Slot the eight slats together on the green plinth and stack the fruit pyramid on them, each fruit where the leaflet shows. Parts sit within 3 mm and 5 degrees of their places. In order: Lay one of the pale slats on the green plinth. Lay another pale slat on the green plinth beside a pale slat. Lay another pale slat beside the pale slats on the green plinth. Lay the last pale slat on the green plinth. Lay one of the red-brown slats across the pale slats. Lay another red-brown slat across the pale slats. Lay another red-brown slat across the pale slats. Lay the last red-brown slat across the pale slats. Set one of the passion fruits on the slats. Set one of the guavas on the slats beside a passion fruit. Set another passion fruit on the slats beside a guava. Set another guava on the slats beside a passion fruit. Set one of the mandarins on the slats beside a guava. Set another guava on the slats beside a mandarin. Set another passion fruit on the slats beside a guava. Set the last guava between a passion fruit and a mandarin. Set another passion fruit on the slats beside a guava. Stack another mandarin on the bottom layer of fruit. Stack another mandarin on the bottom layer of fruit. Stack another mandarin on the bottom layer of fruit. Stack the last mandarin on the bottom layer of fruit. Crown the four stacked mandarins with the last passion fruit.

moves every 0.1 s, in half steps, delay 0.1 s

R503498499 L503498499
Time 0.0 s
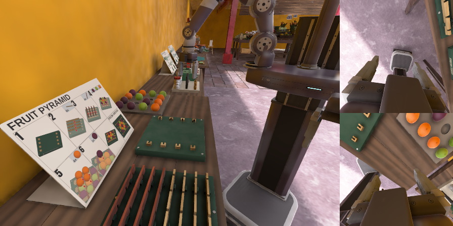C526 R524560492500600500432500573094e570452479 L592563323501600500432500573094e632461359

B503499497
B511495489
L500500500 B522490478
B533485467
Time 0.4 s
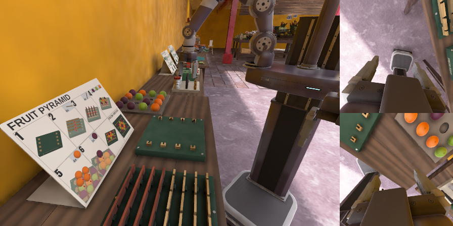C526 R524559494499600500433500575094e568452479 L588562323500600500434500575094e629461358

B542480458
B549476450
B554473445
B557471441
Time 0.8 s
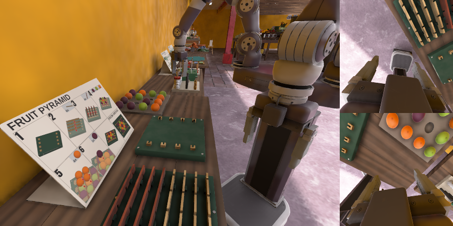C526 R510560505500600500444500583094e555452484 L551563327501600500444500583094e601461357

B558470440
B557471441
B554473444
B549476449
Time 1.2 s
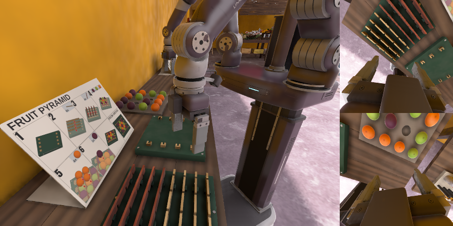C526 R497560523500600500459500591094e537452494 L505563341501600500460500591094e560461361

B541480458
B533484467
B523489477
B512495488
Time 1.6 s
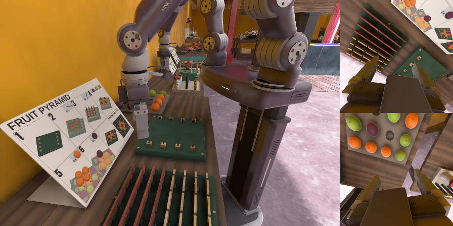C526 R489560536500600500471500596094e526452503 L476563354501600500471501596094e530461368

hold
hold
hold
hold
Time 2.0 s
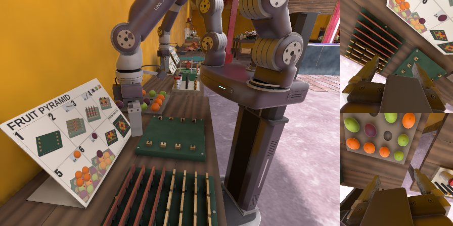C526 R490560537499600500472500596094e524452505 L474563355501600500472500596094e526461370

hold
hold
hold
hold
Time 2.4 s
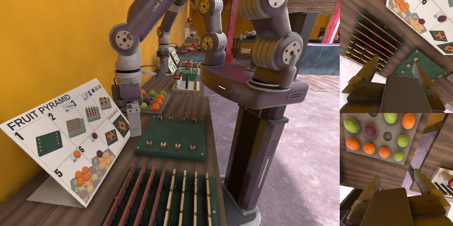C526 R489560537500600500472500596094e523452505 L473563356501600500472501596094e525461370

hold
hold
R501504498 L501504498
R501518498e500518500 L501518498e500520500
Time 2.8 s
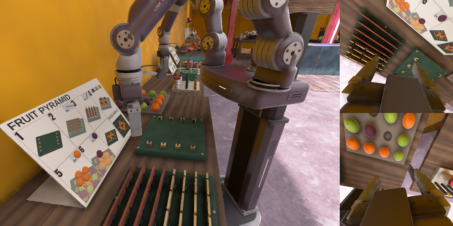C526 R489560537500600500472500596094e524452505 L474563355501600500472500596094e526461370

R503530499e501534498 L503530499e502534501
R503530499e502536497 L503532499e502536501
R503520499e501524498 L503522499e500524500
hold
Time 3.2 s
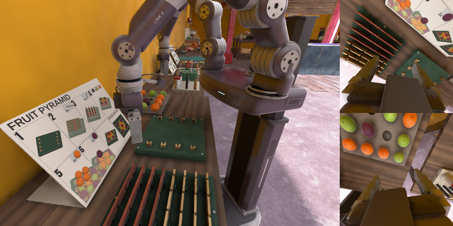C526 R489566537500600500472500596094e524458505 L474569355501600500472500596094e526467370

hold
hold
hold
L508502495500506500460
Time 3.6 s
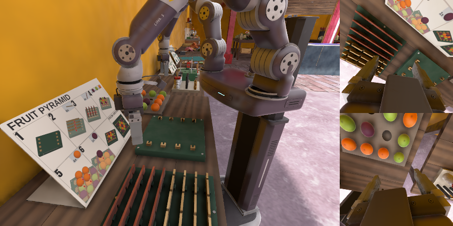C526 R489567537500600500472500596094e524459505 L474570356501600500472500596094e525468370

L515502491500514500460
L524504484500524500460
L532506480500530500470
L534506479500534500500
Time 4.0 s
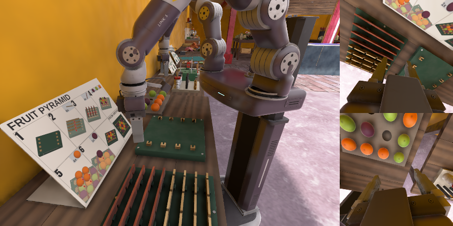C526 R489567537500600500472500596094e524459505 L477571353501600500485500599035e527467369

L535506477500536500500
L534506476500536500500
L535508477500536500500
L535508477500536500500
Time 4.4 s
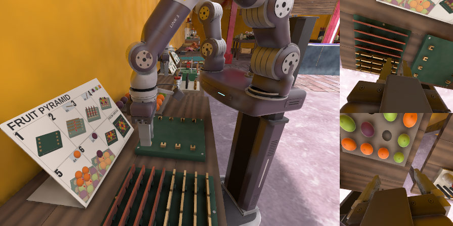C526 R489567537500600500472500596094e524459505 L484573349501600500512500599028e530466366

L534508479500536500500
L535508477500536500500
L535506477498536499500
L535506477498536499500
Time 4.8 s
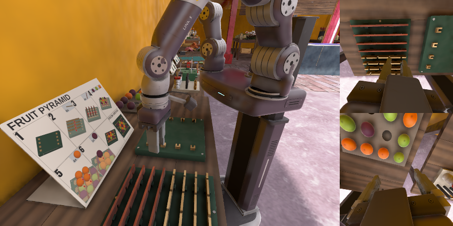C526 R489567537500600500472500596094e524459505 L492575344500600500538500592028e533465363

L535508477500536500500
L533508478500536500500
L534506479500536500500
L535506477500536500500
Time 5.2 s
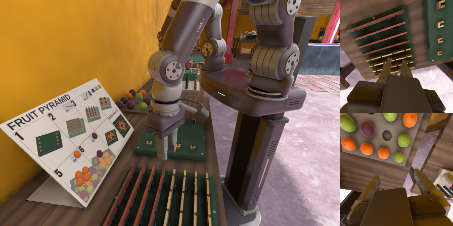C526 R489567537500600500472500596094e523459505 L499576340500600500562500578028e536464360

L535508477498536499500
L535508477498536499500
L534506479499536502500
L537506478500536500500
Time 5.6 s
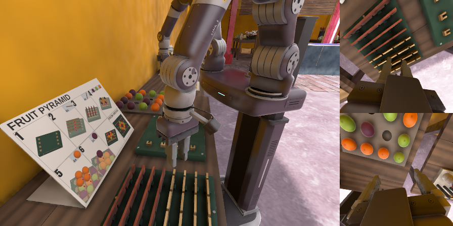C526 R489567537500600500472500596094e523459505 L506578335500600500581500559028e539464357

L535508477500536500500
L534508479498536499500
L534508479498536499500
L533508478500536500500
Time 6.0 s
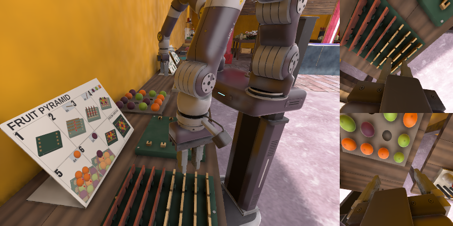C526 R489567537500600500472500596094e523459505 L513580330500600500594500534028e542464354

L532510480500536500500
L530512481500536500500
L528514482498536499500
L526516485498538499500
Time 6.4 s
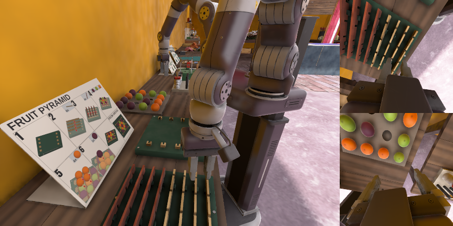C526 R489567537500600500472500596094e523459505 L519583326500600501600500508028e544464350

L523522486500534500500
L526542485500524500500
L527558484499514502500
L520558487
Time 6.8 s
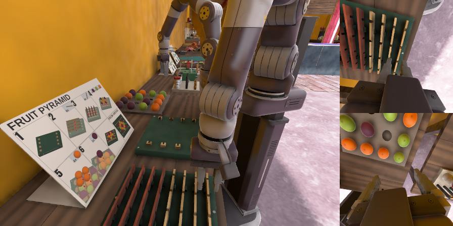C526 R489567537500600500472500596094e523459505 L524590323500600501599500485028e545468346

L510546495
L504524498
R502500501
hold
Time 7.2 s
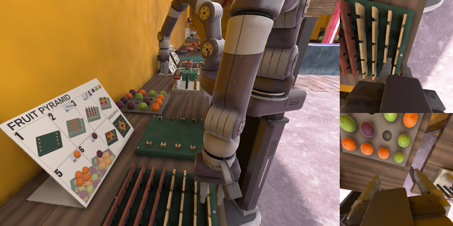C526 R489567537500600500472500596094e523459505 L526598322500600500599500484028e543475340

hold
hold
hold
L501516503501500498500
L501532506
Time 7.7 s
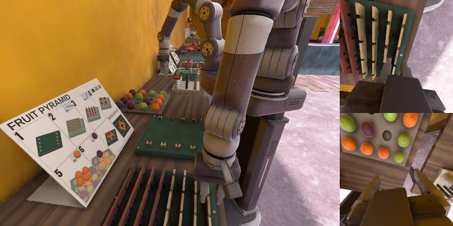C526 R489567537500600500472500596094e523459505 L526598322500600500599500485028e543475340

L502536504
L502534501
L502530501
L502526501
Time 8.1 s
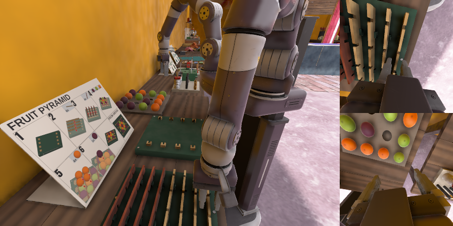C526 R489567537500600500472500596094e523459505 L526606323501600501599500484028e540482338

L503514499
L503504499
hold
hold
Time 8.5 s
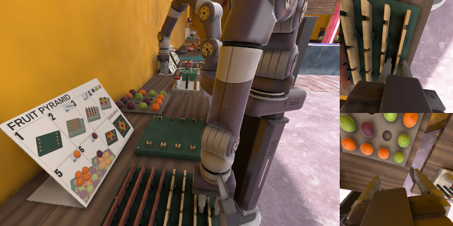C526 R489567537500600500472500596094e523459505 L526610323500600501599500485028e539485337

hold
hold
hold
L503496499
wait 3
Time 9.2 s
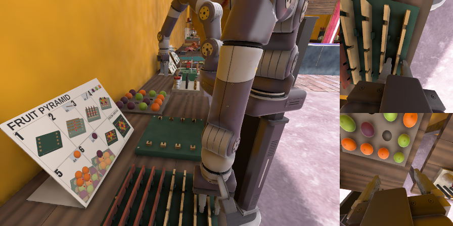C526 R489567537500600500472500596094e523459505 L527609323500600501599500485028e539484337

L500500500500500500472
hold
hold
hold
hold
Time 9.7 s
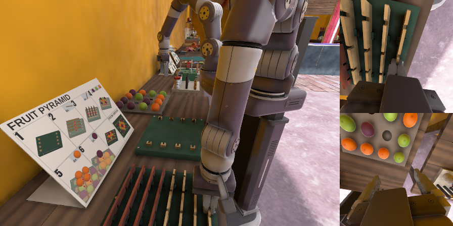C526 R489567537500600500472500596094e523459505 L526609323500600501599500484005e539485337

hold
L503478499
L503454499
L502430501
L501416506
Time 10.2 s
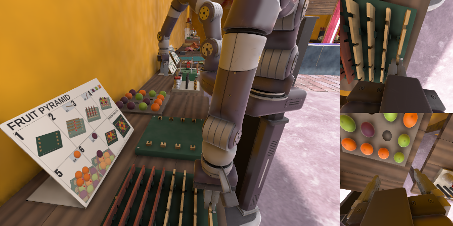C526 R489567537500600500472500596094e523459505 L526603322500600500599500485005e540480338

L502408520501500498500
L502414542500500496500
L501444574500500493500
L501476597500500493500
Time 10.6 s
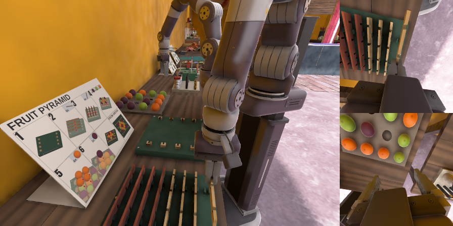C526 R489567537500600500472500596094e523459505 L526585329502600499599498485005e546465348

L500496606500500493500
L501502609501500491500
L500504610501500491500
L500504610500500493500
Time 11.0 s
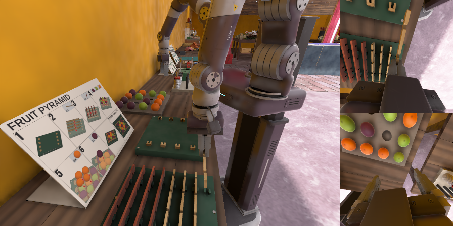C526 R489567537500600500472500596094e523459505 L526584351508600497599491485005e543461363

L500504610500500493500
L503506610500500493500
L503506610503500492500
L503504610503500492500
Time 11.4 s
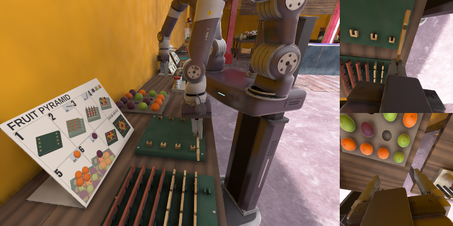C526 R489567537500600500472500596094e523459505 L525584375514599494598486485005e539461378

L501504604503500492500
L502504595501500494500
L501502574501500494500
L503502549
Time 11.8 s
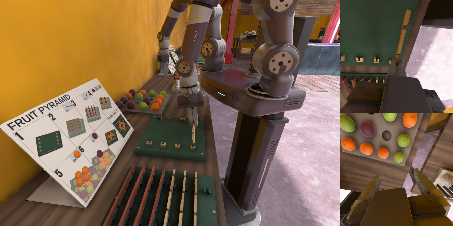C526 R489567537500600500472500596094e523459505 L524585396519598493597480485005e537463394

L503502525
hold
hold
hold
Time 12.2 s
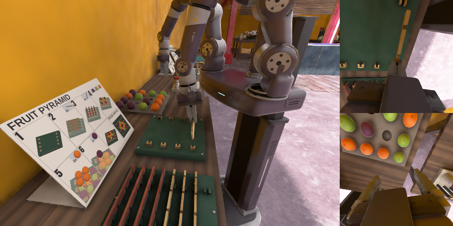C526 R489567537500600500472500596094e523459505 L524586401520598494597479485005e536464398

L504514509
L509530520
L513544529
L514550535503498499500
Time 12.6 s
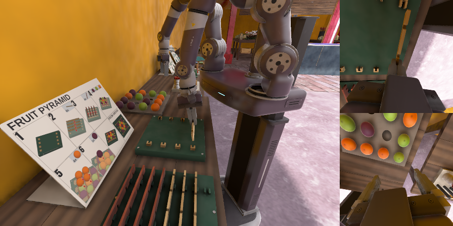C526 R489567537500600500472500596094e523459505 L525590404520598494597479485005e534466400

L512544531
L509532520
L505520510
L502512504
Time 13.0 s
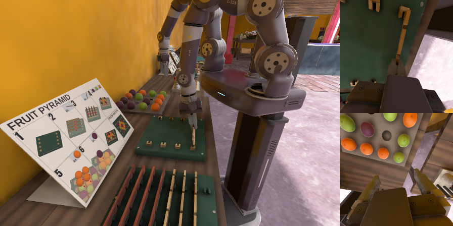C526 R489567537500600500472500596094e523459505 L527599410521598495597479486005e530474406

L500506500500498500500
L498502499500496500500
L497500498500496500500
L497500501500496500500
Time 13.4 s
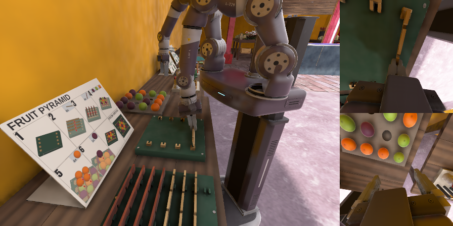C526 R489567537500600500472500596094e523459505 L527600410521598495597479487005e529476407

L498502503
L501502506501500503500
L502502504
L502502501502500501500
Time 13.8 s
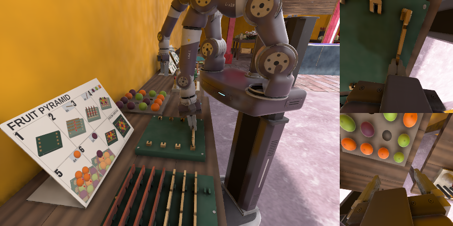C526 R489567537500600500472500596094e523459505 L527601411521598495597479487005e529476407

L500502500503502499500
L497502501502506501500
L496500502501506503500
L497500501501504506500
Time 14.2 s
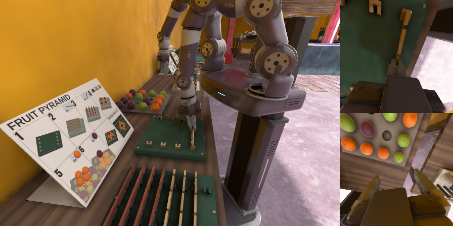C526 R489567537500600500472500596094e523459505 L526601411521598496597479485005e529477407

L497502501503504514500
L500504500506502520500
L501508498507500519500
L504510498504500512500
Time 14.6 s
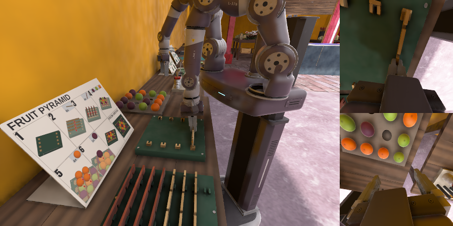C526 R489567537500600500472500596094e523459505 L527602411510599498598489484005e531476407

L504508498502498508500
L503506495501498506500
hold
L504502498500500500500
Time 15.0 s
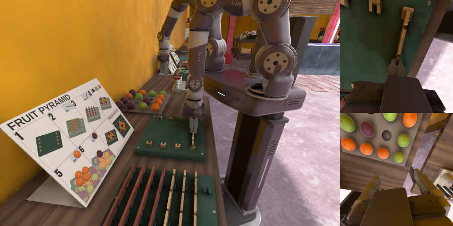C526 R489567537500600500472500596094e523459505 L527604411505600500599495485005e533477407

hold
hold
L501498498
hold
hold
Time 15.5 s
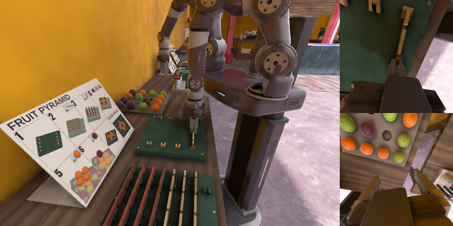C526 R489567537500600500472500596094e523459505 L527604411505600500599495485005e533477407

hold
L503500499500500500523
hold
hold
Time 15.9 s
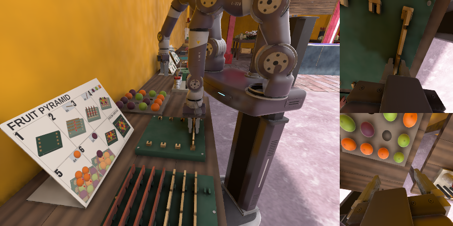C526 R489567537500600500472500596094e523459505 L527604411505600500599495485028e533477407

hold
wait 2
L504478498
L503454492
L500440474
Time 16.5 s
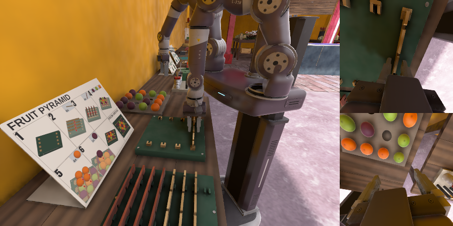C526 R489567537500600500472500596094e523459505 L527601410505600500599495485028e533475407

L496438450
L492458422501500503500
L491484400
L489498392
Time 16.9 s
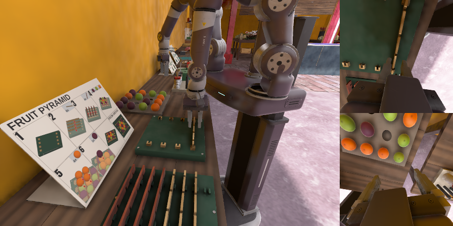C526 R489567537500600500472500596094e523459505 L526590398504600501599497484028e537464397

L489502389
L489502389497500501500
L489500392
L489498392498500503500
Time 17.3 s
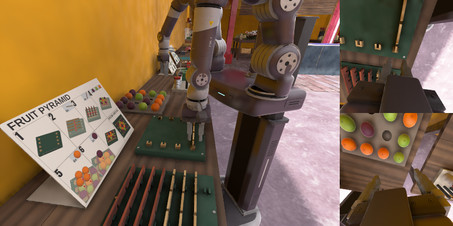C526 R489567537500600500472500596094e523459505 L523590375503600501599497484028e535464379

L489498389
L489498389
L487498388
L489500389496500502500
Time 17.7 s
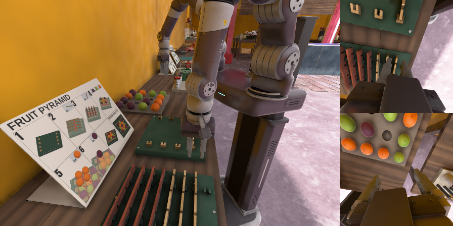C526 R489567537500600500472500596094e523459505 L520590353502600502599498484028e537466363

L489502392
L490512398
L490524407499500502500
L495534436
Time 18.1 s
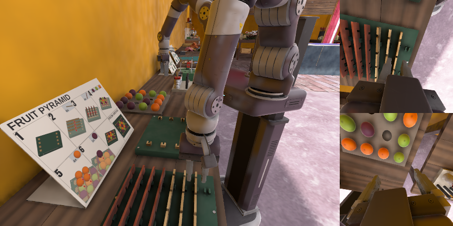C526 R489567537500600500472500596094e523459505 L518592331501600502599499485028e539470350

L499534467497500501500
L500522488
hold
hold
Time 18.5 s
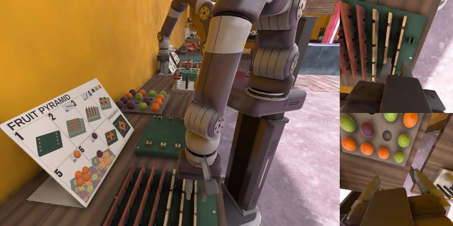C526 R489567537500600500472500596094e523459505 L517598324501600501599499485028e537477343

L503498499
L501502498
L501516498
L503530499
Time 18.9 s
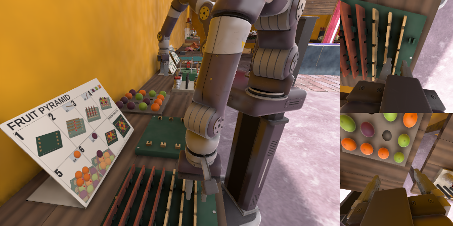C526 R489567537500600500472500596094e523459505 L517599324500600501599500485028e537477343

L504536500
L503534499
L503530499
L503526499
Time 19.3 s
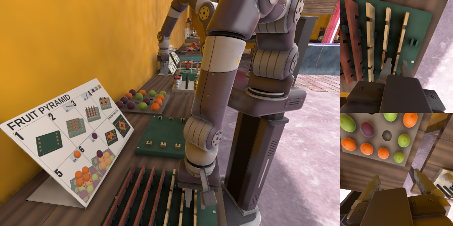C526 R489567537500600500472500596094e523459505 L517607324501600501599499485028e535483340

L503514499
L502504501
hold
hold
L503498499500500500472
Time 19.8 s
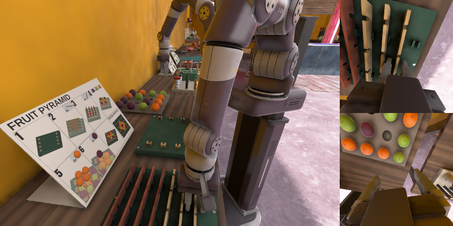C526 R489567537500600500472500596094e523459505 L517610324501600501599500485028e534486339

hold
hold
hold
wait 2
L502478501
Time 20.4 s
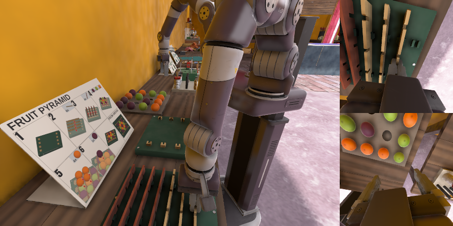C526 R489567537500600500472500596094e523459505 L517610324501600501599499485005e534486339

L502454501
L502430501
L502416504
L500414526499500497500
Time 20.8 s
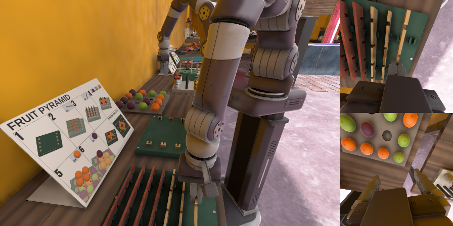C526 R489567537500600500472500596094e523459505 L517598324500600500599500485005e537478342

L497422550500500496500
L496452578500500493500
L496482598500500493500
L495498610500500493500
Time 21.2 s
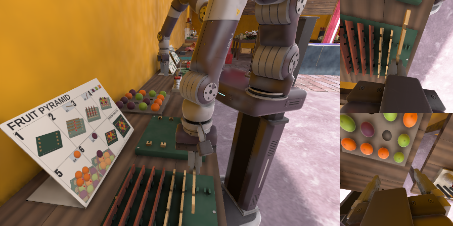C526 R489567537500600500472500596094e523459505 L516585337504600499599496485005e540466354

L495502610501500491500
L495504610501500491500
L495506610500500493500
L495504610500500493500
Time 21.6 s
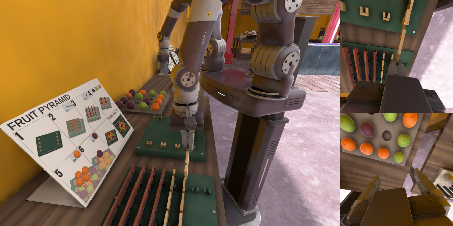C526 R489567537500600500472500596094e523459505 L514586360510599497598490485005e535464368

L496504608501500491500
L496504608503498492500
L496504608503498492500
L497504604500500493500
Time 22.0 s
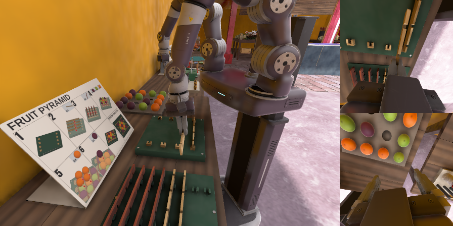C526 R489567537500600500472500596094e523459505 L513586383516599495598484486005e531465384

L495504596501500494500
L497502573503500495500
L500502549502500497500
L501502524
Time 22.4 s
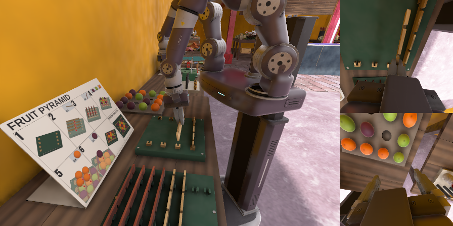C526 R489567537500600500472500596094e523459505 L511587401520598494597479485005e529468397

hold
hold
L503498499
L502500501
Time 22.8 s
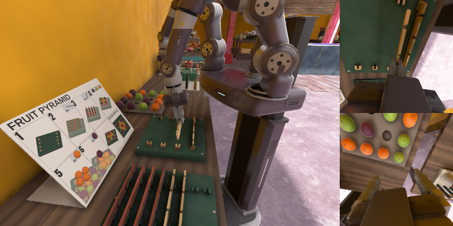C526 R489567537500600500472500596094e523459505 L511587403520598495597479485005e529468399

L504512509
L506526518
L506538528
L508544533
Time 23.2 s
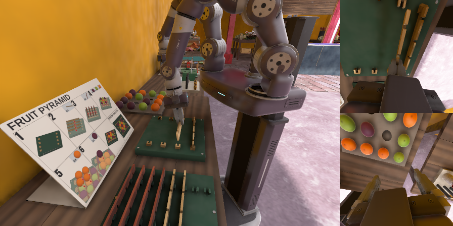C526 R489567537500600500472500596094e523459505 L512591406521598494597479485005e528471401

L507538530
L505528522502498501500
L505518510
L503512502
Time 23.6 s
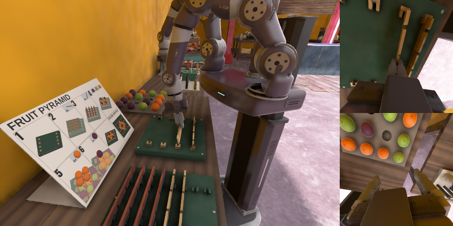C526 R489567537500600500472500596094e523459505 L512599412521598494597479486005e524477406

L498506499500498500500
L498502499500496500500
L498500499500496500500
L497500501500496500500
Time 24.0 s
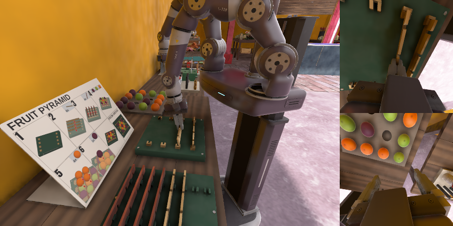C526 R489567537500600500472500596094e523459505 L512601412521598495597479488005e523479406

L498502503
L501502506501498503500
L502502504501500503500
L502502501502502501500
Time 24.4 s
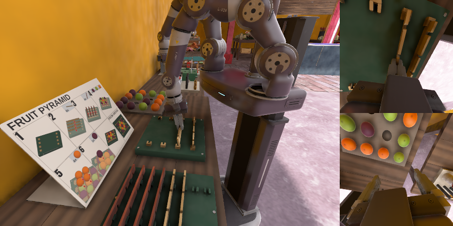C526 R489567537500600500472500596094e523459505 L512601413521598496597479488005e523480407

L500502500503502499500
L497500501502504501500
L496500502502506504500
L497500501501506506500
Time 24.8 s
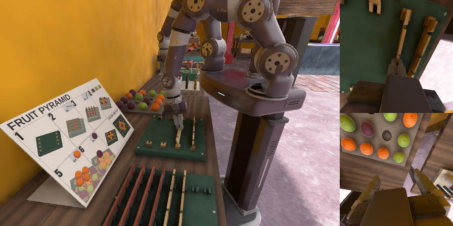C526 R489567537500600500472500596094e523459505 L512602413521598496597479485005e523480407

L497502501504504512500
L500504500506502520500
L501506498505500522500
L502508497505498519500
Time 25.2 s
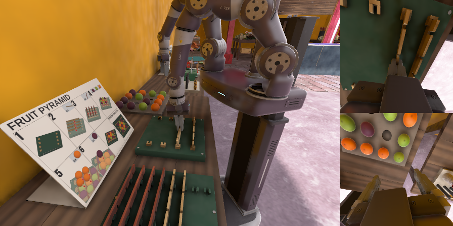C526 R489567537500600500472500596094e523459505 L512602413510599498598490484005e525479406

L502508497503498514500
L502508497502500508500
L504504498501500506500
hold
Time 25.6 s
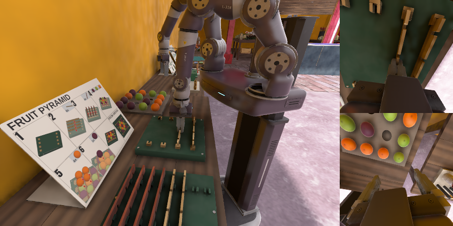C526 R489567537500600500472500596094e523459505 L512604413501600500599499484005e526479407

hold
L504502498501500498523
hold
hold
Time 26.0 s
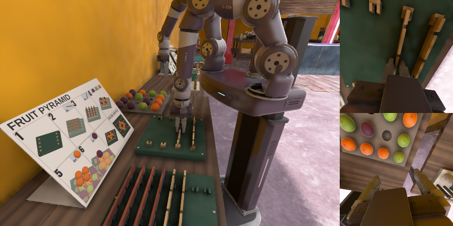C526 R489567537500600500472500596094e523459505 L512604413500600501599500484028e526478407

L501498498
hold
hold
L503476499
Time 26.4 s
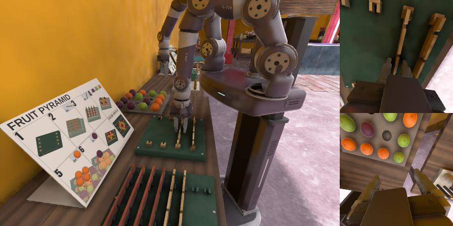C526 R489567537500600500472500596094e523459505 L512604413501600501599500485028e526479406

L503452495
L501438475
L499436448
L497456421
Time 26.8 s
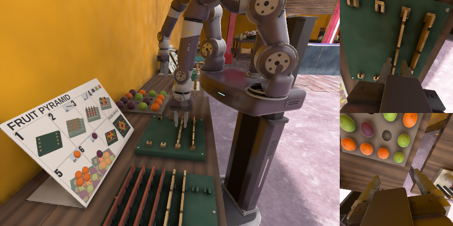C526 R489567537500600500472500596094e523459505 L512594409500600501599500485028e531471403

L496484401
L495498391
Re500502500 L497500390e488498429
L497500390
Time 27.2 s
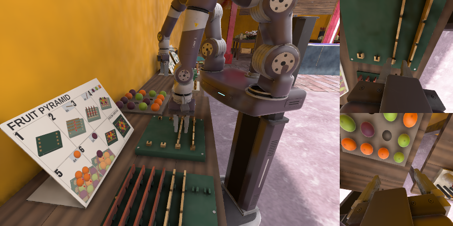C526 R489567537500600500472500596094e523459505 L511590389501600502599500485028e532467389

L497500390
L497500387
L499500388
L499500388496500500500
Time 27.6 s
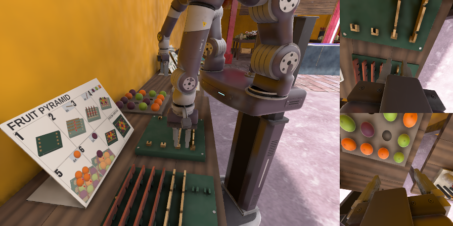C526 R489567537500600500472500596094e523459505 L510590366501600502599500485028e532467373

L496500389
L497500390
L497502390
L498512397
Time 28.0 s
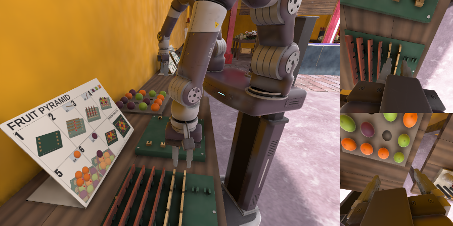C526 R489567537500600500472500596094e524459505 L509591343501600502599500485028e534469358

L497522406
L500532436
L499536467
L501522487
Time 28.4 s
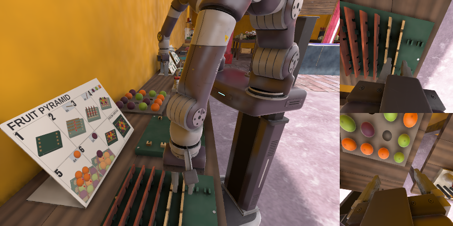C526 R489567537500600500472500596094e524459505 L509596326501600502599499485028e534476347

hold
hold
hold
L501518498
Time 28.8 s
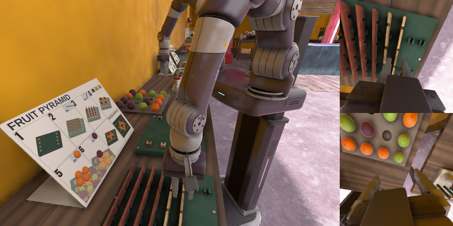C526 R489567537500600500472500596094e524459505 L509598326501600501599499485028e533478345

L501534498
L503538499
L502534501
L502530501
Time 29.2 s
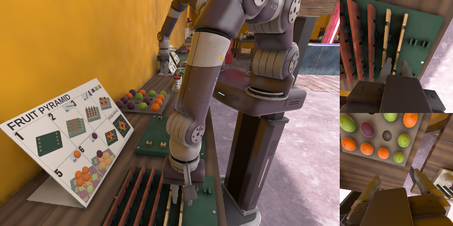C526 R489567537500600500472500596094e524459505 L509605325501600501599499485028e531483344

L503524499
L503514499
hold
hold
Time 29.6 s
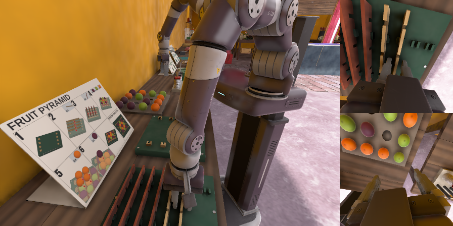C526 R489567537500600500472500596094e524459505 L509610325501600501599499485028e530488342

hold
L502498501499500502472
hold
L503500499500500500500
hold
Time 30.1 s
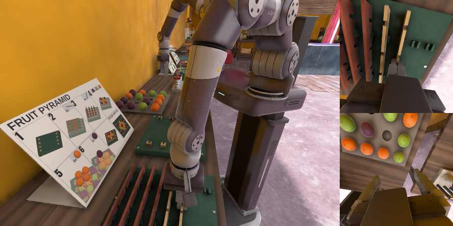C526 R489567537500600500472500596094e524459505 L509609326500600500599500485005e530487343

hold
hold
L502478501
L502454501
L503428499
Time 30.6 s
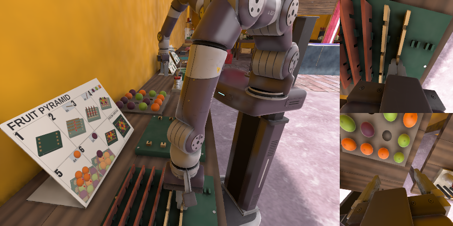C526 R489567537500600500472500596094e524459505 L509608325500600500599500485005e530486343

L502414504
L498412527501500498500
L492422554500500496500
L489452583500500493500
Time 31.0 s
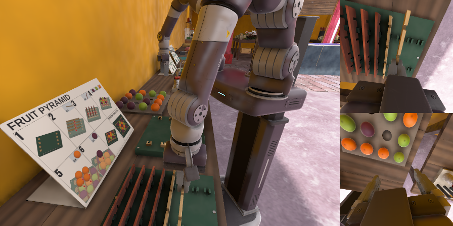C526 R489567537500600500472500596094e524459505 L509591328500600500599500485005e535473349

L489484601499500490500
L486500609499500490500
L485504611500500493500
L487504612501500494500
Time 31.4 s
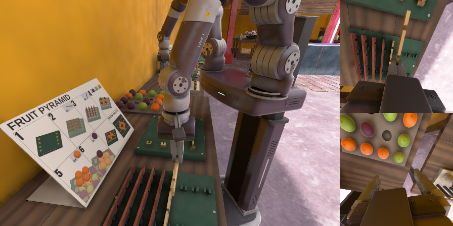C526 R489567537500600500472500596094e524459505 L505585347507600498599493485005e533467363

L488504610501500494500
L488504610500500493500
L488504610501500491500
L487504612501500491500
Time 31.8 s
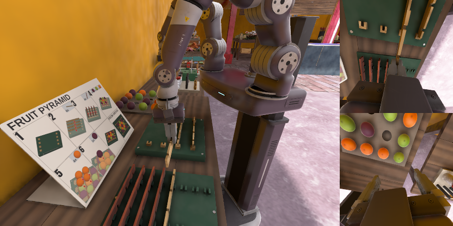C526 R489567537500600500472500596094e524459505 L502586371512599496598488485005e528468378

L486504609500500493500
L487502605501500494500
L490502595501500494500
L493502576500498496500
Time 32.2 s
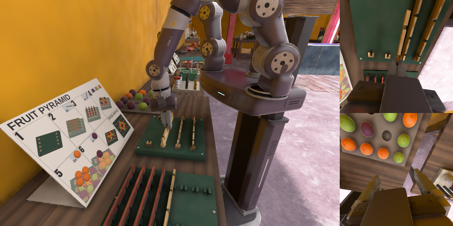C526 R489567537500600500472500596094e524459505 L498587394518598494597482485005e525471392

L496502552502498497500
L499502525
hold
L503498499500500500500
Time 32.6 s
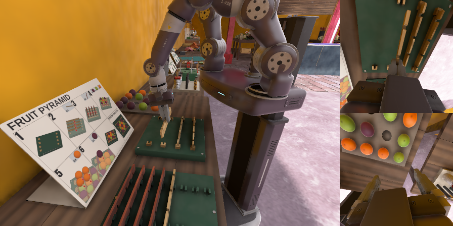C526 R489567537500600500472500596094e524459505 L496587406521598495597479486005e523474399

L503498499
hold
L502502501
L504512509
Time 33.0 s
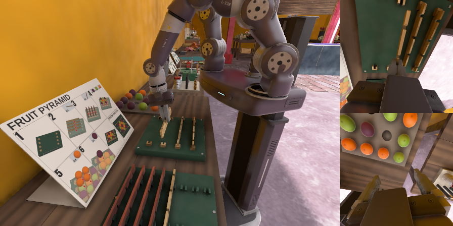C526 R489567537500600500472500596094e524459505 L496587406521598495597479486005e523474399

L506526520
L508538529
L507544535
L507538530
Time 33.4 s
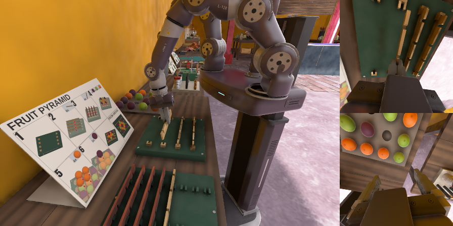C526 R489567537500600500472500596094e524459505 L497593410521598494597478486005e521478403

L506528520
L504520509
L502512504
L500506500502498501500
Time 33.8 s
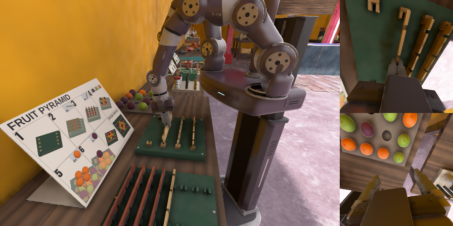C526 R489567537500600500472500596094e524459505 L498600415521598494597479486005e519483406

L498502499502496501500
L498500499499496502500
L497500501499496502500
L499500502
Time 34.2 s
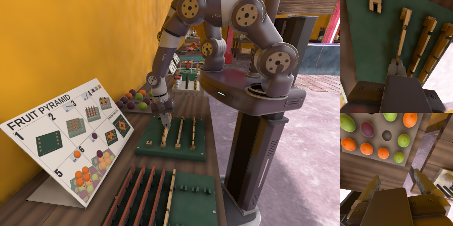C526 R489567537500600500472500596094e524459505 L497601415521598495597479487005e518484406

L501502506499498502500
L502502504502500501500
L502502501
L499502502502502501500
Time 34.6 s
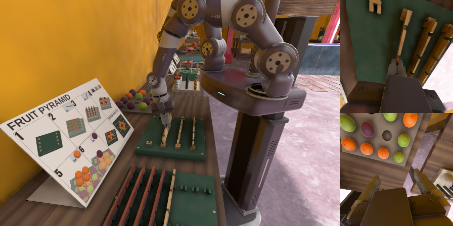C526 R489567537500600500472500596094e524459505 L497601416521598496597479487005e518485407

L498502503502506501500
L496502502503506502500
L496502502504504505500
L499502502503504514500
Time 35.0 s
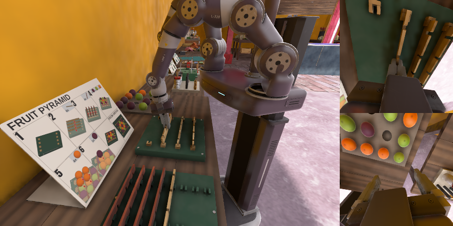C526 R489567537500600500472500596094e524459505 L497602416521598496597479485005e518485407

L500504500505502522500
L501508498505500522500
L502508497506500518500
L502508497503500514500
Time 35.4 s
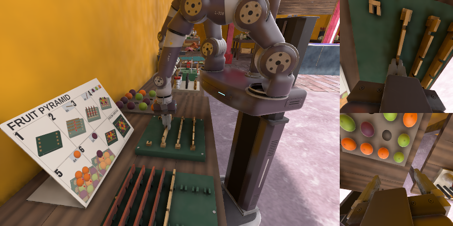C526 R489567537500600500472500596094e524459505 L497603416508600498598492484005e521483406

L504506498503500511500
hold
L503502499
hold
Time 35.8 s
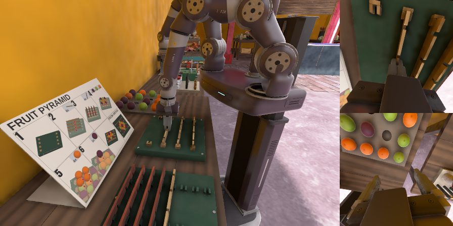C526 R489567537500600500472500596094e524459505 L497604415500600500599500484005e522482406

hold
L501498498500500500500
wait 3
L503500499500500500523
hold
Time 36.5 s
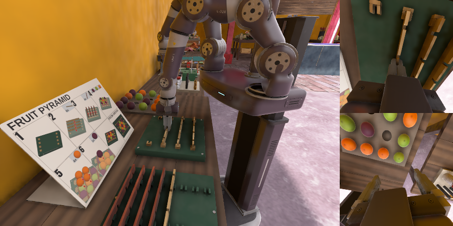C526 R489567537500600500472500596094e524459505 L497604415500600500599500484005e522482406

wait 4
L501498498
L501496498
L503482499502500501500
L505462496
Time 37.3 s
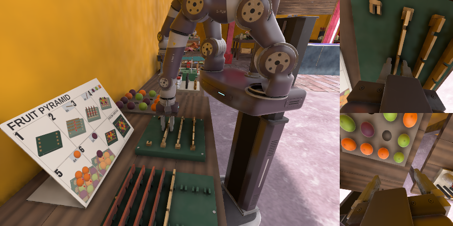C526 R489567537500600500472500596094e524459505 L497604415500600500599500484028e522482406

L504444479
L503434453
L502452424
L503480403
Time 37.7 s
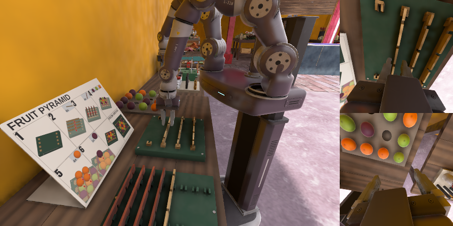C526 R489567537500600500472500596094e524459505 L497593411500600501599501484028e527473401

L504496392
L503500389
L503500389
L503500389
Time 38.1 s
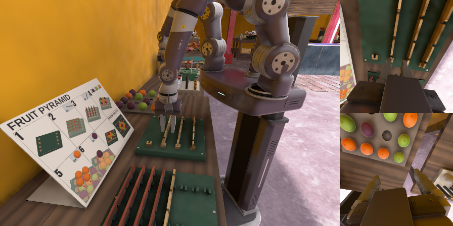C526 R489567537500600500472500596094e524459505 L498591389500600501599500484028e527470387

L504500387
L506500388
L506498388
L504498387
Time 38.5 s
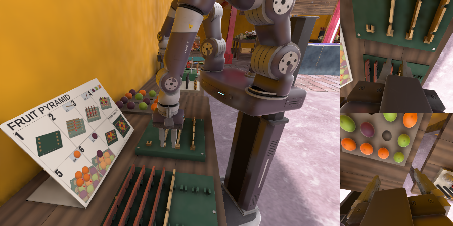C526 R489567537500600500472500596094e524459505 L499591366500600502599500484028e528470372

L503500389
L503502389
L505510393
L504520402
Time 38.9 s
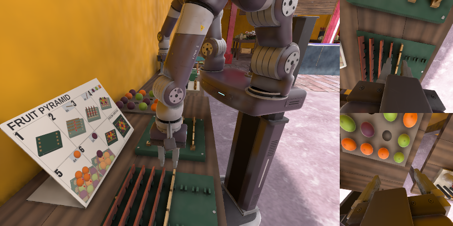C526 R489567537500600500472500596094e524459505 L499591343500600502599500484028e530473358

L502530428496500500500
L503536462
L502526485
L503510495
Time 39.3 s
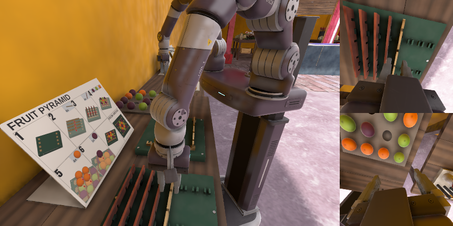C526 R489567537500600500472500596094e524459505 L500597328500600501599500484028e530480348

hold
hold
L501516498
L501534498
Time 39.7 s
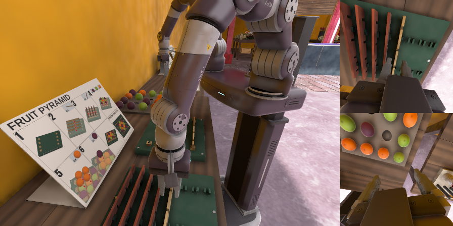C526 R489567537500600500472500596094e524459505 L500598327500600500599500484028e529481348

L501538498
L500534500
L502530501
L504526500
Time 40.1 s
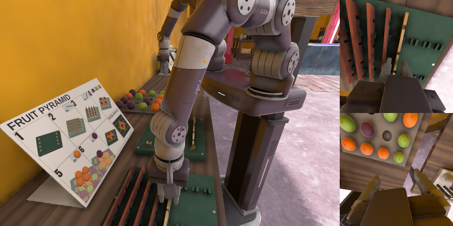C526 R489567537500600500472500596094e524459505 L500606327501600500599499484028e527487346

L503514499
hold
hold
hold
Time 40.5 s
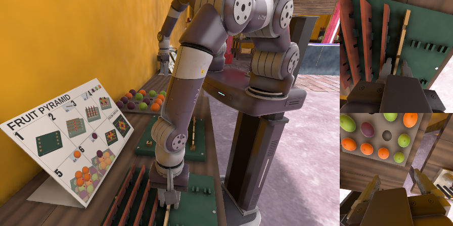C526 R489567537500600500472500596094e524459505 L500610327500600500599500484028e526490345

L503498499502500501472
hold
hold
L500500500
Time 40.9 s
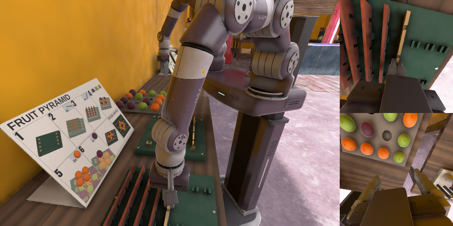C526 R489567537500600500472500596094e524459505 L500610327500600501599500484005e526490345

hold
hold
hold
L503478499
L503454499
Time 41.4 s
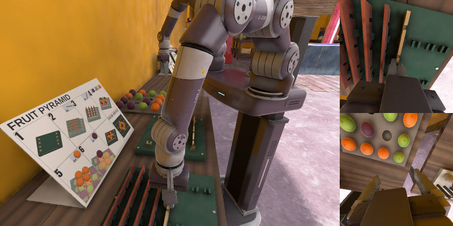C526 R489567537500600500472500596094e524459505 L500610327500600501599500484005e526490345

L502428501
L501412506
L497410528500500500500
L490422557501500503500
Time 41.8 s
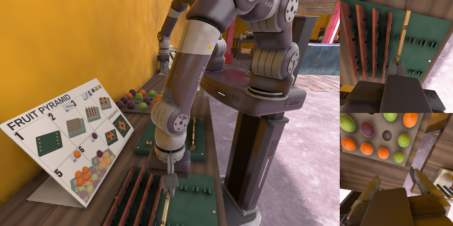C526 R489567537500600500472500596094e524459505 L500596327499600500599501484005e530479348

L483454584501500506500
L479484602503500507500
L476500610502500508500
L475502612502500508500
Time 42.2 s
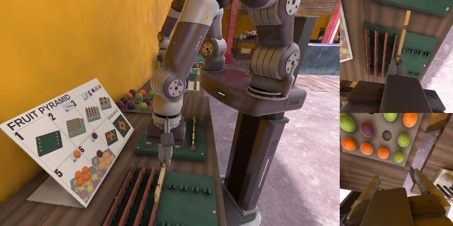C526 R489567537500600500472500596094e524459505 L496585343496600500599504484005e532469360

L478502611502500508500
L480504612504500509500
L478504611504502509500
L478502611504502509500
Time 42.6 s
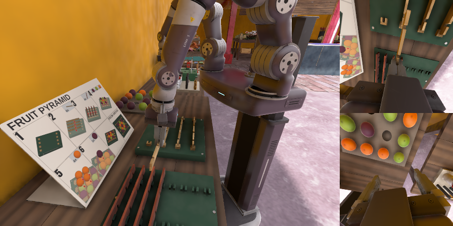C526 R489567537500600500472500596094e524459505 L490586367490600499598510485005e530468374

L478502611502500508500
L478502611502500508500
L478502608504500509500
L481502599504500509500
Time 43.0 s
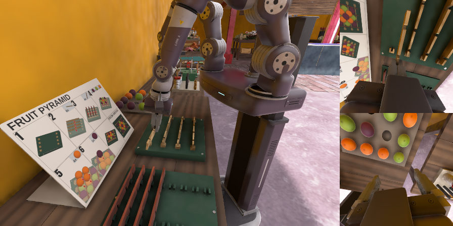C526 R489567537500600500472500596094e524459505 L485587390484599499598516484005e528469388

L488502577
L492500554502500504500
L498500527
hold
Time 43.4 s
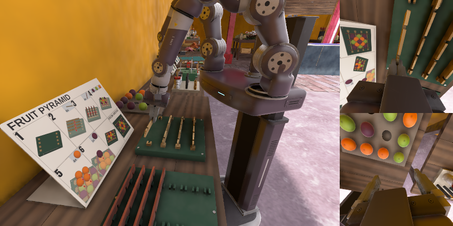C526 R489567537500600500472500596094e524459505 L481587407480598500597520485005e528471398

L503500499
hold
hold
hold
L504512509
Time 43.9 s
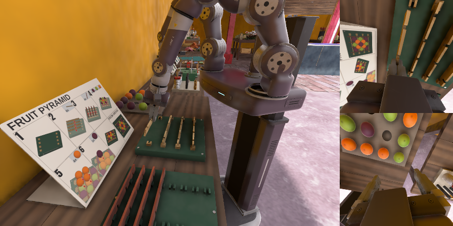C526 R489567537500600500472500596094e524459505 L481587408479598501597521485005e528471399

L505528519
L505540529
L507544535
L507538530501502503500
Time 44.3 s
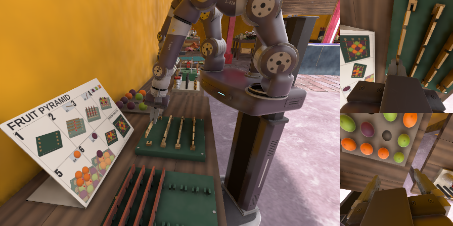C526 R489567537500600500472500596094e524459505 L481593412480598500597520485005e526476402

L508528521
L505518510
L503510502
L506504499500502500500
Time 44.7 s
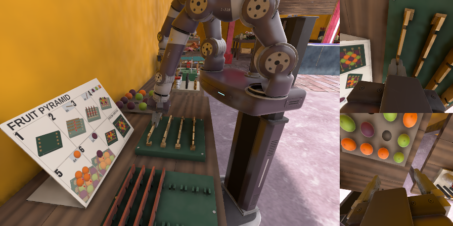C526 R489567537500600500472500596094e524459505 L482600417479598500596521484005e525482406

L507502497500504500500
L507502497498506499500
L506500499
L506502501
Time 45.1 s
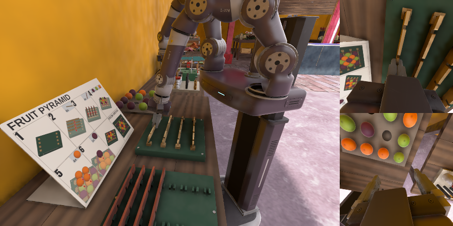C526 R489567537500600500472500596094e524459505 L482601417479598502596521482005e524482406

L504502505500502500500
L502502504500500500500
L502502501501498498500
L504502500503498499500
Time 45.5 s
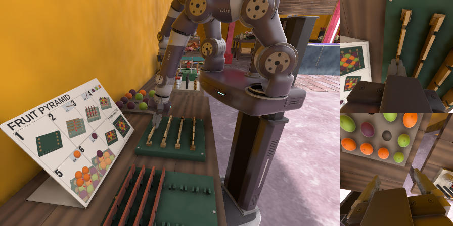C526 R489567537500600500472500596094e524459505 L483601418479598502596521482005e524483406

L506500501502496501500
L507500500501494498500
L507500500501494494500
L506502499498496487500
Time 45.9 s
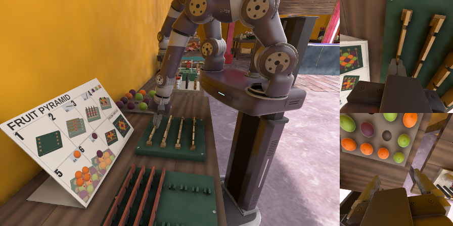C526 R489567537500600500472500596094e524459505 L483602418479598502597521485005e524483406

L503504499500498481500
L501508498500500481500
L499510497501502487500
L498510499500502493500
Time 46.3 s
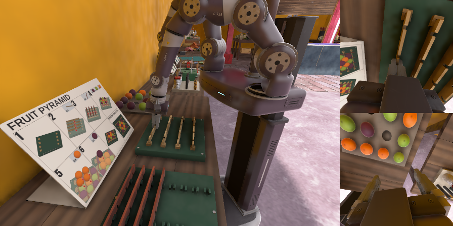C526 R489567537500600500472500596094e524459505 L483603418491600501598509485005e519484406

L498506499500502496500
L500502500499500497500
hold
hold
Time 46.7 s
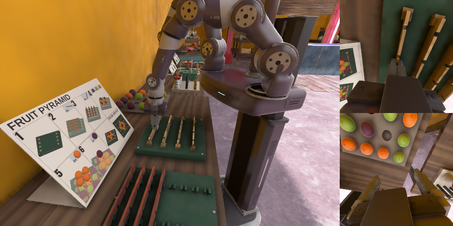C526 R489567537500600500472500596094e524459505 L482604418496600500599504484005e518486406

L501498498500500500500
hold
hold
hold
L501498498500500500523
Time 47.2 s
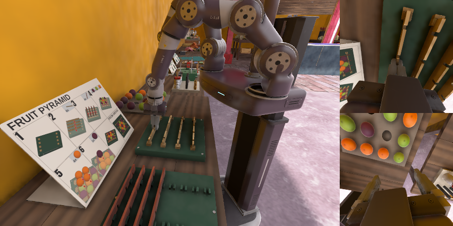C526 R489567537500600500472500596094e524459505 L482604418497600500599503484005e518486406

hold
hold
L503500499
hold
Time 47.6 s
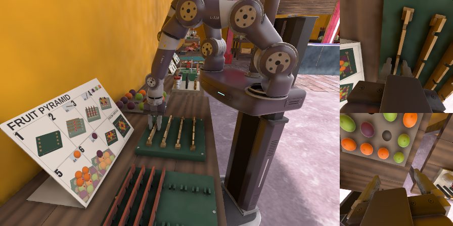C526 R489567537500600500472500596094e524459505 L482604418497600500599503484028e517486406

L503498499
hold
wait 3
L503498499501500503500
L504498498
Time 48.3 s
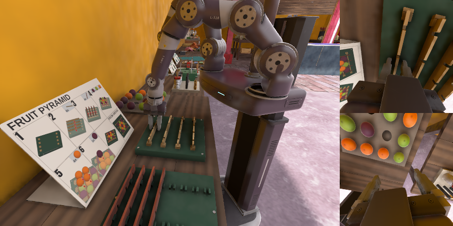C526 R489567537500600500472500596094e524459505 L482604418496600500599504484028e517486406

hold
hold
L501478498
L501454494
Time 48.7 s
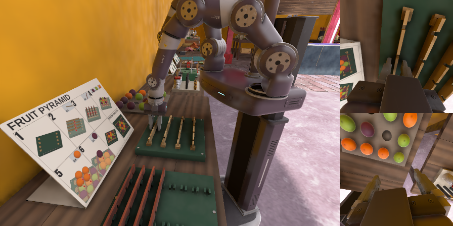C526 R489567537500600500472500596094e524459505 L483604418496600501599504484028e518486406

L502438473
L507436448
L508458418
L511486399499500497500
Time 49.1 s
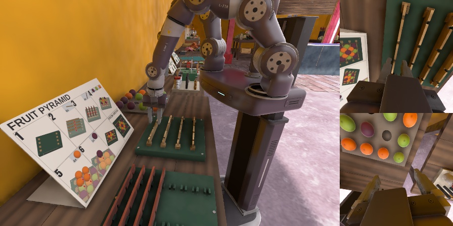C526 R489567537500600500472500596094e524459505 L483591410495600501599505484028e522476401

L510498389
L511500387
L512500390497500498500
L515500389498500496500
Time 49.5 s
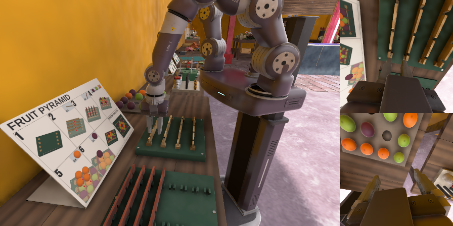C526 R489567537500600500472500596094e524459505 L485591387496600501599504484028e523473387

L513500388
L511500387
L510500389498500499500
L513500388497500498500
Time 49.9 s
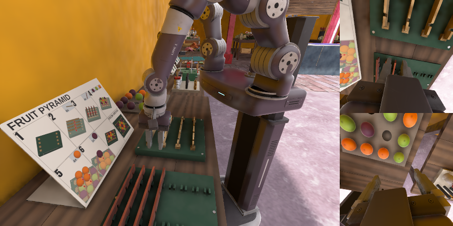C526 R489567537500600500472500596094e524459505 L488591364498600502599502484028e524473373

L513500388497500498500
L513502388
L510510393498500499500
L510522405
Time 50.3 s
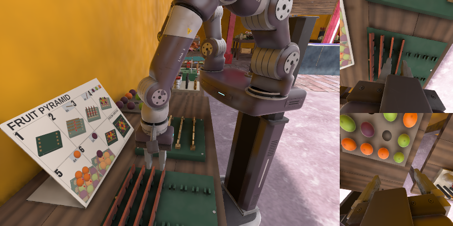C526 R489567537500600500472500596094e524459505 L490591340499600501599501484028e526476359

L508532434498500499500
L506536464
L504524486
hold
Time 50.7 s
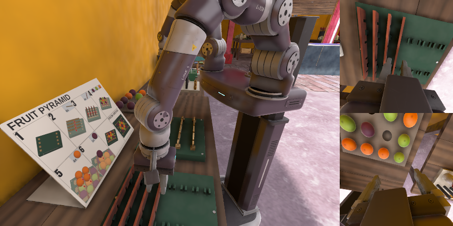C526 R489567537500600500472500596094e524459505 L491598328500600501599500484028e525483349

hold
hold
L501516498
L498534499
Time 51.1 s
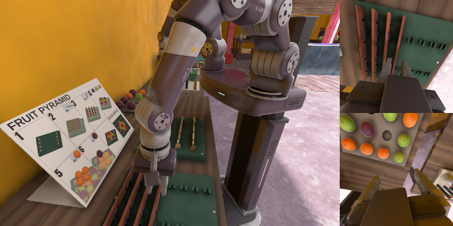C526 R489567537500600500472500596094e524459505 L491598328500600501599500484028e525483349

L500538500
L501534498
L503530499
L503526499
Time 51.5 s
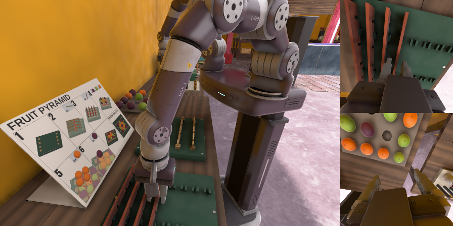C526 R489567537500600500472500596094e524459505 L491607328500600501599500484028e523489348

L502514501
hold
hold
L503500499
L503500499500500500472
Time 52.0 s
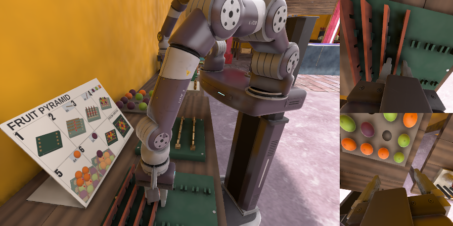C526 R489567537500600500472500596094e524459505 L491609328500600501599500484028e522492347

hold
hold
hold
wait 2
L501476498
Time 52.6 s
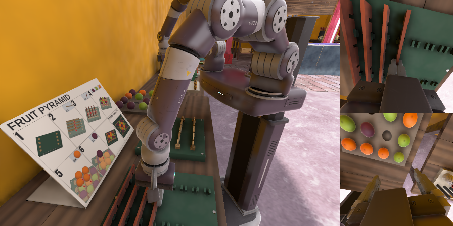C526 R489567537500600500472500596094e524459505 L491610328500600501599500484005e522492347

L503452499
L503428502
L504416509
L507424537
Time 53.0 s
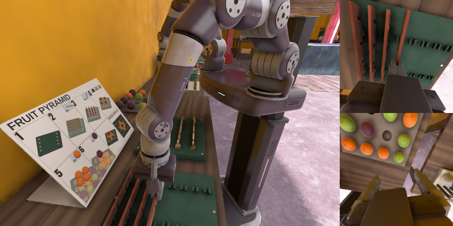C526 R489567537500600500472500596094e524459505 L491601328500600500599500484005e524485349

L513444567501498498500
L516468585501488498500
L517488590501478498500
L516498588501470498500
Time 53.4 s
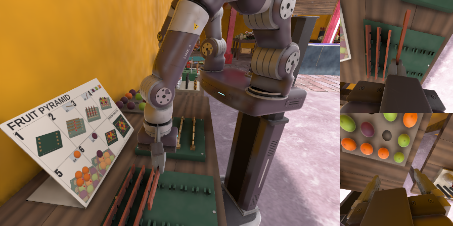C526 R489567537500600500472500596094e524459505 L493589340500600500599500488005e528473358

L517500583503464499500
L518500582503462499500
L518500582502462501500
L518500582502462501500
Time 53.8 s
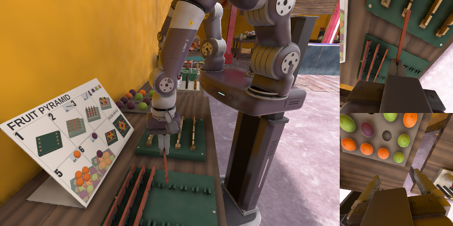C526 R489567537500600500472500596094e523459505 L496588358500600500599500513005e528470369

L518500582503462499500
L518500582503460499500
L516500580503460499500
L515498582503462499500
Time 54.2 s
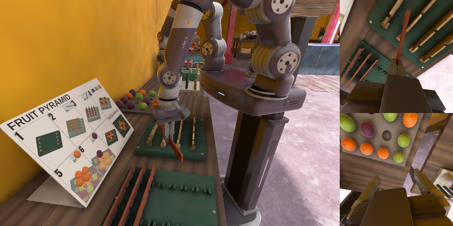C526 R489567537500600500472500596094e524459505 L499588376500600500591500541005e529468379

L517498583503462499500
L518500582502462501500
L518500582500460500500
L516498580503462499500
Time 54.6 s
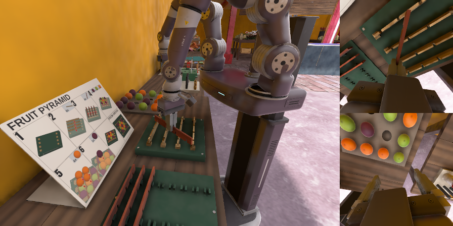C526 R489567537500600500472500596094e524459505 L501588394500600499576500565005e530467391

L516498580503462499500
L518500582503460499500
L518500582503460499500
L516500580503462499500
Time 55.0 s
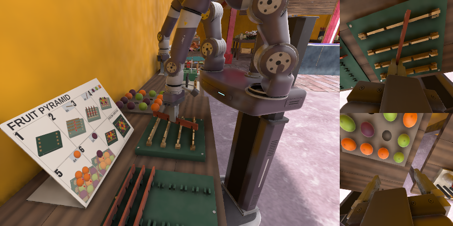C526 R489567537500600500472500596094e524459505 L504588411500600499554501584005e532467402

L515498582503462499500
L516498580503462499500
L516502573503466499500
L511512554503476499500
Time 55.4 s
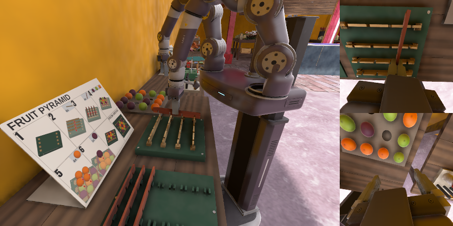C526 R489567537500600500472500596094e524459505 L507588428501600499528501596005e535469412

L506520532502484501500
L503514514
hold
hold
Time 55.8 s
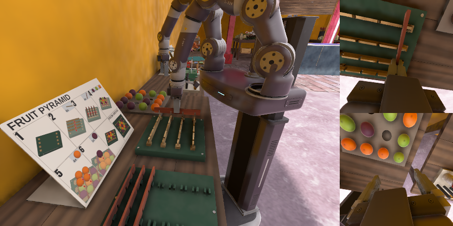C526 R489567537500600500472500596094e524459505 L508591436500600500516500599005e535472418

hold
L501514498
L501528498
L501526498
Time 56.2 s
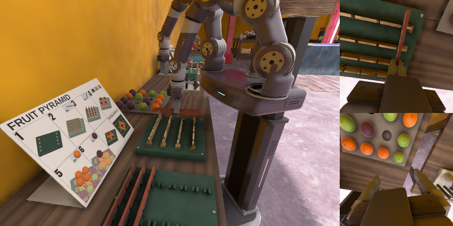C526 R489567537500600500472500596094e524459505 L508593436500600500516500599005e534473418

L501518498499500502500
L502514497
L501512498
L501514498
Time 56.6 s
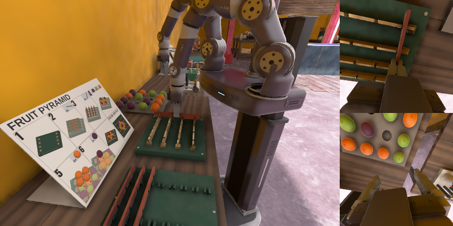C526 R489567537500600500472500596094e524459505 L508598436500600499516501599005e532477420

L503516499
L503514499
L501514498
L501516498
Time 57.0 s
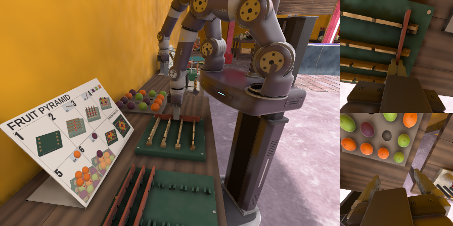C526 R489567537500600500472500596094e524459505 L508601436500600499516501599005e531479421

L501516498
L501510498
L503502499
hold
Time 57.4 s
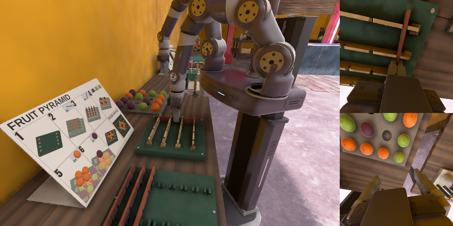C526 R489567537500600500472500596094e524459505 L508604436500600499516501599005e530482421

hold
L501500498
L501500498500500500523
hold
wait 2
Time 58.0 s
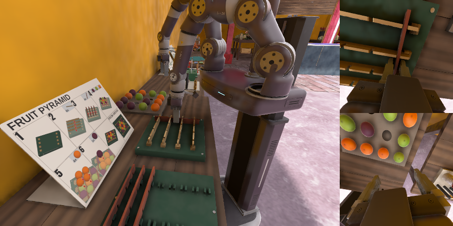C526 R489567537500600500472500596094e524459505 L508604436500600499516501599028e530482421

hold
hold
L503476499
L500452496
L498436480500506500500
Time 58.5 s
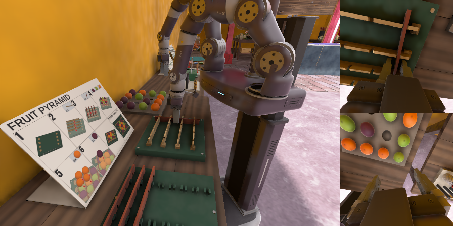C526 R489567537500600500472500596094e524459505 L508603436500600499516501599028e530481421

L493438463500514500500
L486460439500524500500
L481484420500532500500
L479496412498536499500
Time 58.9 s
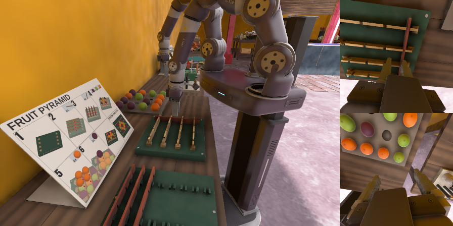C526 R489567537500600500472500596094e524459505 L506591429499600500526500597028e533471413

L479498412498538499500
L480500410498538499500
L479498409497538501500
L478498406499538502500
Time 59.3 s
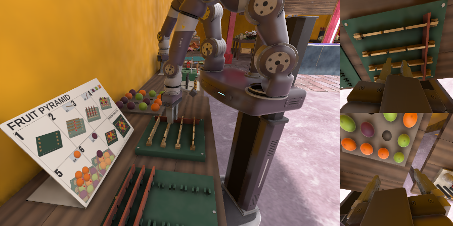C526 R489567537500600500472500596094e524459505 L502591411500600501551499586028e530470401

L480498407499538502500
L479500409497538501500
L479500409497538501500
L479500409497536501500
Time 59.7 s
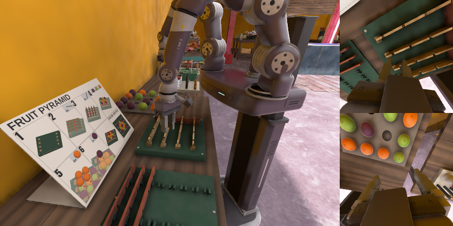C526 R489567537500600500472500596094e524459505 L497591391500600501573499568028e527470389

L480498407497536501500
L480498407497538501500
L479500409499538502500
L479500409499538502500
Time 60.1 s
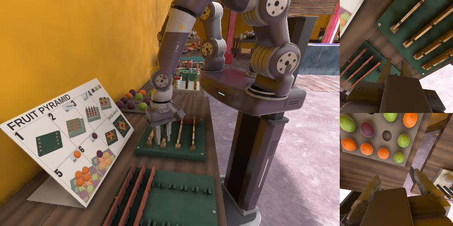C526 R489567537500600500472500596094e524459505 L492591372500600501589499545028e525472376

L479498409497538501500
L479498409497538501500
L481500408497538501500
L483502414497536501500
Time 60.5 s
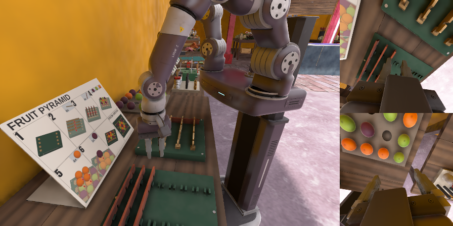C526 R489567537500600500472500596094e524459505 L487591353500600501598500518028e524475365

L482504418500536500500
L483512426500534500500
L487522438497528501500
L491530457497516501500
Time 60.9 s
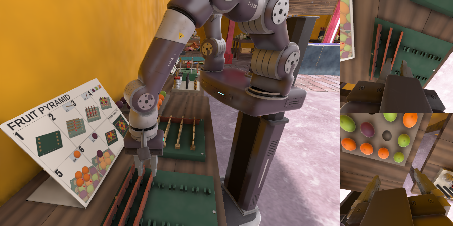C526 R489567537500600500472500596094e524459505 L484592336501600501600499492028e523481355

L497534475499506502500
L498522487
L500508496
hold
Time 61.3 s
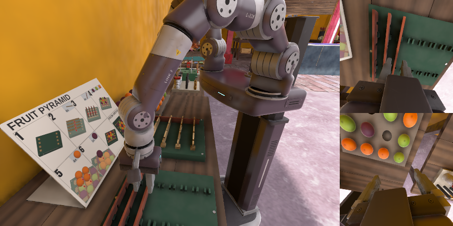C526 R489567537500600500472500596094e524459505 L482598330501600501599500484028e521487351

hold
hold
hold
L501514498
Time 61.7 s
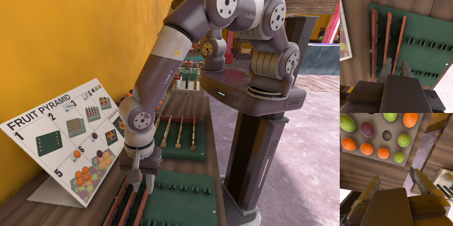C526 R489567537500600500472500596094e524459505 L482598330500600500599500484028e521487351

L501532498
L501538498
L503534499
L503530499
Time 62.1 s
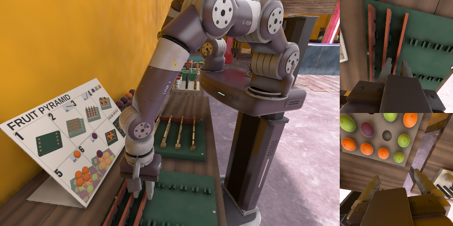C526 R489567537500600500472500596094e524459505 L482605329500600501599500484028e519492350

L503524499
L503514499
hold
L502500501
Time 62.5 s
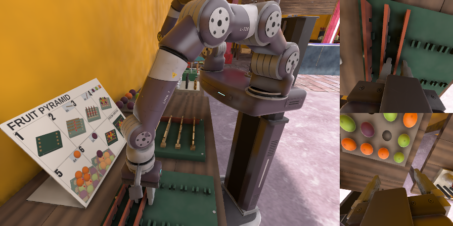C526 R489567537500600500472500596094e524459505 L482610329500600501599500485028e518496349

hold
hold
hold
L501498498498500499472
hold
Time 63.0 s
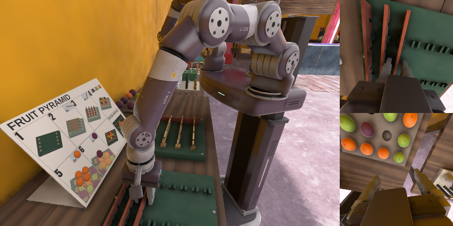C526 R489567537500600500472500596094e524459505 L482610330500600500599500484028e518496349

L503498499500500500500
hold
hold
hold
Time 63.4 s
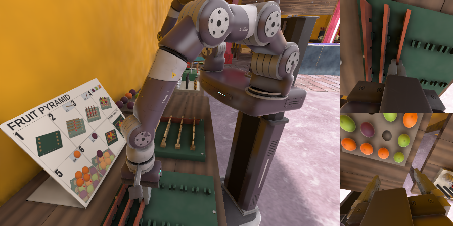C526 R489567537500600500472500596094e524459505 L482610329501600500599499484005e518496350

L502478501
L502454501
L502428501
L505414508
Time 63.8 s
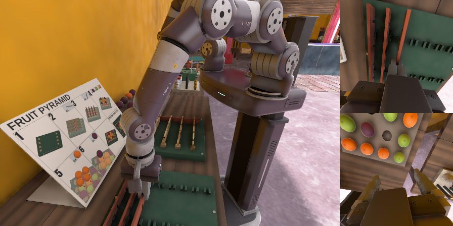C526 R489567537500600500472500596094e524459505 L482603330500600500599500484005e519492350

L512424533
L519444561501498498500
L522468575501488498500
L523488578503476499500
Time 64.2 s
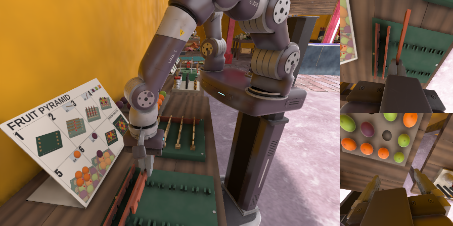C526 R489567537500600500472500596094e524459505 L484589338500600499599500486005e524479357

L522498575503466499500
L521500569502464501500
L522500568500462500500
L520498566501462498500
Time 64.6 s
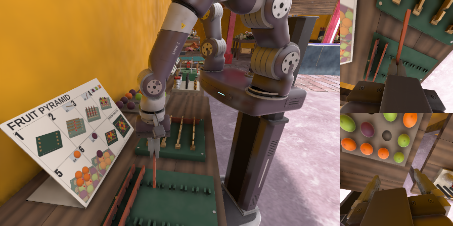C526 R489567537500600500472500596094e524459505 L488589354500600499599500511005e525473366

L520498566503462499500
L520500566502462501500
L522500568502462501500
L521500569503462499500
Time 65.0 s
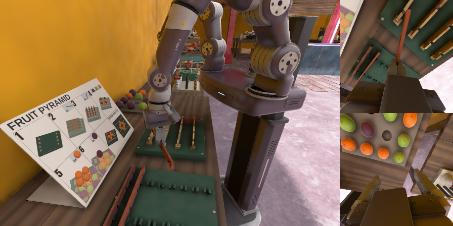C526 R489567537500600500472500596094e524459505 L492588369500600499592500538005e526471374

L521498569503462499500
L522500568501462498500
L522500568500462500500
L520498566502462501500
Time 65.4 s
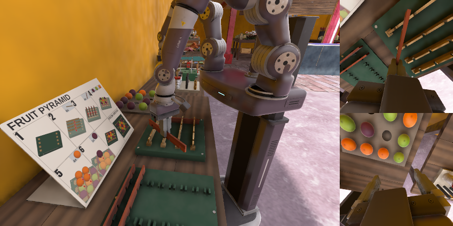C526 R489567537500600500472500596094e524459505 L496589384501600499578500563005e528469383

L522498568503462499500
L522500568503462499500
L519500568502462501500
L519498568502462501500
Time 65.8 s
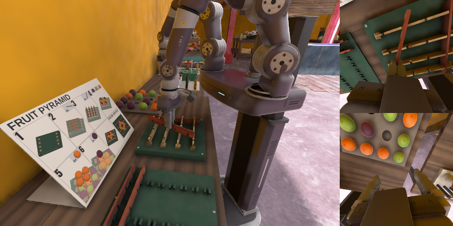C526 R489567537500600500472500596094e524459505 L500588398500600499557501582005e529468392

L522498568503462499500
L522500568503462499500
L520500566503462499500
L519502561503466499500
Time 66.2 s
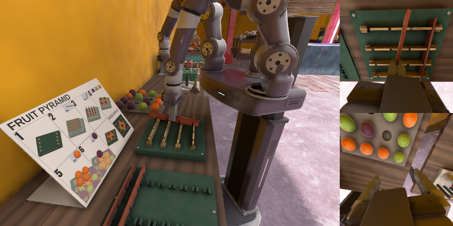C526 R489567537500600500472500596094e524459505 L503588413500600499532501595005e532468402

L515510544500476500500
L509518524500486500500
L504514509503492499500
hold
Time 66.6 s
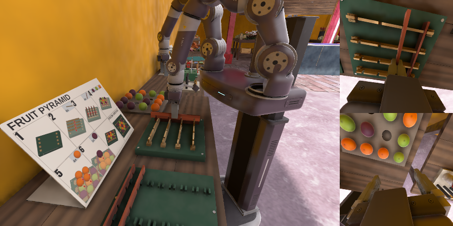C526 R489567537500600500472500596094e524459505 L506591421500600499516501599005e532470408

L503500499
hold
hold
hold
L503514499
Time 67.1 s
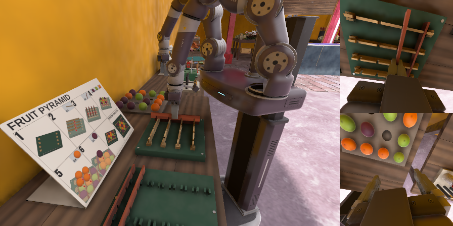C526 R489567537500600500472500596094e524459505 L506592421500600500515500599005e532471409

L504528498
L503528499
L500518500
L501512498
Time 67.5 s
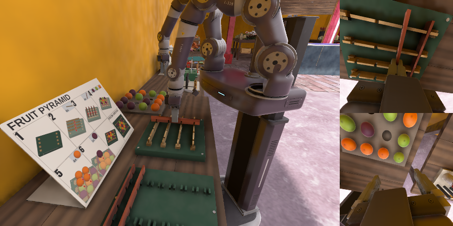C526 R489567537500600500472500596094e524459505 L506597422501600500515500599005e530474410

L501512498
L503514499
L503516499499500502500
L501514498
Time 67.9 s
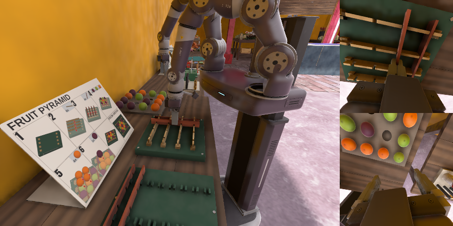C526 R489567537500600500472500596094e524459505 L506600422500600500515500599005e528477410

L501514498
L503516499
L503516499
L501510498
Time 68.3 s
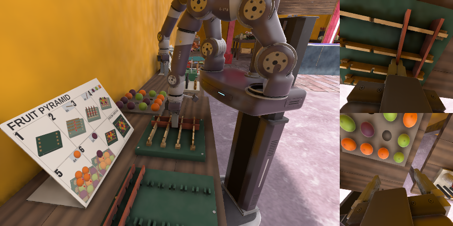C526 R489567537500600500472500596094e524459505 L506604422500600499515501599005e527480412

hold
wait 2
L501498498
hold
hold
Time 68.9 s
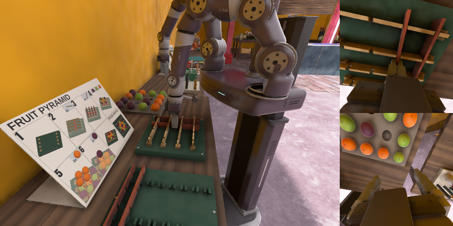C526 R489567537500600500472500596094e524459505 L506604422500600499515501599005e526480412

hold
L503500499500500500523
hold
L501498498
hold
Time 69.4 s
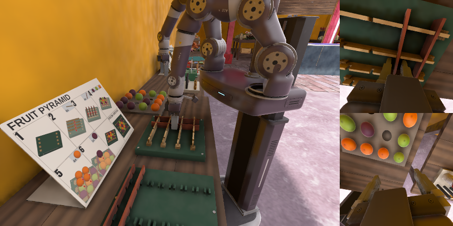C526 R489567537500600500472500596094e524459505 L506604422500600499515501599028e526481412

hold
hold
L503478499
L502454497502502501500
L497440482502508501500
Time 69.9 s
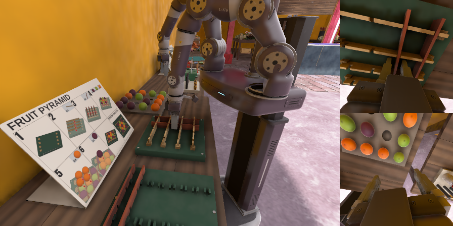C526 R489567537500600500472500596094e524459505 L506602422500600499515501599028e527479411

L491440466500514500500
L483460447498524499500
L477482434498532499500
L473496427500536500500
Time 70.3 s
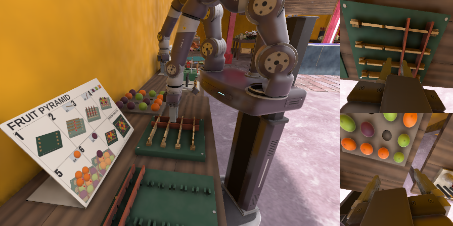C526 R489567537500600500472500596094e524459505 L504591415500600500526500597028e531470404

L474500425500538500500
L475500423497538501500
L476498421497538501500
L474498420497538501500
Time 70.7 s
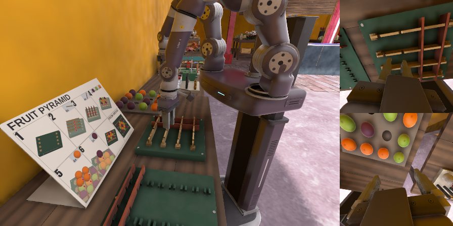C526 R489567537500600500472500596094e524459505 L498591400500600501551499586028e528470394

L473500422499538502500
L473500422500538500500
L473500422497536501500
L473500422497538501500
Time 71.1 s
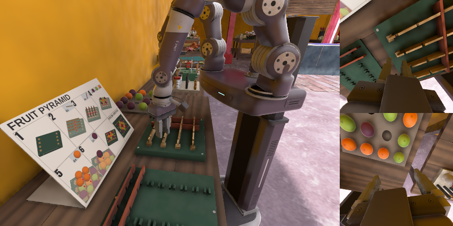C526 R489567537500600500472500596094e524459505 L492591383500600501573499568028e525472383

L473500422497538501500
L475500423499538502500
L475498423499538502500
L474498420497538501500
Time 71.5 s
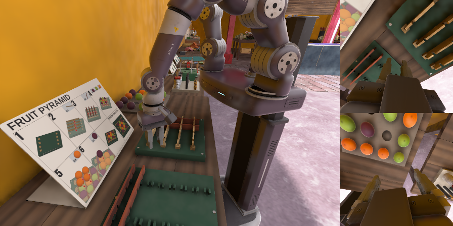C526 R489567537500600500472500596094e524459505 L486591367500600501589499545028e523474374

L476500421497536501500
L473500422499536502500
L474500425500538500500
L476502429498538499500
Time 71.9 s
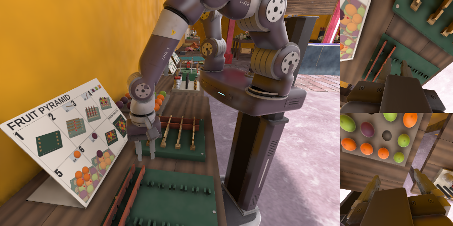C526 R489567537500600500472500596094e524459505 L480591351500600501598500519028e521478364

L477506431497536501500
L480512441499532502500
L484520450499528502500
L488530462499516502500
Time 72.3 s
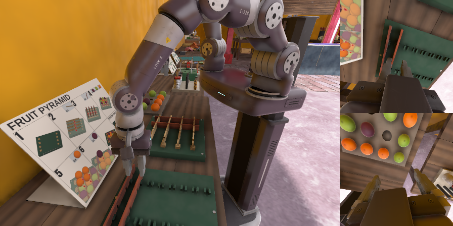C526 R489567537500600500472500596094e524459505 L475592336501600501600499492028e519485356

L494534475499506502500
L497522489
hold
L503500499
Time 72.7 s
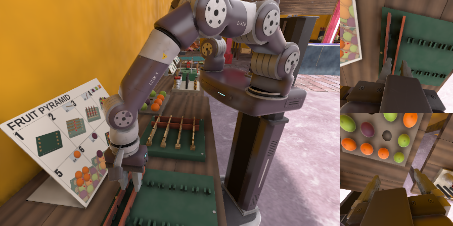C526 R489567537500600500472500596094e524459505 L473598331501600501599499484028e517492353

hold
L503502499
L503516499
L502532501
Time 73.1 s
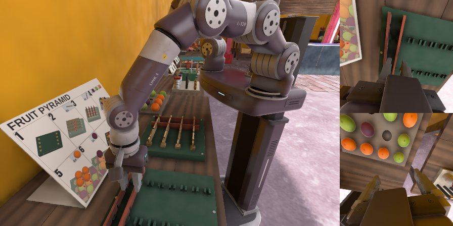C526 R489567537500600500472500596094e524459505 L473599331500600500599500484028e517492353

L500536500
L503534499
L503530499
L503526499
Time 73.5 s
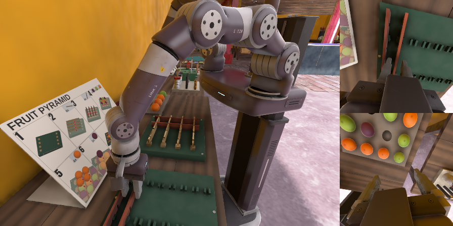C526 R489567537500600500472500596094e524459505 L473606331501600500599499484028e516497352

L503514499
hold
hold
hold
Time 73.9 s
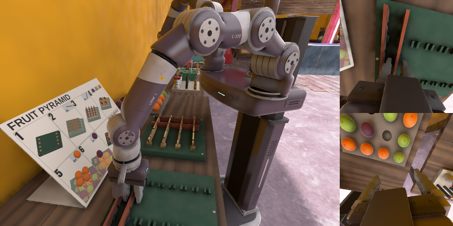C526 R489567537500600500472500596094e524459505 L473610331500600500599500484028e515500351

L500498500500498500472
hold
L503500499500500500500
hold
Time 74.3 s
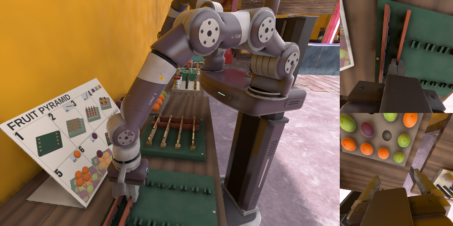C526 R489567537500600500472500596094e524459505 L473610331501600500599499485005e515500352

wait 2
L503478499
L503454499
L502428501
L503416507
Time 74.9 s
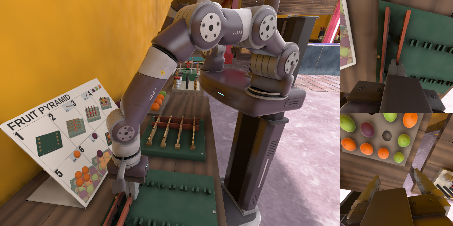C526 R489567537500600500472500596094e524459505 L473605331500600500599500485005e516496352

L514422530
L526440556501498498500
L529466567501486498500
L528488565501474498500
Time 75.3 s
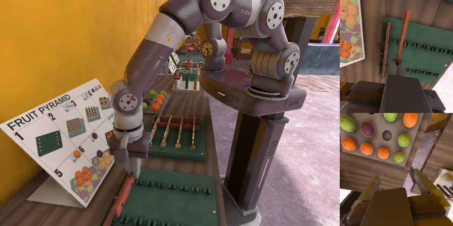C526 R489567537500600500472500596094e524459505 L476590337500600500599500485005e520482357

L525498558501466498500
L525500555502464501500
L525500555502462501500
L525498555501462498500
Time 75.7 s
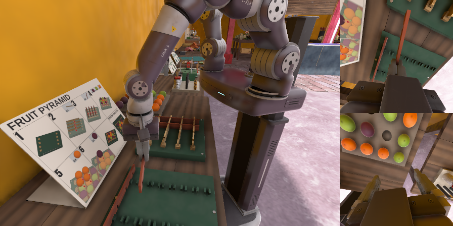C526 R489567537500600500472500596094e524459505 L481588350500600500600500509005e523477365

L526498556501462498500
L526498554502464501500
L526500554502464501500
L525500555500462500500
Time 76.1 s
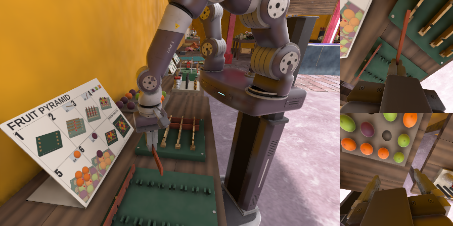C526 R489567537500600500472500596094e524459505 L486588362500600500593500536005e524473371

L523498554501462498500
L526498554503464499500
L526498554502464501500
L526500554502462501500
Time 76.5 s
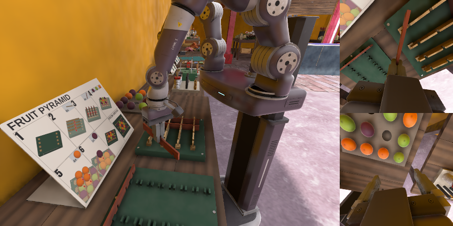C526 R489567537500600500472500596094e524459505 L490588375500600500579500561005e526471379

L525498555503462499500
L525498555501464498500
L524498552500464500500
L526500554502462501500
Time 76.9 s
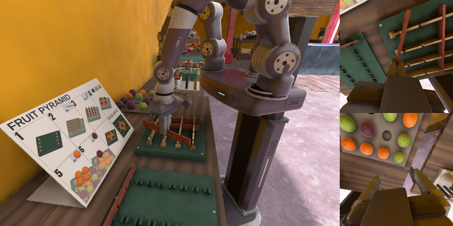C526 R489567537500600500472500596094e524459505 L495588387500600499559500581005e528469386

L526498554503462499500
L526498554503462499500
L524500552502464501500
L522502549500468500500
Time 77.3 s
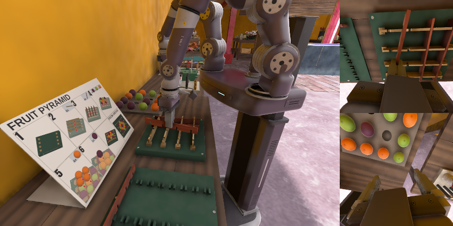C526 R489567537500600500472500596094e524459505 L500588399500600499534501594005e530468394

L516510536501476498500
L509518520503486499500
L505514508
hold
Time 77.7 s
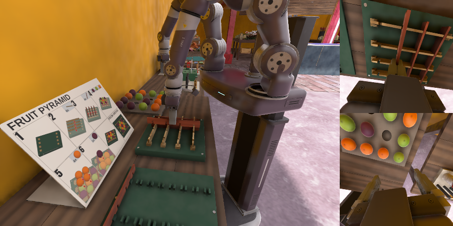C526 R489567537500600500472500596094e524459505 L503591407500600499516501599005e530469399

hold
hold
L504514498
L504528498500498500500
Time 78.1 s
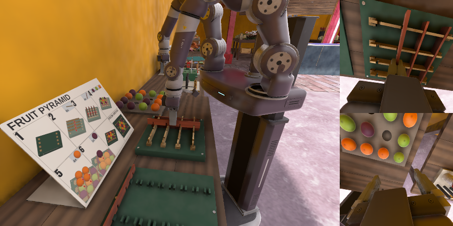C526 R489567537500600500472500596094e524459505 L503592407500600500516500599005e530470399

L501526498
L501516498
L504514498
L503514499
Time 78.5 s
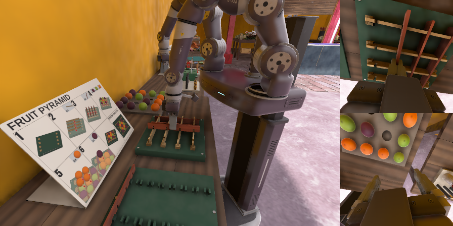C526 R489567537500600500472500596094e524459505 L503597407500600500515500599005e527474400

L501514498
L501514498
L503516499
L503514499
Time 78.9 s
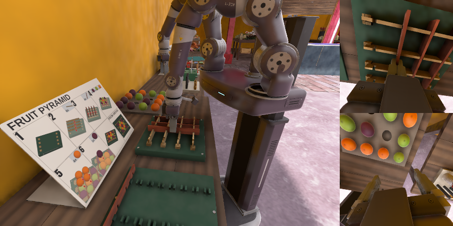C526 R489567537500600500472500596094e524459505 L503601407500600500515500599005e525477400

L503516499
L501516498
L501510498
hold
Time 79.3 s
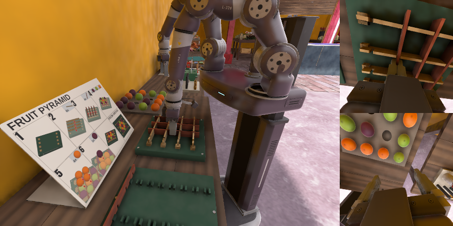C526 R489567537500600500472500596094e524459505 L503604407500600500515500599005e524480401

hold
L501498498
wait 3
L503498499500500500523
hold
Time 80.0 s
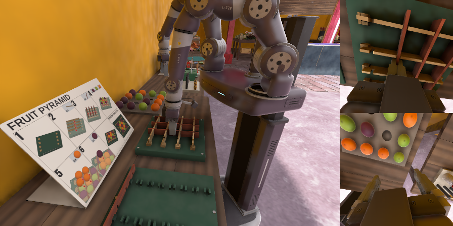C526 R489567537500600500472500596094e524459505 L503604407500600500515500599010e524480401

hold
hold
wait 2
L504478498
L502454497500502500500
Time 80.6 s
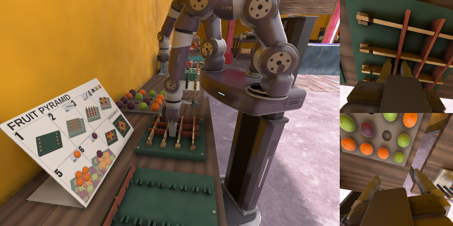C526 R489567537500600500472500596094e524459505 L503604407500600500515500599028e524480401

L495440485499508502500
L487440471500514500500
L480460457500524500500
L473482448500532500500
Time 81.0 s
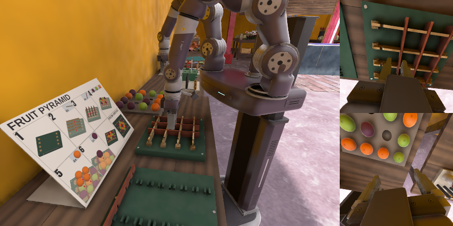C526 R489567537500600500472500596094e524459505 L501592403500600500523500597028e529471397

L469494441500538500500
L468498438498538499500
L466500437497538501500
L469500436499538502500
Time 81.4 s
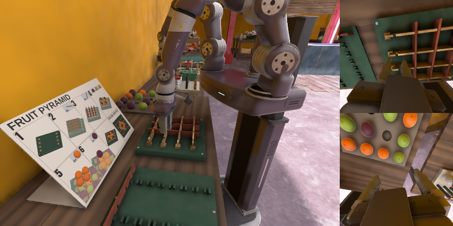C526 R489567537500600500472500596094e524459505 L495590390500600500548500588028e527471389

L469500436499538502500
L469498436499536502500
L467498435500538500500
L467500435498538499500
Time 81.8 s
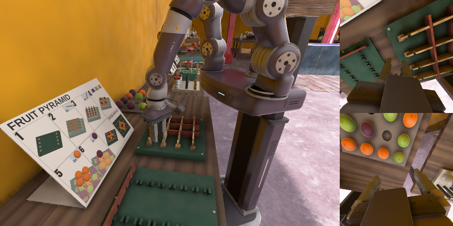C526 R489567537500600500472500596094e524459505 L488590377500600501570499571028e524473381

L469500436497538501500
L468500438499538502500
L468498438499538502500
L469498436499536502500
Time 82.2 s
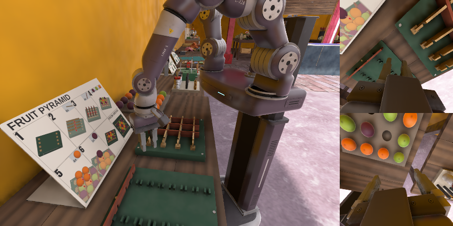C526 R489567537500600500472500596094e524459505 L481591364501600501588499548028e521476373

L469498436499536502500
L469500436499536502500
L468500438499538502500
L470500439499538502500
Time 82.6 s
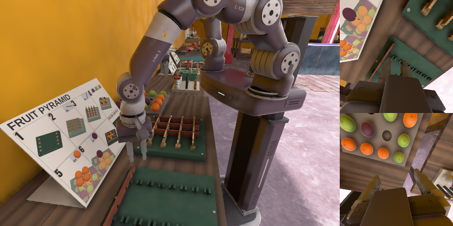C526 R489567537500600500472500596094e524459505 L474591350501600501597499522028e519481365

L472502443499536502500
L473504448499536502500
L476512452497534501500
L481520458498526499500
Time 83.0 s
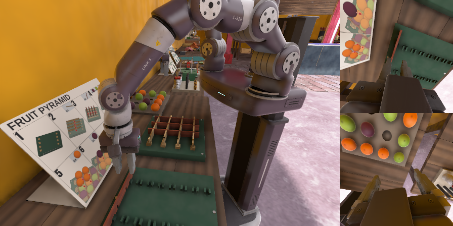C526 R489567537500600500472500596094e524459505 L467592338501600501600499494028e516488358

L486530470500514500500
L491534480
L496524491
L501508498499500502500
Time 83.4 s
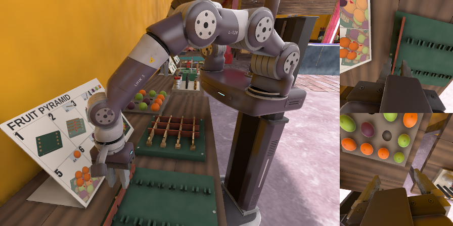C526 R489567537500600500472500596094e524459505 L464598332502600501599498485028e514497354

hold
hold
hold
hold
L501514498
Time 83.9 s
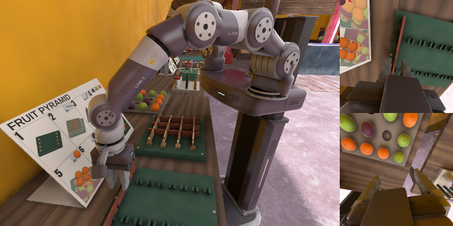C526 R489567537500600500472500596094e524459505 L464598332501600500599499485028e513497354

L501530498
L501538498
L501534498
L503530499
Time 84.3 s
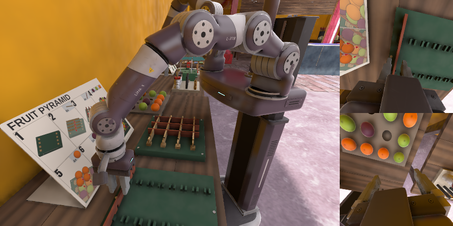C526 R489567537500600500472500596094e524459505 L464604332501600500599499485028e512502354

L503526499
L502514501
hold
hold
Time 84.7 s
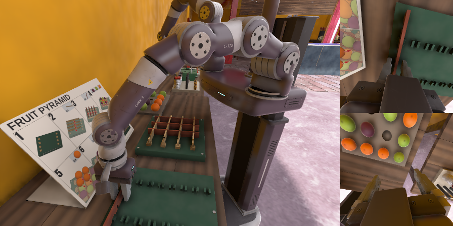C526 R489567537500600500472500596094e524459505 L464610332501600500599499485028e511506353

L503498499
L503498499500500500472
hold
hold
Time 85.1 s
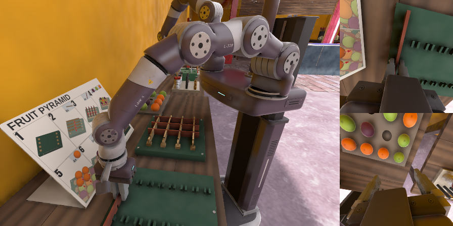C526 R489567537500600500472500596094e524459505 L464609332501600500599499485005e512506353

hold
hold
hold
L501478498
L501456498
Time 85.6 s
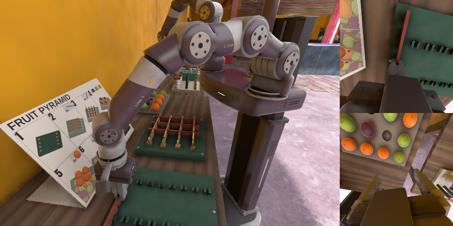C526 R489567537500600500472500596094e524459505 L464610332501600500599499485005e512506353

L504432500
L506416506
L519422526
L533440549500498500500
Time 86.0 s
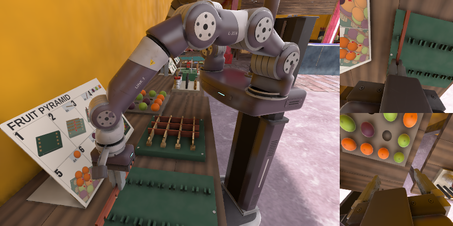C526 R489567537500600500472500596094e524459505 L464597333501600500599500485005e514495355

L537466554500486500500
L533486549501472498500
L531498545501464498500
L530500542503462499500
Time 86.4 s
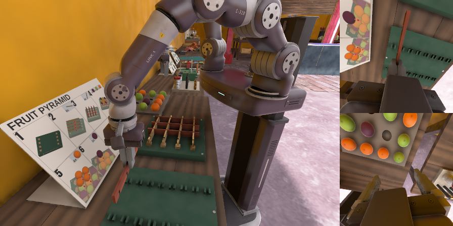C526 R489567537500600500472500596094e524459505 L471588343500600499600500495005e518483361

L530500542503462499500
L532500543501462498500
L530498542500464500500
L529498541500464500500
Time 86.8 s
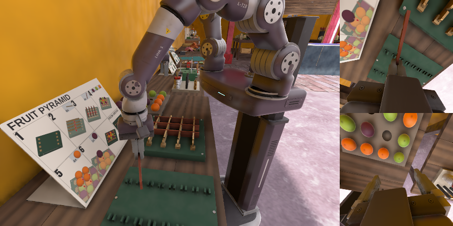C526 R489567537500600500472500596094e524459505 L477589352501600500597500524005e521478366

L528498543500462500500
L530498542503464499500
L530498542503464499500
L530500542500462500500
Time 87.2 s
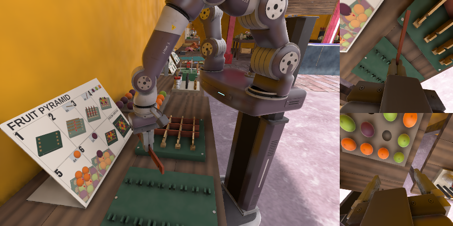C526 R489567537500600500472500596094e524459505 L482588362500600500587500550005e523475371

L529498541500462500500
L529498541500464500500
L529498541502464501500
L530500542503464499500
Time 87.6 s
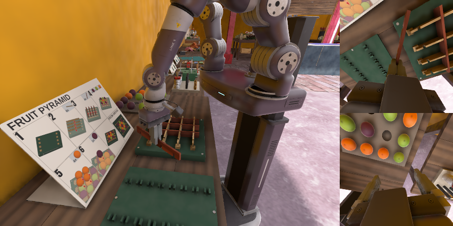C526 R489567537500600500472500596094e524459505 L488588371500600499569501572005e525472377

L531500541501464498500
L530498542500462500500
L530498542502462501500
L530498542503464499500
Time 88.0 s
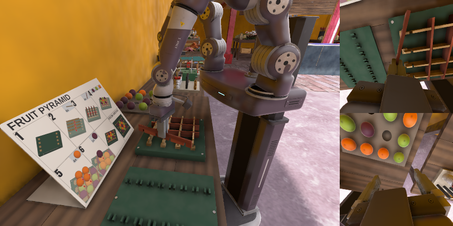C526 R489567537500600500472500596094e523459505 L494588381500600499547501588005e528469383

L528500538501464498500
L526502535500468500500
L519510526502476501500
L512518515502486501500
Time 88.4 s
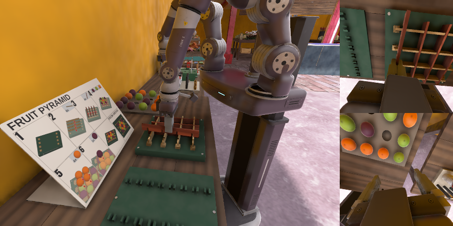C526 R489567537500600500472500596094e524459505 L500589390500600499522501598005e530468388

L507514507
hold
hold
hold
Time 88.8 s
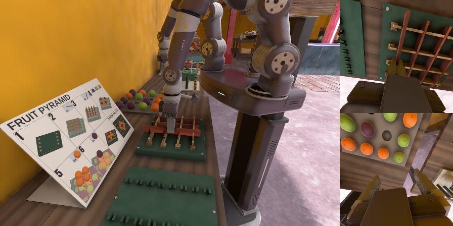C526 R489567537500600500472500596094e524459505 L501591392500600499516501599005e529470390

L504514498
L504528498
L501526498
L501518498
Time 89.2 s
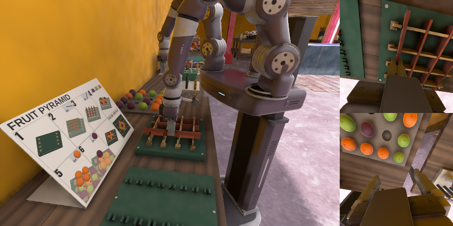C526 R489567537500600500472500596094e524459505 L501595392500600499516501599005e527472390

L503514499
L503512499
L503514499
L501516498
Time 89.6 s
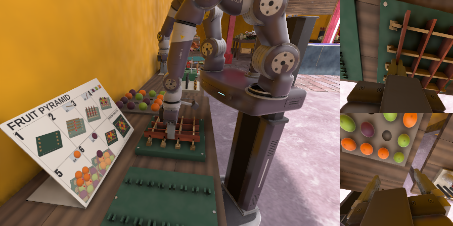C526 R489567537500600500472500596094e524459505 L501599392500600499516501599005e525475390

L501514498
L504514498
L504516498
L501516498
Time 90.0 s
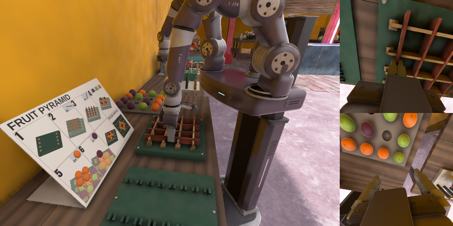C526 R489567537500600500472500596094e524459505 L501603392500600499516501599005e523478390

hold
L503502499
hold
hold
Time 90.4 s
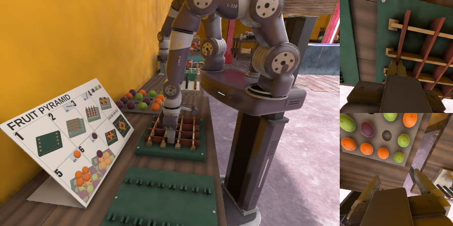C526 R489567537500600500472500596094e524459505 L501604392500600499516501599005e522480390

L501498498
hold
hold
hold
L503500499500500500523
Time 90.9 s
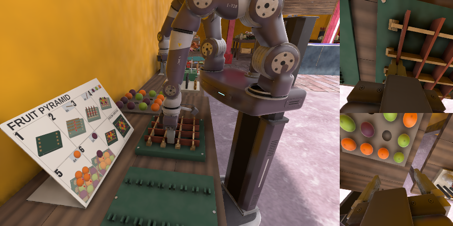C526 R489567537500600500472500596094e524459505 L501604392500600499516501599005e522480390

hold
hold
L501498498
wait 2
R491500488500508500468 L503476499
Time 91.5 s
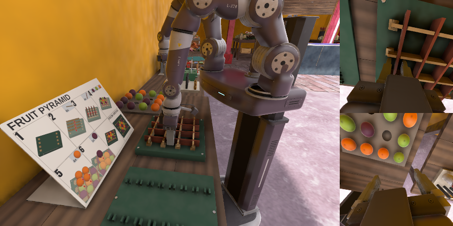C526 R489567537500600500472500596094e524459505 L501604392500600499516501599028e522480390

R479502477500516500500 L504452498
R466506465500524500500 L506432487500504500500
R455508455500532500500 L509424470500510500500
R449510450502536501500 L514440443500520500500
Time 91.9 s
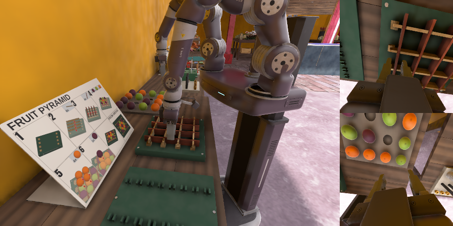C526 R484568533500600500482500598062e521460503 L501595391499600499517501599028e527472389

R447510448501538503500 L520462418499532497500
R447510446499538502500 L524474404499538497500
R446510447499536502500 L523476402498538499500
R447510448499536502500 L524478400498538499500
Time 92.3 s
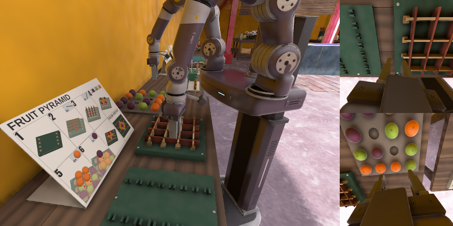C526 R473571522500600500510500599062e514462499 L505585376500600500537500593028e534464379

R447510448499538502500 L526478401498538499500
R447510448499538502500 L526480401498538499500
R446510447501538503500 L526480401498538499500
R444510449501538503500 L525480403497536501500
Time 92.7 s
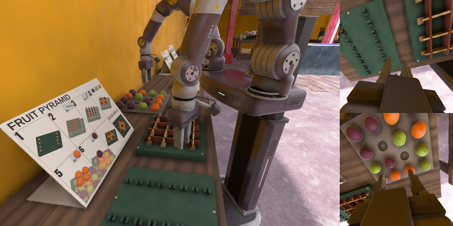C526 R461573511500600500537500593062e506466494 L510581355500600501561499579028e540462367

R444510449499538502500 L523480410496534500500
R448512451499536502500 L517484431497526498500
R451514453499536502500 L512490454498518499500
R455520458499538502500 L509494475498510499500
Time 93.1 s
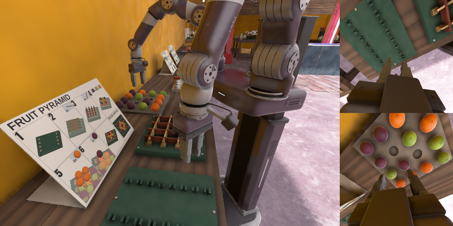C526 R449576499500600500562500579062e498471488 L514577337500600501578500562028e545461359

R461530464499536502500
R465546469501526503500 L503498499
R470560472501514503500
R481560481499506502500
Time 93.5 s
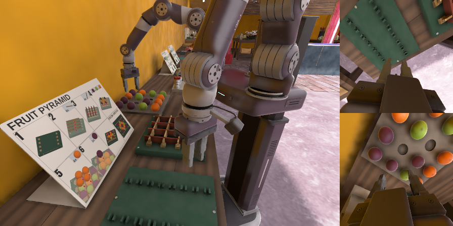C526 R440583491500600500579500561062e491479484 L515576334500600500581500559028e546461357

R491548492
R501526498
hold
R502498501
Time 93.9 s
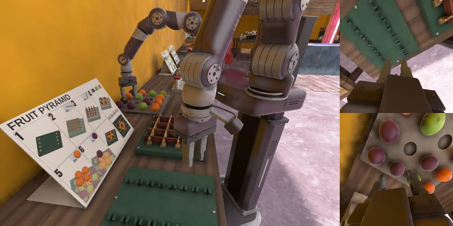C526 R438593488500600500581500559062e487487483 L515576334500600500581500559028e546461358

hold
hold
hold
hold
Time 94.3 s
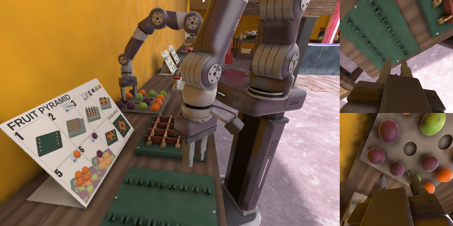C526 R437593488500600500581500559062e487487483 L515576334500600500581500559028e546461358

L502500501
R503496499
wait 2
L502498501
R503506502
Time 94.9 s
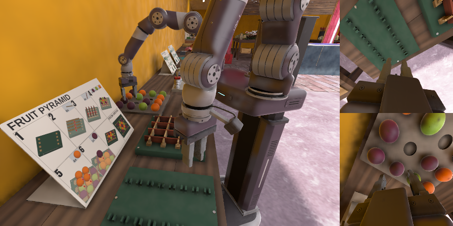C526 R438593488500600500581500559062e487487483 L515577334500600500581500559028e546461358

R504522500
R504536500
R503540499
R502538501
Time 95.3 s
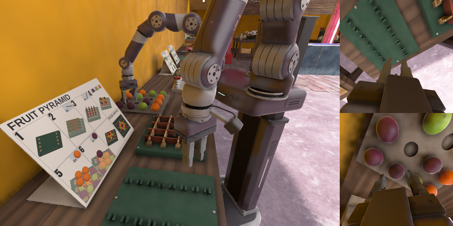C526 R438599488500600500581500559062e486490483 L515576334500600500581500559028e546461358

R503532499
R503520499
hold
hold
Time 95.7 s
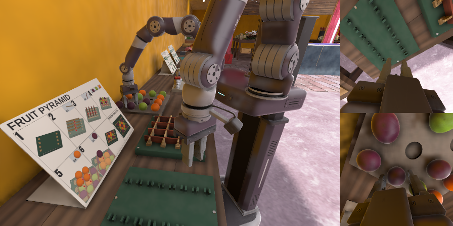C526 R438605488500600500581500559062e484495483 L515576334500600500581500559028e546461358

hold
hold
R502498501500500500497
R502498501500500500496
R502498501500500500497
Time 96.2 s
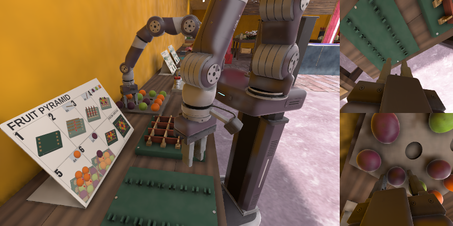C526 R438605488500600500581500559058e484495483 L515577334500600500581500559028e546461358

R503498499
R503498499500500500497
hold
R502498501500500500497
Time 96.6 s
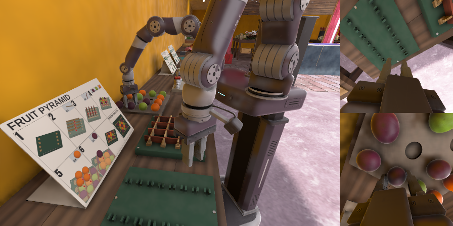C526 R438605488500600500581500559053e484495483 L515576334500600500581500559028e546461358

hold
hold
hold
R501472498
R501444498
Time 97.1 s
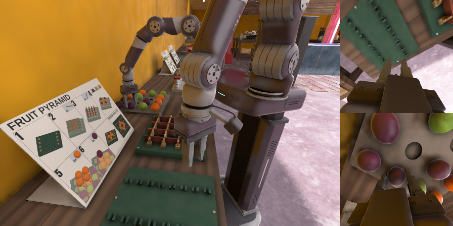C526 R438605489500600500581500559051e484495484 L515576334500600500581500559028e546461358

R505416496
R512406489
R528420459
R546448430
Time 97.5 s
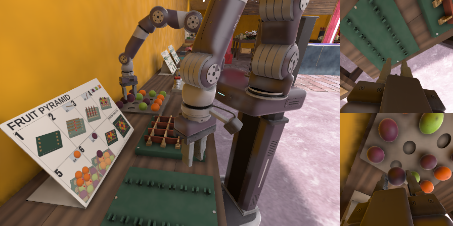C526 R439589487499600500581500559051e489483482 L515576334500600500581500559028e546461358

R558474411
R563488405
R566494405
R563496405
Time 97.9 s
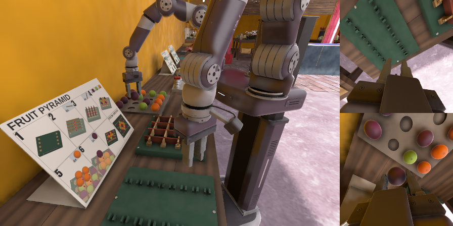C526 R450582470500600500581500559051e496473472 L515577334500600500581500559028e546461358

R563496405
R564496404
R561496401
R557496401
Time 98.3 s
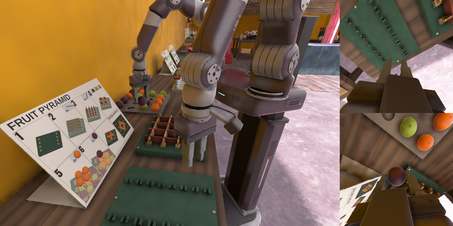C526 R464582450500600501581500559051e504469461 L515577334500600500581500559028e546461358

R555496400
R552496401
R547496397498500499500
R544498395
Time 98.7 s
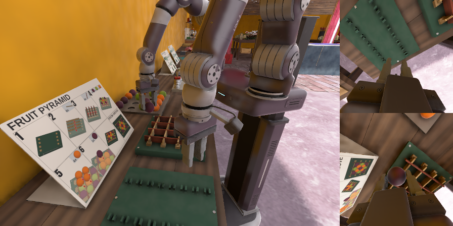C526 R475581428500600501581500559051e510468449 L515577334500600500581500559028e546461358

R543506397
R539516407
R527526434
R515532465
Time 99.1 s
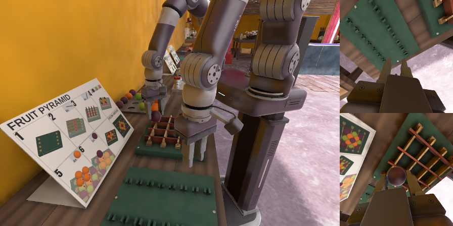C526 R484583407500600501581499559051e515471436 L515577334500600500581500559028e546461358

R507524485
hold
hold
hold
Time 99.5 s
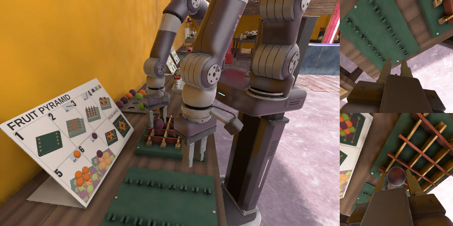C526 R486588402500600501581499559051e514475432 L515577334500600500581500559028e546461358

hold
R504516500
R507534500
R507538500
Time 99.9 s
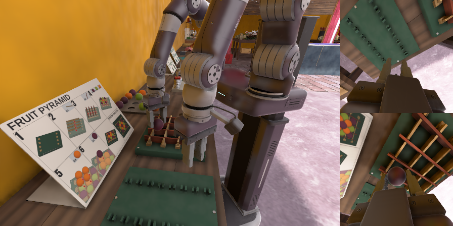C526 R486589402500600500581500559051e514476432 L515577334500600500581500559028e546461358

R506532501
R503526502
R502518504
R501508503
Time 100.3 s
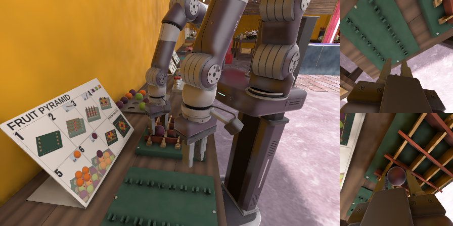C526 R487597401501600500581499559051e512481429 L515577334500600500581500559028e546461358

hold
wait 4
R502498504
hold
hold
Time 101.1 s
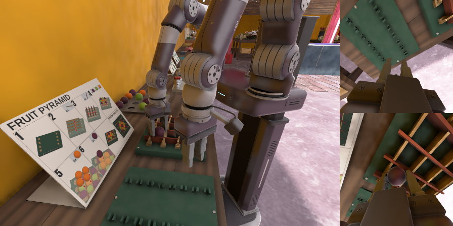C526 R487598402500600500581500559051e512482429 L515577334500600500581500559028e546461358

hold
R501500503500500500511
hold
hold
hold
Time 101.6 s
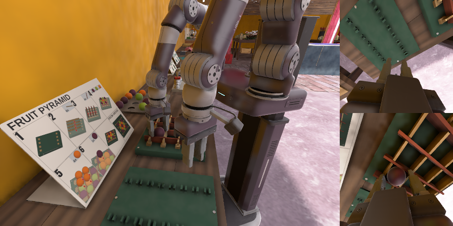C526 R487598402500600500581499559062e512482429 L515577334500600500581500559028e546461358

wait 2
R502474501
R500446504
R497426517
R490422536
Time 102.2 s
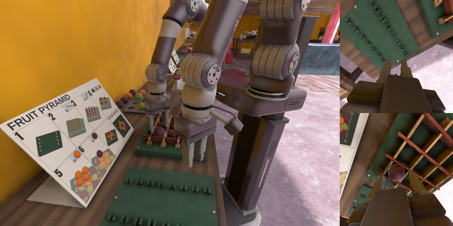C526 R487591402500600500581500559062e514478431 L515577334500600500581500559028e546461358

R479448567
R469480596
R466500608
R466504608
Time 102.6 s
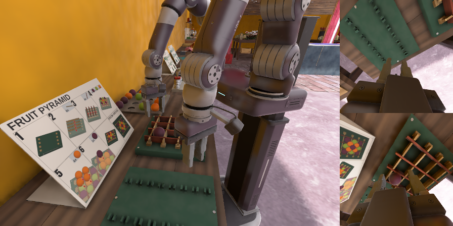C526 R482582417500600499581500559062e514469441 L515577334500600500581500559028e546461358

R465502610
R466502608
R466504608
R465504610
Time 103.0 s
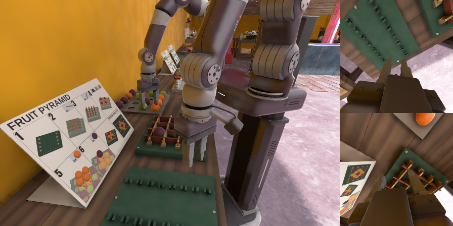C526 R473583440501600499581500559062e509467454 L515577334500600500581500559028e546461358

R465504610
R466504608
R466504608
R467508607
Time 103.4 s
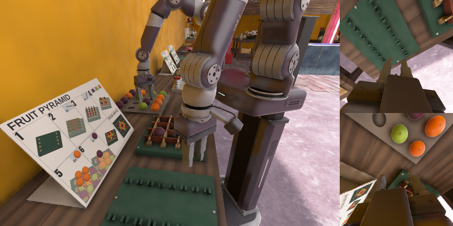C526 R465584463500600499581500559062e503468467 L515577334500600500581500559028e546461358

R467520602
R471532593
R480540563
R492540532
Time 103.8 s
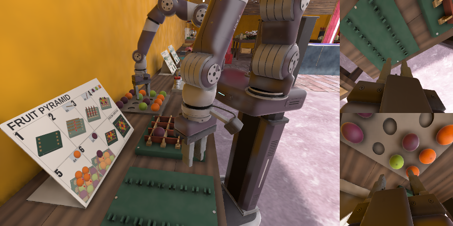C526 R458589483501600499581500559062e498473479 L515576334500600500581500559028e546461358

R498524511
hold
R502498501
hold
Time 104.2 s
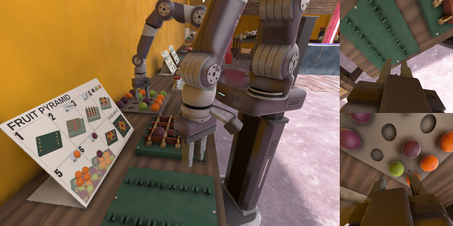C526 R457594485500600500581500559062e495478482 L515577334500600500581500559028e546461358

R502502501
R500514500
R500528500
R502536501
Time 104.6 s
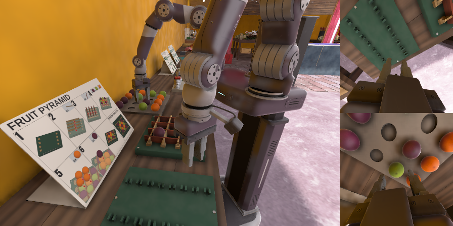C526 R457596485500600500581500559062e494479482 L515576334500600500581500559028e546461358

R503538502
R504534500
R503526499
hold
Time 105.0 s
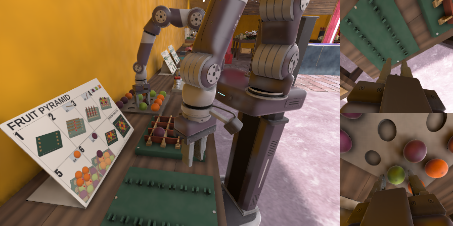C526 R457604486500600500581499559062e491485482 L515576334500600500581500559028e546461358

R502502501
hold
hold
R501498498500500500497
R501498498500500500496
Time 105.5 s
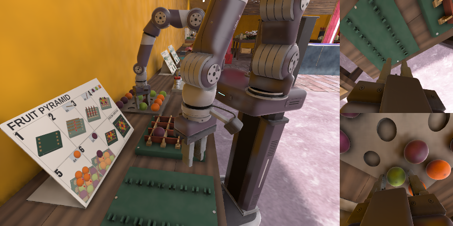C526 R457605486500600500581500559062e490486482 L515576334500600500581500559028e546461358

R502498501
R502498501500500500497
hold
R502498501500500500497
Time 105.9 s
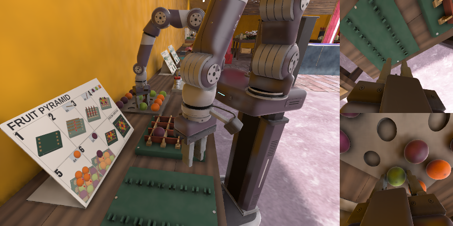C526 R457605486500600500581499559055e490487482 L515577334500600500581500559028e546461358

hold
R503498499500500500497
hold
hold
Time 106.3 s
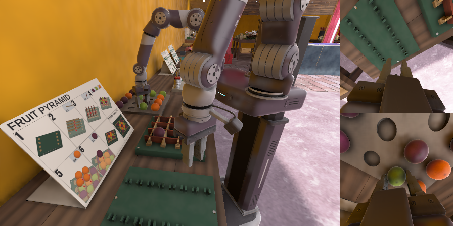C526 R457605486501600500581499559051e490487482 L515577334500600500581500559028e546461358

hold
hold
R502498501500500500497
R502494501500500500496
R500474500499500502508
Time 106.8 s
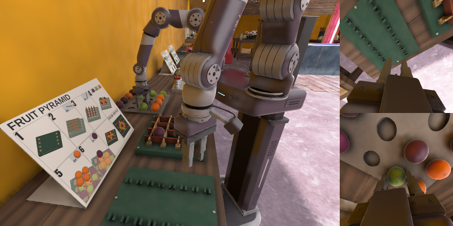C526 R457605486501600500581499559050e490487482 L515577334500600500581500559028e546461358

R500448500
R504420498500500500508
R509406489
R524420458
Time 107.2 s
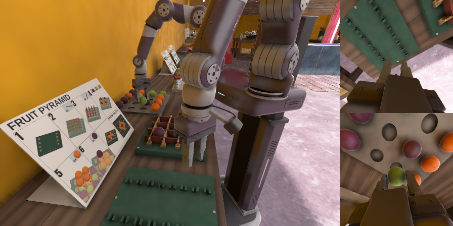C526 R457592485499600500581501559050e494479482 L515576334500600500581500559028e546461358

R538446427
R547472409
R549488401
R553496399
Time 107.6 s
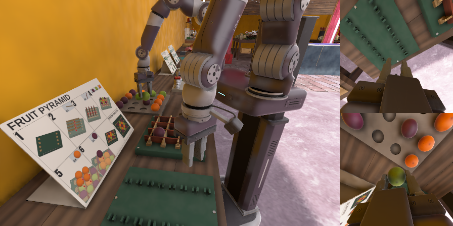C526 R465582470499600501581500559049e503468473 L515577334500600500581500559028e546461358

R553496399
R552496401 L502498501
R552496401
R552498401
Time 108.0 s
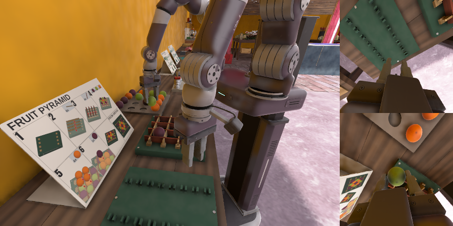C526 R476582448500600501581500559049e509465461 L515577334500600500581500559028e546461358

R553496399
R553496399
R553496399
R552498401
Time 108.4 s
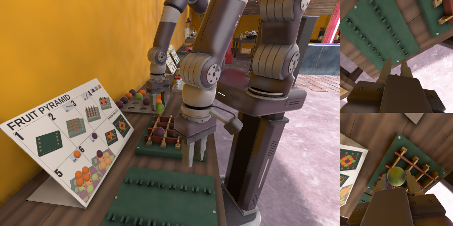C526 R487581427500600501581500559049e516464449 L515577334500600500581500559028e546461358

R553498403
R550506404
R547516414
R532528440
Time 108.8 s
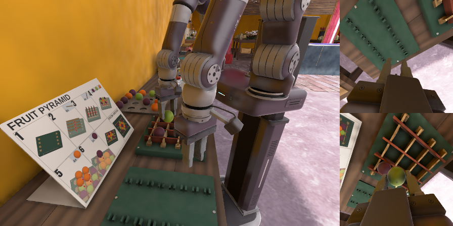C526 R498582406500600501581499559049e522466437 L515577334500600500581500559028e546461358

R517534468
R509522489
hold
R503500502
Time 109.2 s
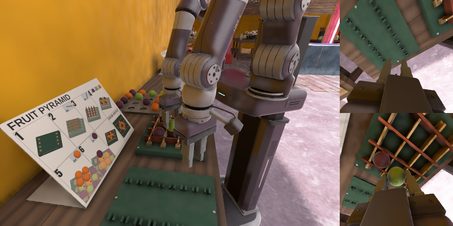C526 R502587399500600500581500559049e523472430 L515577334500600500581500559028e546461358

hold
hold
hold
R501516503
R502534504
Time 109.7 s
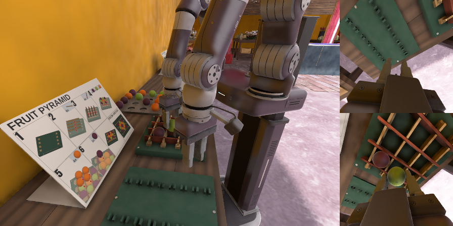C526 R502587399500600500581500559049e523472430 L515577334500600500581500559028e546461358

R502538504
R502534501
R502526501
R501518503
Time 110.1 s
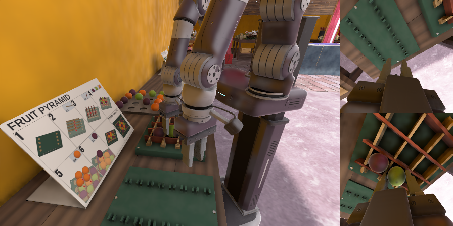C526 R502595399501600500581499559049e521477427 L515577334500600500581500559028e546461358

R502508504
hold
hold
hold
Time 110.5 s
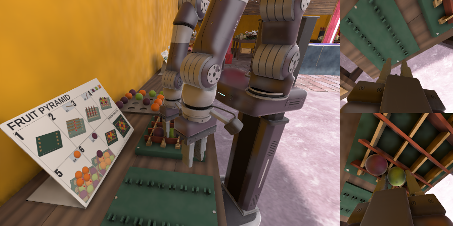C526 R502598399500600500581500559049e520479426 L515577334500600500581500559028e546461358

R500498500500500500513
hold
R501498503
hold
hold
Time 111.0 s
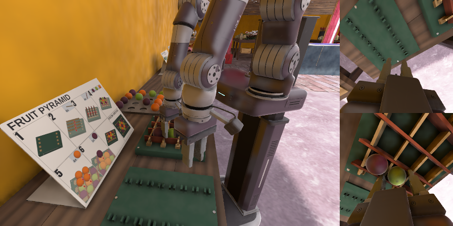C526 R502598399500600500581499559062e520479426 L515577334500600500581500559028e546461358

hold
R502474501
R500448504
R496428518
R490422536
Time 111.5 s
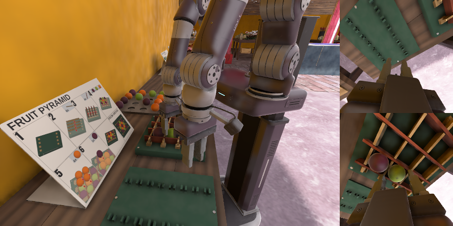C526 R502593399500600500581500559062e522475428 L515577334500600500581500559028e546461358

R478446566
R467480595
R461498605
R461502608
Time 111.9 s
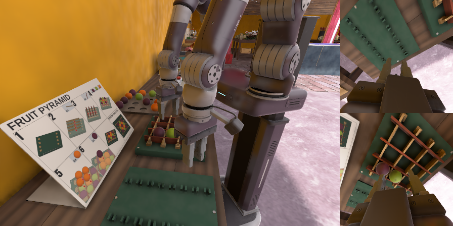C526 R497582412500600499581500559062e521466440 L515577334500600500581500559028e546461358

R461502608
R462502606
R463502609
R463502609
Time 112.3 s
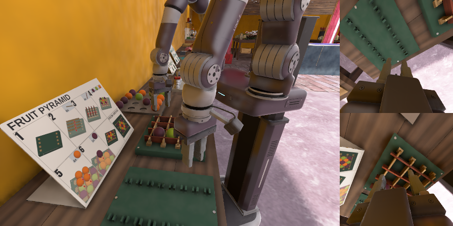C526 R488583434501600499581500559062e515464452 L515577334500600500581500559028e546461358

R461502608
R461504608
R461504608
R461502608
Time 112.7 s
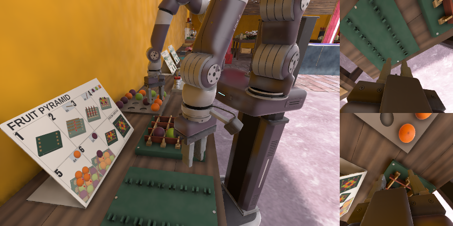C526 R479583457501600499581500559062e510464465 L515577334500600500581500559028e546461358

R461502608
R461502608
R461504608
R462508606
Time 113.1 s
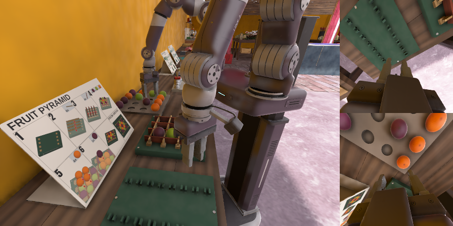C526 R470584480500600499581500559062e505467478 L515577334500600500581500559028e546461358

R463518602
R467530590
R478540562
R492540532
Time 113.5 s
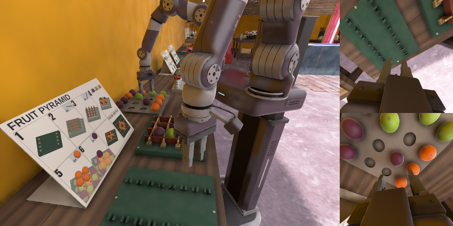C526 R462588501501600499581500559062e499473491 L515576334500600500581500559028e546461358

R498524511
hold
R503500499
hold
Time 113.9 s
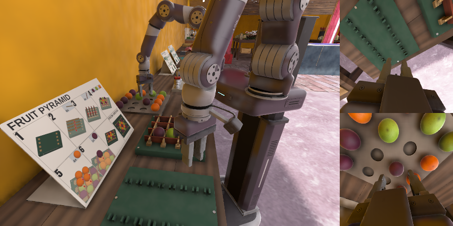C526 R460594505500600500581500559062e497478493 L515576334500600500581500559028e546461358

hold
hold
hold
R501498498
hold
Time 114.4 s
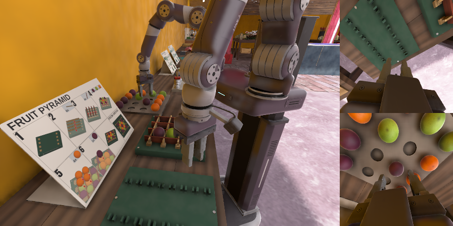C526 R460594505500600500581500559062e497478493 L515576334500600500581500559028e546461358

hold
hold
R502514501
R502528501
R502538501
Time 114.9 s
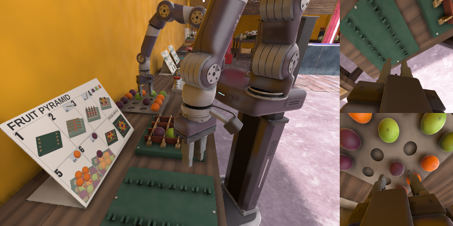C526 R460595504500600500581500559062e496479493 L515576334500600500581500559028e546461358

R502538501
R502532501
R503524499
R503512499
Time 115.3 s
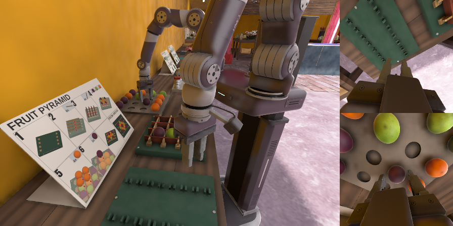C526 R460603505500600500581500559062e493485495 L515576334500600500581500559028e546461358

hold
hold
hold
hold
R500500500500500500497
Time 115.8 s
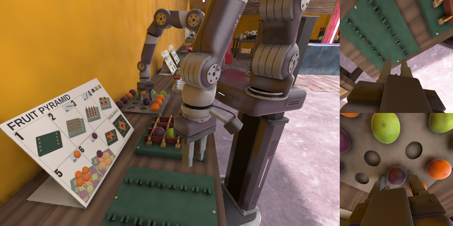C526 R460605505500600500581500559062e492487495 L515576334500600500581500559028e546461358

R500500500500500500496
R503498499500500500497
hold
R503498499500500500497
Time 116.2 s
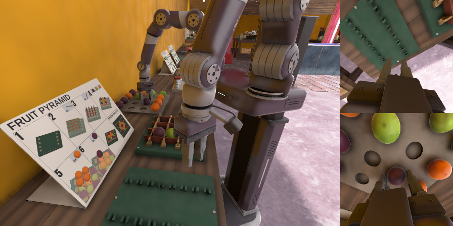C526 R460605505500600500581500559056e492487495 L515576334500600500581500559028e546461358

hold
R502498501499500502497
hold
R503498499500500500500
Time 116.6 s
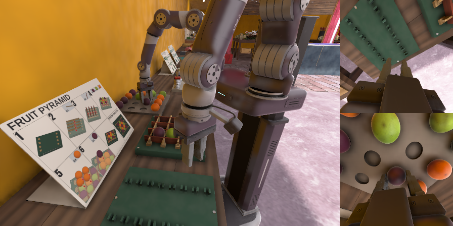C526 R460605505500600500581500559052e492487495 L515577334500600500581500559028e546461358

hold
hold
hold
R500474500
R500446500
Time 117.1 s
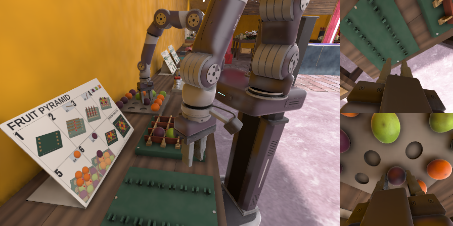C526 R460605505500600500581500559052e492487495 L515576334500600500581500559028e546461358

R502418497
R510404487
R524418458
R538446427
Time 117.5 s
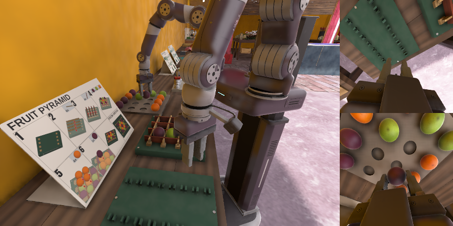C526 R461590504499600500581500559052e499475492 L515576334500600500581500559028e546461358

R547472409
R552488401
R553496399
R552496401
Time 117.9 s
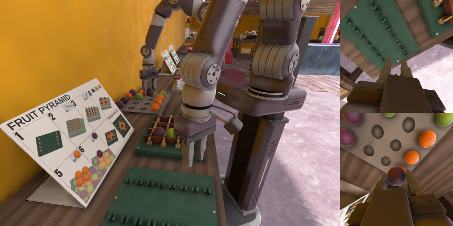C526 R470582486500600501581500559052e506466481 L515577334500600500581500559028e546461358

R553498399
R553498399
R555496400
R552496401
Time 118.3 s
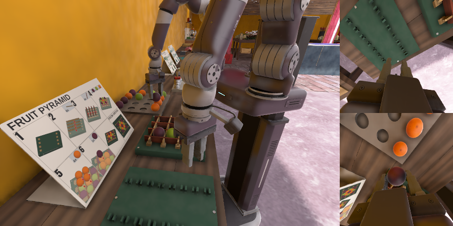C526 R481582464500600501581500559052e512463469 L515577334500600500581500559028e546461358

R552496401
R554498402
R552498401
R552496401
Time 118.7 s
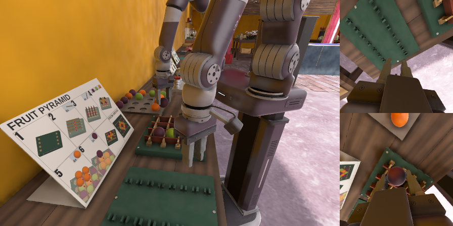C526 R492582443499600501581500559052e518461456 L515577334500600500581500559028e546461358

R553496399
R553498399
R552498401
R552498401
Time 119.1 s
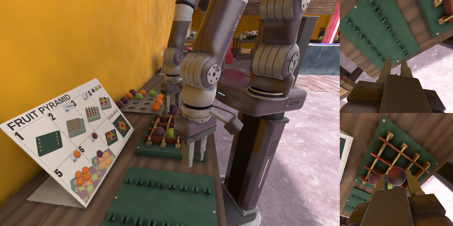C526 R504581421500600501581500559052e525462444 L515577334500600500581500559028e546461358

R550506404497500501500
R547516414
R534528441
R520534468
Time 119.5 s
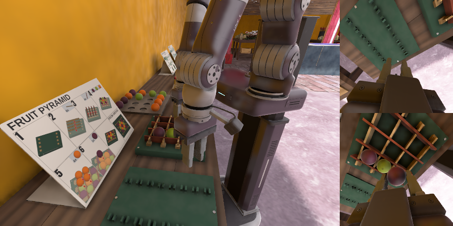C526 R514583401499600501581500559052e532466432 L515577334500600500581500559028e546461358

R508524486
hold
hold
R503498502498500499500
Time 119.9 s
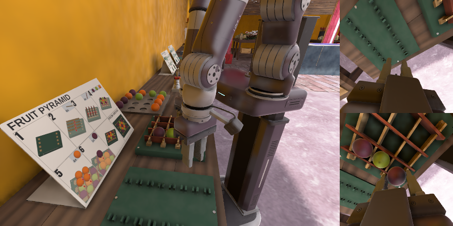C526 R516588397499600501581500559052e532470428 L515577334500600500581500559028e546461358

hold
hold
R501516503
R501534503
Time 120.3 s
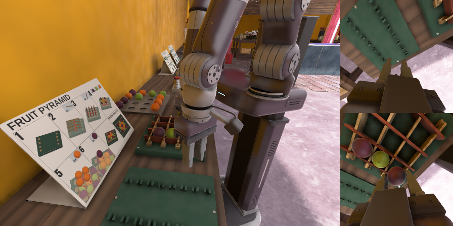C526 R517588397500600500581500559052e532470428 L515577334500600500581500559028e546461358

R502538504
R502532504
R503526502
R502518501
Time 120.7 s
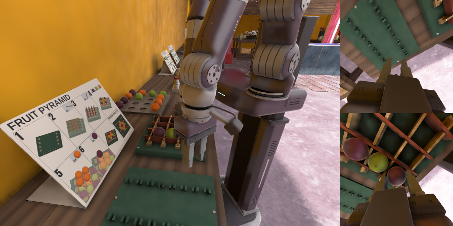C526 R517595397500600500581500559052e530476424 L515577334500600500581500559028e546461358

R501508503
R501500503
hold
hold
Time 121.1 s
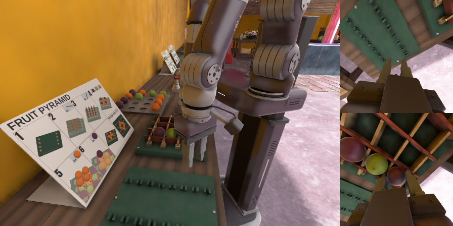C526 R517598397500600500581500559052e529478423 L515577334500600500581500559028e546461358

R502498501500500500510
hold
hold
hold
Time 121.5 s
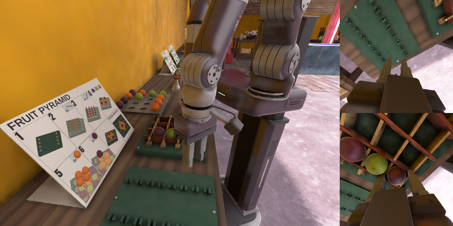C526 R517598396500600500581500559062e529478423 L515577334500600500581500559028e546461358

hold
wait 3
R501498506
hold
hold
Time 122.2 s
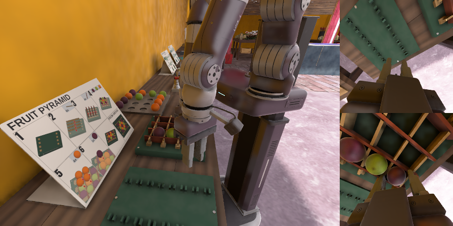C526 R517598397500600500581500559062e529478423 L515577334500600500581500559028e546461358

hold
R502474501
R500448504
R494428517
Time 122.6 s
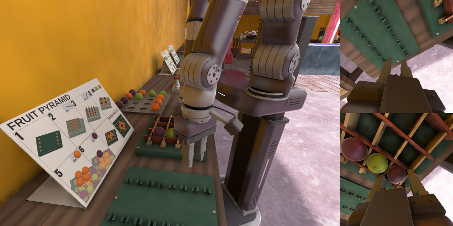C526 R517594397500600500581500559062e530476424 L515577334500600500581500559028e546461358

R484422533
R467446562
R455480588
R451498599
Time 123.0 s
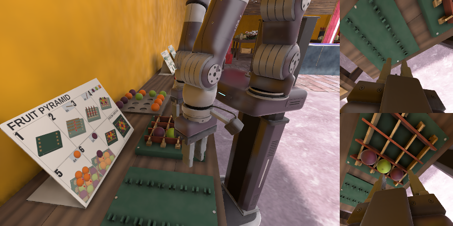C526 R511582406500600499581500559062e530465434 L515577334500600500581500559028e546461358

R448502602
R448502602
R448502602
R448500602
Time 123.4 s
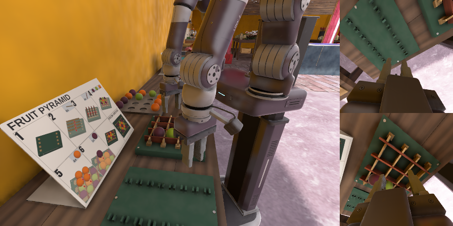C526 R500582427501600499581500559062e523462446 L515577334500600500581500559028e546461357

R448500602
R448502602
R450502600
R447502601
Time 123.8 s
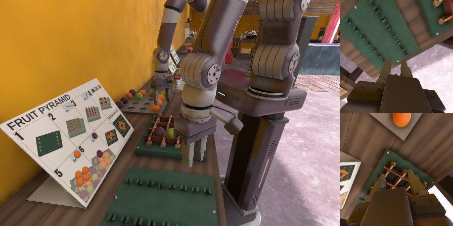C526 R488583448500600499581500559062e516462458 L515577334500600500581500559028e546461357

R447502601
R448502602
R450502600
R450502600
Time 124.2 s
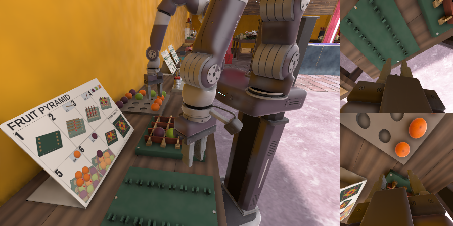C526 R476583470500600499581500559062e509464471 L515577334500600500581500559028e546461358

R447502601
R447502601
R448502602
R448502602
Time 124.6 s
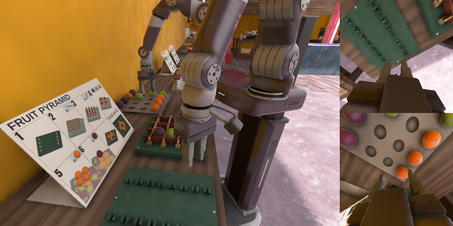C526 R464584491500600499581501559062e503468483 L515577334500600500581500559028e546461358

R450502600
R448502599
R448506599
R451518594
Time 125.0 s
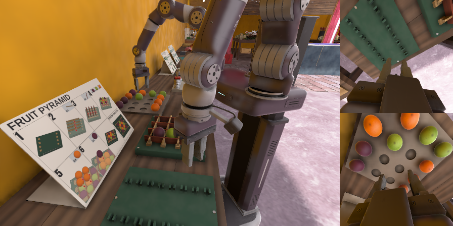C526 R452584512500600499581500559062e498475495 L515576334500600500581500559028e546461358

R457530584
R471538558
R487538529
R495526511502500501500
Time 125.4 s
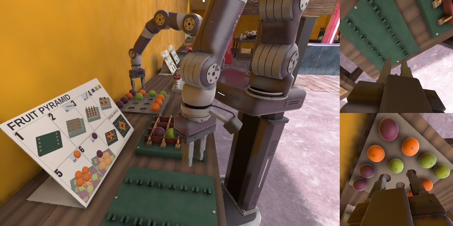C526 R444591527500600499581500559062e492487504 L515576334500600500581500559028e546461358

hold
hold
hold
hold
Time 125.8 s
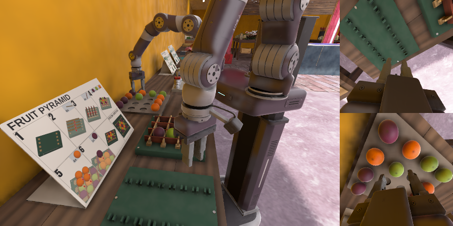C526 R444594527500600500581500559062e491490506 L515576334500600500581500559028e546461358

hold
hold
R502496497
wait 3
R503514499
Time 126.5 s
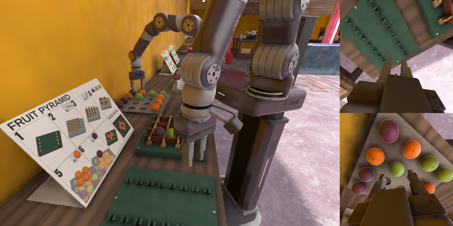C526 R444593527500600500581500559062e491490505 L515576334500600500581500559028e546461358

R503530499
R503538499
R501538498
R504532498
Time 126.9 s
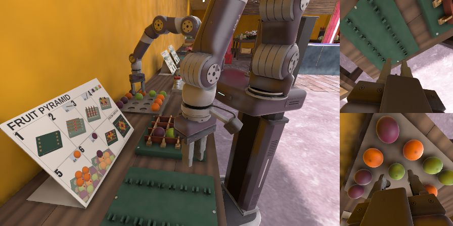C526 R444599527500600500581500559062e489494506 L515576334500600500581500559028e546461358

R503524499
R503512499
hold
hold
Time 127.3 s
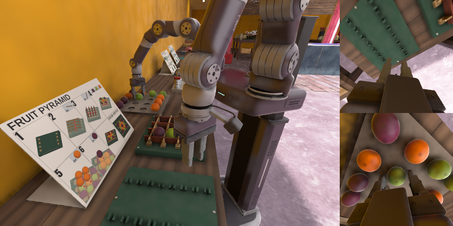C526 R444605527500600500581500559062e488498506 L515576334500600500581500559028e546461358

hold
R501498498500500500497
R501498498500500500496
R503498499500500500497
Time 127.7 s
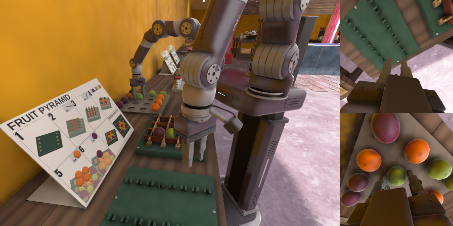C526 R444605527500600500581500559058e488498506 L515576334500600500581500559028e546461358

hold
R503498499500500500497
hold
R500498500500500500497
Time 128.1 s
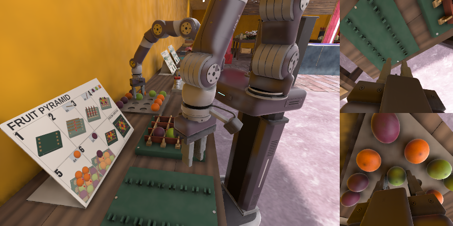C526 R444605527500600500581500559053e488498506 L515576334500600500581500559028e546461358

hold
hold
R503496499
hold
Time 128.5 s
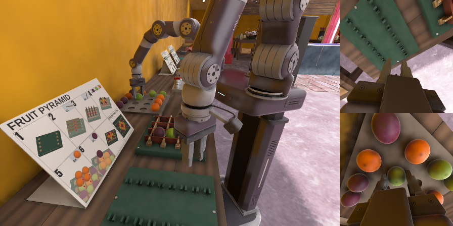C526 R444605527500600500581500559051e488499506 L515576334500600500581500559028e546461358

R503496499500500500497
R503498499500500500496
R501484498500500500508
R501462498
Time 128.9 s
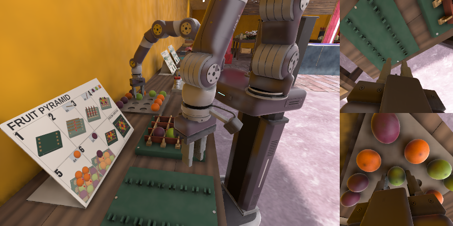C526 R444605527500600500581500559049e488498506 L515576334500600500581500559028e546461358

R504434498
R505408496
R511408474500500500500
R525432440
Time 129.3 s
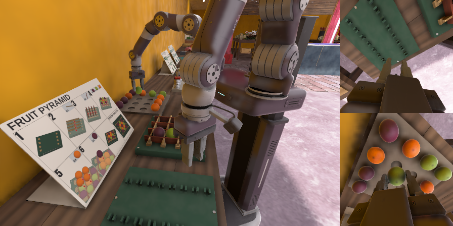C526 R444589526499600500581500559050e491489505 L515576334500600500581500559028e546461358

R537458414
R541480400
R544492395
R544496395
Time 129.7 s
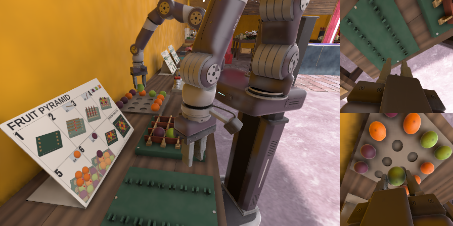C526 R452582508500600501581500559050e497475495 L515577334500600500581500559028e546461358

R543496397
R544494395
R544494398
R545496396
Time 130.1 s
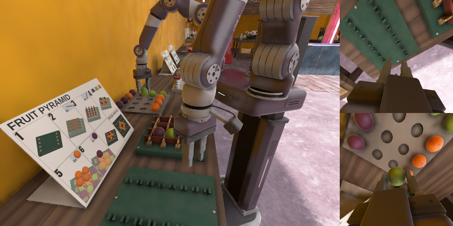C526 R461582486500600501581500559050e501469482 L515576334500600500581500559028e546461358

R544496395
R543496397
R544498395
R544498398
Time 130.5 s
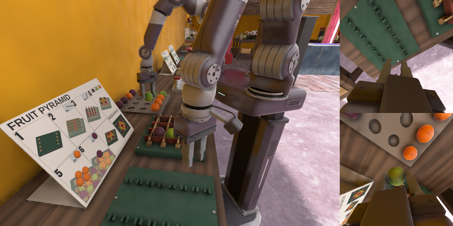C526 R470581463500600501581500559050e506465470 L515577334500600500581500559028e546461358

R543496397497500501500
R543496397
R543496397
R543496397
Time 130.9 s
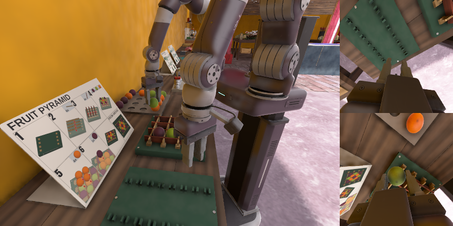C526 R479581441499600501581500559050e511464457 L515577334500600500581500559028e546461358

R542502399
R538512404
R533522424
R522532453
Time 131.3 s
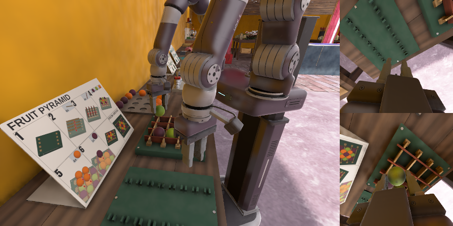C526 R488583421500600501581500559050e516466445 L515577334500600500581500559028e546461358

R511528479
R504514493
hold
hold
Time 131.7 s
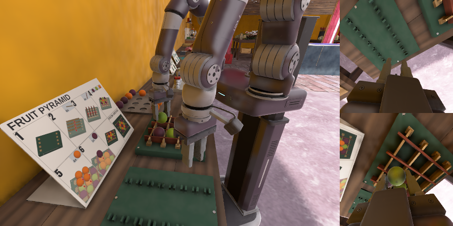C526 R490587416500600500581500559050e516470440 L515577334500600500581500559028e546461358

hold
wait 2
R500500504
hold
hold
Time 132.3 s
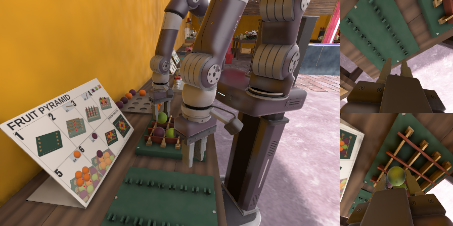C526 R490588416500600500581500559050e515470440 L515577334500600500581500559028e546461358

hold
R502516501
R500532500
R499538502
R501534503
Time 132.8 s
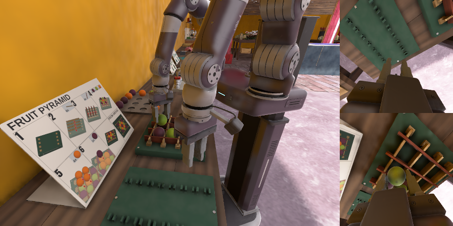C526 R490591416500600500581500559050e514473438 L515577334500600500581500559028e546461358

R503526502
R503518502
hold
hold
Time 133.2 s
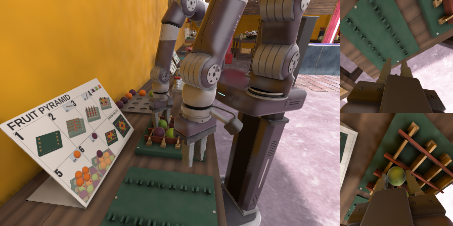C526 R490598416500600500581500559050e511477436 L515577334500600500581500559028e546461358

hold
R501500503500500500512
hold
hold
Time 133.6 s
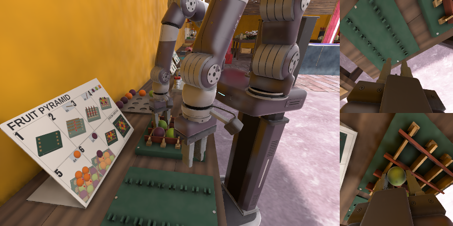C526 R489598416500600500581500559062e511478436 L515577334500600500581500559028e546461358

hold
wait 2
R502476501
R501454503
R500432512
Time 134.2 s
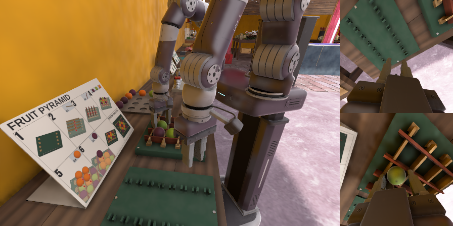C526 R489596416500600500581500559062e512477437 L515577334500600500581500559028e546461358

R497422524
R492444554
R487478586
R482496602
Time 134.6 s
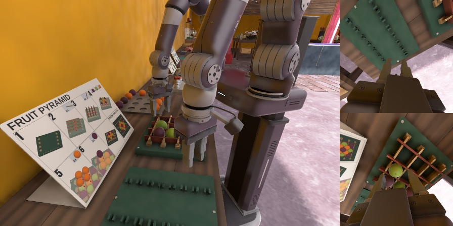C526 R488583422500600499581501559062e516466445 L515577334500600500581500559028e546461358

R482502602
R483504603
R485504604
R483504603
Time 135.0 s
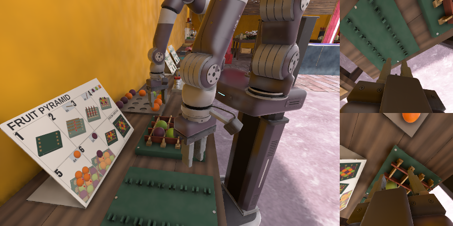C526 R484583443500600499581501559062e513464457 L515577334500600500581500559028e546461358

R485506604
R483508603
R482510602
R484522594
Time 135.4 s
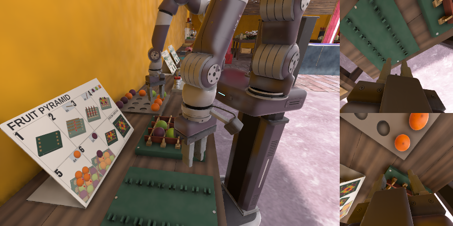C526 R480584465500600499581501559062e509464469 L515577334500600500581500559028e546461357

R488534580
R492538554
R498536527
R501522510
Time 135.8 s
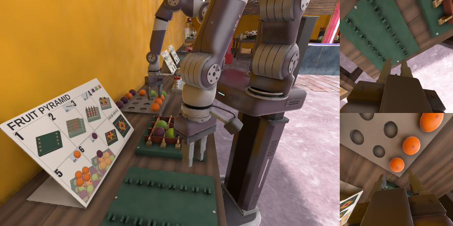C526 R476591481500600499581501559062e504469479 L515576334500600500581500559028e546461358

hold
hold
hold
R502514501
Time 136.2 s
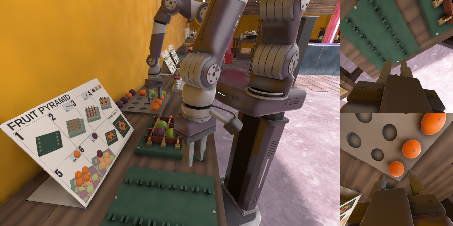C526 R476594482500600500581500559062e502472480 L515577334500600500581500559028e546461358

R502530501
R503538499
R502538501
R504534500
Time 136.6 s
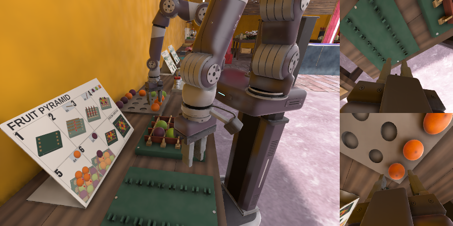C526 R476599482500600500581500559062e499476480 L515577334500600500581500559028e546461358

R504526500
R502512501
R502502501
hold
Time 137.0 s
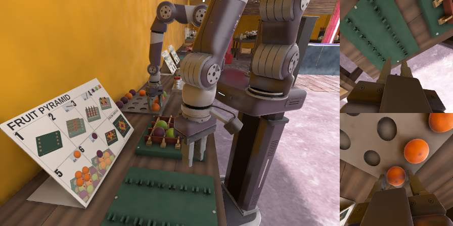C526 R476605482500600500581500559062e496481481 L515577334500600500581500559028e546461358

hold
R503498499500500500497
R502498501500500500496
R502500501500500500497
hold
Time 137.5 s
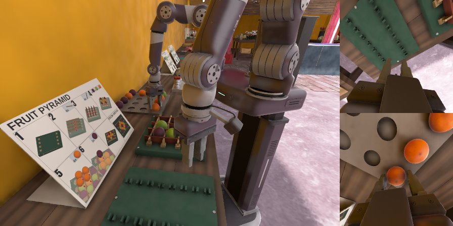C526 R477605482500600500581500559058e496481481 L515577334500600500581500559028e546461358

R501498498500500500497
hold
R502498501500500500497
hold
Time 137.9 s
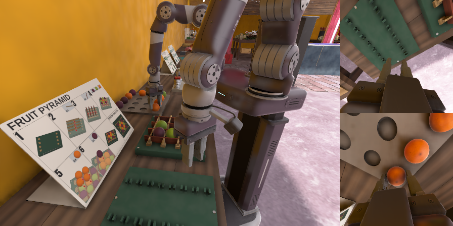C526 R476605482500600500581500559053e496481480 L515577334500600500581500559028e546461358

hold
hold
R500474500
R500446500
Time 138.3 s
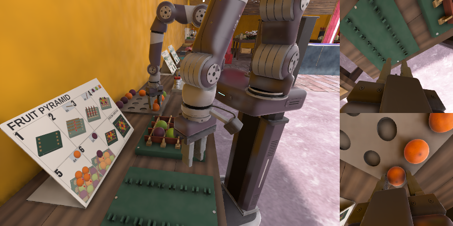C526 R477605482500600500581500559051e496481481 L515577334500600500581500559028e546461358

R504418498
R508404486
R518420455
R530448425
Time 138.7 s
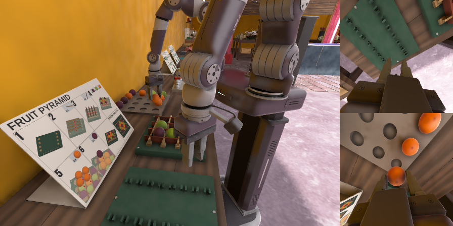C526 R477587480499600500581500559051e505468479 L515576334500600500581500559028e546461358

R537472406
R542488399
R543494397
R544496395
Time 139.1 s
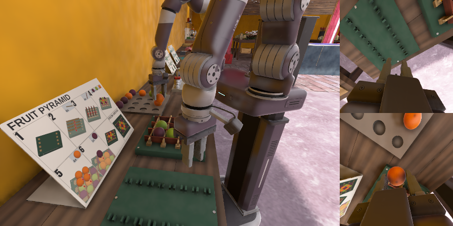C526 R486582460500600501581500559051e513462467 L515577334500600500581500559028e546461358

R544496395
R544496395
R542496394
R541496396
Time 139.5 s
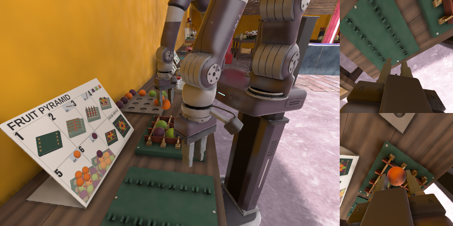C526 R495581437500600501581499559051e519461454 L515577334500600500581500559028e546461358

R541504400
R538516408
R528528435
R517532466
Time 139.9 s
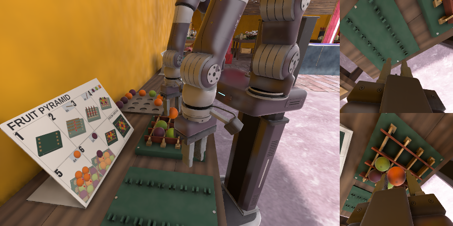C526 R503584417500600501581499559051e524464442 L515577334500600500581500559028e546461358

R508522486
hold
hold
hold
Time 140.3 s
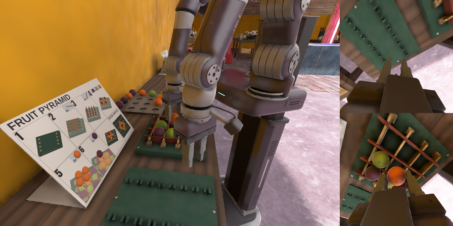C526 R504588414500600500581500559051e523468437 L515577334500600500581500559028e546461358

R502516501
R502534501
R501540503
R501534503
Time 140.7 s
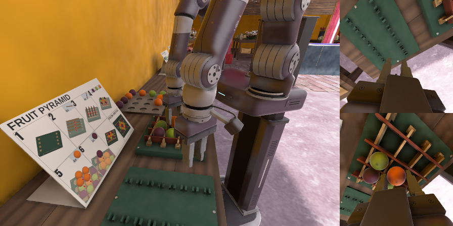C526 R504593414500600500581499559051e522470435 L515577334500600500581500559028e546461358

R502526504
R503516502
R503508502
hold
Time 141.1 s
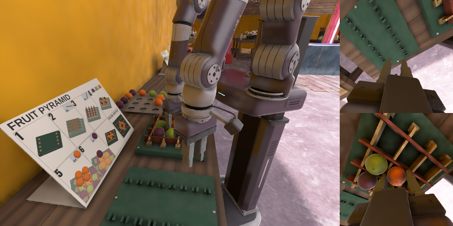C526 R504598414500600500581499559051e519475433 L515577334500600500581500559028e546461358

hold
hold
R501498503500500500511
hold
hold
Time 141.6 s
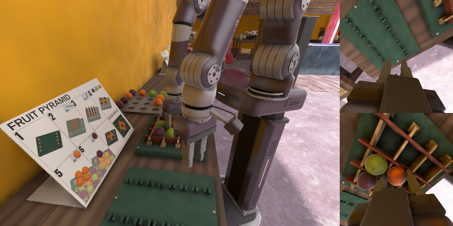C526 R504598414500600500581500559062e519476432 L515577334500600500581500559028e546461358

hold
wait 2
R502476501
R501452503
R499430513
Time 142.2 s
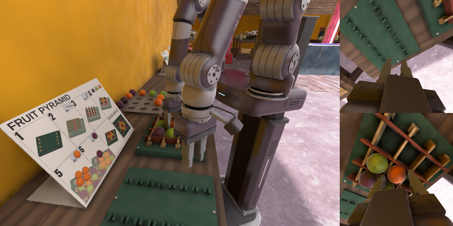C526 R504595414500600500581500559062e520474433 L515577334500600500581500559028e546461358

R498424529
R494446560
R489476590
R487494605
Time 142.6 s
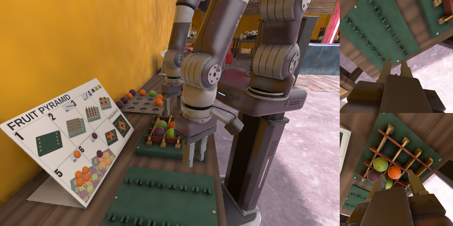C526 R503582423500600499581500559062e524463443 L515577334500600500581500559028e546461358

R489500609
R489502609502500501500
R490502607
R489502606
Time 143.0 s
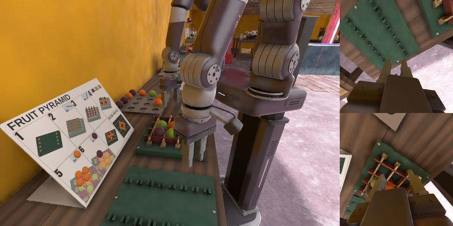C526 R499582445500600499581501559062e521460456 L515577334500600500581500559028e546461357

R489504609
R489504609
R488502610
R489502609
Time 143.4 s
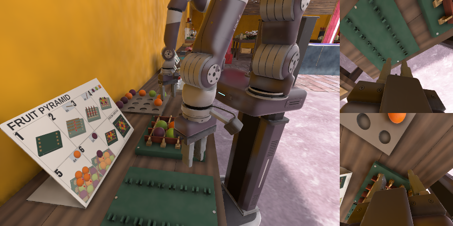C526 R496583468500600499581501559062e518460469 L515577334500600500581500559028e546461357

R487502608e496508563
R487502608e499510563
R490502607503500499500e500512561 Le500502500
R490502607
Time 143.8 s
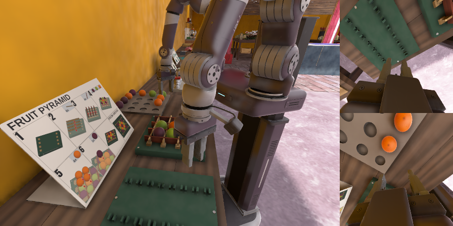C526 R493584490500600499581501559062e516461483 L515576334500600500581500559028e546461358

R488502610
R486502609
R487502608
R489504606
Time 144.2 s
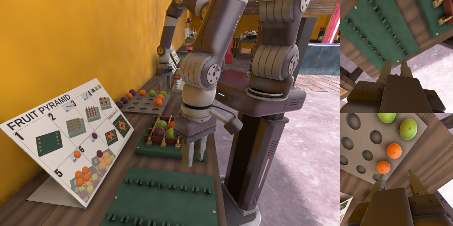C526 R489584513500600498581501559062e516464497 L515576334500600500581500559028e546461358

R491508605
R491520598
R491532586
R495538558
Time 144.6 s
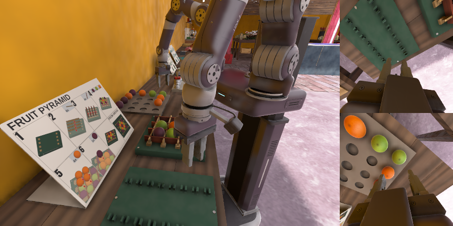C526 R486587534500600499581501559062e514470509 L515576334500600500581500559028e546461358

R499536528
R501522510
hold
hold
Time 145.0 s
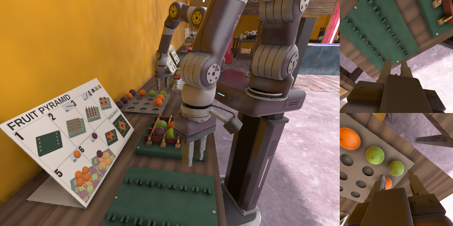C526 R486594540500600499581500559062e512477516 L515576334500600500581500559028e546461358

hold
hold
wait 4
R503514499
R502528501
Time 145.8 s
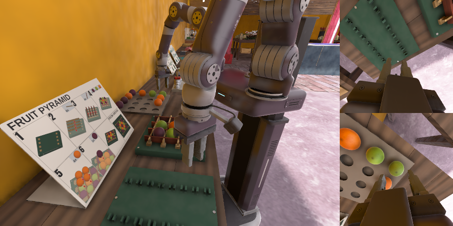C526 R486594540500600500581500559062e512477516 L515576334500600500581500559028e546461358

R500536500
R501538498
R503534499
R503524499
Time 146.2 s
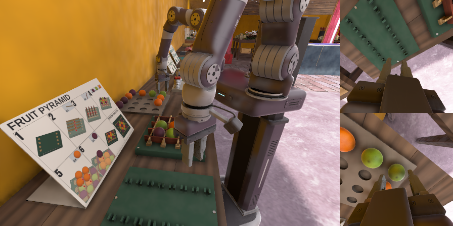C526 R485601540500600500581500559062e509483518 L515576334500600500581500559028e546461358

R503512499
hold
hold
hold
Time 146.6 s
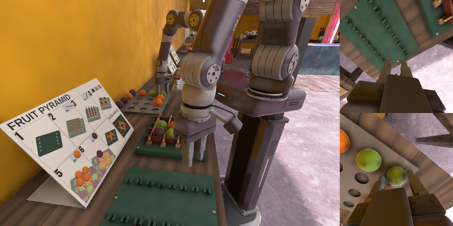C526 R486605540500600500581500559062e508486519 L515576334500600500581500559028e546461358

R500498500500500500497
R500498500500500500496
R503498499500500500497
hold
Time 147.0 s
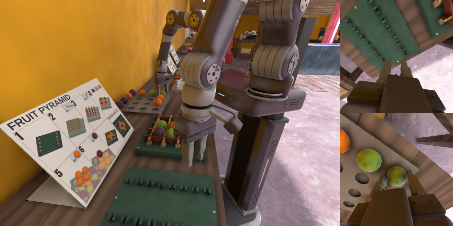C526 R485605540500600500581500559056e508486519 L515576334500600500581500559028e546461358

R503498499500500500497
hold
R501498498500500500497
hold
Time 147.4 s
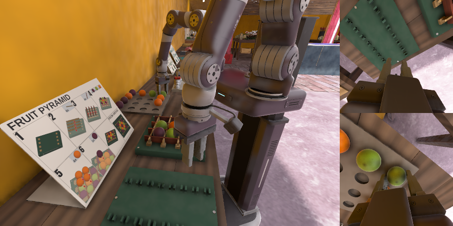C526 R486605540500600500581500559052e508486519 L515576334500600500581500559028e546461358

hold
hold
R503496499499500502497
R503496499499500502496
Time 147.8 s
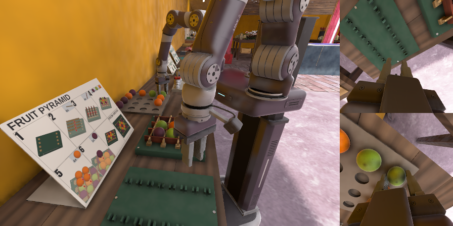C526 R486605540500600500581500559051e508486519 L515576334500600500581500559028e546461358

R503498499502500501508
hold
R503498499500500500508
hold
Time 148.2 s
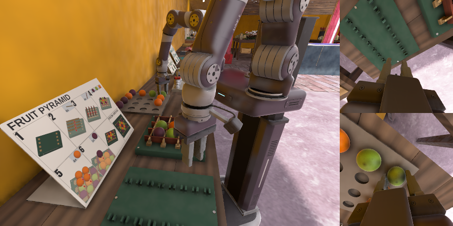C526 R486605540500600500581500559050e508485519 L515576334500600500581500559028e546461358

hold
R500472500
R501444498
R503420495
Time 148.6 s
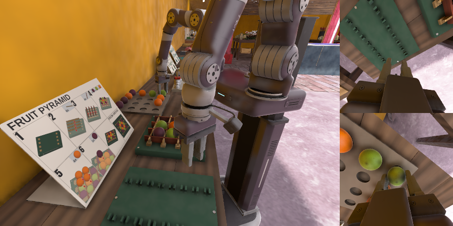C526 R485601540500600500581500559049e509484519 L515576334500600500581500559028e546461358

R506406487
R514420455
R521446421
R526472401
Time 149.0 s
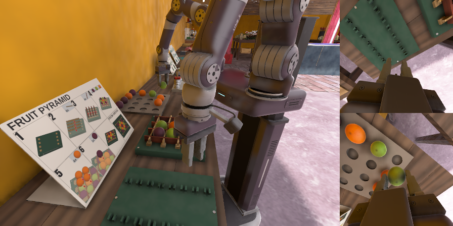C526 R487585534499600500581500559049e515470511 L515576334500600500581500559028e546461358

R529488393
R529494389
R529496389
R530496391
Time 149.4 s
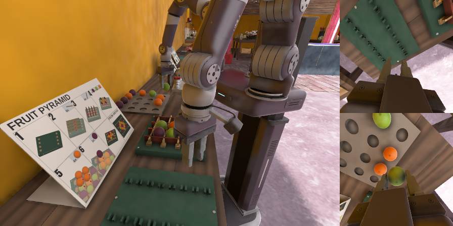C526 R493582511500600501581500559049e518463498 L515576334500600500581500559028e546461358

R530496391
R530496391
R531496390
R530498391
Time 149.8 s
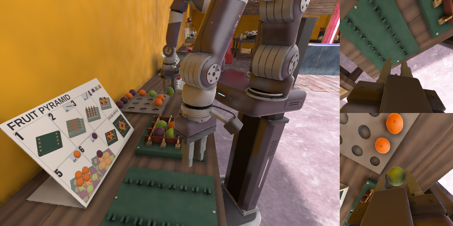C526 R499582488500600501581499559049e521459484 L515576334500600500581500559028e546461358

R530498391
R530496391
R531496390
R528496390
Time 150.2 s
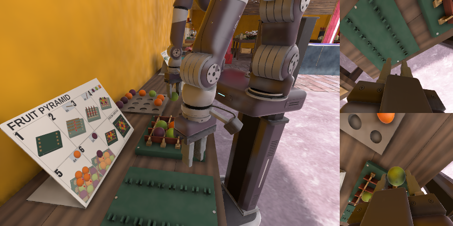C526 R505581465499600501581500559049e524457470 L515577334500600500581500559028e546461358

R530498391
R530498391
R530496391
R530496391
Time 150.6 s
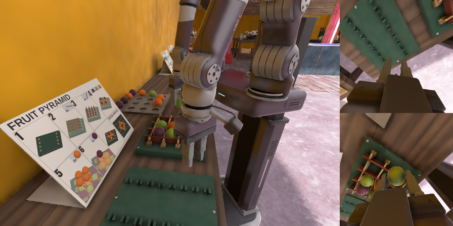C526 R511581441499600501581500559049e528458456 L515577334500600500581500559028e546461358

R528498390
R528508395
R526518405
R519528434
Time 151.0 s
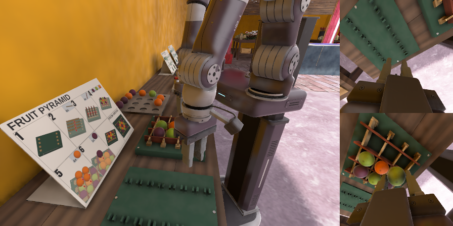C526 R517582418500600501581500559049e532460443 L515577334500600500581500559028e546461358

R512532465
R506522487
hold
hold
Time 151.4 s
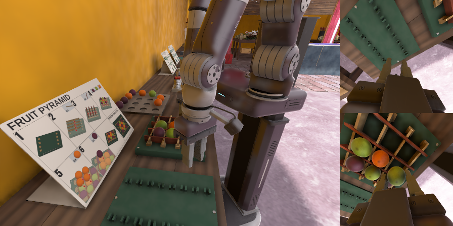C526 R519588411500600500581500559049e532466434 L515577334500600500581500559028e546461358

hold
hold
hold
R501516503
R500534504
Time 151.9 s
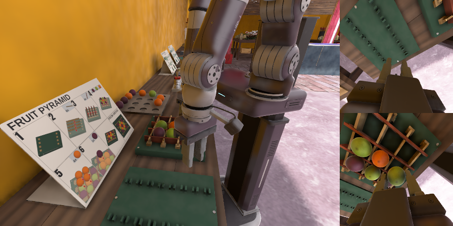C526 R519588411500600499581500559049e532466434 L515577334500600500581500559028e546461358

R501538503
R501534503
R502526504
R502518504
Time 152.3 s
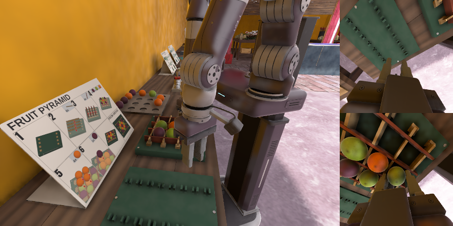C526 R519596411500600500581500559049e529472430 L515577334500600500581500559028e546461358

hold
hold
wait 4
R502498504
hold
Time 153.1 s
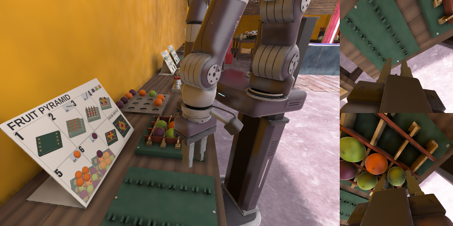C526 R519598411500600500581500559049e528474429 L515577334500600500581500559028e546461358

hold
hold
R501500503500500500513
hold
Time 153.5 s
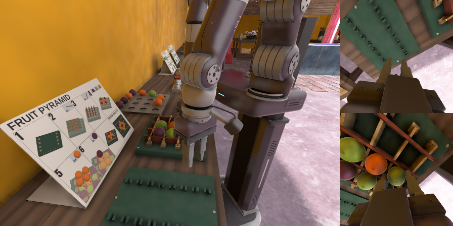C526 R519598412500600500581500559052e528474429 L515577334500600500581500559028e546461358

hold
hold
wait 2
R502474501
R498446503
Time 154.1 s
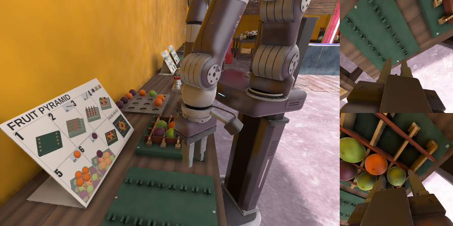C526 R519598412500600500581500559062e528474429 L515577334500600500581500559028e546461358

R487426513
R471422527501498503500
R447448547502494504500
R425482564503492502500
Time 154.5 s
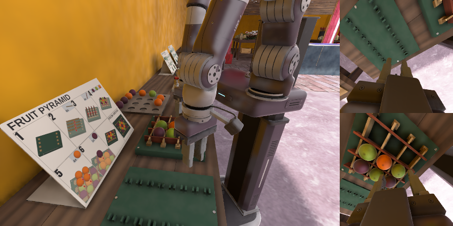C526 R514583415499600499580501560062e531463438 L515577334500600500581500559028e546461358

R414498574503492502500
R413502576502492504500
R415502577501492506500
R415502577501490506500
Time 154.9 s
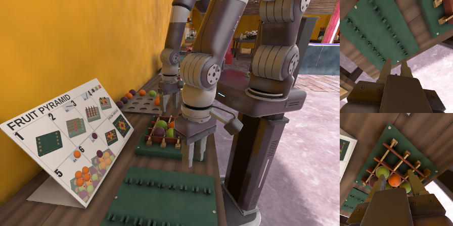C526 R496583430498600500576502565062e522462447 L515577334500600500581500559028e546461358

R413502576504490505500
R410502576504492505500
R413500576502492504500
R413500576501492506500
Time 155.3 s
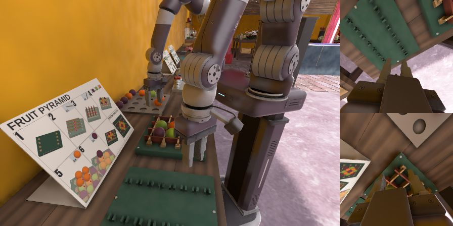C526 R477583446496600500571503570062e511464457 L515577334500600500581500559028e546461358

R413502576503492507500
R412502577503490507500
R412502577504490505500
R411502575504492505500
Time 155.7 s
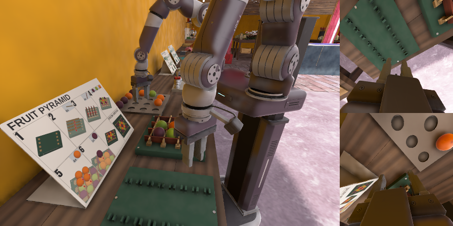C526 R458584461493600500566504575062e502469466 L515577334500600500581500559028e546461358

R411502575504492505500
R412502577501492506500
R413502576501492506500
R413504576503490507500
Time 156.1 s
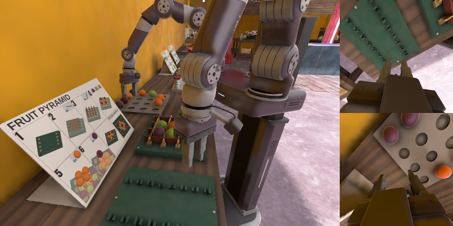C526 R439584477491600501561505579062e493476475 L515577334500600500581500559028e546461358

R418516572504490505500
R428530563502492504500
R452540543
R475540522
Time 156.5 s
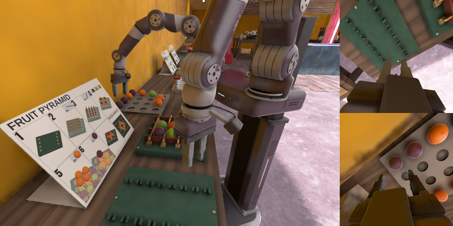C526 R422589491489599501556505583062e484489483 L515576334500600500581500559028e546461358

R490524508
hold
R502498501501500503500
hold
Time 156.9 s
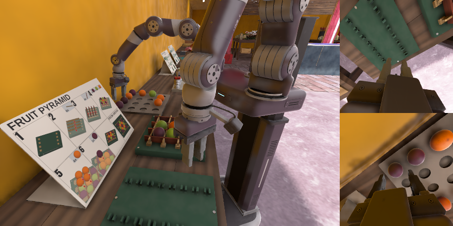C526 R420594492488599501556505583062e482495485 L515576334500600500581500559028e546461358

R500500500
R499512497
R500526496
R500536496
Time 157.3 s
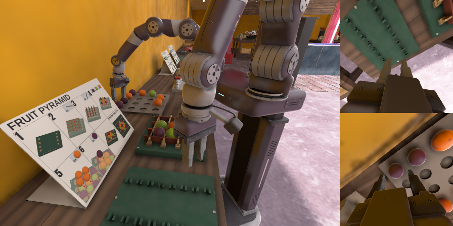C526 R419596492488599501556506583062e481496485 L515576334500600500581500559028e546461358

R498538496
R498534499
R500524500
R502512501
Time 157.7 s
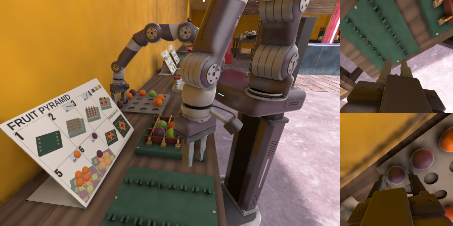C526 R419604492488599501556505583062e479502484 L515576334500600500581500559028e546461358

hold
hold
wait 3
R501496498
hold
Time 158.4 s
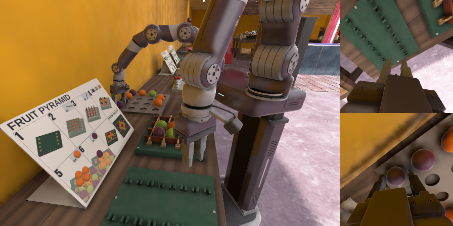C526 R419605492488599501556506583062e479504484 L515576334500600500581500559028e546461358

R501498498
hold
hold
R502498501500500500497
R503498499500500500496
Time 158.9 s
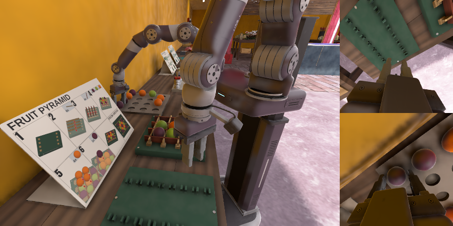C526 R419605491488599501556506583062e479504484 L515576334500600500581500559028e546461358

R503496499500500500497
hold
R502498501500500500497
hold
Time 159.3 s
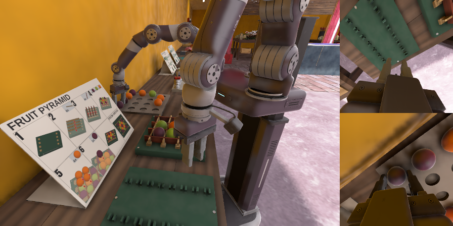C526 R419604491488599501556506583053e479504484 L515576334500600500581500559028e546461358

R503498499500500500497
hold
hold
hold
R503474499499500502497
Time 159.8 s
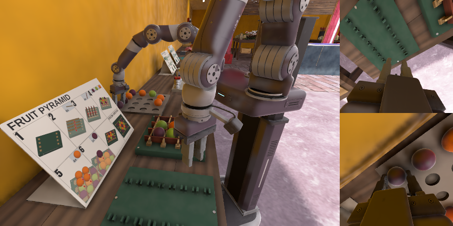C526 R419605491488599501556505583052e479504484 L515576334500600500581500559028e546461358

R504448500499500502496
R507422500500500500508
R511406493
R534416472499504497500
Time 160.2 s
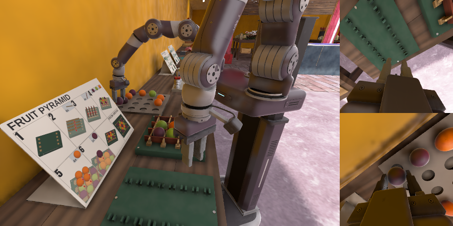C526 R419595491487599501556506583051e481496484 L515576334500600500581500559028e546461358

R559442450500508496500
R578468435499512494500
R584486430499512494500
R586496429499512494500
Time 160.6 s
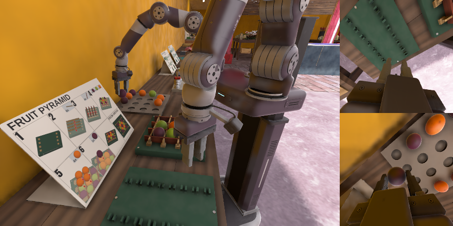C526 R430582482489599502560505580051e489480479 L515576334500600500581500559028e546461358

R586496429497512493500
R586496429497512493500
R586496429498510496500
R586496429498510496500
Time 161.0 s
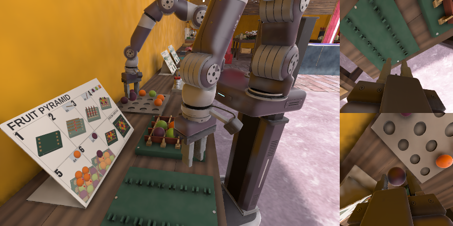C526 R448582467492600502567504574051e498472470 L515577334500600500581500559028e546461358

R586496429497512493500
R586498429497512493500
R586498429497512493500
R585496431497512493500
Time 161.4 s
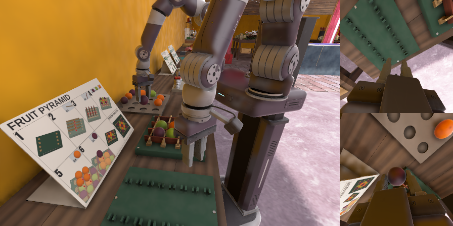C526 R467581452495600502573503568051e506466462 L515577334500600500581500559028e546461358

R585498431496512495500
R584508432498512496500
R575516440499510494500
R551528459498506496500
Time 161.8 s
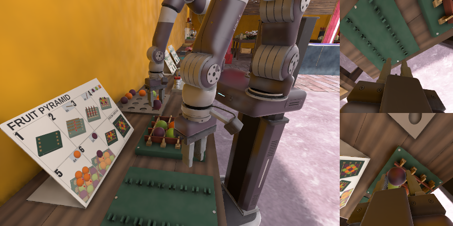C526 R484582437497600501579501561051e515463453 L515577334500600500581500559028e546461358

R530534478
R512522491497502498500
hold
hold
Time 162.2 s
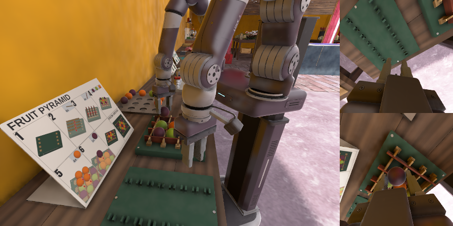C526 R492587431500600500581500559051e515467447 L515577334500600500581500559028e546461358

hold
R501516503
R499534502
R499540502
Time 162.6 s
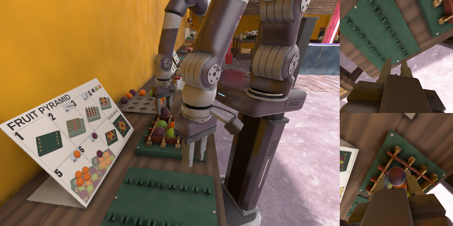C526 R492589431500600500581500559051e514468447 L515576334500600500581500559028e546461358

R501534503
R502526504
R503518502
R502508501
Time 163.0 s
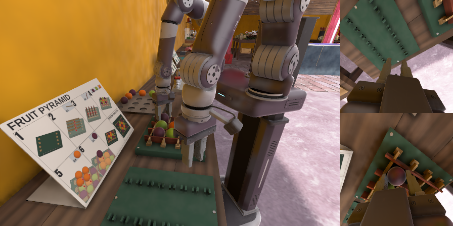C526 R491597431500600500581500559051e510474444 L515577334500600500581500559028e546461358

R502502501
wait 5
R501498503
hold
hold
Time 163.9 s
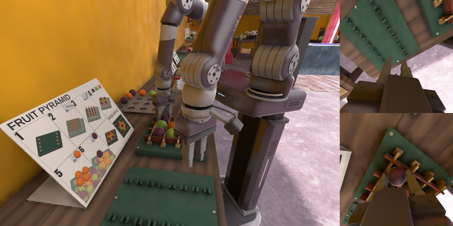C526 R491598431500600500581500559051e510475444 L515577334500600500581500559028e546461358

hold
R503500502500500500511
hold
hold
hold
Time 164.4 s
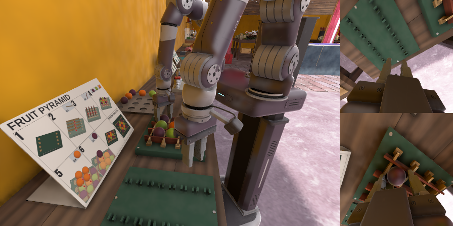C526 R492598431500600500581500559062e510475444 L515577334500600500581500559028e546461358

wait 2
R501474503
R500446504
R497426517
R493422538
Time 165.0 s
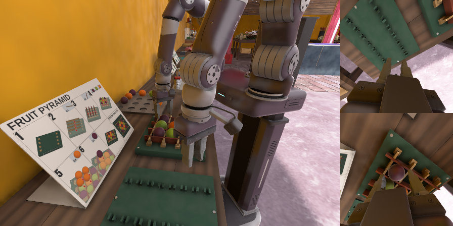C526 R491591432500600500581500559062e512471446 L515577334500600500581500559028e546461358

R487448570
R480482596
R478500611
R477502613
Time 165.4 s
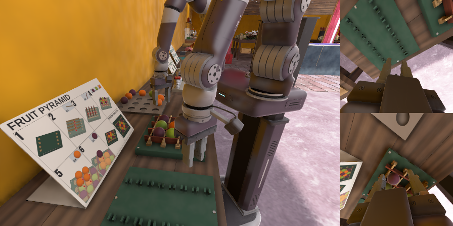C526 R488582448500600499581501559062e515462458 L515577334500600500581500559028e546461358

R480502612
R479502614
R479502614
R480502612
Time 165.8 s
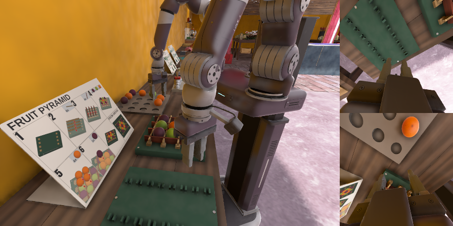C526 R482583472500600498581501559062e512462472 L515577334500600500581500559028e546461358

R477502613
R477502613
R477502613
R479502614
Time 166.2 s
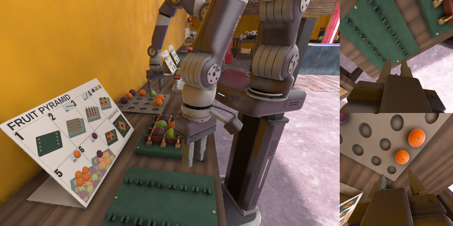C526 R477584496500600499581501559062e509465486 L515577334500600500581500559028e546461358

R479502614
R477502613
R479504614
R480508612
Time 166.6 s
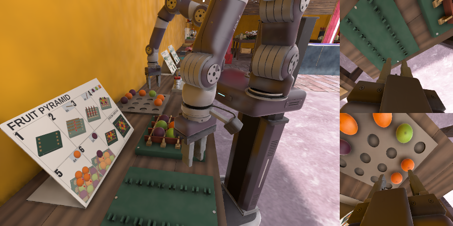C526 R472584519500600499581501559062e507469500 L515576334500600500581500559028e546461358

R479518607
R481530594
R489538564
R495538535
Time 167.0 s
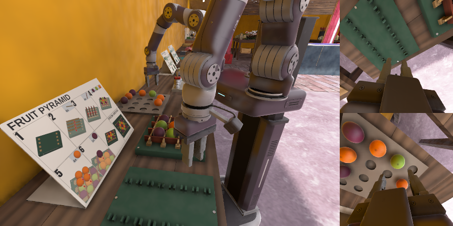C526 R467589540500600499581501559062e504479512 L515576334500600500581500559028e546461358

R499524513
hold
R503498499
hold
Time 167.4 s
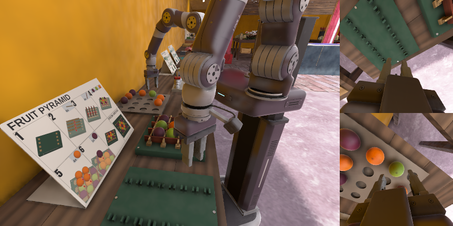C526 R466594543500600500581500559062e502484516 L515576334500600500581500559028e546461358

hold
hold
R501498498
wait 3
R501512498
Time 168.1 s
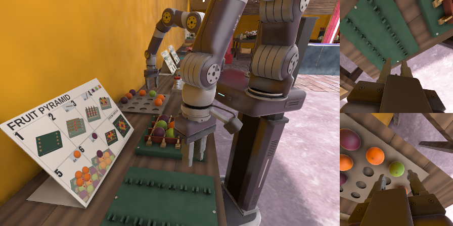C526 R466594543500600500581500559062e502484516 L515576334500600500581500559028e546461358

R501528498
R502536501
R503536499
R503530499
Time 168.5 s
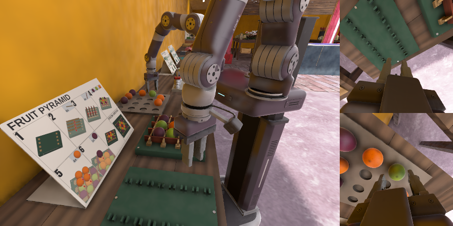C526 R466600543500600500581500559062e501488517 L515576334500600500581500559028e546461358

R503524499
R503512499
hold
hold
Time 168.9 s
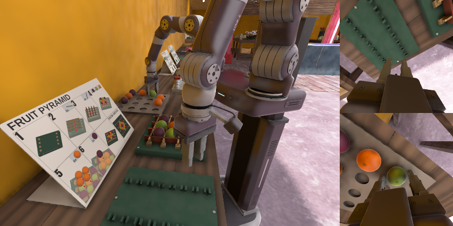C526 R466605543500600500581500559062e499492518 L515576334500600500581500559028e546461358

hold
R503498499500500500497
R503498499500500500496
R501498498500500500497
hold
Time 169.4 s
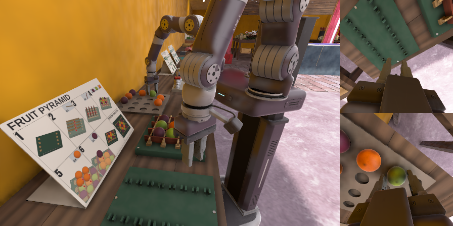C526 R466605543500600500581500559058e499492518 L515576334500600500581500559028e546461358

R503498499500500500497
hold
R503498499500500500497
hold
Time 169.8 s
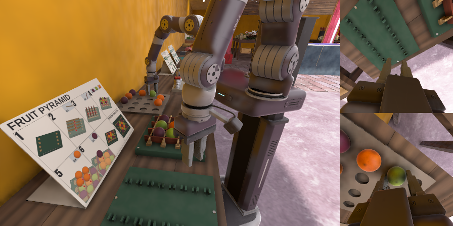C526 R466605543500600500581500559053e499492518 L515576334500600500581500559028e546461358

hold
hold
R500472500502500501497
R501444498502500501496
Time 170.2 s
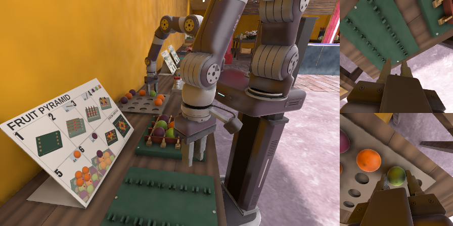C526 R466605543500600500581500559051e499492518 L515576334500600500581500559028e546461358

R503418495500500500508
R508404486
R518420455498500499508
R528446421
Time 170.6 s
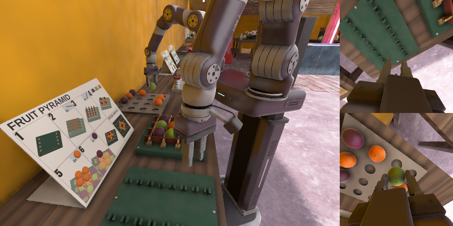C526 R467587541499600501581500559050e504480514 L515576334500600500581500559028e546461358

R535472402
R538486394
R539494392
R539496392
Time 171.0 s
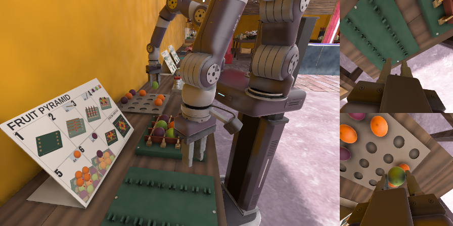C526 R474582520499600501581500559049e509469502 L515577334500600500581500559028e546461358

R540496393
R540496393
R539498392
R538498394
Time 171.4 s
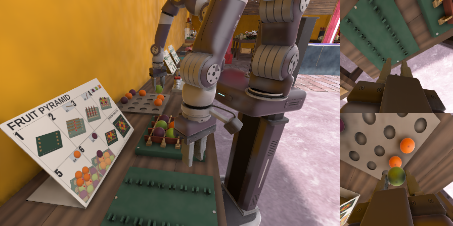C526 R482582498500600501581500559049e512463490 L515576334500600500581500559028e546461358

R539496392
R539496395
R540498393
R539498395
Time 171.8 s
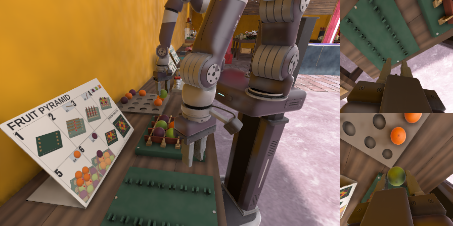C526 R490581475500600501581500559049e516460476 L515577334500600500581500559028e546461358

R538496394
R538496394
R538498394
R539500395
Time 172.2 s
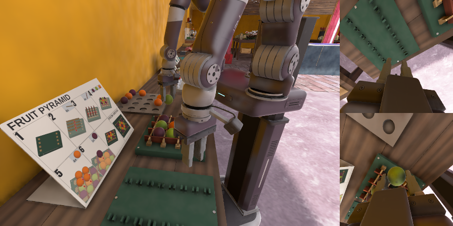C526 R498581452499600501581500559049e520459463 L515577334500600500581500559028e546461358

R537506398
R534516408
R526528436
R515534465
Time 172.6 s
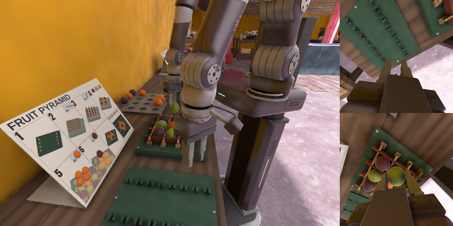C526 R505584431500600501581500559049e524461449 L515577334500600500581500559028e546461358

R507522488
hold
hold
R502498501
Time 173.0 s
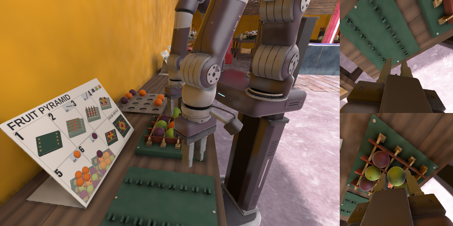C526 R506588429500600500581500559049e523465445 L515577334500600500581500559028e546461358

R502502501
R502518501
R502532501
R502536501
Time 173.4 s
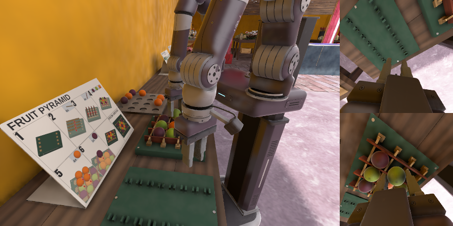C526 R506590428500600500581500559049e522466444 L515577334500600500581500559028e546461358

R502534504
R502526504
R503518502
R502508501
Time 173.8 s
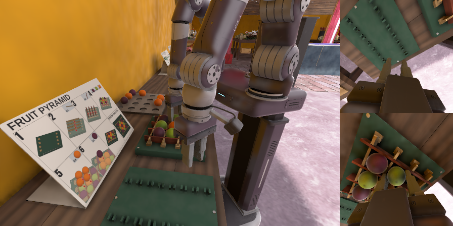C526 R506597429500600500581500559049e518472440 L515577334500600500581500559028e546461358

hold
hold
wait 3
R501500503
hold
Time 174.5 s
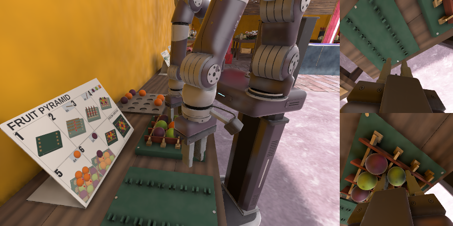C526 R506598429500600500581500559049e518473440 L515577334500600500581500559028e546461358

hold
hold
R502498504500500500513
hold
R502498501
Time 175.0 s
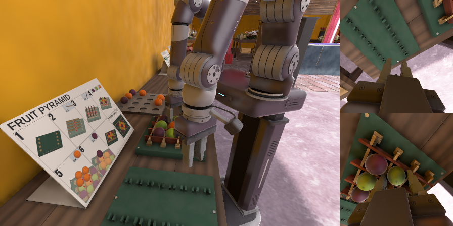C526 R506598429500600500581500559062e517473440 L515577334500600500581500559028e546461358

hold
hold
hold
R501476503
R500452504
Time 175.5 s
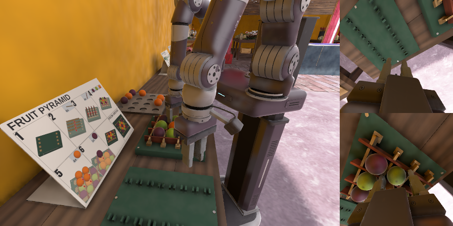C526 R506598429500600500581500559062e517473440 L515577334500600500581500559028e546461358

R494430510502498501500
R483422520
R459446543502496501500
R438478565501492503500
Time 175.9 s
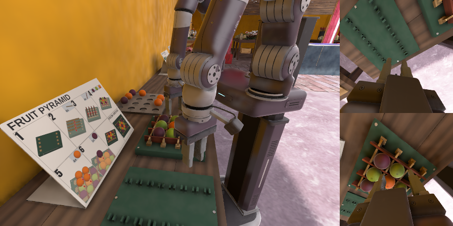C526 R504585431499600500580500559062e523463447 L515577334500600500581500559028e546461358

R427496577502490504500
R425502579503490502500
R427502577503492502500
R428502578504492505500
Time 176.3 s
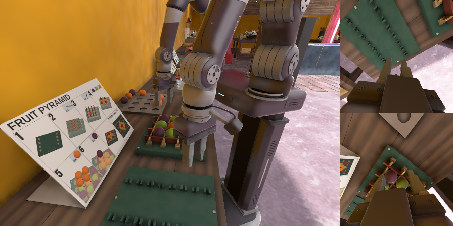C526 R489582445498600500576501565062e516462457 L515577334500600500581500559028e546461358

R427500580504490505500
R427500580504490505500
R427502580504492505500
R425502579504492505500
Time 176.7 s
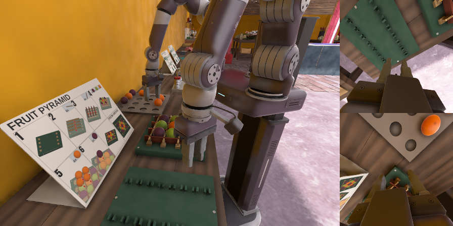C526 R473583461496600501572502570062e508464467 L515577334500600500581500559028e546461358

R425502579502490504500
R425502579502490504500
R425502579504492505500
R427502577504492505500
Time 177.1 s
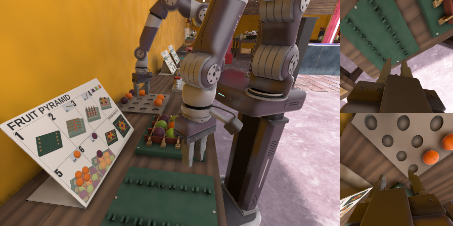C526 R457583477494600502567503574062e500469476 L515577334500600500581500559028e546461358

R425502579504490505500
R425502579504490505500
R427504577502492504500
R429506576501492506500
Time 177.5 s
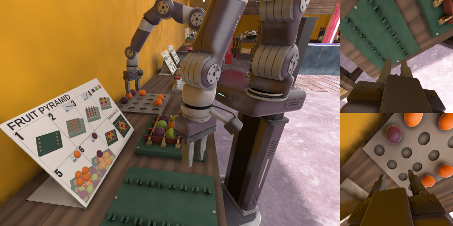C526 R440584494492600503561503579062e493477485 L515576334500600500581500559028e546461358

R434518572503492507500
R442532563504492505500
R460540541
R481538519
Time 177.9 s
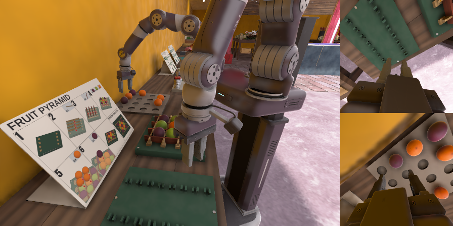C526 R426588508489599503556504582062e486490493 L515576334500600500581500559028e546461358

R495522509
hold
hold
hold
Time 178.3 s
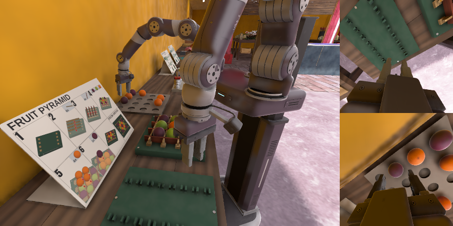C526 R423593511488599503556504583062e484495495 L515576334500600500581500559028e546461358

hold
hold
R501498498
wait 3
R502512497
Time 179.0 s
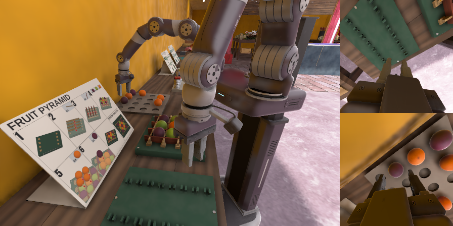C526 R423594511488599504556504583062e484495495 L515576334500600500581500559028e546461358

R500528496
R499538497
R498536499
R498532499
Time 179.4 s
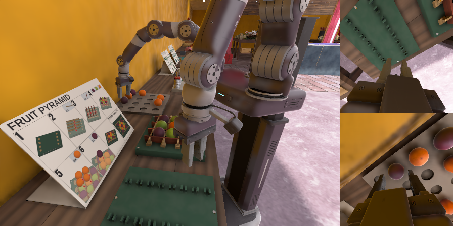C526 R422599511488599504556504583062e482499495 L515576334500600500581500559028e546461358

R500524500
R500512500
hold
hold
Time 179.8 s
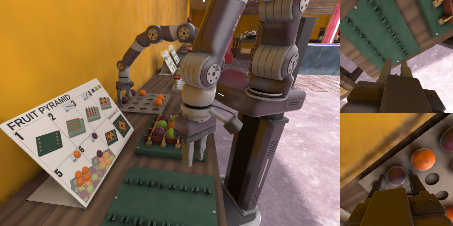C526 R422605511488599504556504583062e481504495 L515576334500600500581500559028e546461358

hold
R503498499500498500497
R502498501500498500496
hold
R503496499500502500497
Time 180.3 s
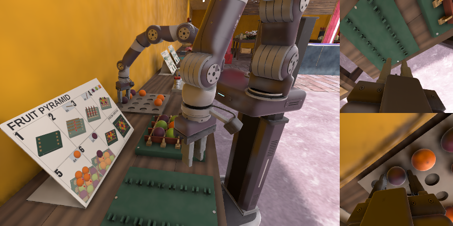C526 R422605511488599504555504583058e481504495 L515576334500600500581500559028e546461358

hold
R503498499500500500497
hold
R503498499500500500497
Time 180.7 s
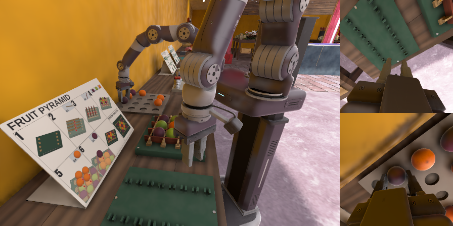C526 R422605511488599504556504583053e481504495 L515576334500600500581500559028e546461358

hold
hold
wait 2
R503474499
R506448499
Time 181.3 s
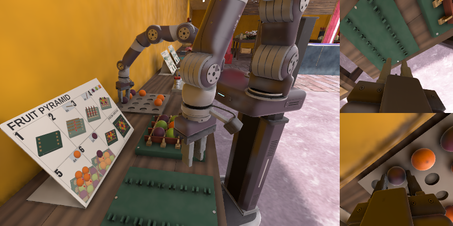C526 R422604511489599503556503583051e481504495 L515576334500600500581500559028e546461358

R507420497
R512406491
R534418472498502499500
R559442450498506499500
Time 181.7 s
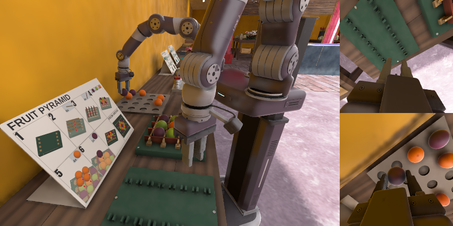C526 R424588509488599504556504583051e485492494 L515576334500600500581500559028e546461358

R576468434499508497500
R582486428498508496500
R583496427498508496500
R586498426498508496500
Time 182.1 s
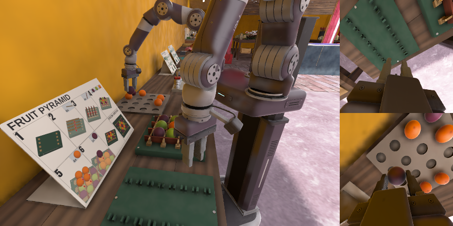C526 R440582496489599503561504580051e493477487 L515577334500600500581500559028e546461358

R586496426497508493500
R586496426496510495500
R585496428498510496500
R586498429498508496500
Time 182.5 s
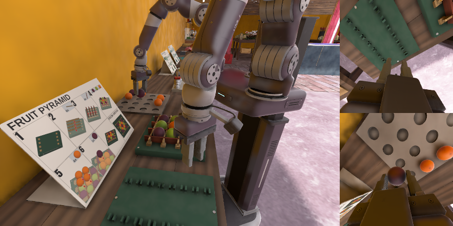C526 R458582480492600503566503575051e501469478 L515577334500600500581500559028e546461358

R585498428498508496500
R585496428498508496500
R585496428496508495500
R585498428496508495500
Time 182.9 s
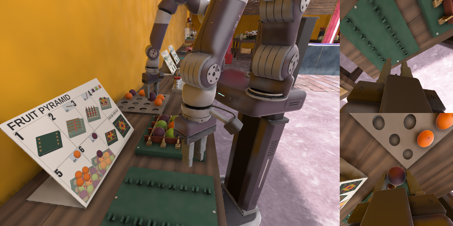C526 R476581465494600503570502571051e510463469 L515577334500600500581500559028e546461358

R585498428498508496500
R586496429498508496500
R586498429496510495500
R587498427496510495500
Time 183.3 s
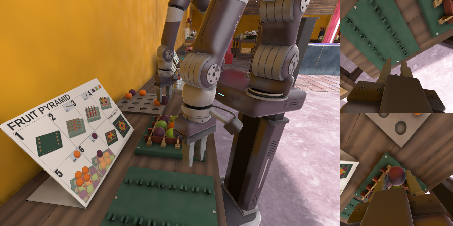C526 R494581450496600503575501567051e520460461 L515577334500600500581500559028e546461358

R585498428496508495500
R584500430496508495500
R582508433496508495500
R574518438496508495500
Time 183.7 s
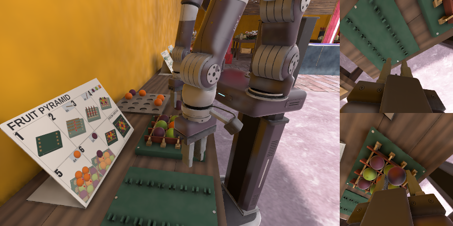C526 R512581434498600502579501562051e529459452 L515577334500600500581500559028e546461358

R552528457
R530534478
R512522491
R504506498498502499500
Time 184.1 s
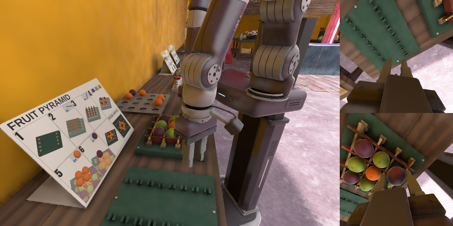C526 R521587427500600501580500560051e532463443 L515577334500600500581500559028e546461358

R503500502
hold
R503502502
R502516501
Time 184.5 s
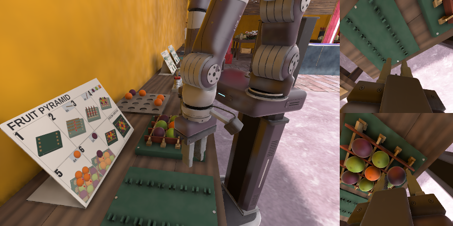C526 R521588426500600501581500559051e532464442 L515577334500600500581500559028e546461358

R502532501
R502538501
R503534502
R502526501497500501500
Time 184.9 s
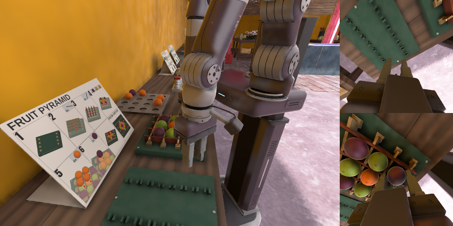C526 R521595426500600501581499559051e530469438 L515577334500600500581500559028e546461358

R502520504
hold
hold
R502498501
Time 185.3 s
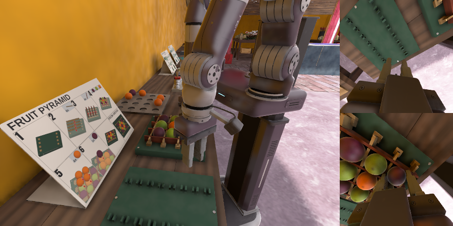C526 R521598426500600500581500559051e528472436 L515577334500600500581500559028e546461358

hold
hold
R501498503500500500511
hold
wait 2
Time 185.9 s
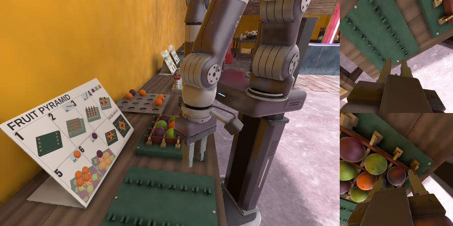C526 R521598426500600500581500559062e528472436 L515577334500600500581500559028e546461358

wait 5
R501500503
hold
hold
hold
R502476501e517482522 Le498500499
R500450504
R495428516
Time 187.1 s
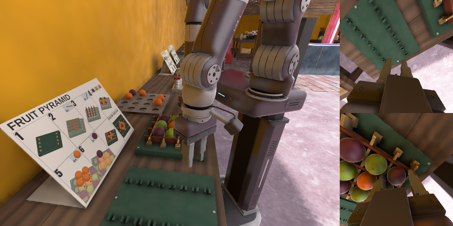C526 R521597426500600500581500559062e529471437 L515577334500600500581500559028e546461358

R485422531
R470448559
R457482584
R450500596
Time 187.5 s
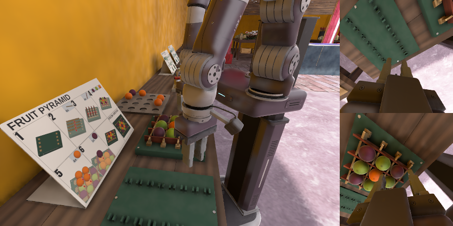C526 R518583433500600499581500559062e533460451 L515577334500600500581500559028e546461358

R449504598
R451504599
R452504600
R451506602
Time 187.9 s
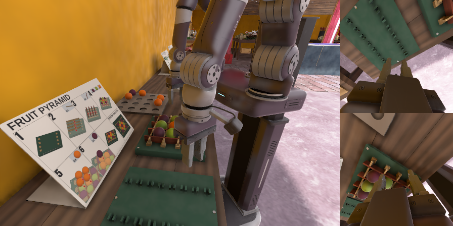C526 R506583453501600498581500559062e525460462 L515577334500600500581500559028e546461358

R450506600
R450504600
R450504600
R451506599
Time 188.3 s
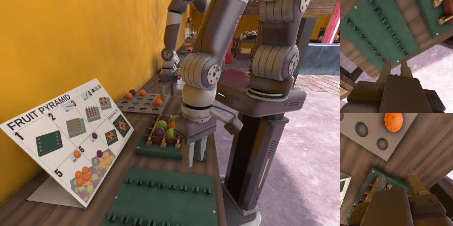C526 R495584474500600498581501559062e518462475 L515577334500600500581500559028e546461358

R451510599
R454522594
R460534583
R472540556
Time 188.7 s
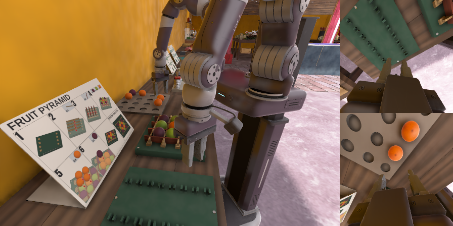C526 R484587494500600499581501559062e511466487 L515577334500600500581500559028e546461358

R488538528
R498524511
hold
hold
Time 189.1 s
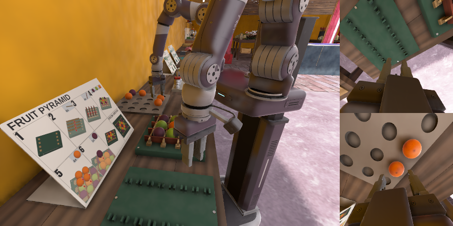C526 R479595502500600499581500559062e505473493 L515576334500600500581500559028e546461358

hold
hold
hold
R502514501
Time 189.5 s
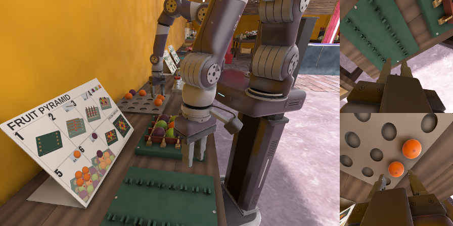C526 R480595502500600500581500559062e505473493 L515576334500600500581500559028e546461358

R502528501
R501538503
R502538501
R502534501
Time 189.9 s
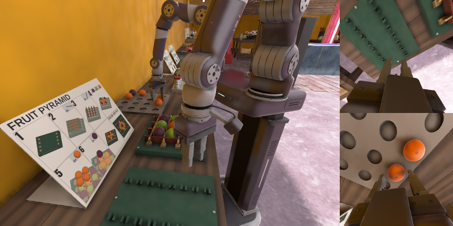C526 R479602502500600500581500559062e502478494 L515577334500600500581500559028e546461358

R503524499
R503512499
R503502499
hold
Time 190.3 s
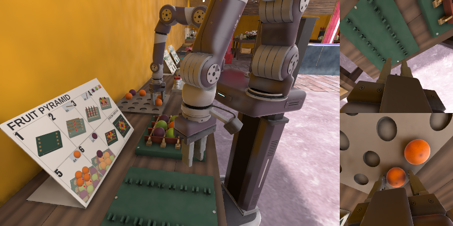C526 R479606502500600500581500559062e500483495 L515576334500600500581500559028e546461358

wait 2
R500498500500500500497
R502498501500500500496
R503498499
R503498499500500500497
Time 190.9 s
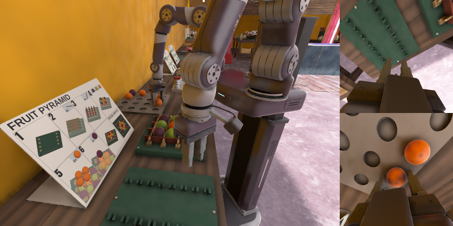C526 R479606502500600500581500559058e500483495 L515577334500600500581500559028e546461358

hold
R502500501500500500497
hold
R503500499500500500497
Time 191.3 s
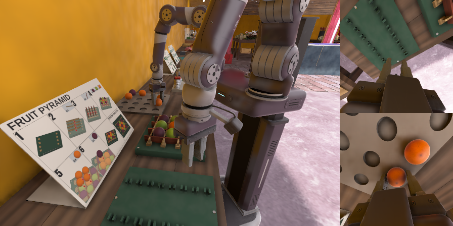C526 R479606502500600500581500559053e500483495 L515576334500600500581500559028e546461358

hold
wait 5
R501498498
hold
hold
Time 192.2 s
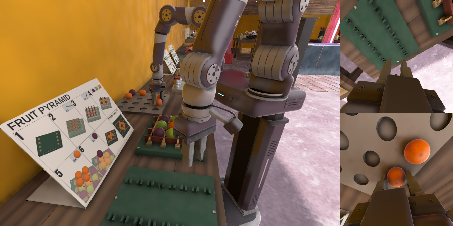C526 R480606502500600500581500559051e499483495 L515576334500600500581500559028e546461358

hold
R502474501
R502446501
R502420497
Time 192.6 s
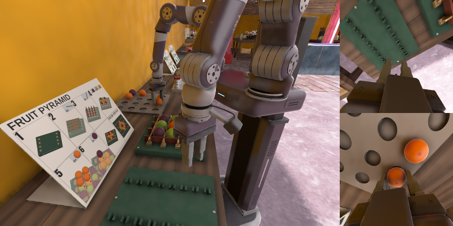C526 R479603502500600500581500559051e500481494 L515576334500600500581500559028e546461358

R503406488
R507416458
R513440426
R517464405
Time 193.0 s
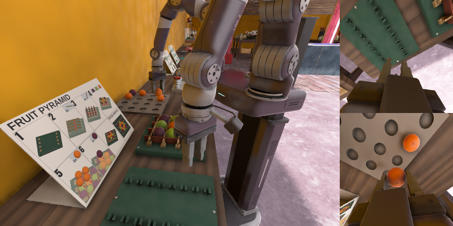C526 R481585495500600500581500559051e510467489 L515576334500600500581500559028e546461358

R519478394
R517486393
R517488393
R520488392
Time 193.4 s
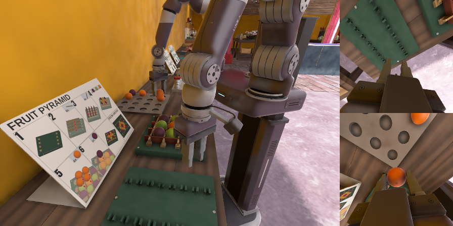C526 R484581473500600501581499559051e515462475 L515577334500600500581500559028e546461358

R521486391
R519488389
R518488391
R518488391
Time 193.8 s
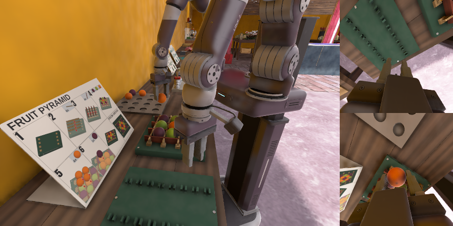C526 R488579449500600501581499559051e519460463 L515577334500600500581500559028e546461358

R518488391
R518488391497500501500
R520488392
R519496394
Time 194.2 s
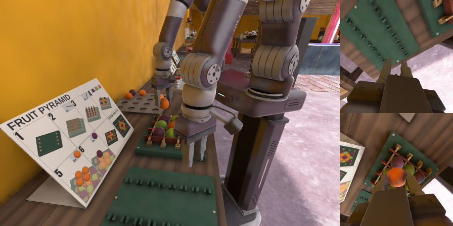C526 R492576426500600501581500559051e522461451 L515577334500600500581500559028e546461358

R517508405
R512522432
R507532462
R504522486
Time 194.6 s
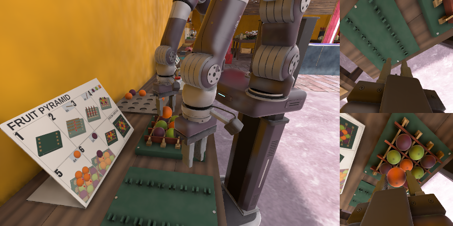C526 R495579409500600501581499559051e523465440 L515577334500600500581500559028e546461358

hold
hold
hold
hold
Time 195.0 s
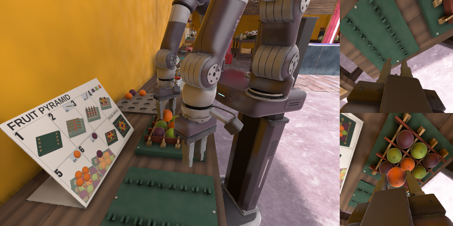C526 R496581408500600500581500559051e522467438 L515577334500600500581500559028e546461358

hold
hold
R501498503
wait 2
R502516504
R503534502
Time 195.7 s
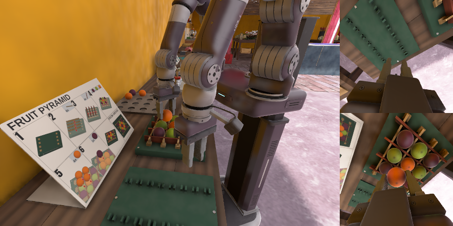C526 R495581408500600500581500559051e522467438 L515577334500600500581500559028e546461358

R503538502
R502532501
R502526504
R501518503
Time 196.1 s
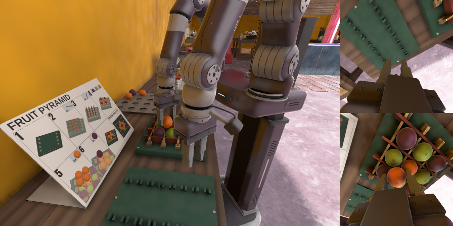C526 R496590408500600500581500559051e519472435 L515577334500600500581500559028e546461358

R501508503
R502500501
hold
hold
R501498503500500500511
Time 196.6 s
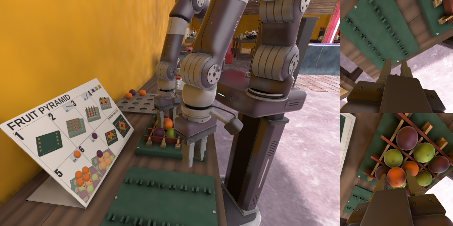C526 R496592408500600500581500559051e518474434 L515577334500600500581500559028e546461358

hold
hold
hold
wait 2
R502474501
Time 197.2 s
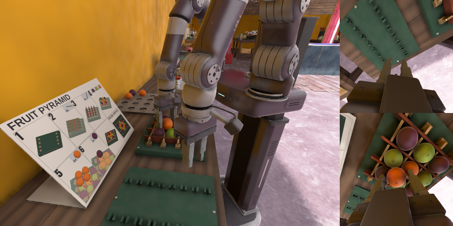C526 R496592408500600500581500559062e518474434 L515577334500600500581500559028e546461358

R500448504
R499428521
R498424541
R495452572
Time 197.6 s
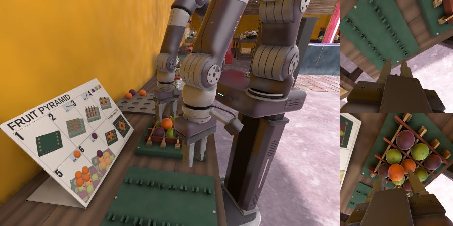C526 R495582409500600500581500559062e521467438 L515577334500600500581500559028e546461358

R492488601
R490508614
R491510617
R492510615
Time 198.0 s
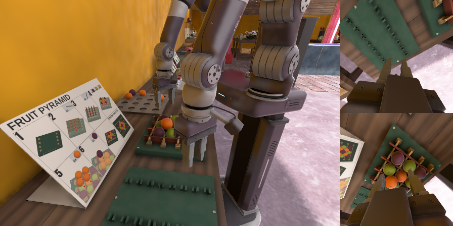C526 R493577428500600499581501559062e522461451 L515577334500600500581500559028e546461358

R492510615
R492510615
R492510615
R492510615
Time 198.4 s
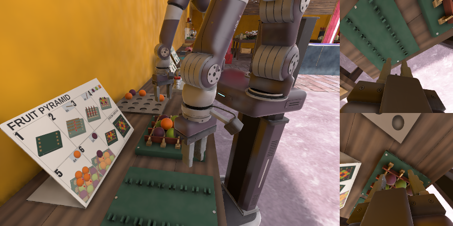C526 R490579452500600499581501559062e519460463 L515577334500600500581500559028e546461358

R492510615
R490510614
R490510614502500501500
R490512614
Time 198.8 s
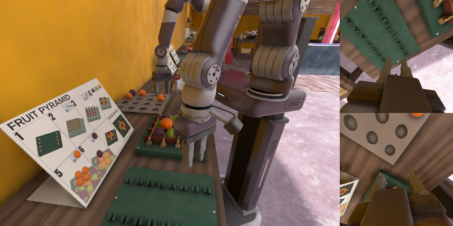C526 R487582476500600499581501559062e516461476 L515577334500600500581500559028e546461358

R490512614
R492512615
R493514613
R493524606
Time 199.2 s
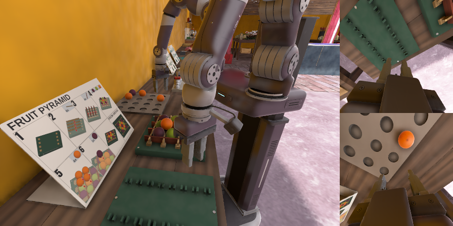C526 R485584501499600498581502559062e513464491 L515577334500600500581500559028e546461358

R493536595
R496544563
R501542533503500499500
R503526511
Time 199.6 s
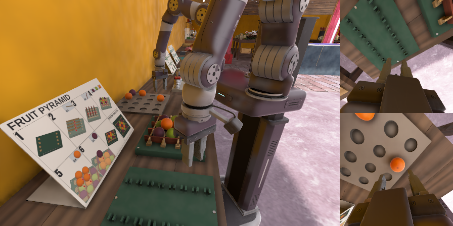C526 R482591520500600499581501559062e510472504 L515576334500600500581500559028e546461358

hold
hold
hold
hold
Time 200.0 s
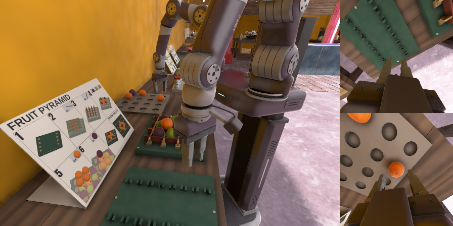C526 R483595521500600499581500559062e508475505 L515576334500600500581500559028e546461358

hold
hold
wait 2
R503512499
R503528499
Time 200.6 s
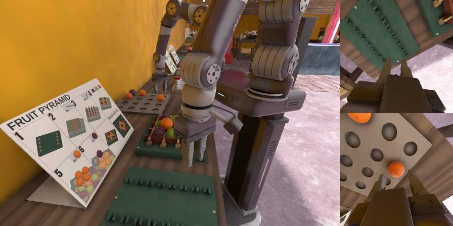C526 R482595521500600500581500559062e508475505 L515576334500600500581500559028e546461358

R503538499
R502538501
R503532499
R503524499
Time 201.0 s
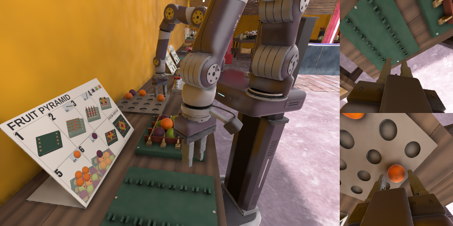C526 R483603521500600500581500559062e505481507 L515576334500600500581500559028e546461358

R503512499
hold
R501498498
hold
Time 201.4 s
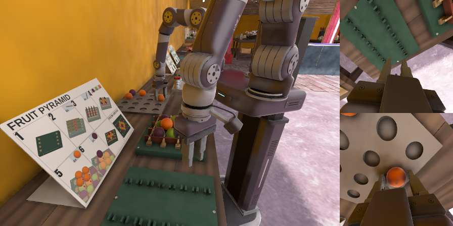C526 R483606521500600500581500559062e503484508 L515576334500600500581500559028e546461358

hold
hold
R502498501500500500497
hold
hold
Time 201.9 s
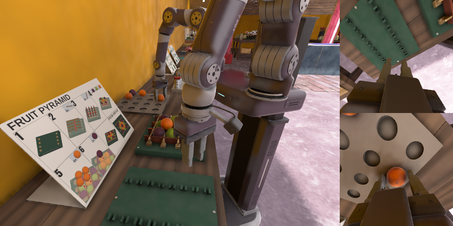C526 R482606521500600500581500559062e503484508 L515576334500600500581500559028e546461358

R503498499500500500497
hold
R503498499500500500497
hold
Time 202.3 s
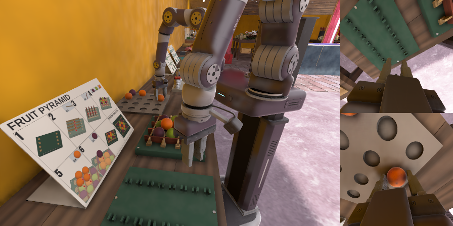C526 R483606521500600500581500559056e503484508 L515576334500600500581500559028e546461358

R503498499500500500497
hold
hold
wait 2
R500474500
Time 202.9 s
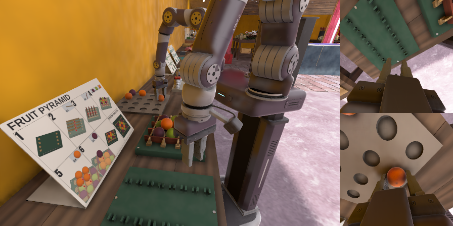C526 R483606521500600500581500559051e503484508 L515576334500600500581500559028e546461358

R500446500
R502420497
R505408489
R514418459500500500500
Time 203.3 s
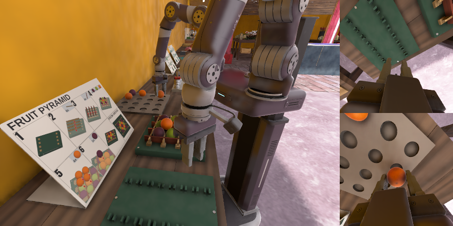C526 R482596521500600500581500559051e507476505 L515576334500600500581500559028e546461358

R523438429
R529462407
R531480397
R532488395
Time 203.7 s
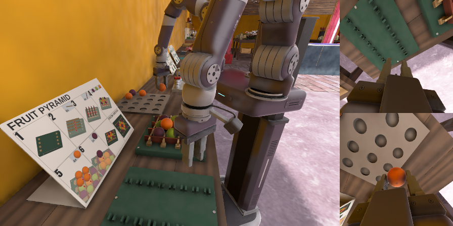C526 R486583508500600501581500559051e515464494 L515576334500600500581500559028e546461358

R534488396
R534488396
R534488396
R535488395
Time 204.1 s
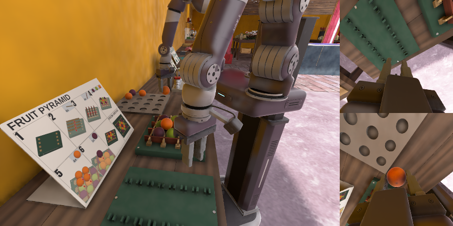C526 R493580485500600501581500559051e520459481 L515577334500600500581500559028e546461358

R532488395
R532490395
R534490396
R533488393
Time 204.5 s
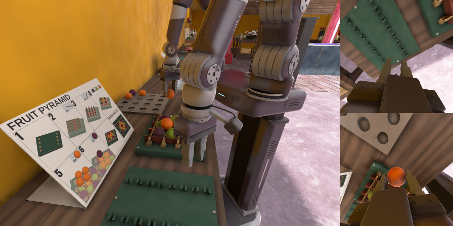C526 R500578463500600501581499559051e525456468 L515577334500600500581500559028e546461358

R532488395
R532490395
R531492397
R530498399
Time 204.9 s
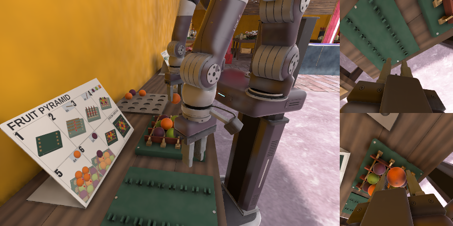C526 R507576440500600501581500559051e530456457 L515577334500600500581500559028e546461358

R529510407
R523522437498500499500
R512530465
R506522487
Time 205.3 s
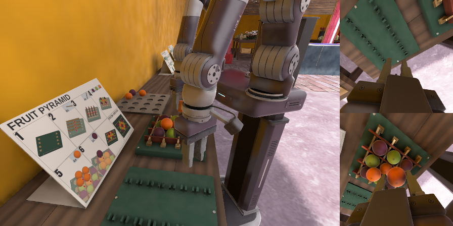C526 R512578422500600502581499559051e532459446 L515577334500600500581500559028e546461358

hold
R502498501497500501500
hold
hold
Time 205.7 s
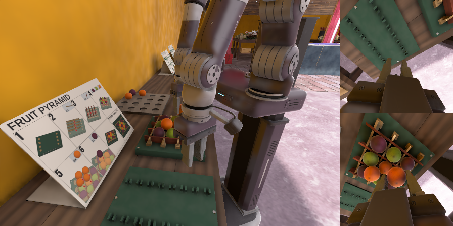C526 R513581420500600500581500559051e531461444 L515577334500600500581500559028e546461358

R502518504
R502536504
R501538503
R502534504
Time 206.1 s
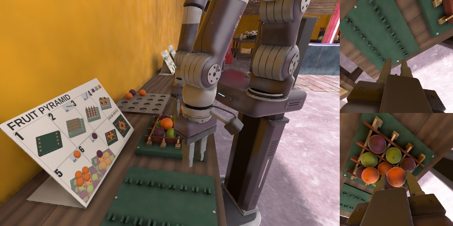C526 R513585420500600500581500559051e529464441 L515577334500600500581500559028e546461358

R502526504
R503518502
R502510501
hold
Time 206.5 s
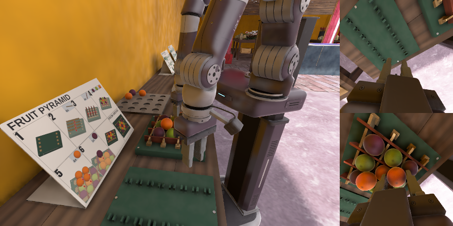C526 R513591420500600500581500559051e526468438 L515577334500600500581500559028e546461358

R501498503
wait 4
R502498504
hold
hold
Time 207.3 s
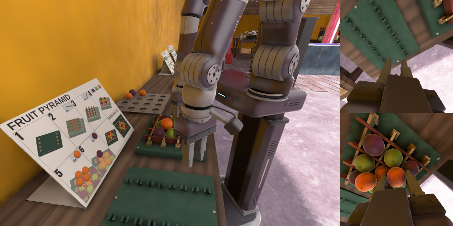C526 R513592420500600500581500559051e526468438 L515577334500600500581500559028e546461358

hold
R502498501500500500511
hold
hold
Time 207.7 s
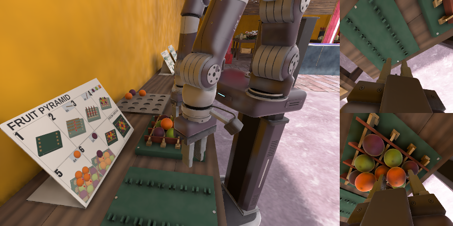C526 R513592420500600500581500559062e526468438 L515577334500600500581500559028e546461358

hold
hold
hold
R501474503
R500448504
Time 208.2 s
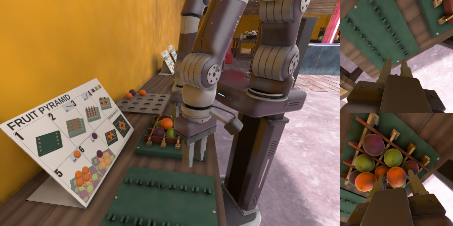C526 R513592420500600500581500559062e526468438 L515577334500600500581500559028e546461358

R491428518
R479424534500498500500
R459452559502494501500
R441488581503492502500
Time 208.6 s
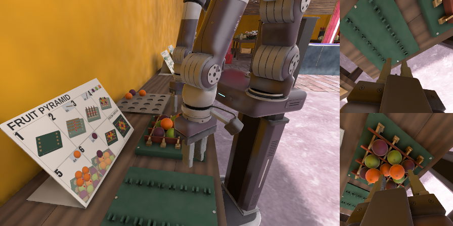C526 R511578424500600500580501560062e531459448 L515577334500600500581500559028e546461358

R433504590503492502500
R431508592503492502500
R433508593502492504500
R432506594504492505500
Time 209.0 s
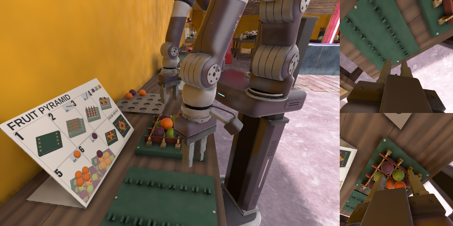C526 R497577441499600500577501564062e524458457 L515577334500600500581500559028e546461358

R432506594504492505500
R431508592504492505500
R430508593505492503500
R432508594505492503500
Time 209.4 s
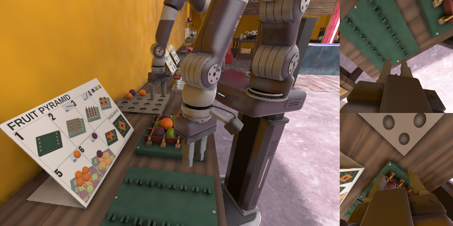C526 R481579460497600501573502569062e515460467 L515577334500600500581500559028e546461358

R432508594504492505500
R433508593504492505500
R433506593504492505500
R431508592504492505500
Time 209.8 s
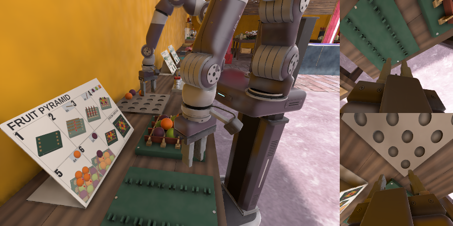C526 R466581480495600502568502573062e506465477 L515577334500600500581500559028e546461358

R431508592505492503500
R431508592505492503500
R433508593504492505500
R433508593504492505500
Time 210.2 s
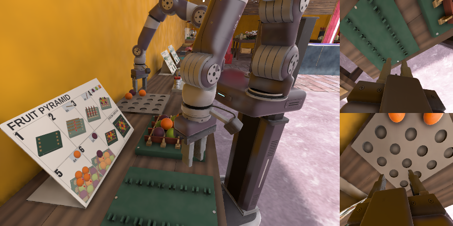C526 R451583499493600503564502577062e498472488 L515577334500600500581500559028e546461358

R431508592502492504500
R433510590502492504500
R437522586504492505500
R444536576504492505500
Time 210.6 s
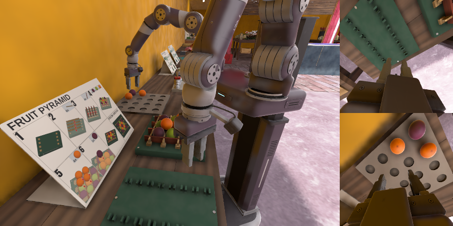C526 R436585518491600503559503581062e491484498 L515576334500600500581500559028e546461358

R464542551
R482540524
R495524509
hold
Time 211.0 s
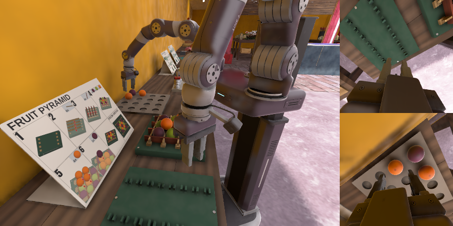C526 R427593529490599504556503583062e486498505 L515576334500600500581500559028e546461358

hold
hold
hold
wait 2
R502498497
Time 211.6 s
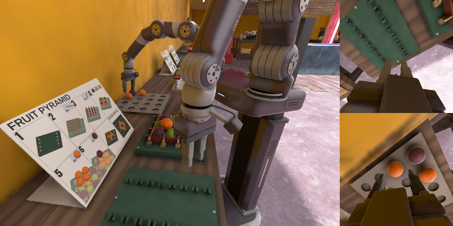C526 R427595530489599505556503583062e486499505 L515576334500600500581500559028e546461358

hold
hold
hold
R501512498
R499528497
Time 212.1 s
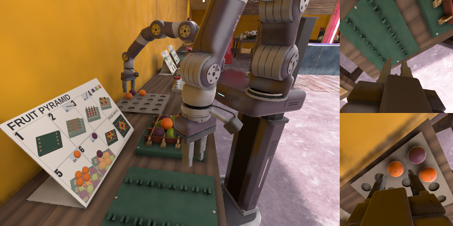C526 R427595529489599505556503583062e486499505 L515576334500600500581500559028e546461358

R498536499
R497536501
R497532501
R497522501
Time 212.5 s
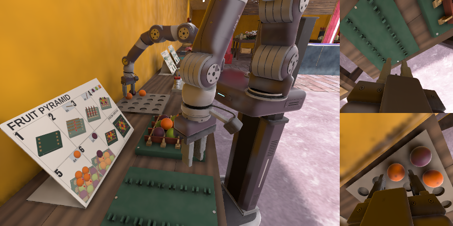C526 R426602529489599504556502583062e484505505 L515576334500600500581500559028e546461358

R500510500
R503502499
hold
hold
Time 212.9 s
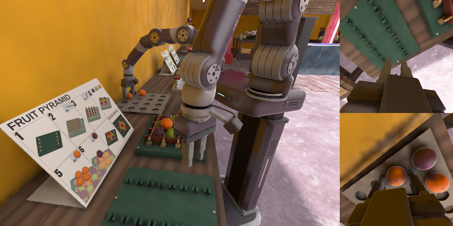C526 R425606529489599504556502583062e484508505 L515576334500600500581500559028e546461358

R503498499500500500497
R503498499500500500496
R501496498500500500497
R501496498
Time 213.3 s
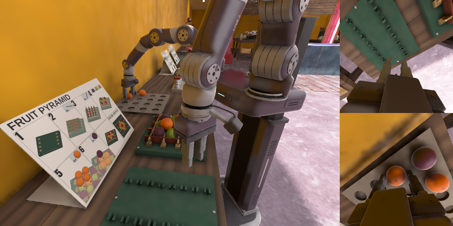C526 R425606529489599504556502583058e484508505 L515576334500600500581500559028e546461358

R503498499500500500497
hold
R503498499500500500497
hold
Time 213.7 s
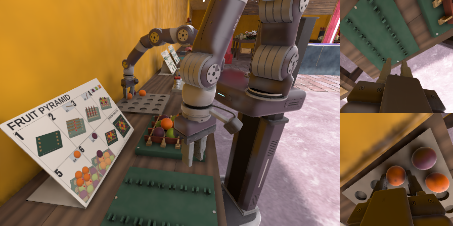C526 R425606529489599504556502583053e484508505 L515576334500600500581500559028e546461358

hold
hold
R503474499502500501497
R506446499502500501496
R505420496500500500508
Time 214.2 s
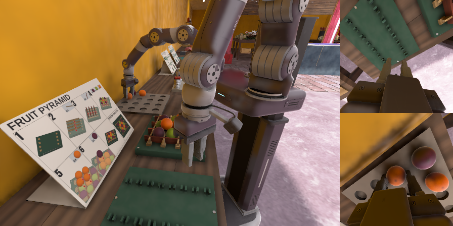C526 R426604529489599505556502583051e484506505 L515576334500600500581500559028e546461358

R509408489
R526416466498502499500
R542436439498506499500
R555462419498506496500
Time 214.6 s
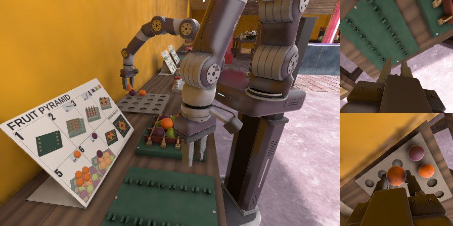C526 R428587526488599505556503583051e488491502 L515576334500600500581500559028e546461358

R561480409498506496500
R562490407498508496500
R563490410498508496500
R564490408496506495500
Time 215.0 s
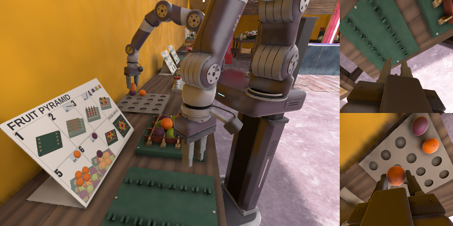C526 R440582508490599505561502580051e494477492 L515577334500600500581500559028e546461358

R564492408496506495500
R563492410498508496500
R563492410498508496500
R563492410497506498500
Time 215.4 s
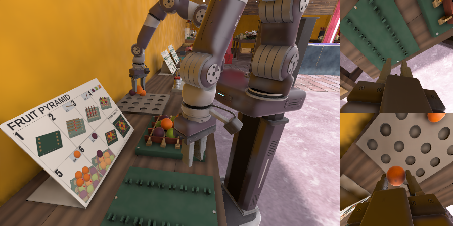C526 R453580489492600504565502576051e501469482 L515576334500600500581500559028e546461358

R563492410497506498500
R563490410498508496500
R563492410496508495500
R563492410495506497500
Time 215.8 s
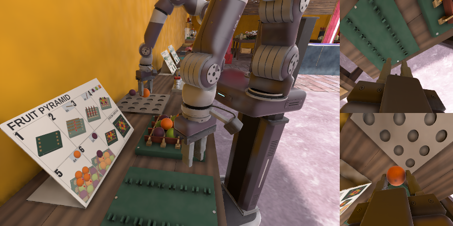C526 R466579470493600504569501573051e508464471 L515577334500600500581500559028e546461358

R563492410497506498500
R563492410498508496500
R563492410496508495500
R562492411495508497500
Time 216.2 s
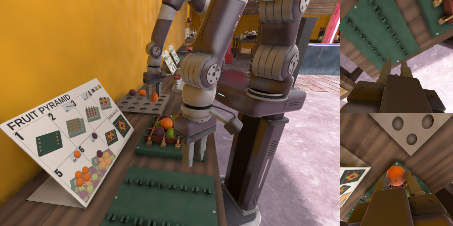C526 R480577450495600503573501569051e516461461 L515577334500600500581500559028e546461358

R562492411498508496500
R562492411498506496500
R562492411495506497500
R562492411495508497500
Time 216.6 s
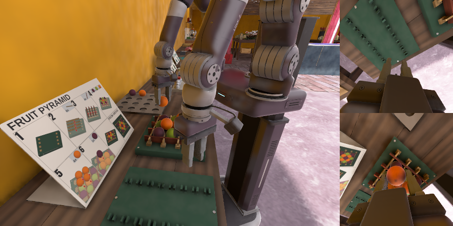C526 R493576431497600503576500565051e523459452 L515577334500600500581500559028e546461358

R563494410496508495500
R560504415496506495500
R553514422498506496500
R538524446497504498500
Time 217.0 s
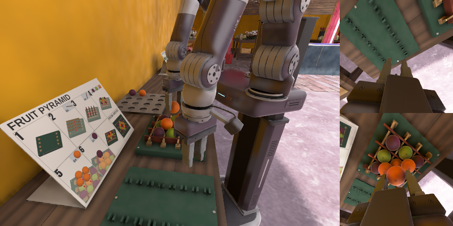C526 R506575412499600501580500561051e530460442 L515577334500600500581500559028e546461358

R522530472
R511522490
hold
hold
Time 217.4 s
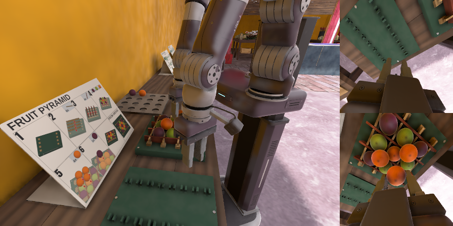C526 R511581404500600500581500559051e530465436 L515577334500600500581500559028e546461358

R502498504
hold
hold
hold
R501498506
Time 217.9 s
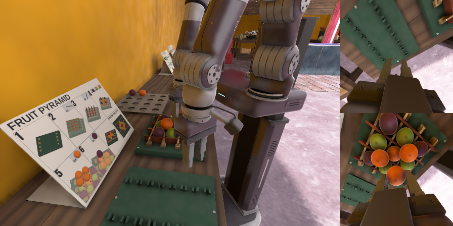C526 R511581404500600500581500559051e530465436 L515577334500600500581500559028e546461358

hold
hold
hold
R502516501
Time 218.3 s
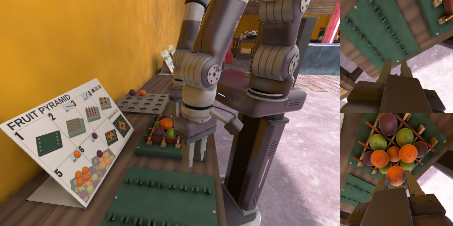C526 R511581405500600500581500559051e530465436 L515577334500600500581500559028e546461358

R502534501
R503540502
R503534502
R503526502
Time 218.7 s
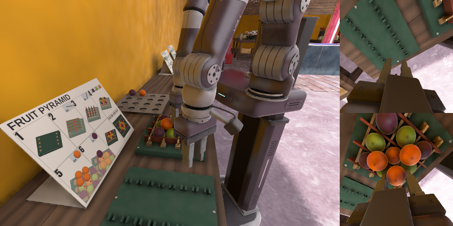C526 R511588405500600500581500559051e528469433 L515577334500600500581500559028e546461358

R502518504
R502508504
hold
hold
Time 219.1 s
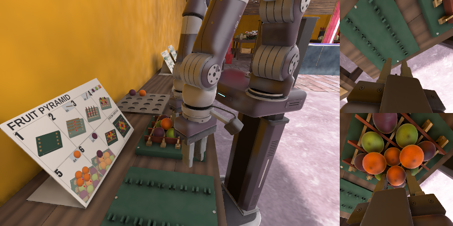C526 R511592405500600500581500559051e527472430 L515577334500600500581500559028e546461358

R501498503500500500511
hold
hold
hold
hold
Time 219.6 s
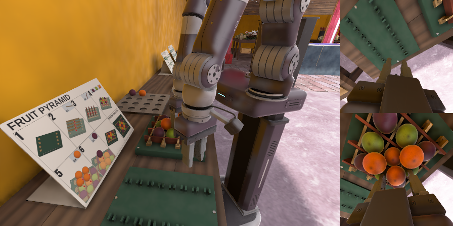C526 R511592405500600500581500559062e527472431 L515577334500600500581500559028e546461358

hold
R502476501
R500450504
R495428516
R487422532
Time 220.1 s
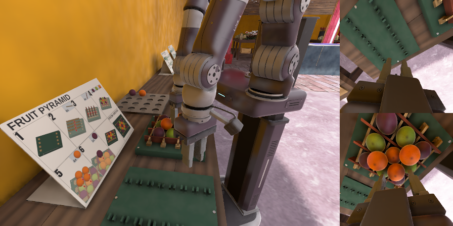C526 R511585405500600500581500559062e529468433 L515577334500600500581500559028e546461358

R476450561
R464484588
R457502600
R457506603
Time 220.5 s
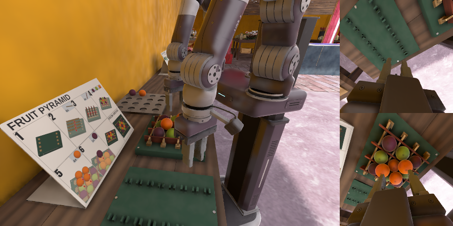C526 R505576419500600499581501559062e529460445 L515577334500600500581500559028e546461358

R459506604
R458506601
R460506602
R460506602
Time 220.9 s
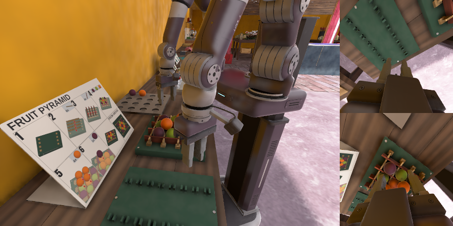C526 R495578440500600499581501559062e523459456 L515577334500600500581500559028e546461358

R459508604
R457508603
R458508601
R458506601
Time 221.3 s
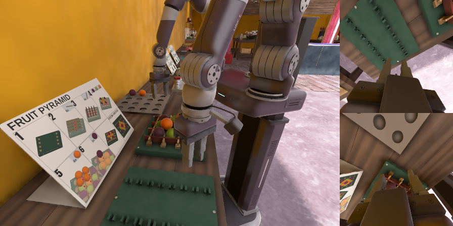C526 R485579462500600499581501559062e517460467 L515577334500600500581500559028e546461358

R460506602
R457508603
R457508603503502499500
R457508603
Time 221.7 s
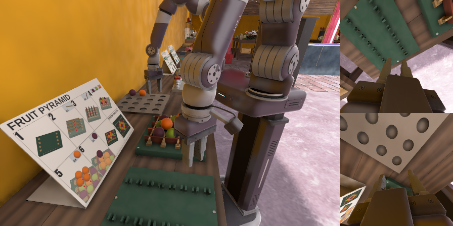C526 R475581483500600499581501559062e511463479 L515577334500600500581500559028e546461358

R457506603
R458506601
R458506601
R458508601
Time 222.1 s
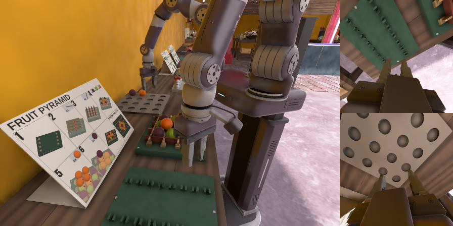C526 R466582505501600499581500559062e505468491 L515576334500600500581500559028e546461358

R457508603
R457508603
R457508603
R458512601
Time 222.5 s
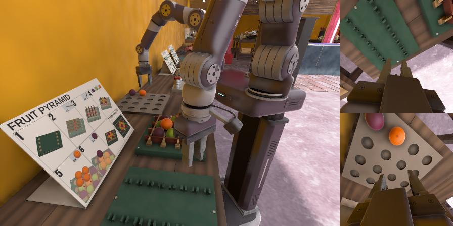C526 R456584526501600499581500559062e500477503 L515576334500600500581500559028e546461358

R461524593
R466536582
R478542555
R490540527
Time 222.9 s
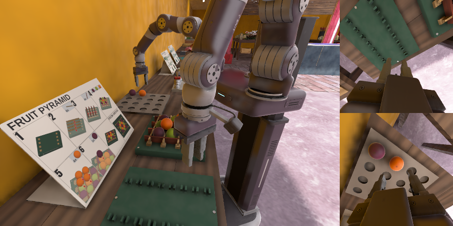C526 R447590545501600499581500559062e495491514 L515576334500600500581500559028e546461358

R498524511
hold
hold
hold
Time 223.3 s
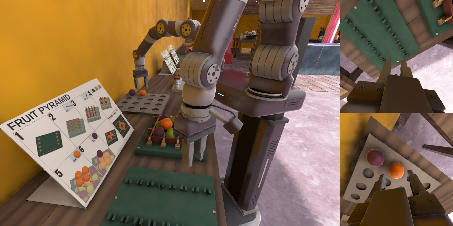C526 R446595547500600500581500559062e493497516 L515576334500600500581500559028e546461358

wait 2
R502498497
hold
R502496497
hold
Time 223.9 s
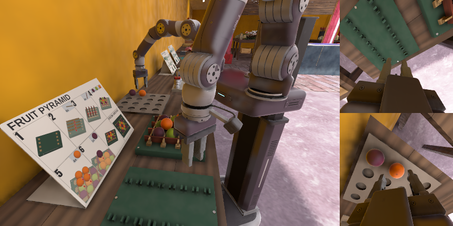C526 R446595547500600500581500559062e493497516 L515576334500600500581500559028e546461358

hold
hold
R503512499
R503528499
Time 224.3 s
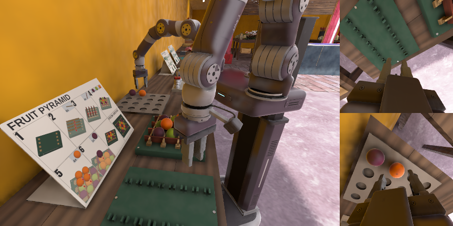C526 R446595547500600500581500559062e493497516 L515576334500600500581500559028e546461358

R503538499
R502538501
R503532499
R503522499
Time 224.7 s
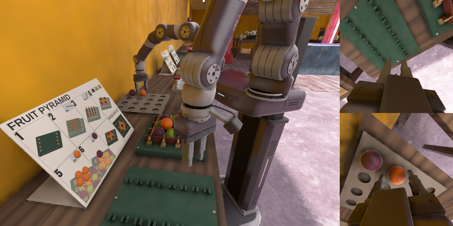C526 R446603547500600500581500559062e492502517 L515576334500600500581500559028e546461358

R503510499
R503502499
hold
hold
R501498498500500500497
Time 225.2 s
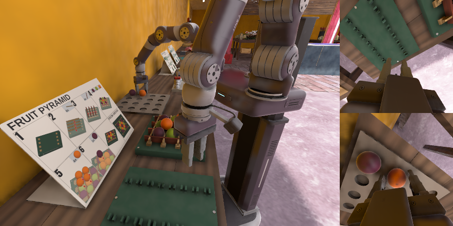C526 R446606547500600500581500559062e491505517 L515576334500600500581500559028e546461358

R501498498500500500496
R503498499500500500497
hold
R503496499502500501497
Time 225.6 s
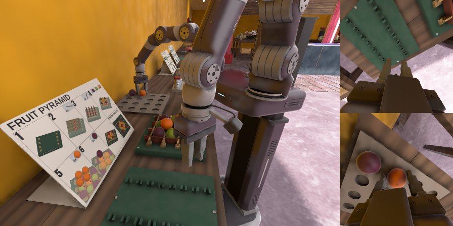C526 R446606547500600500581500559056e491505517 L515576334500600500581500559028e546461358

hold
R501496498500500500497
hold
hold
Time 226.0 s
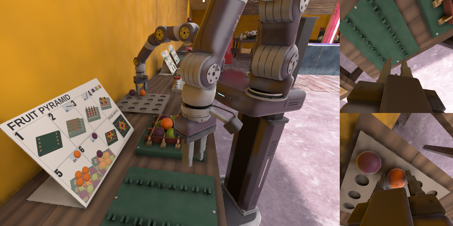C526 R446606547500600500581500559052e491505517 L515576334500600500581500559028e546461358

hold
R503472499
R504444498
R503416495
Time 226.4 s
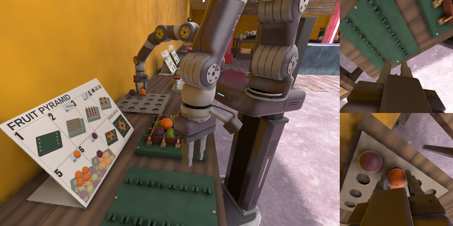C526 R446602547500600500581500559051e492503517 L515576334500600500581500559028e546461358

R507404485
R518416455
R533440424
R540464405
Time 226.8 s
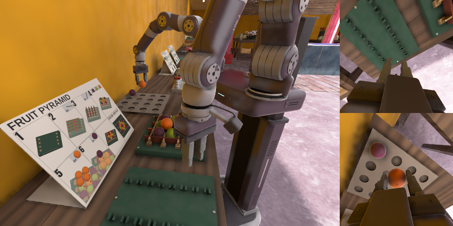C526 R449585541500600500581500559051e496488513 L515576334500600500581500559028e546461358

R543480397
R545488394
R545488394
R545490394
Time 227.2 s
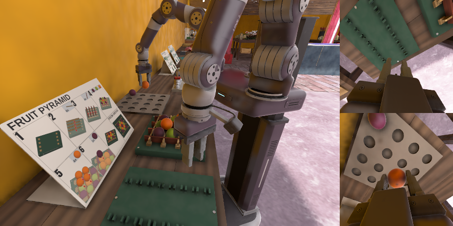C526 R458581519500600501581500559051e501475501 L515576334500600500581500559028e546461358

R545490394
R545490394
R545490394
R545490394
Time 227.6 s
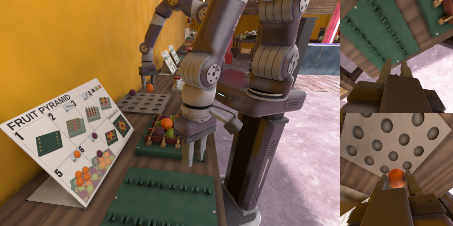C526 R467580497500600501581500559051e506467488 L515576334500600500581500559028e546461358

R544488395497500501500
R544490395
R544490395
R544490395
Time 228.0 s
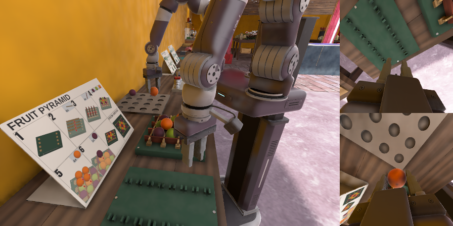C526 R476578474499600501581500558051e512462476 L515577334500600500581500559028e546461358

R544490395
R544492395
R543492397
R543490397
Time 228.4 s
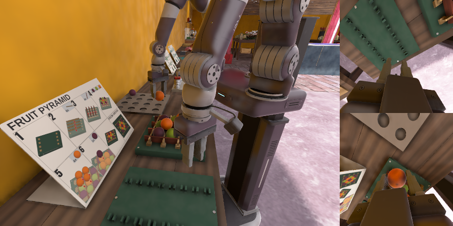C526 R486576452499600501581500558051e518459464 L515577334500600500581500559028e546461358

R543492397
R542500399
R539510407
R529524434
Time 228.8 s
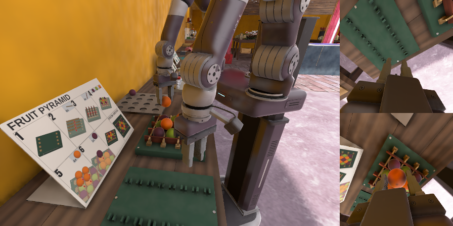C526 R495576430499600501581500558051e523459453 L515577334500600500581500559028e546461358

R518532464
R508522486
hold
hold
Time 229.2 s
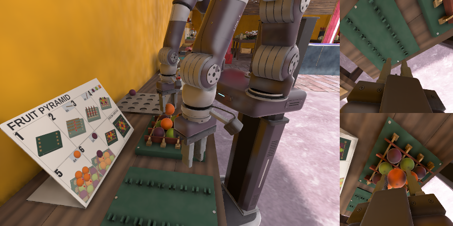C526 R498581423500600501581500558051e523463446 L515577334500600500581500559028e546461358

hold
hold
hold
R501500503
hold
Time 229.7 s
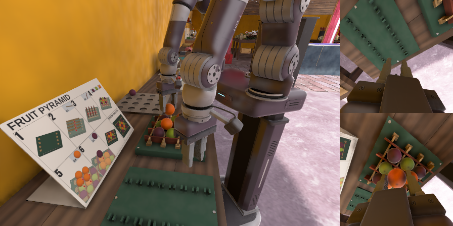C526 R498581423500600500581500559051e523463446 L515577334500600500581500559028e546461358

hold
hold
R501516503
R501534503
R501540503
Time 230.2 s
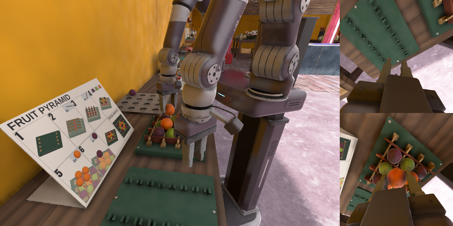C526 R498582423500600500581500559051e522464445 L515577334500600500581500559028e546461358

R499534502
R501526503
R503518502
R503508502
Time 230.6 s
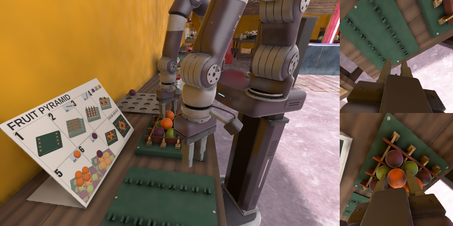C526 R497590423500600500581500558051e518469442 L515577334500600500581500559028e546461358

hold
hold
hold
R502500501500500500511
hold
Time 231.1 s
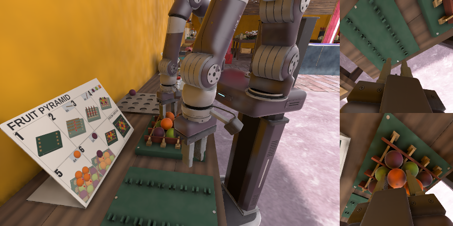C526 R497592423500600500581500558051e517470442 L515577334500600500581500559028e546461358

hold
R501498503
hold
hold
hold
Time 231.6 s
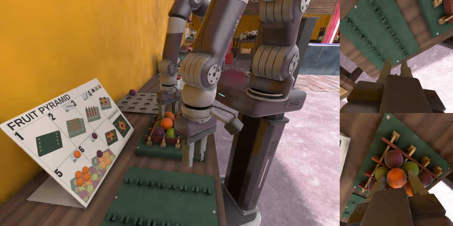C526 R497592423500600500581500559062e517470442 L515577334500600500581500559028e546461358

R502476501
R501450503
R494428513
R487424529502498501500
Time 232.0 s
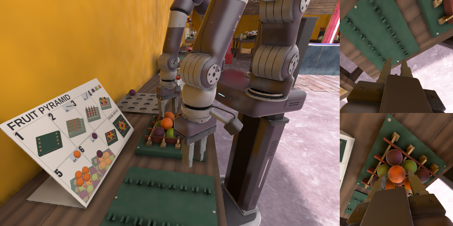C526 R497585424500600500581500559062e520467444 L515577334500600500581500559028e546461358

R471450558502494501500
R457482584502492501500
R453502595503492502500
R451506599503492502500
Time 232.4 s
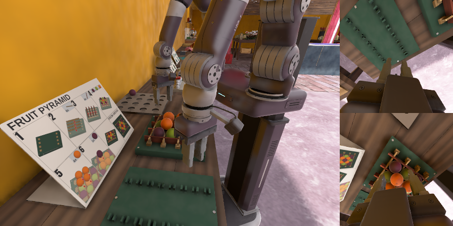C526 R490576437499600500579501562062e522459454 L515577334500600500581500559028e546461358

R452508597503492502500
R452506597505494503500
R451506599505494503500
R451508599505492503500
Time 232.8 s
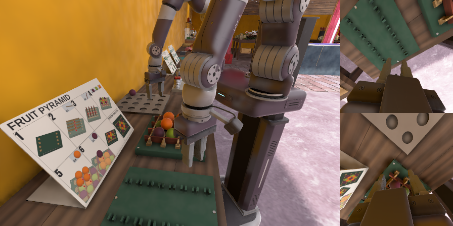C526 R479578457498600501575501566062e515461464 L515577334500600500581500559028e546461358

R451508599504492505500
R451506599502492504500
R451506599503492502500
R451508599505492503500
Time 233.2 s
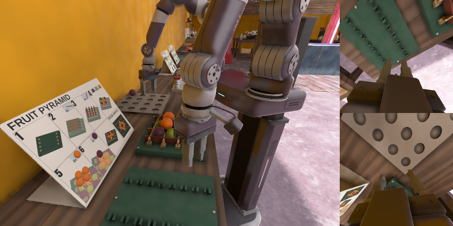C526 R467580478496600502571502570062e509464475 L515577334500600500581500559028e546461358

R452508597505492503500
R452508597505492503500
R451506599505492503500
R452506597503492502500
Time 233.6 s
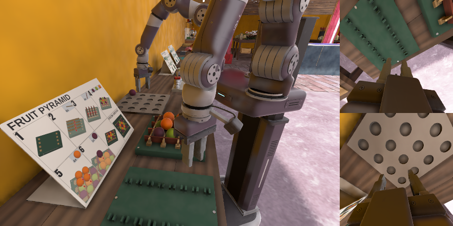C526 R456581498494600503567501574062e502469486 L515577334500600500581500559028e546461358

R451506599502494504500
R449508598504494505500
R450508596505492503500
R452508597505492503500
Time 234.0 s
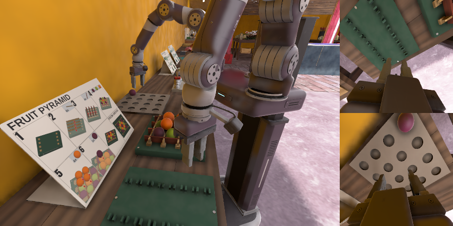C526 R445583519493600504563501578062e497477497 L515576334500600500581500559028e546461358

R452508597504492505500
R453512595502492504500
R454524589503492502500
R460536579505494503500
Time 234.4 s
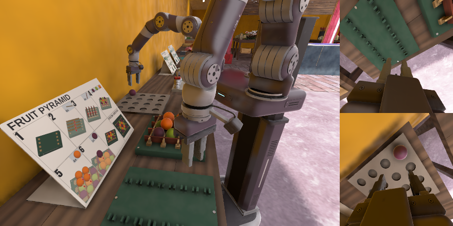C526 R434585539491599505558501582062e492489508 L515576334500600500581500559028e546461358

R475542552
R489540526
R497524508
hold
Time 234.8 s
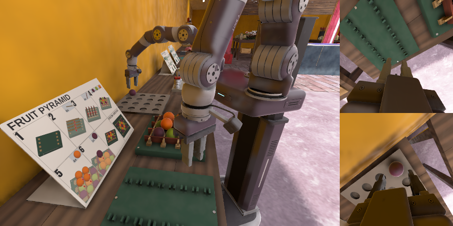C526 R429594549490599506556501583062e488505514 L515576334500600500581500559028e546461358

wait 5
R503496499
hold
hold
hold
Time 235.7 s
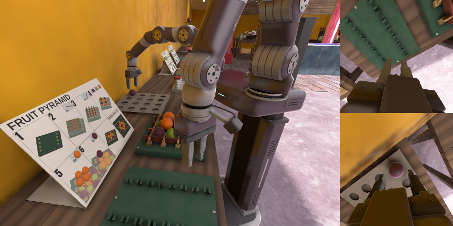C526 R429594549489599507556500583062e488505514 L515576334500600500581500559028e546461358

R501512498
R498526499
R498536499
R500538500
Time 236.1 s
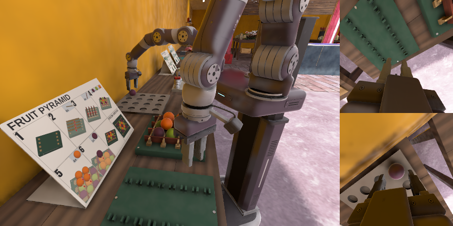C526 R428598549490599507556500583062e487508514 L515576334500600500581500559028e546461358

R499534502
R499524502
R500512500
hold
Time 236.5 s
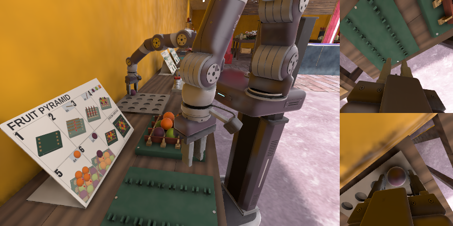C526 R428605549490599506556500583062e487515515 L515576334500600500581500559028e546461358

hold
hold
R504496498500498500497
R503496499500498500496
R503498499
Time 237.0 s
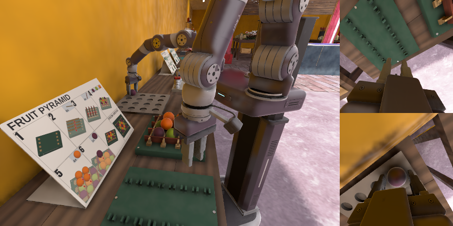C526 R428605549490599507556500583060e487515515 L515576334500600500581500559028e546461358

R503498499500500500497
hold
R501496498499500502497
hold
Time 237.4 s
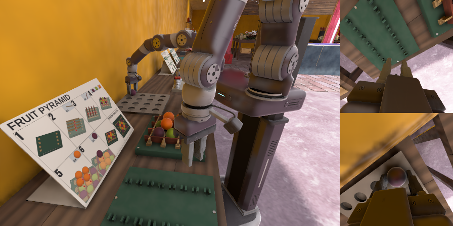C526 R428605549490599506556500583055e487516515 L515576334500600500581500559028e546461358

R503498499500500500497
hold
hold
hold
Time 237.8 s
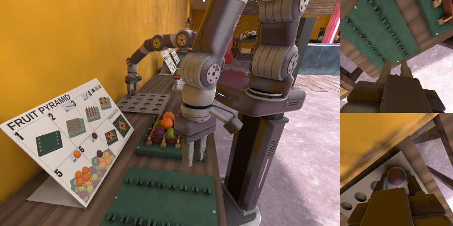C526 R428606549489599506555501583051e487516515 L515576334500600500581500559028e546461358

hold
R504472498
R505446496
R506416494
R508404486500502500500
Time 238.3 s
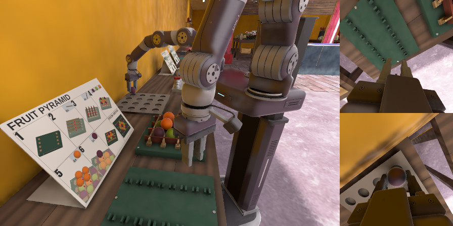C526 R428599549489599506555501583051e487511515 L515576334500600500581500559028e546461358

R523414460498504499500
R539434433499504497500
R551458414499506497500
R556474403497508498500
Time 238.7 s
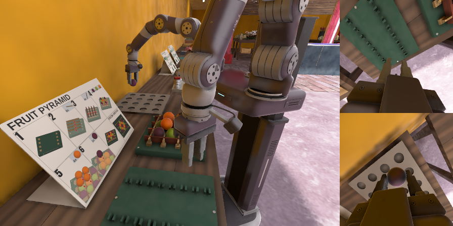C526 R434583539489599507558501582051e491491509 L515576334500600500581500559028e546461358

R557484401495508497500
R556486403498506496500
R556486403498506496500
R557484401498508496500
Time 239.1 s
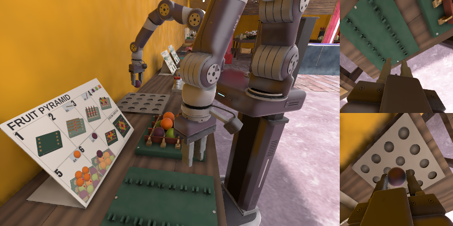C526 R445580518491599506562501578051e497477498 L515576334500600500581500559028e546461358

R557484401495508497500
R557486401495506497500
R556486403498506496500
R556486403498508496500
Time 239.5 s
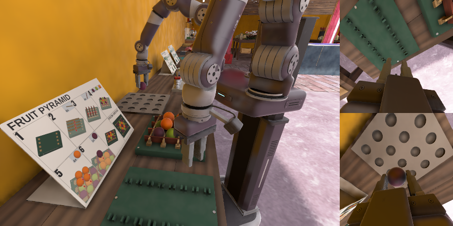C526 R457577498493600505566501575051e504467487 L515576334500600500581500559028e546461358

R556486403495508497500
R556486403495506497500
R556486403497506498500
R556486403497508498500
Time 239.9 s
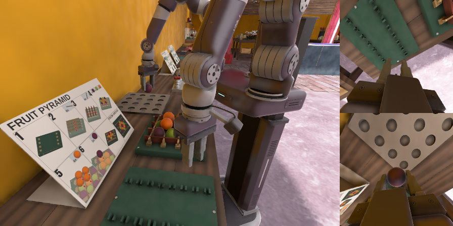C526 R469574477495600504570501571051e512461476 L515577334500600500581500559028e546461358

R555488404496508495500
R555488404496506495500
R556486403497506498500
R556486403497508498500
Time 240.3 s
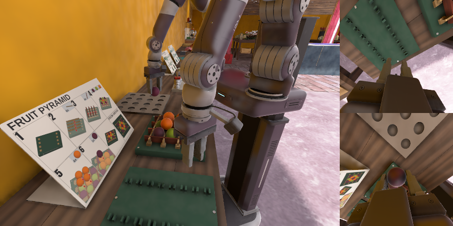C526 R480572456496600504574500568051e519458466 L515577334500600500581500559028e546461358

R555486404495508497500
R556486403495506497500
R554486402495506497500
R553488403495508497500
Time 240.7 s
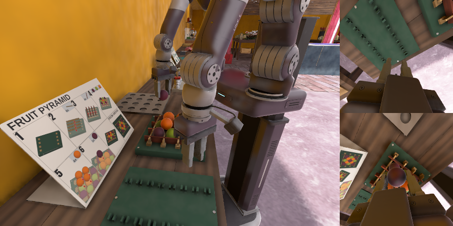C526 R492569435497600502577500564051e527456458 L515577334500600500581500559028e546461358

R552498408495508497500
R551508414495508497500
R535520439
R520528468
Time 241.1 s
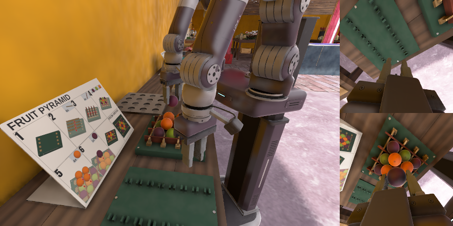C526 R503569417499600501581500559051e531457449 L515577334500600500581500559028e546461358

R510522487
R504508498498500499500
hold
hold
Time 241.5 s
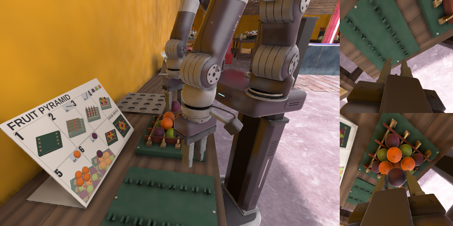C526 R504573414500600500581500559051e530459445 L515577334500600500581500559028e546461358

hold
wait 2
R502500504
hold
R501498503
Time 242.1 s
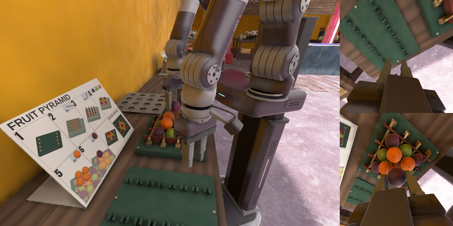C526 R504573414500600500581500559051e530459445 L515577334500600500581500559028e546461358

hold
hold
R503516502
R503534502
R502538504
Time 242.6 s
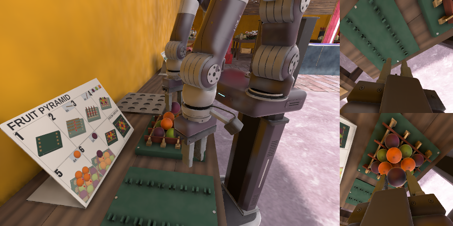C526 R504576414500600500581500559051e529460444 L515577334500600500581500559028e546461358

R502534504
R503526502
R502518501
R501508503
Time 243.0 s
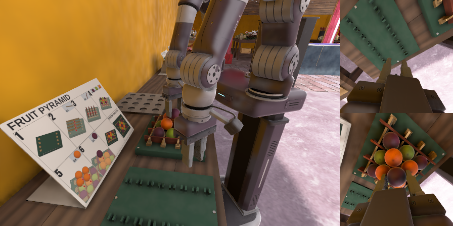C526 R504583414500600500581500559051e526465440 L515577334500600500581500559028e546461358

hold
hold
hold
R502498501500500500511
hold
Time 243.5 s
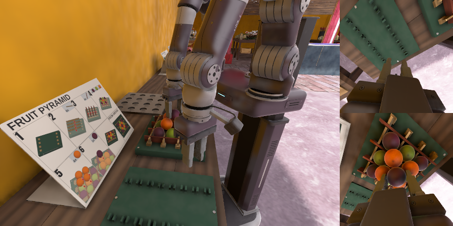C526 R504584414500600500581500559051e526465440 L515577334500600500581500559028e546461358

hold
hold
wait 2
R501478503
R503454502
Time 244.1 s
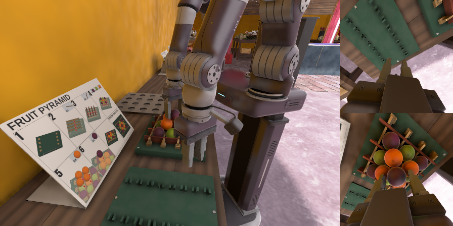C526 R504584414500600500581500559062e526465440 L515577334500600500581500559028e546461358

R514432500
R527420498
R544422494
R557434491
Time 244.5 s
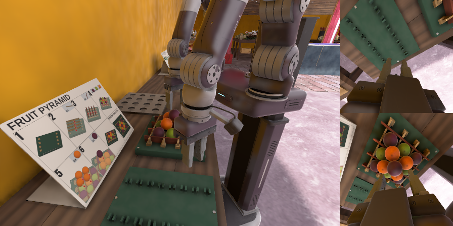C526 R507570414499600500581501559062e532457446 L515577334500600500581500559028e546461358

R552450492
R535466496
R520482498
hold
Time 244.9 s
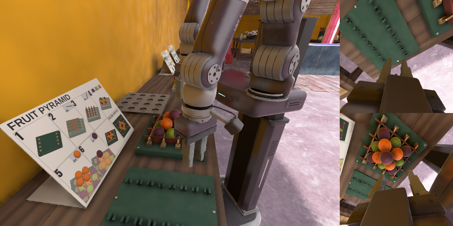C526 R517559412499600500581501559062e541451453 L515577334500600500581500559028e546461358

hold
hold
hold
hold
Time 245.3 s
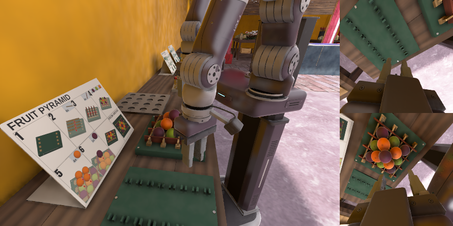C526 R518559412500600500581500559062e542451453 L515577334500600500581500559028e546461358

hold
hold
hold
hold
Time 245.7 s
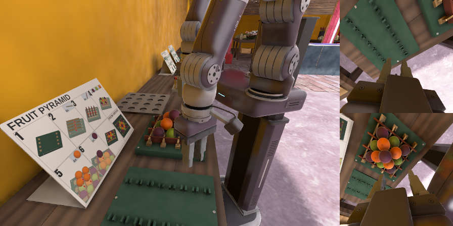C526 R518559412500600500581500559062e542451453 L515577334500600500581500559028e546461358

hold
hold
hold
hold
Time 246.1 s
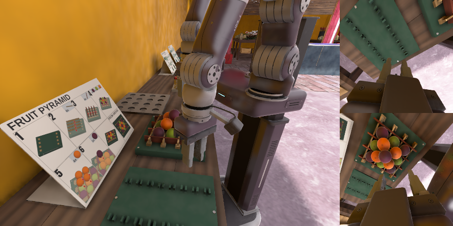C526 R518559412500600500581500559062e542451453 L515577334500600500581500559028e546461358

done
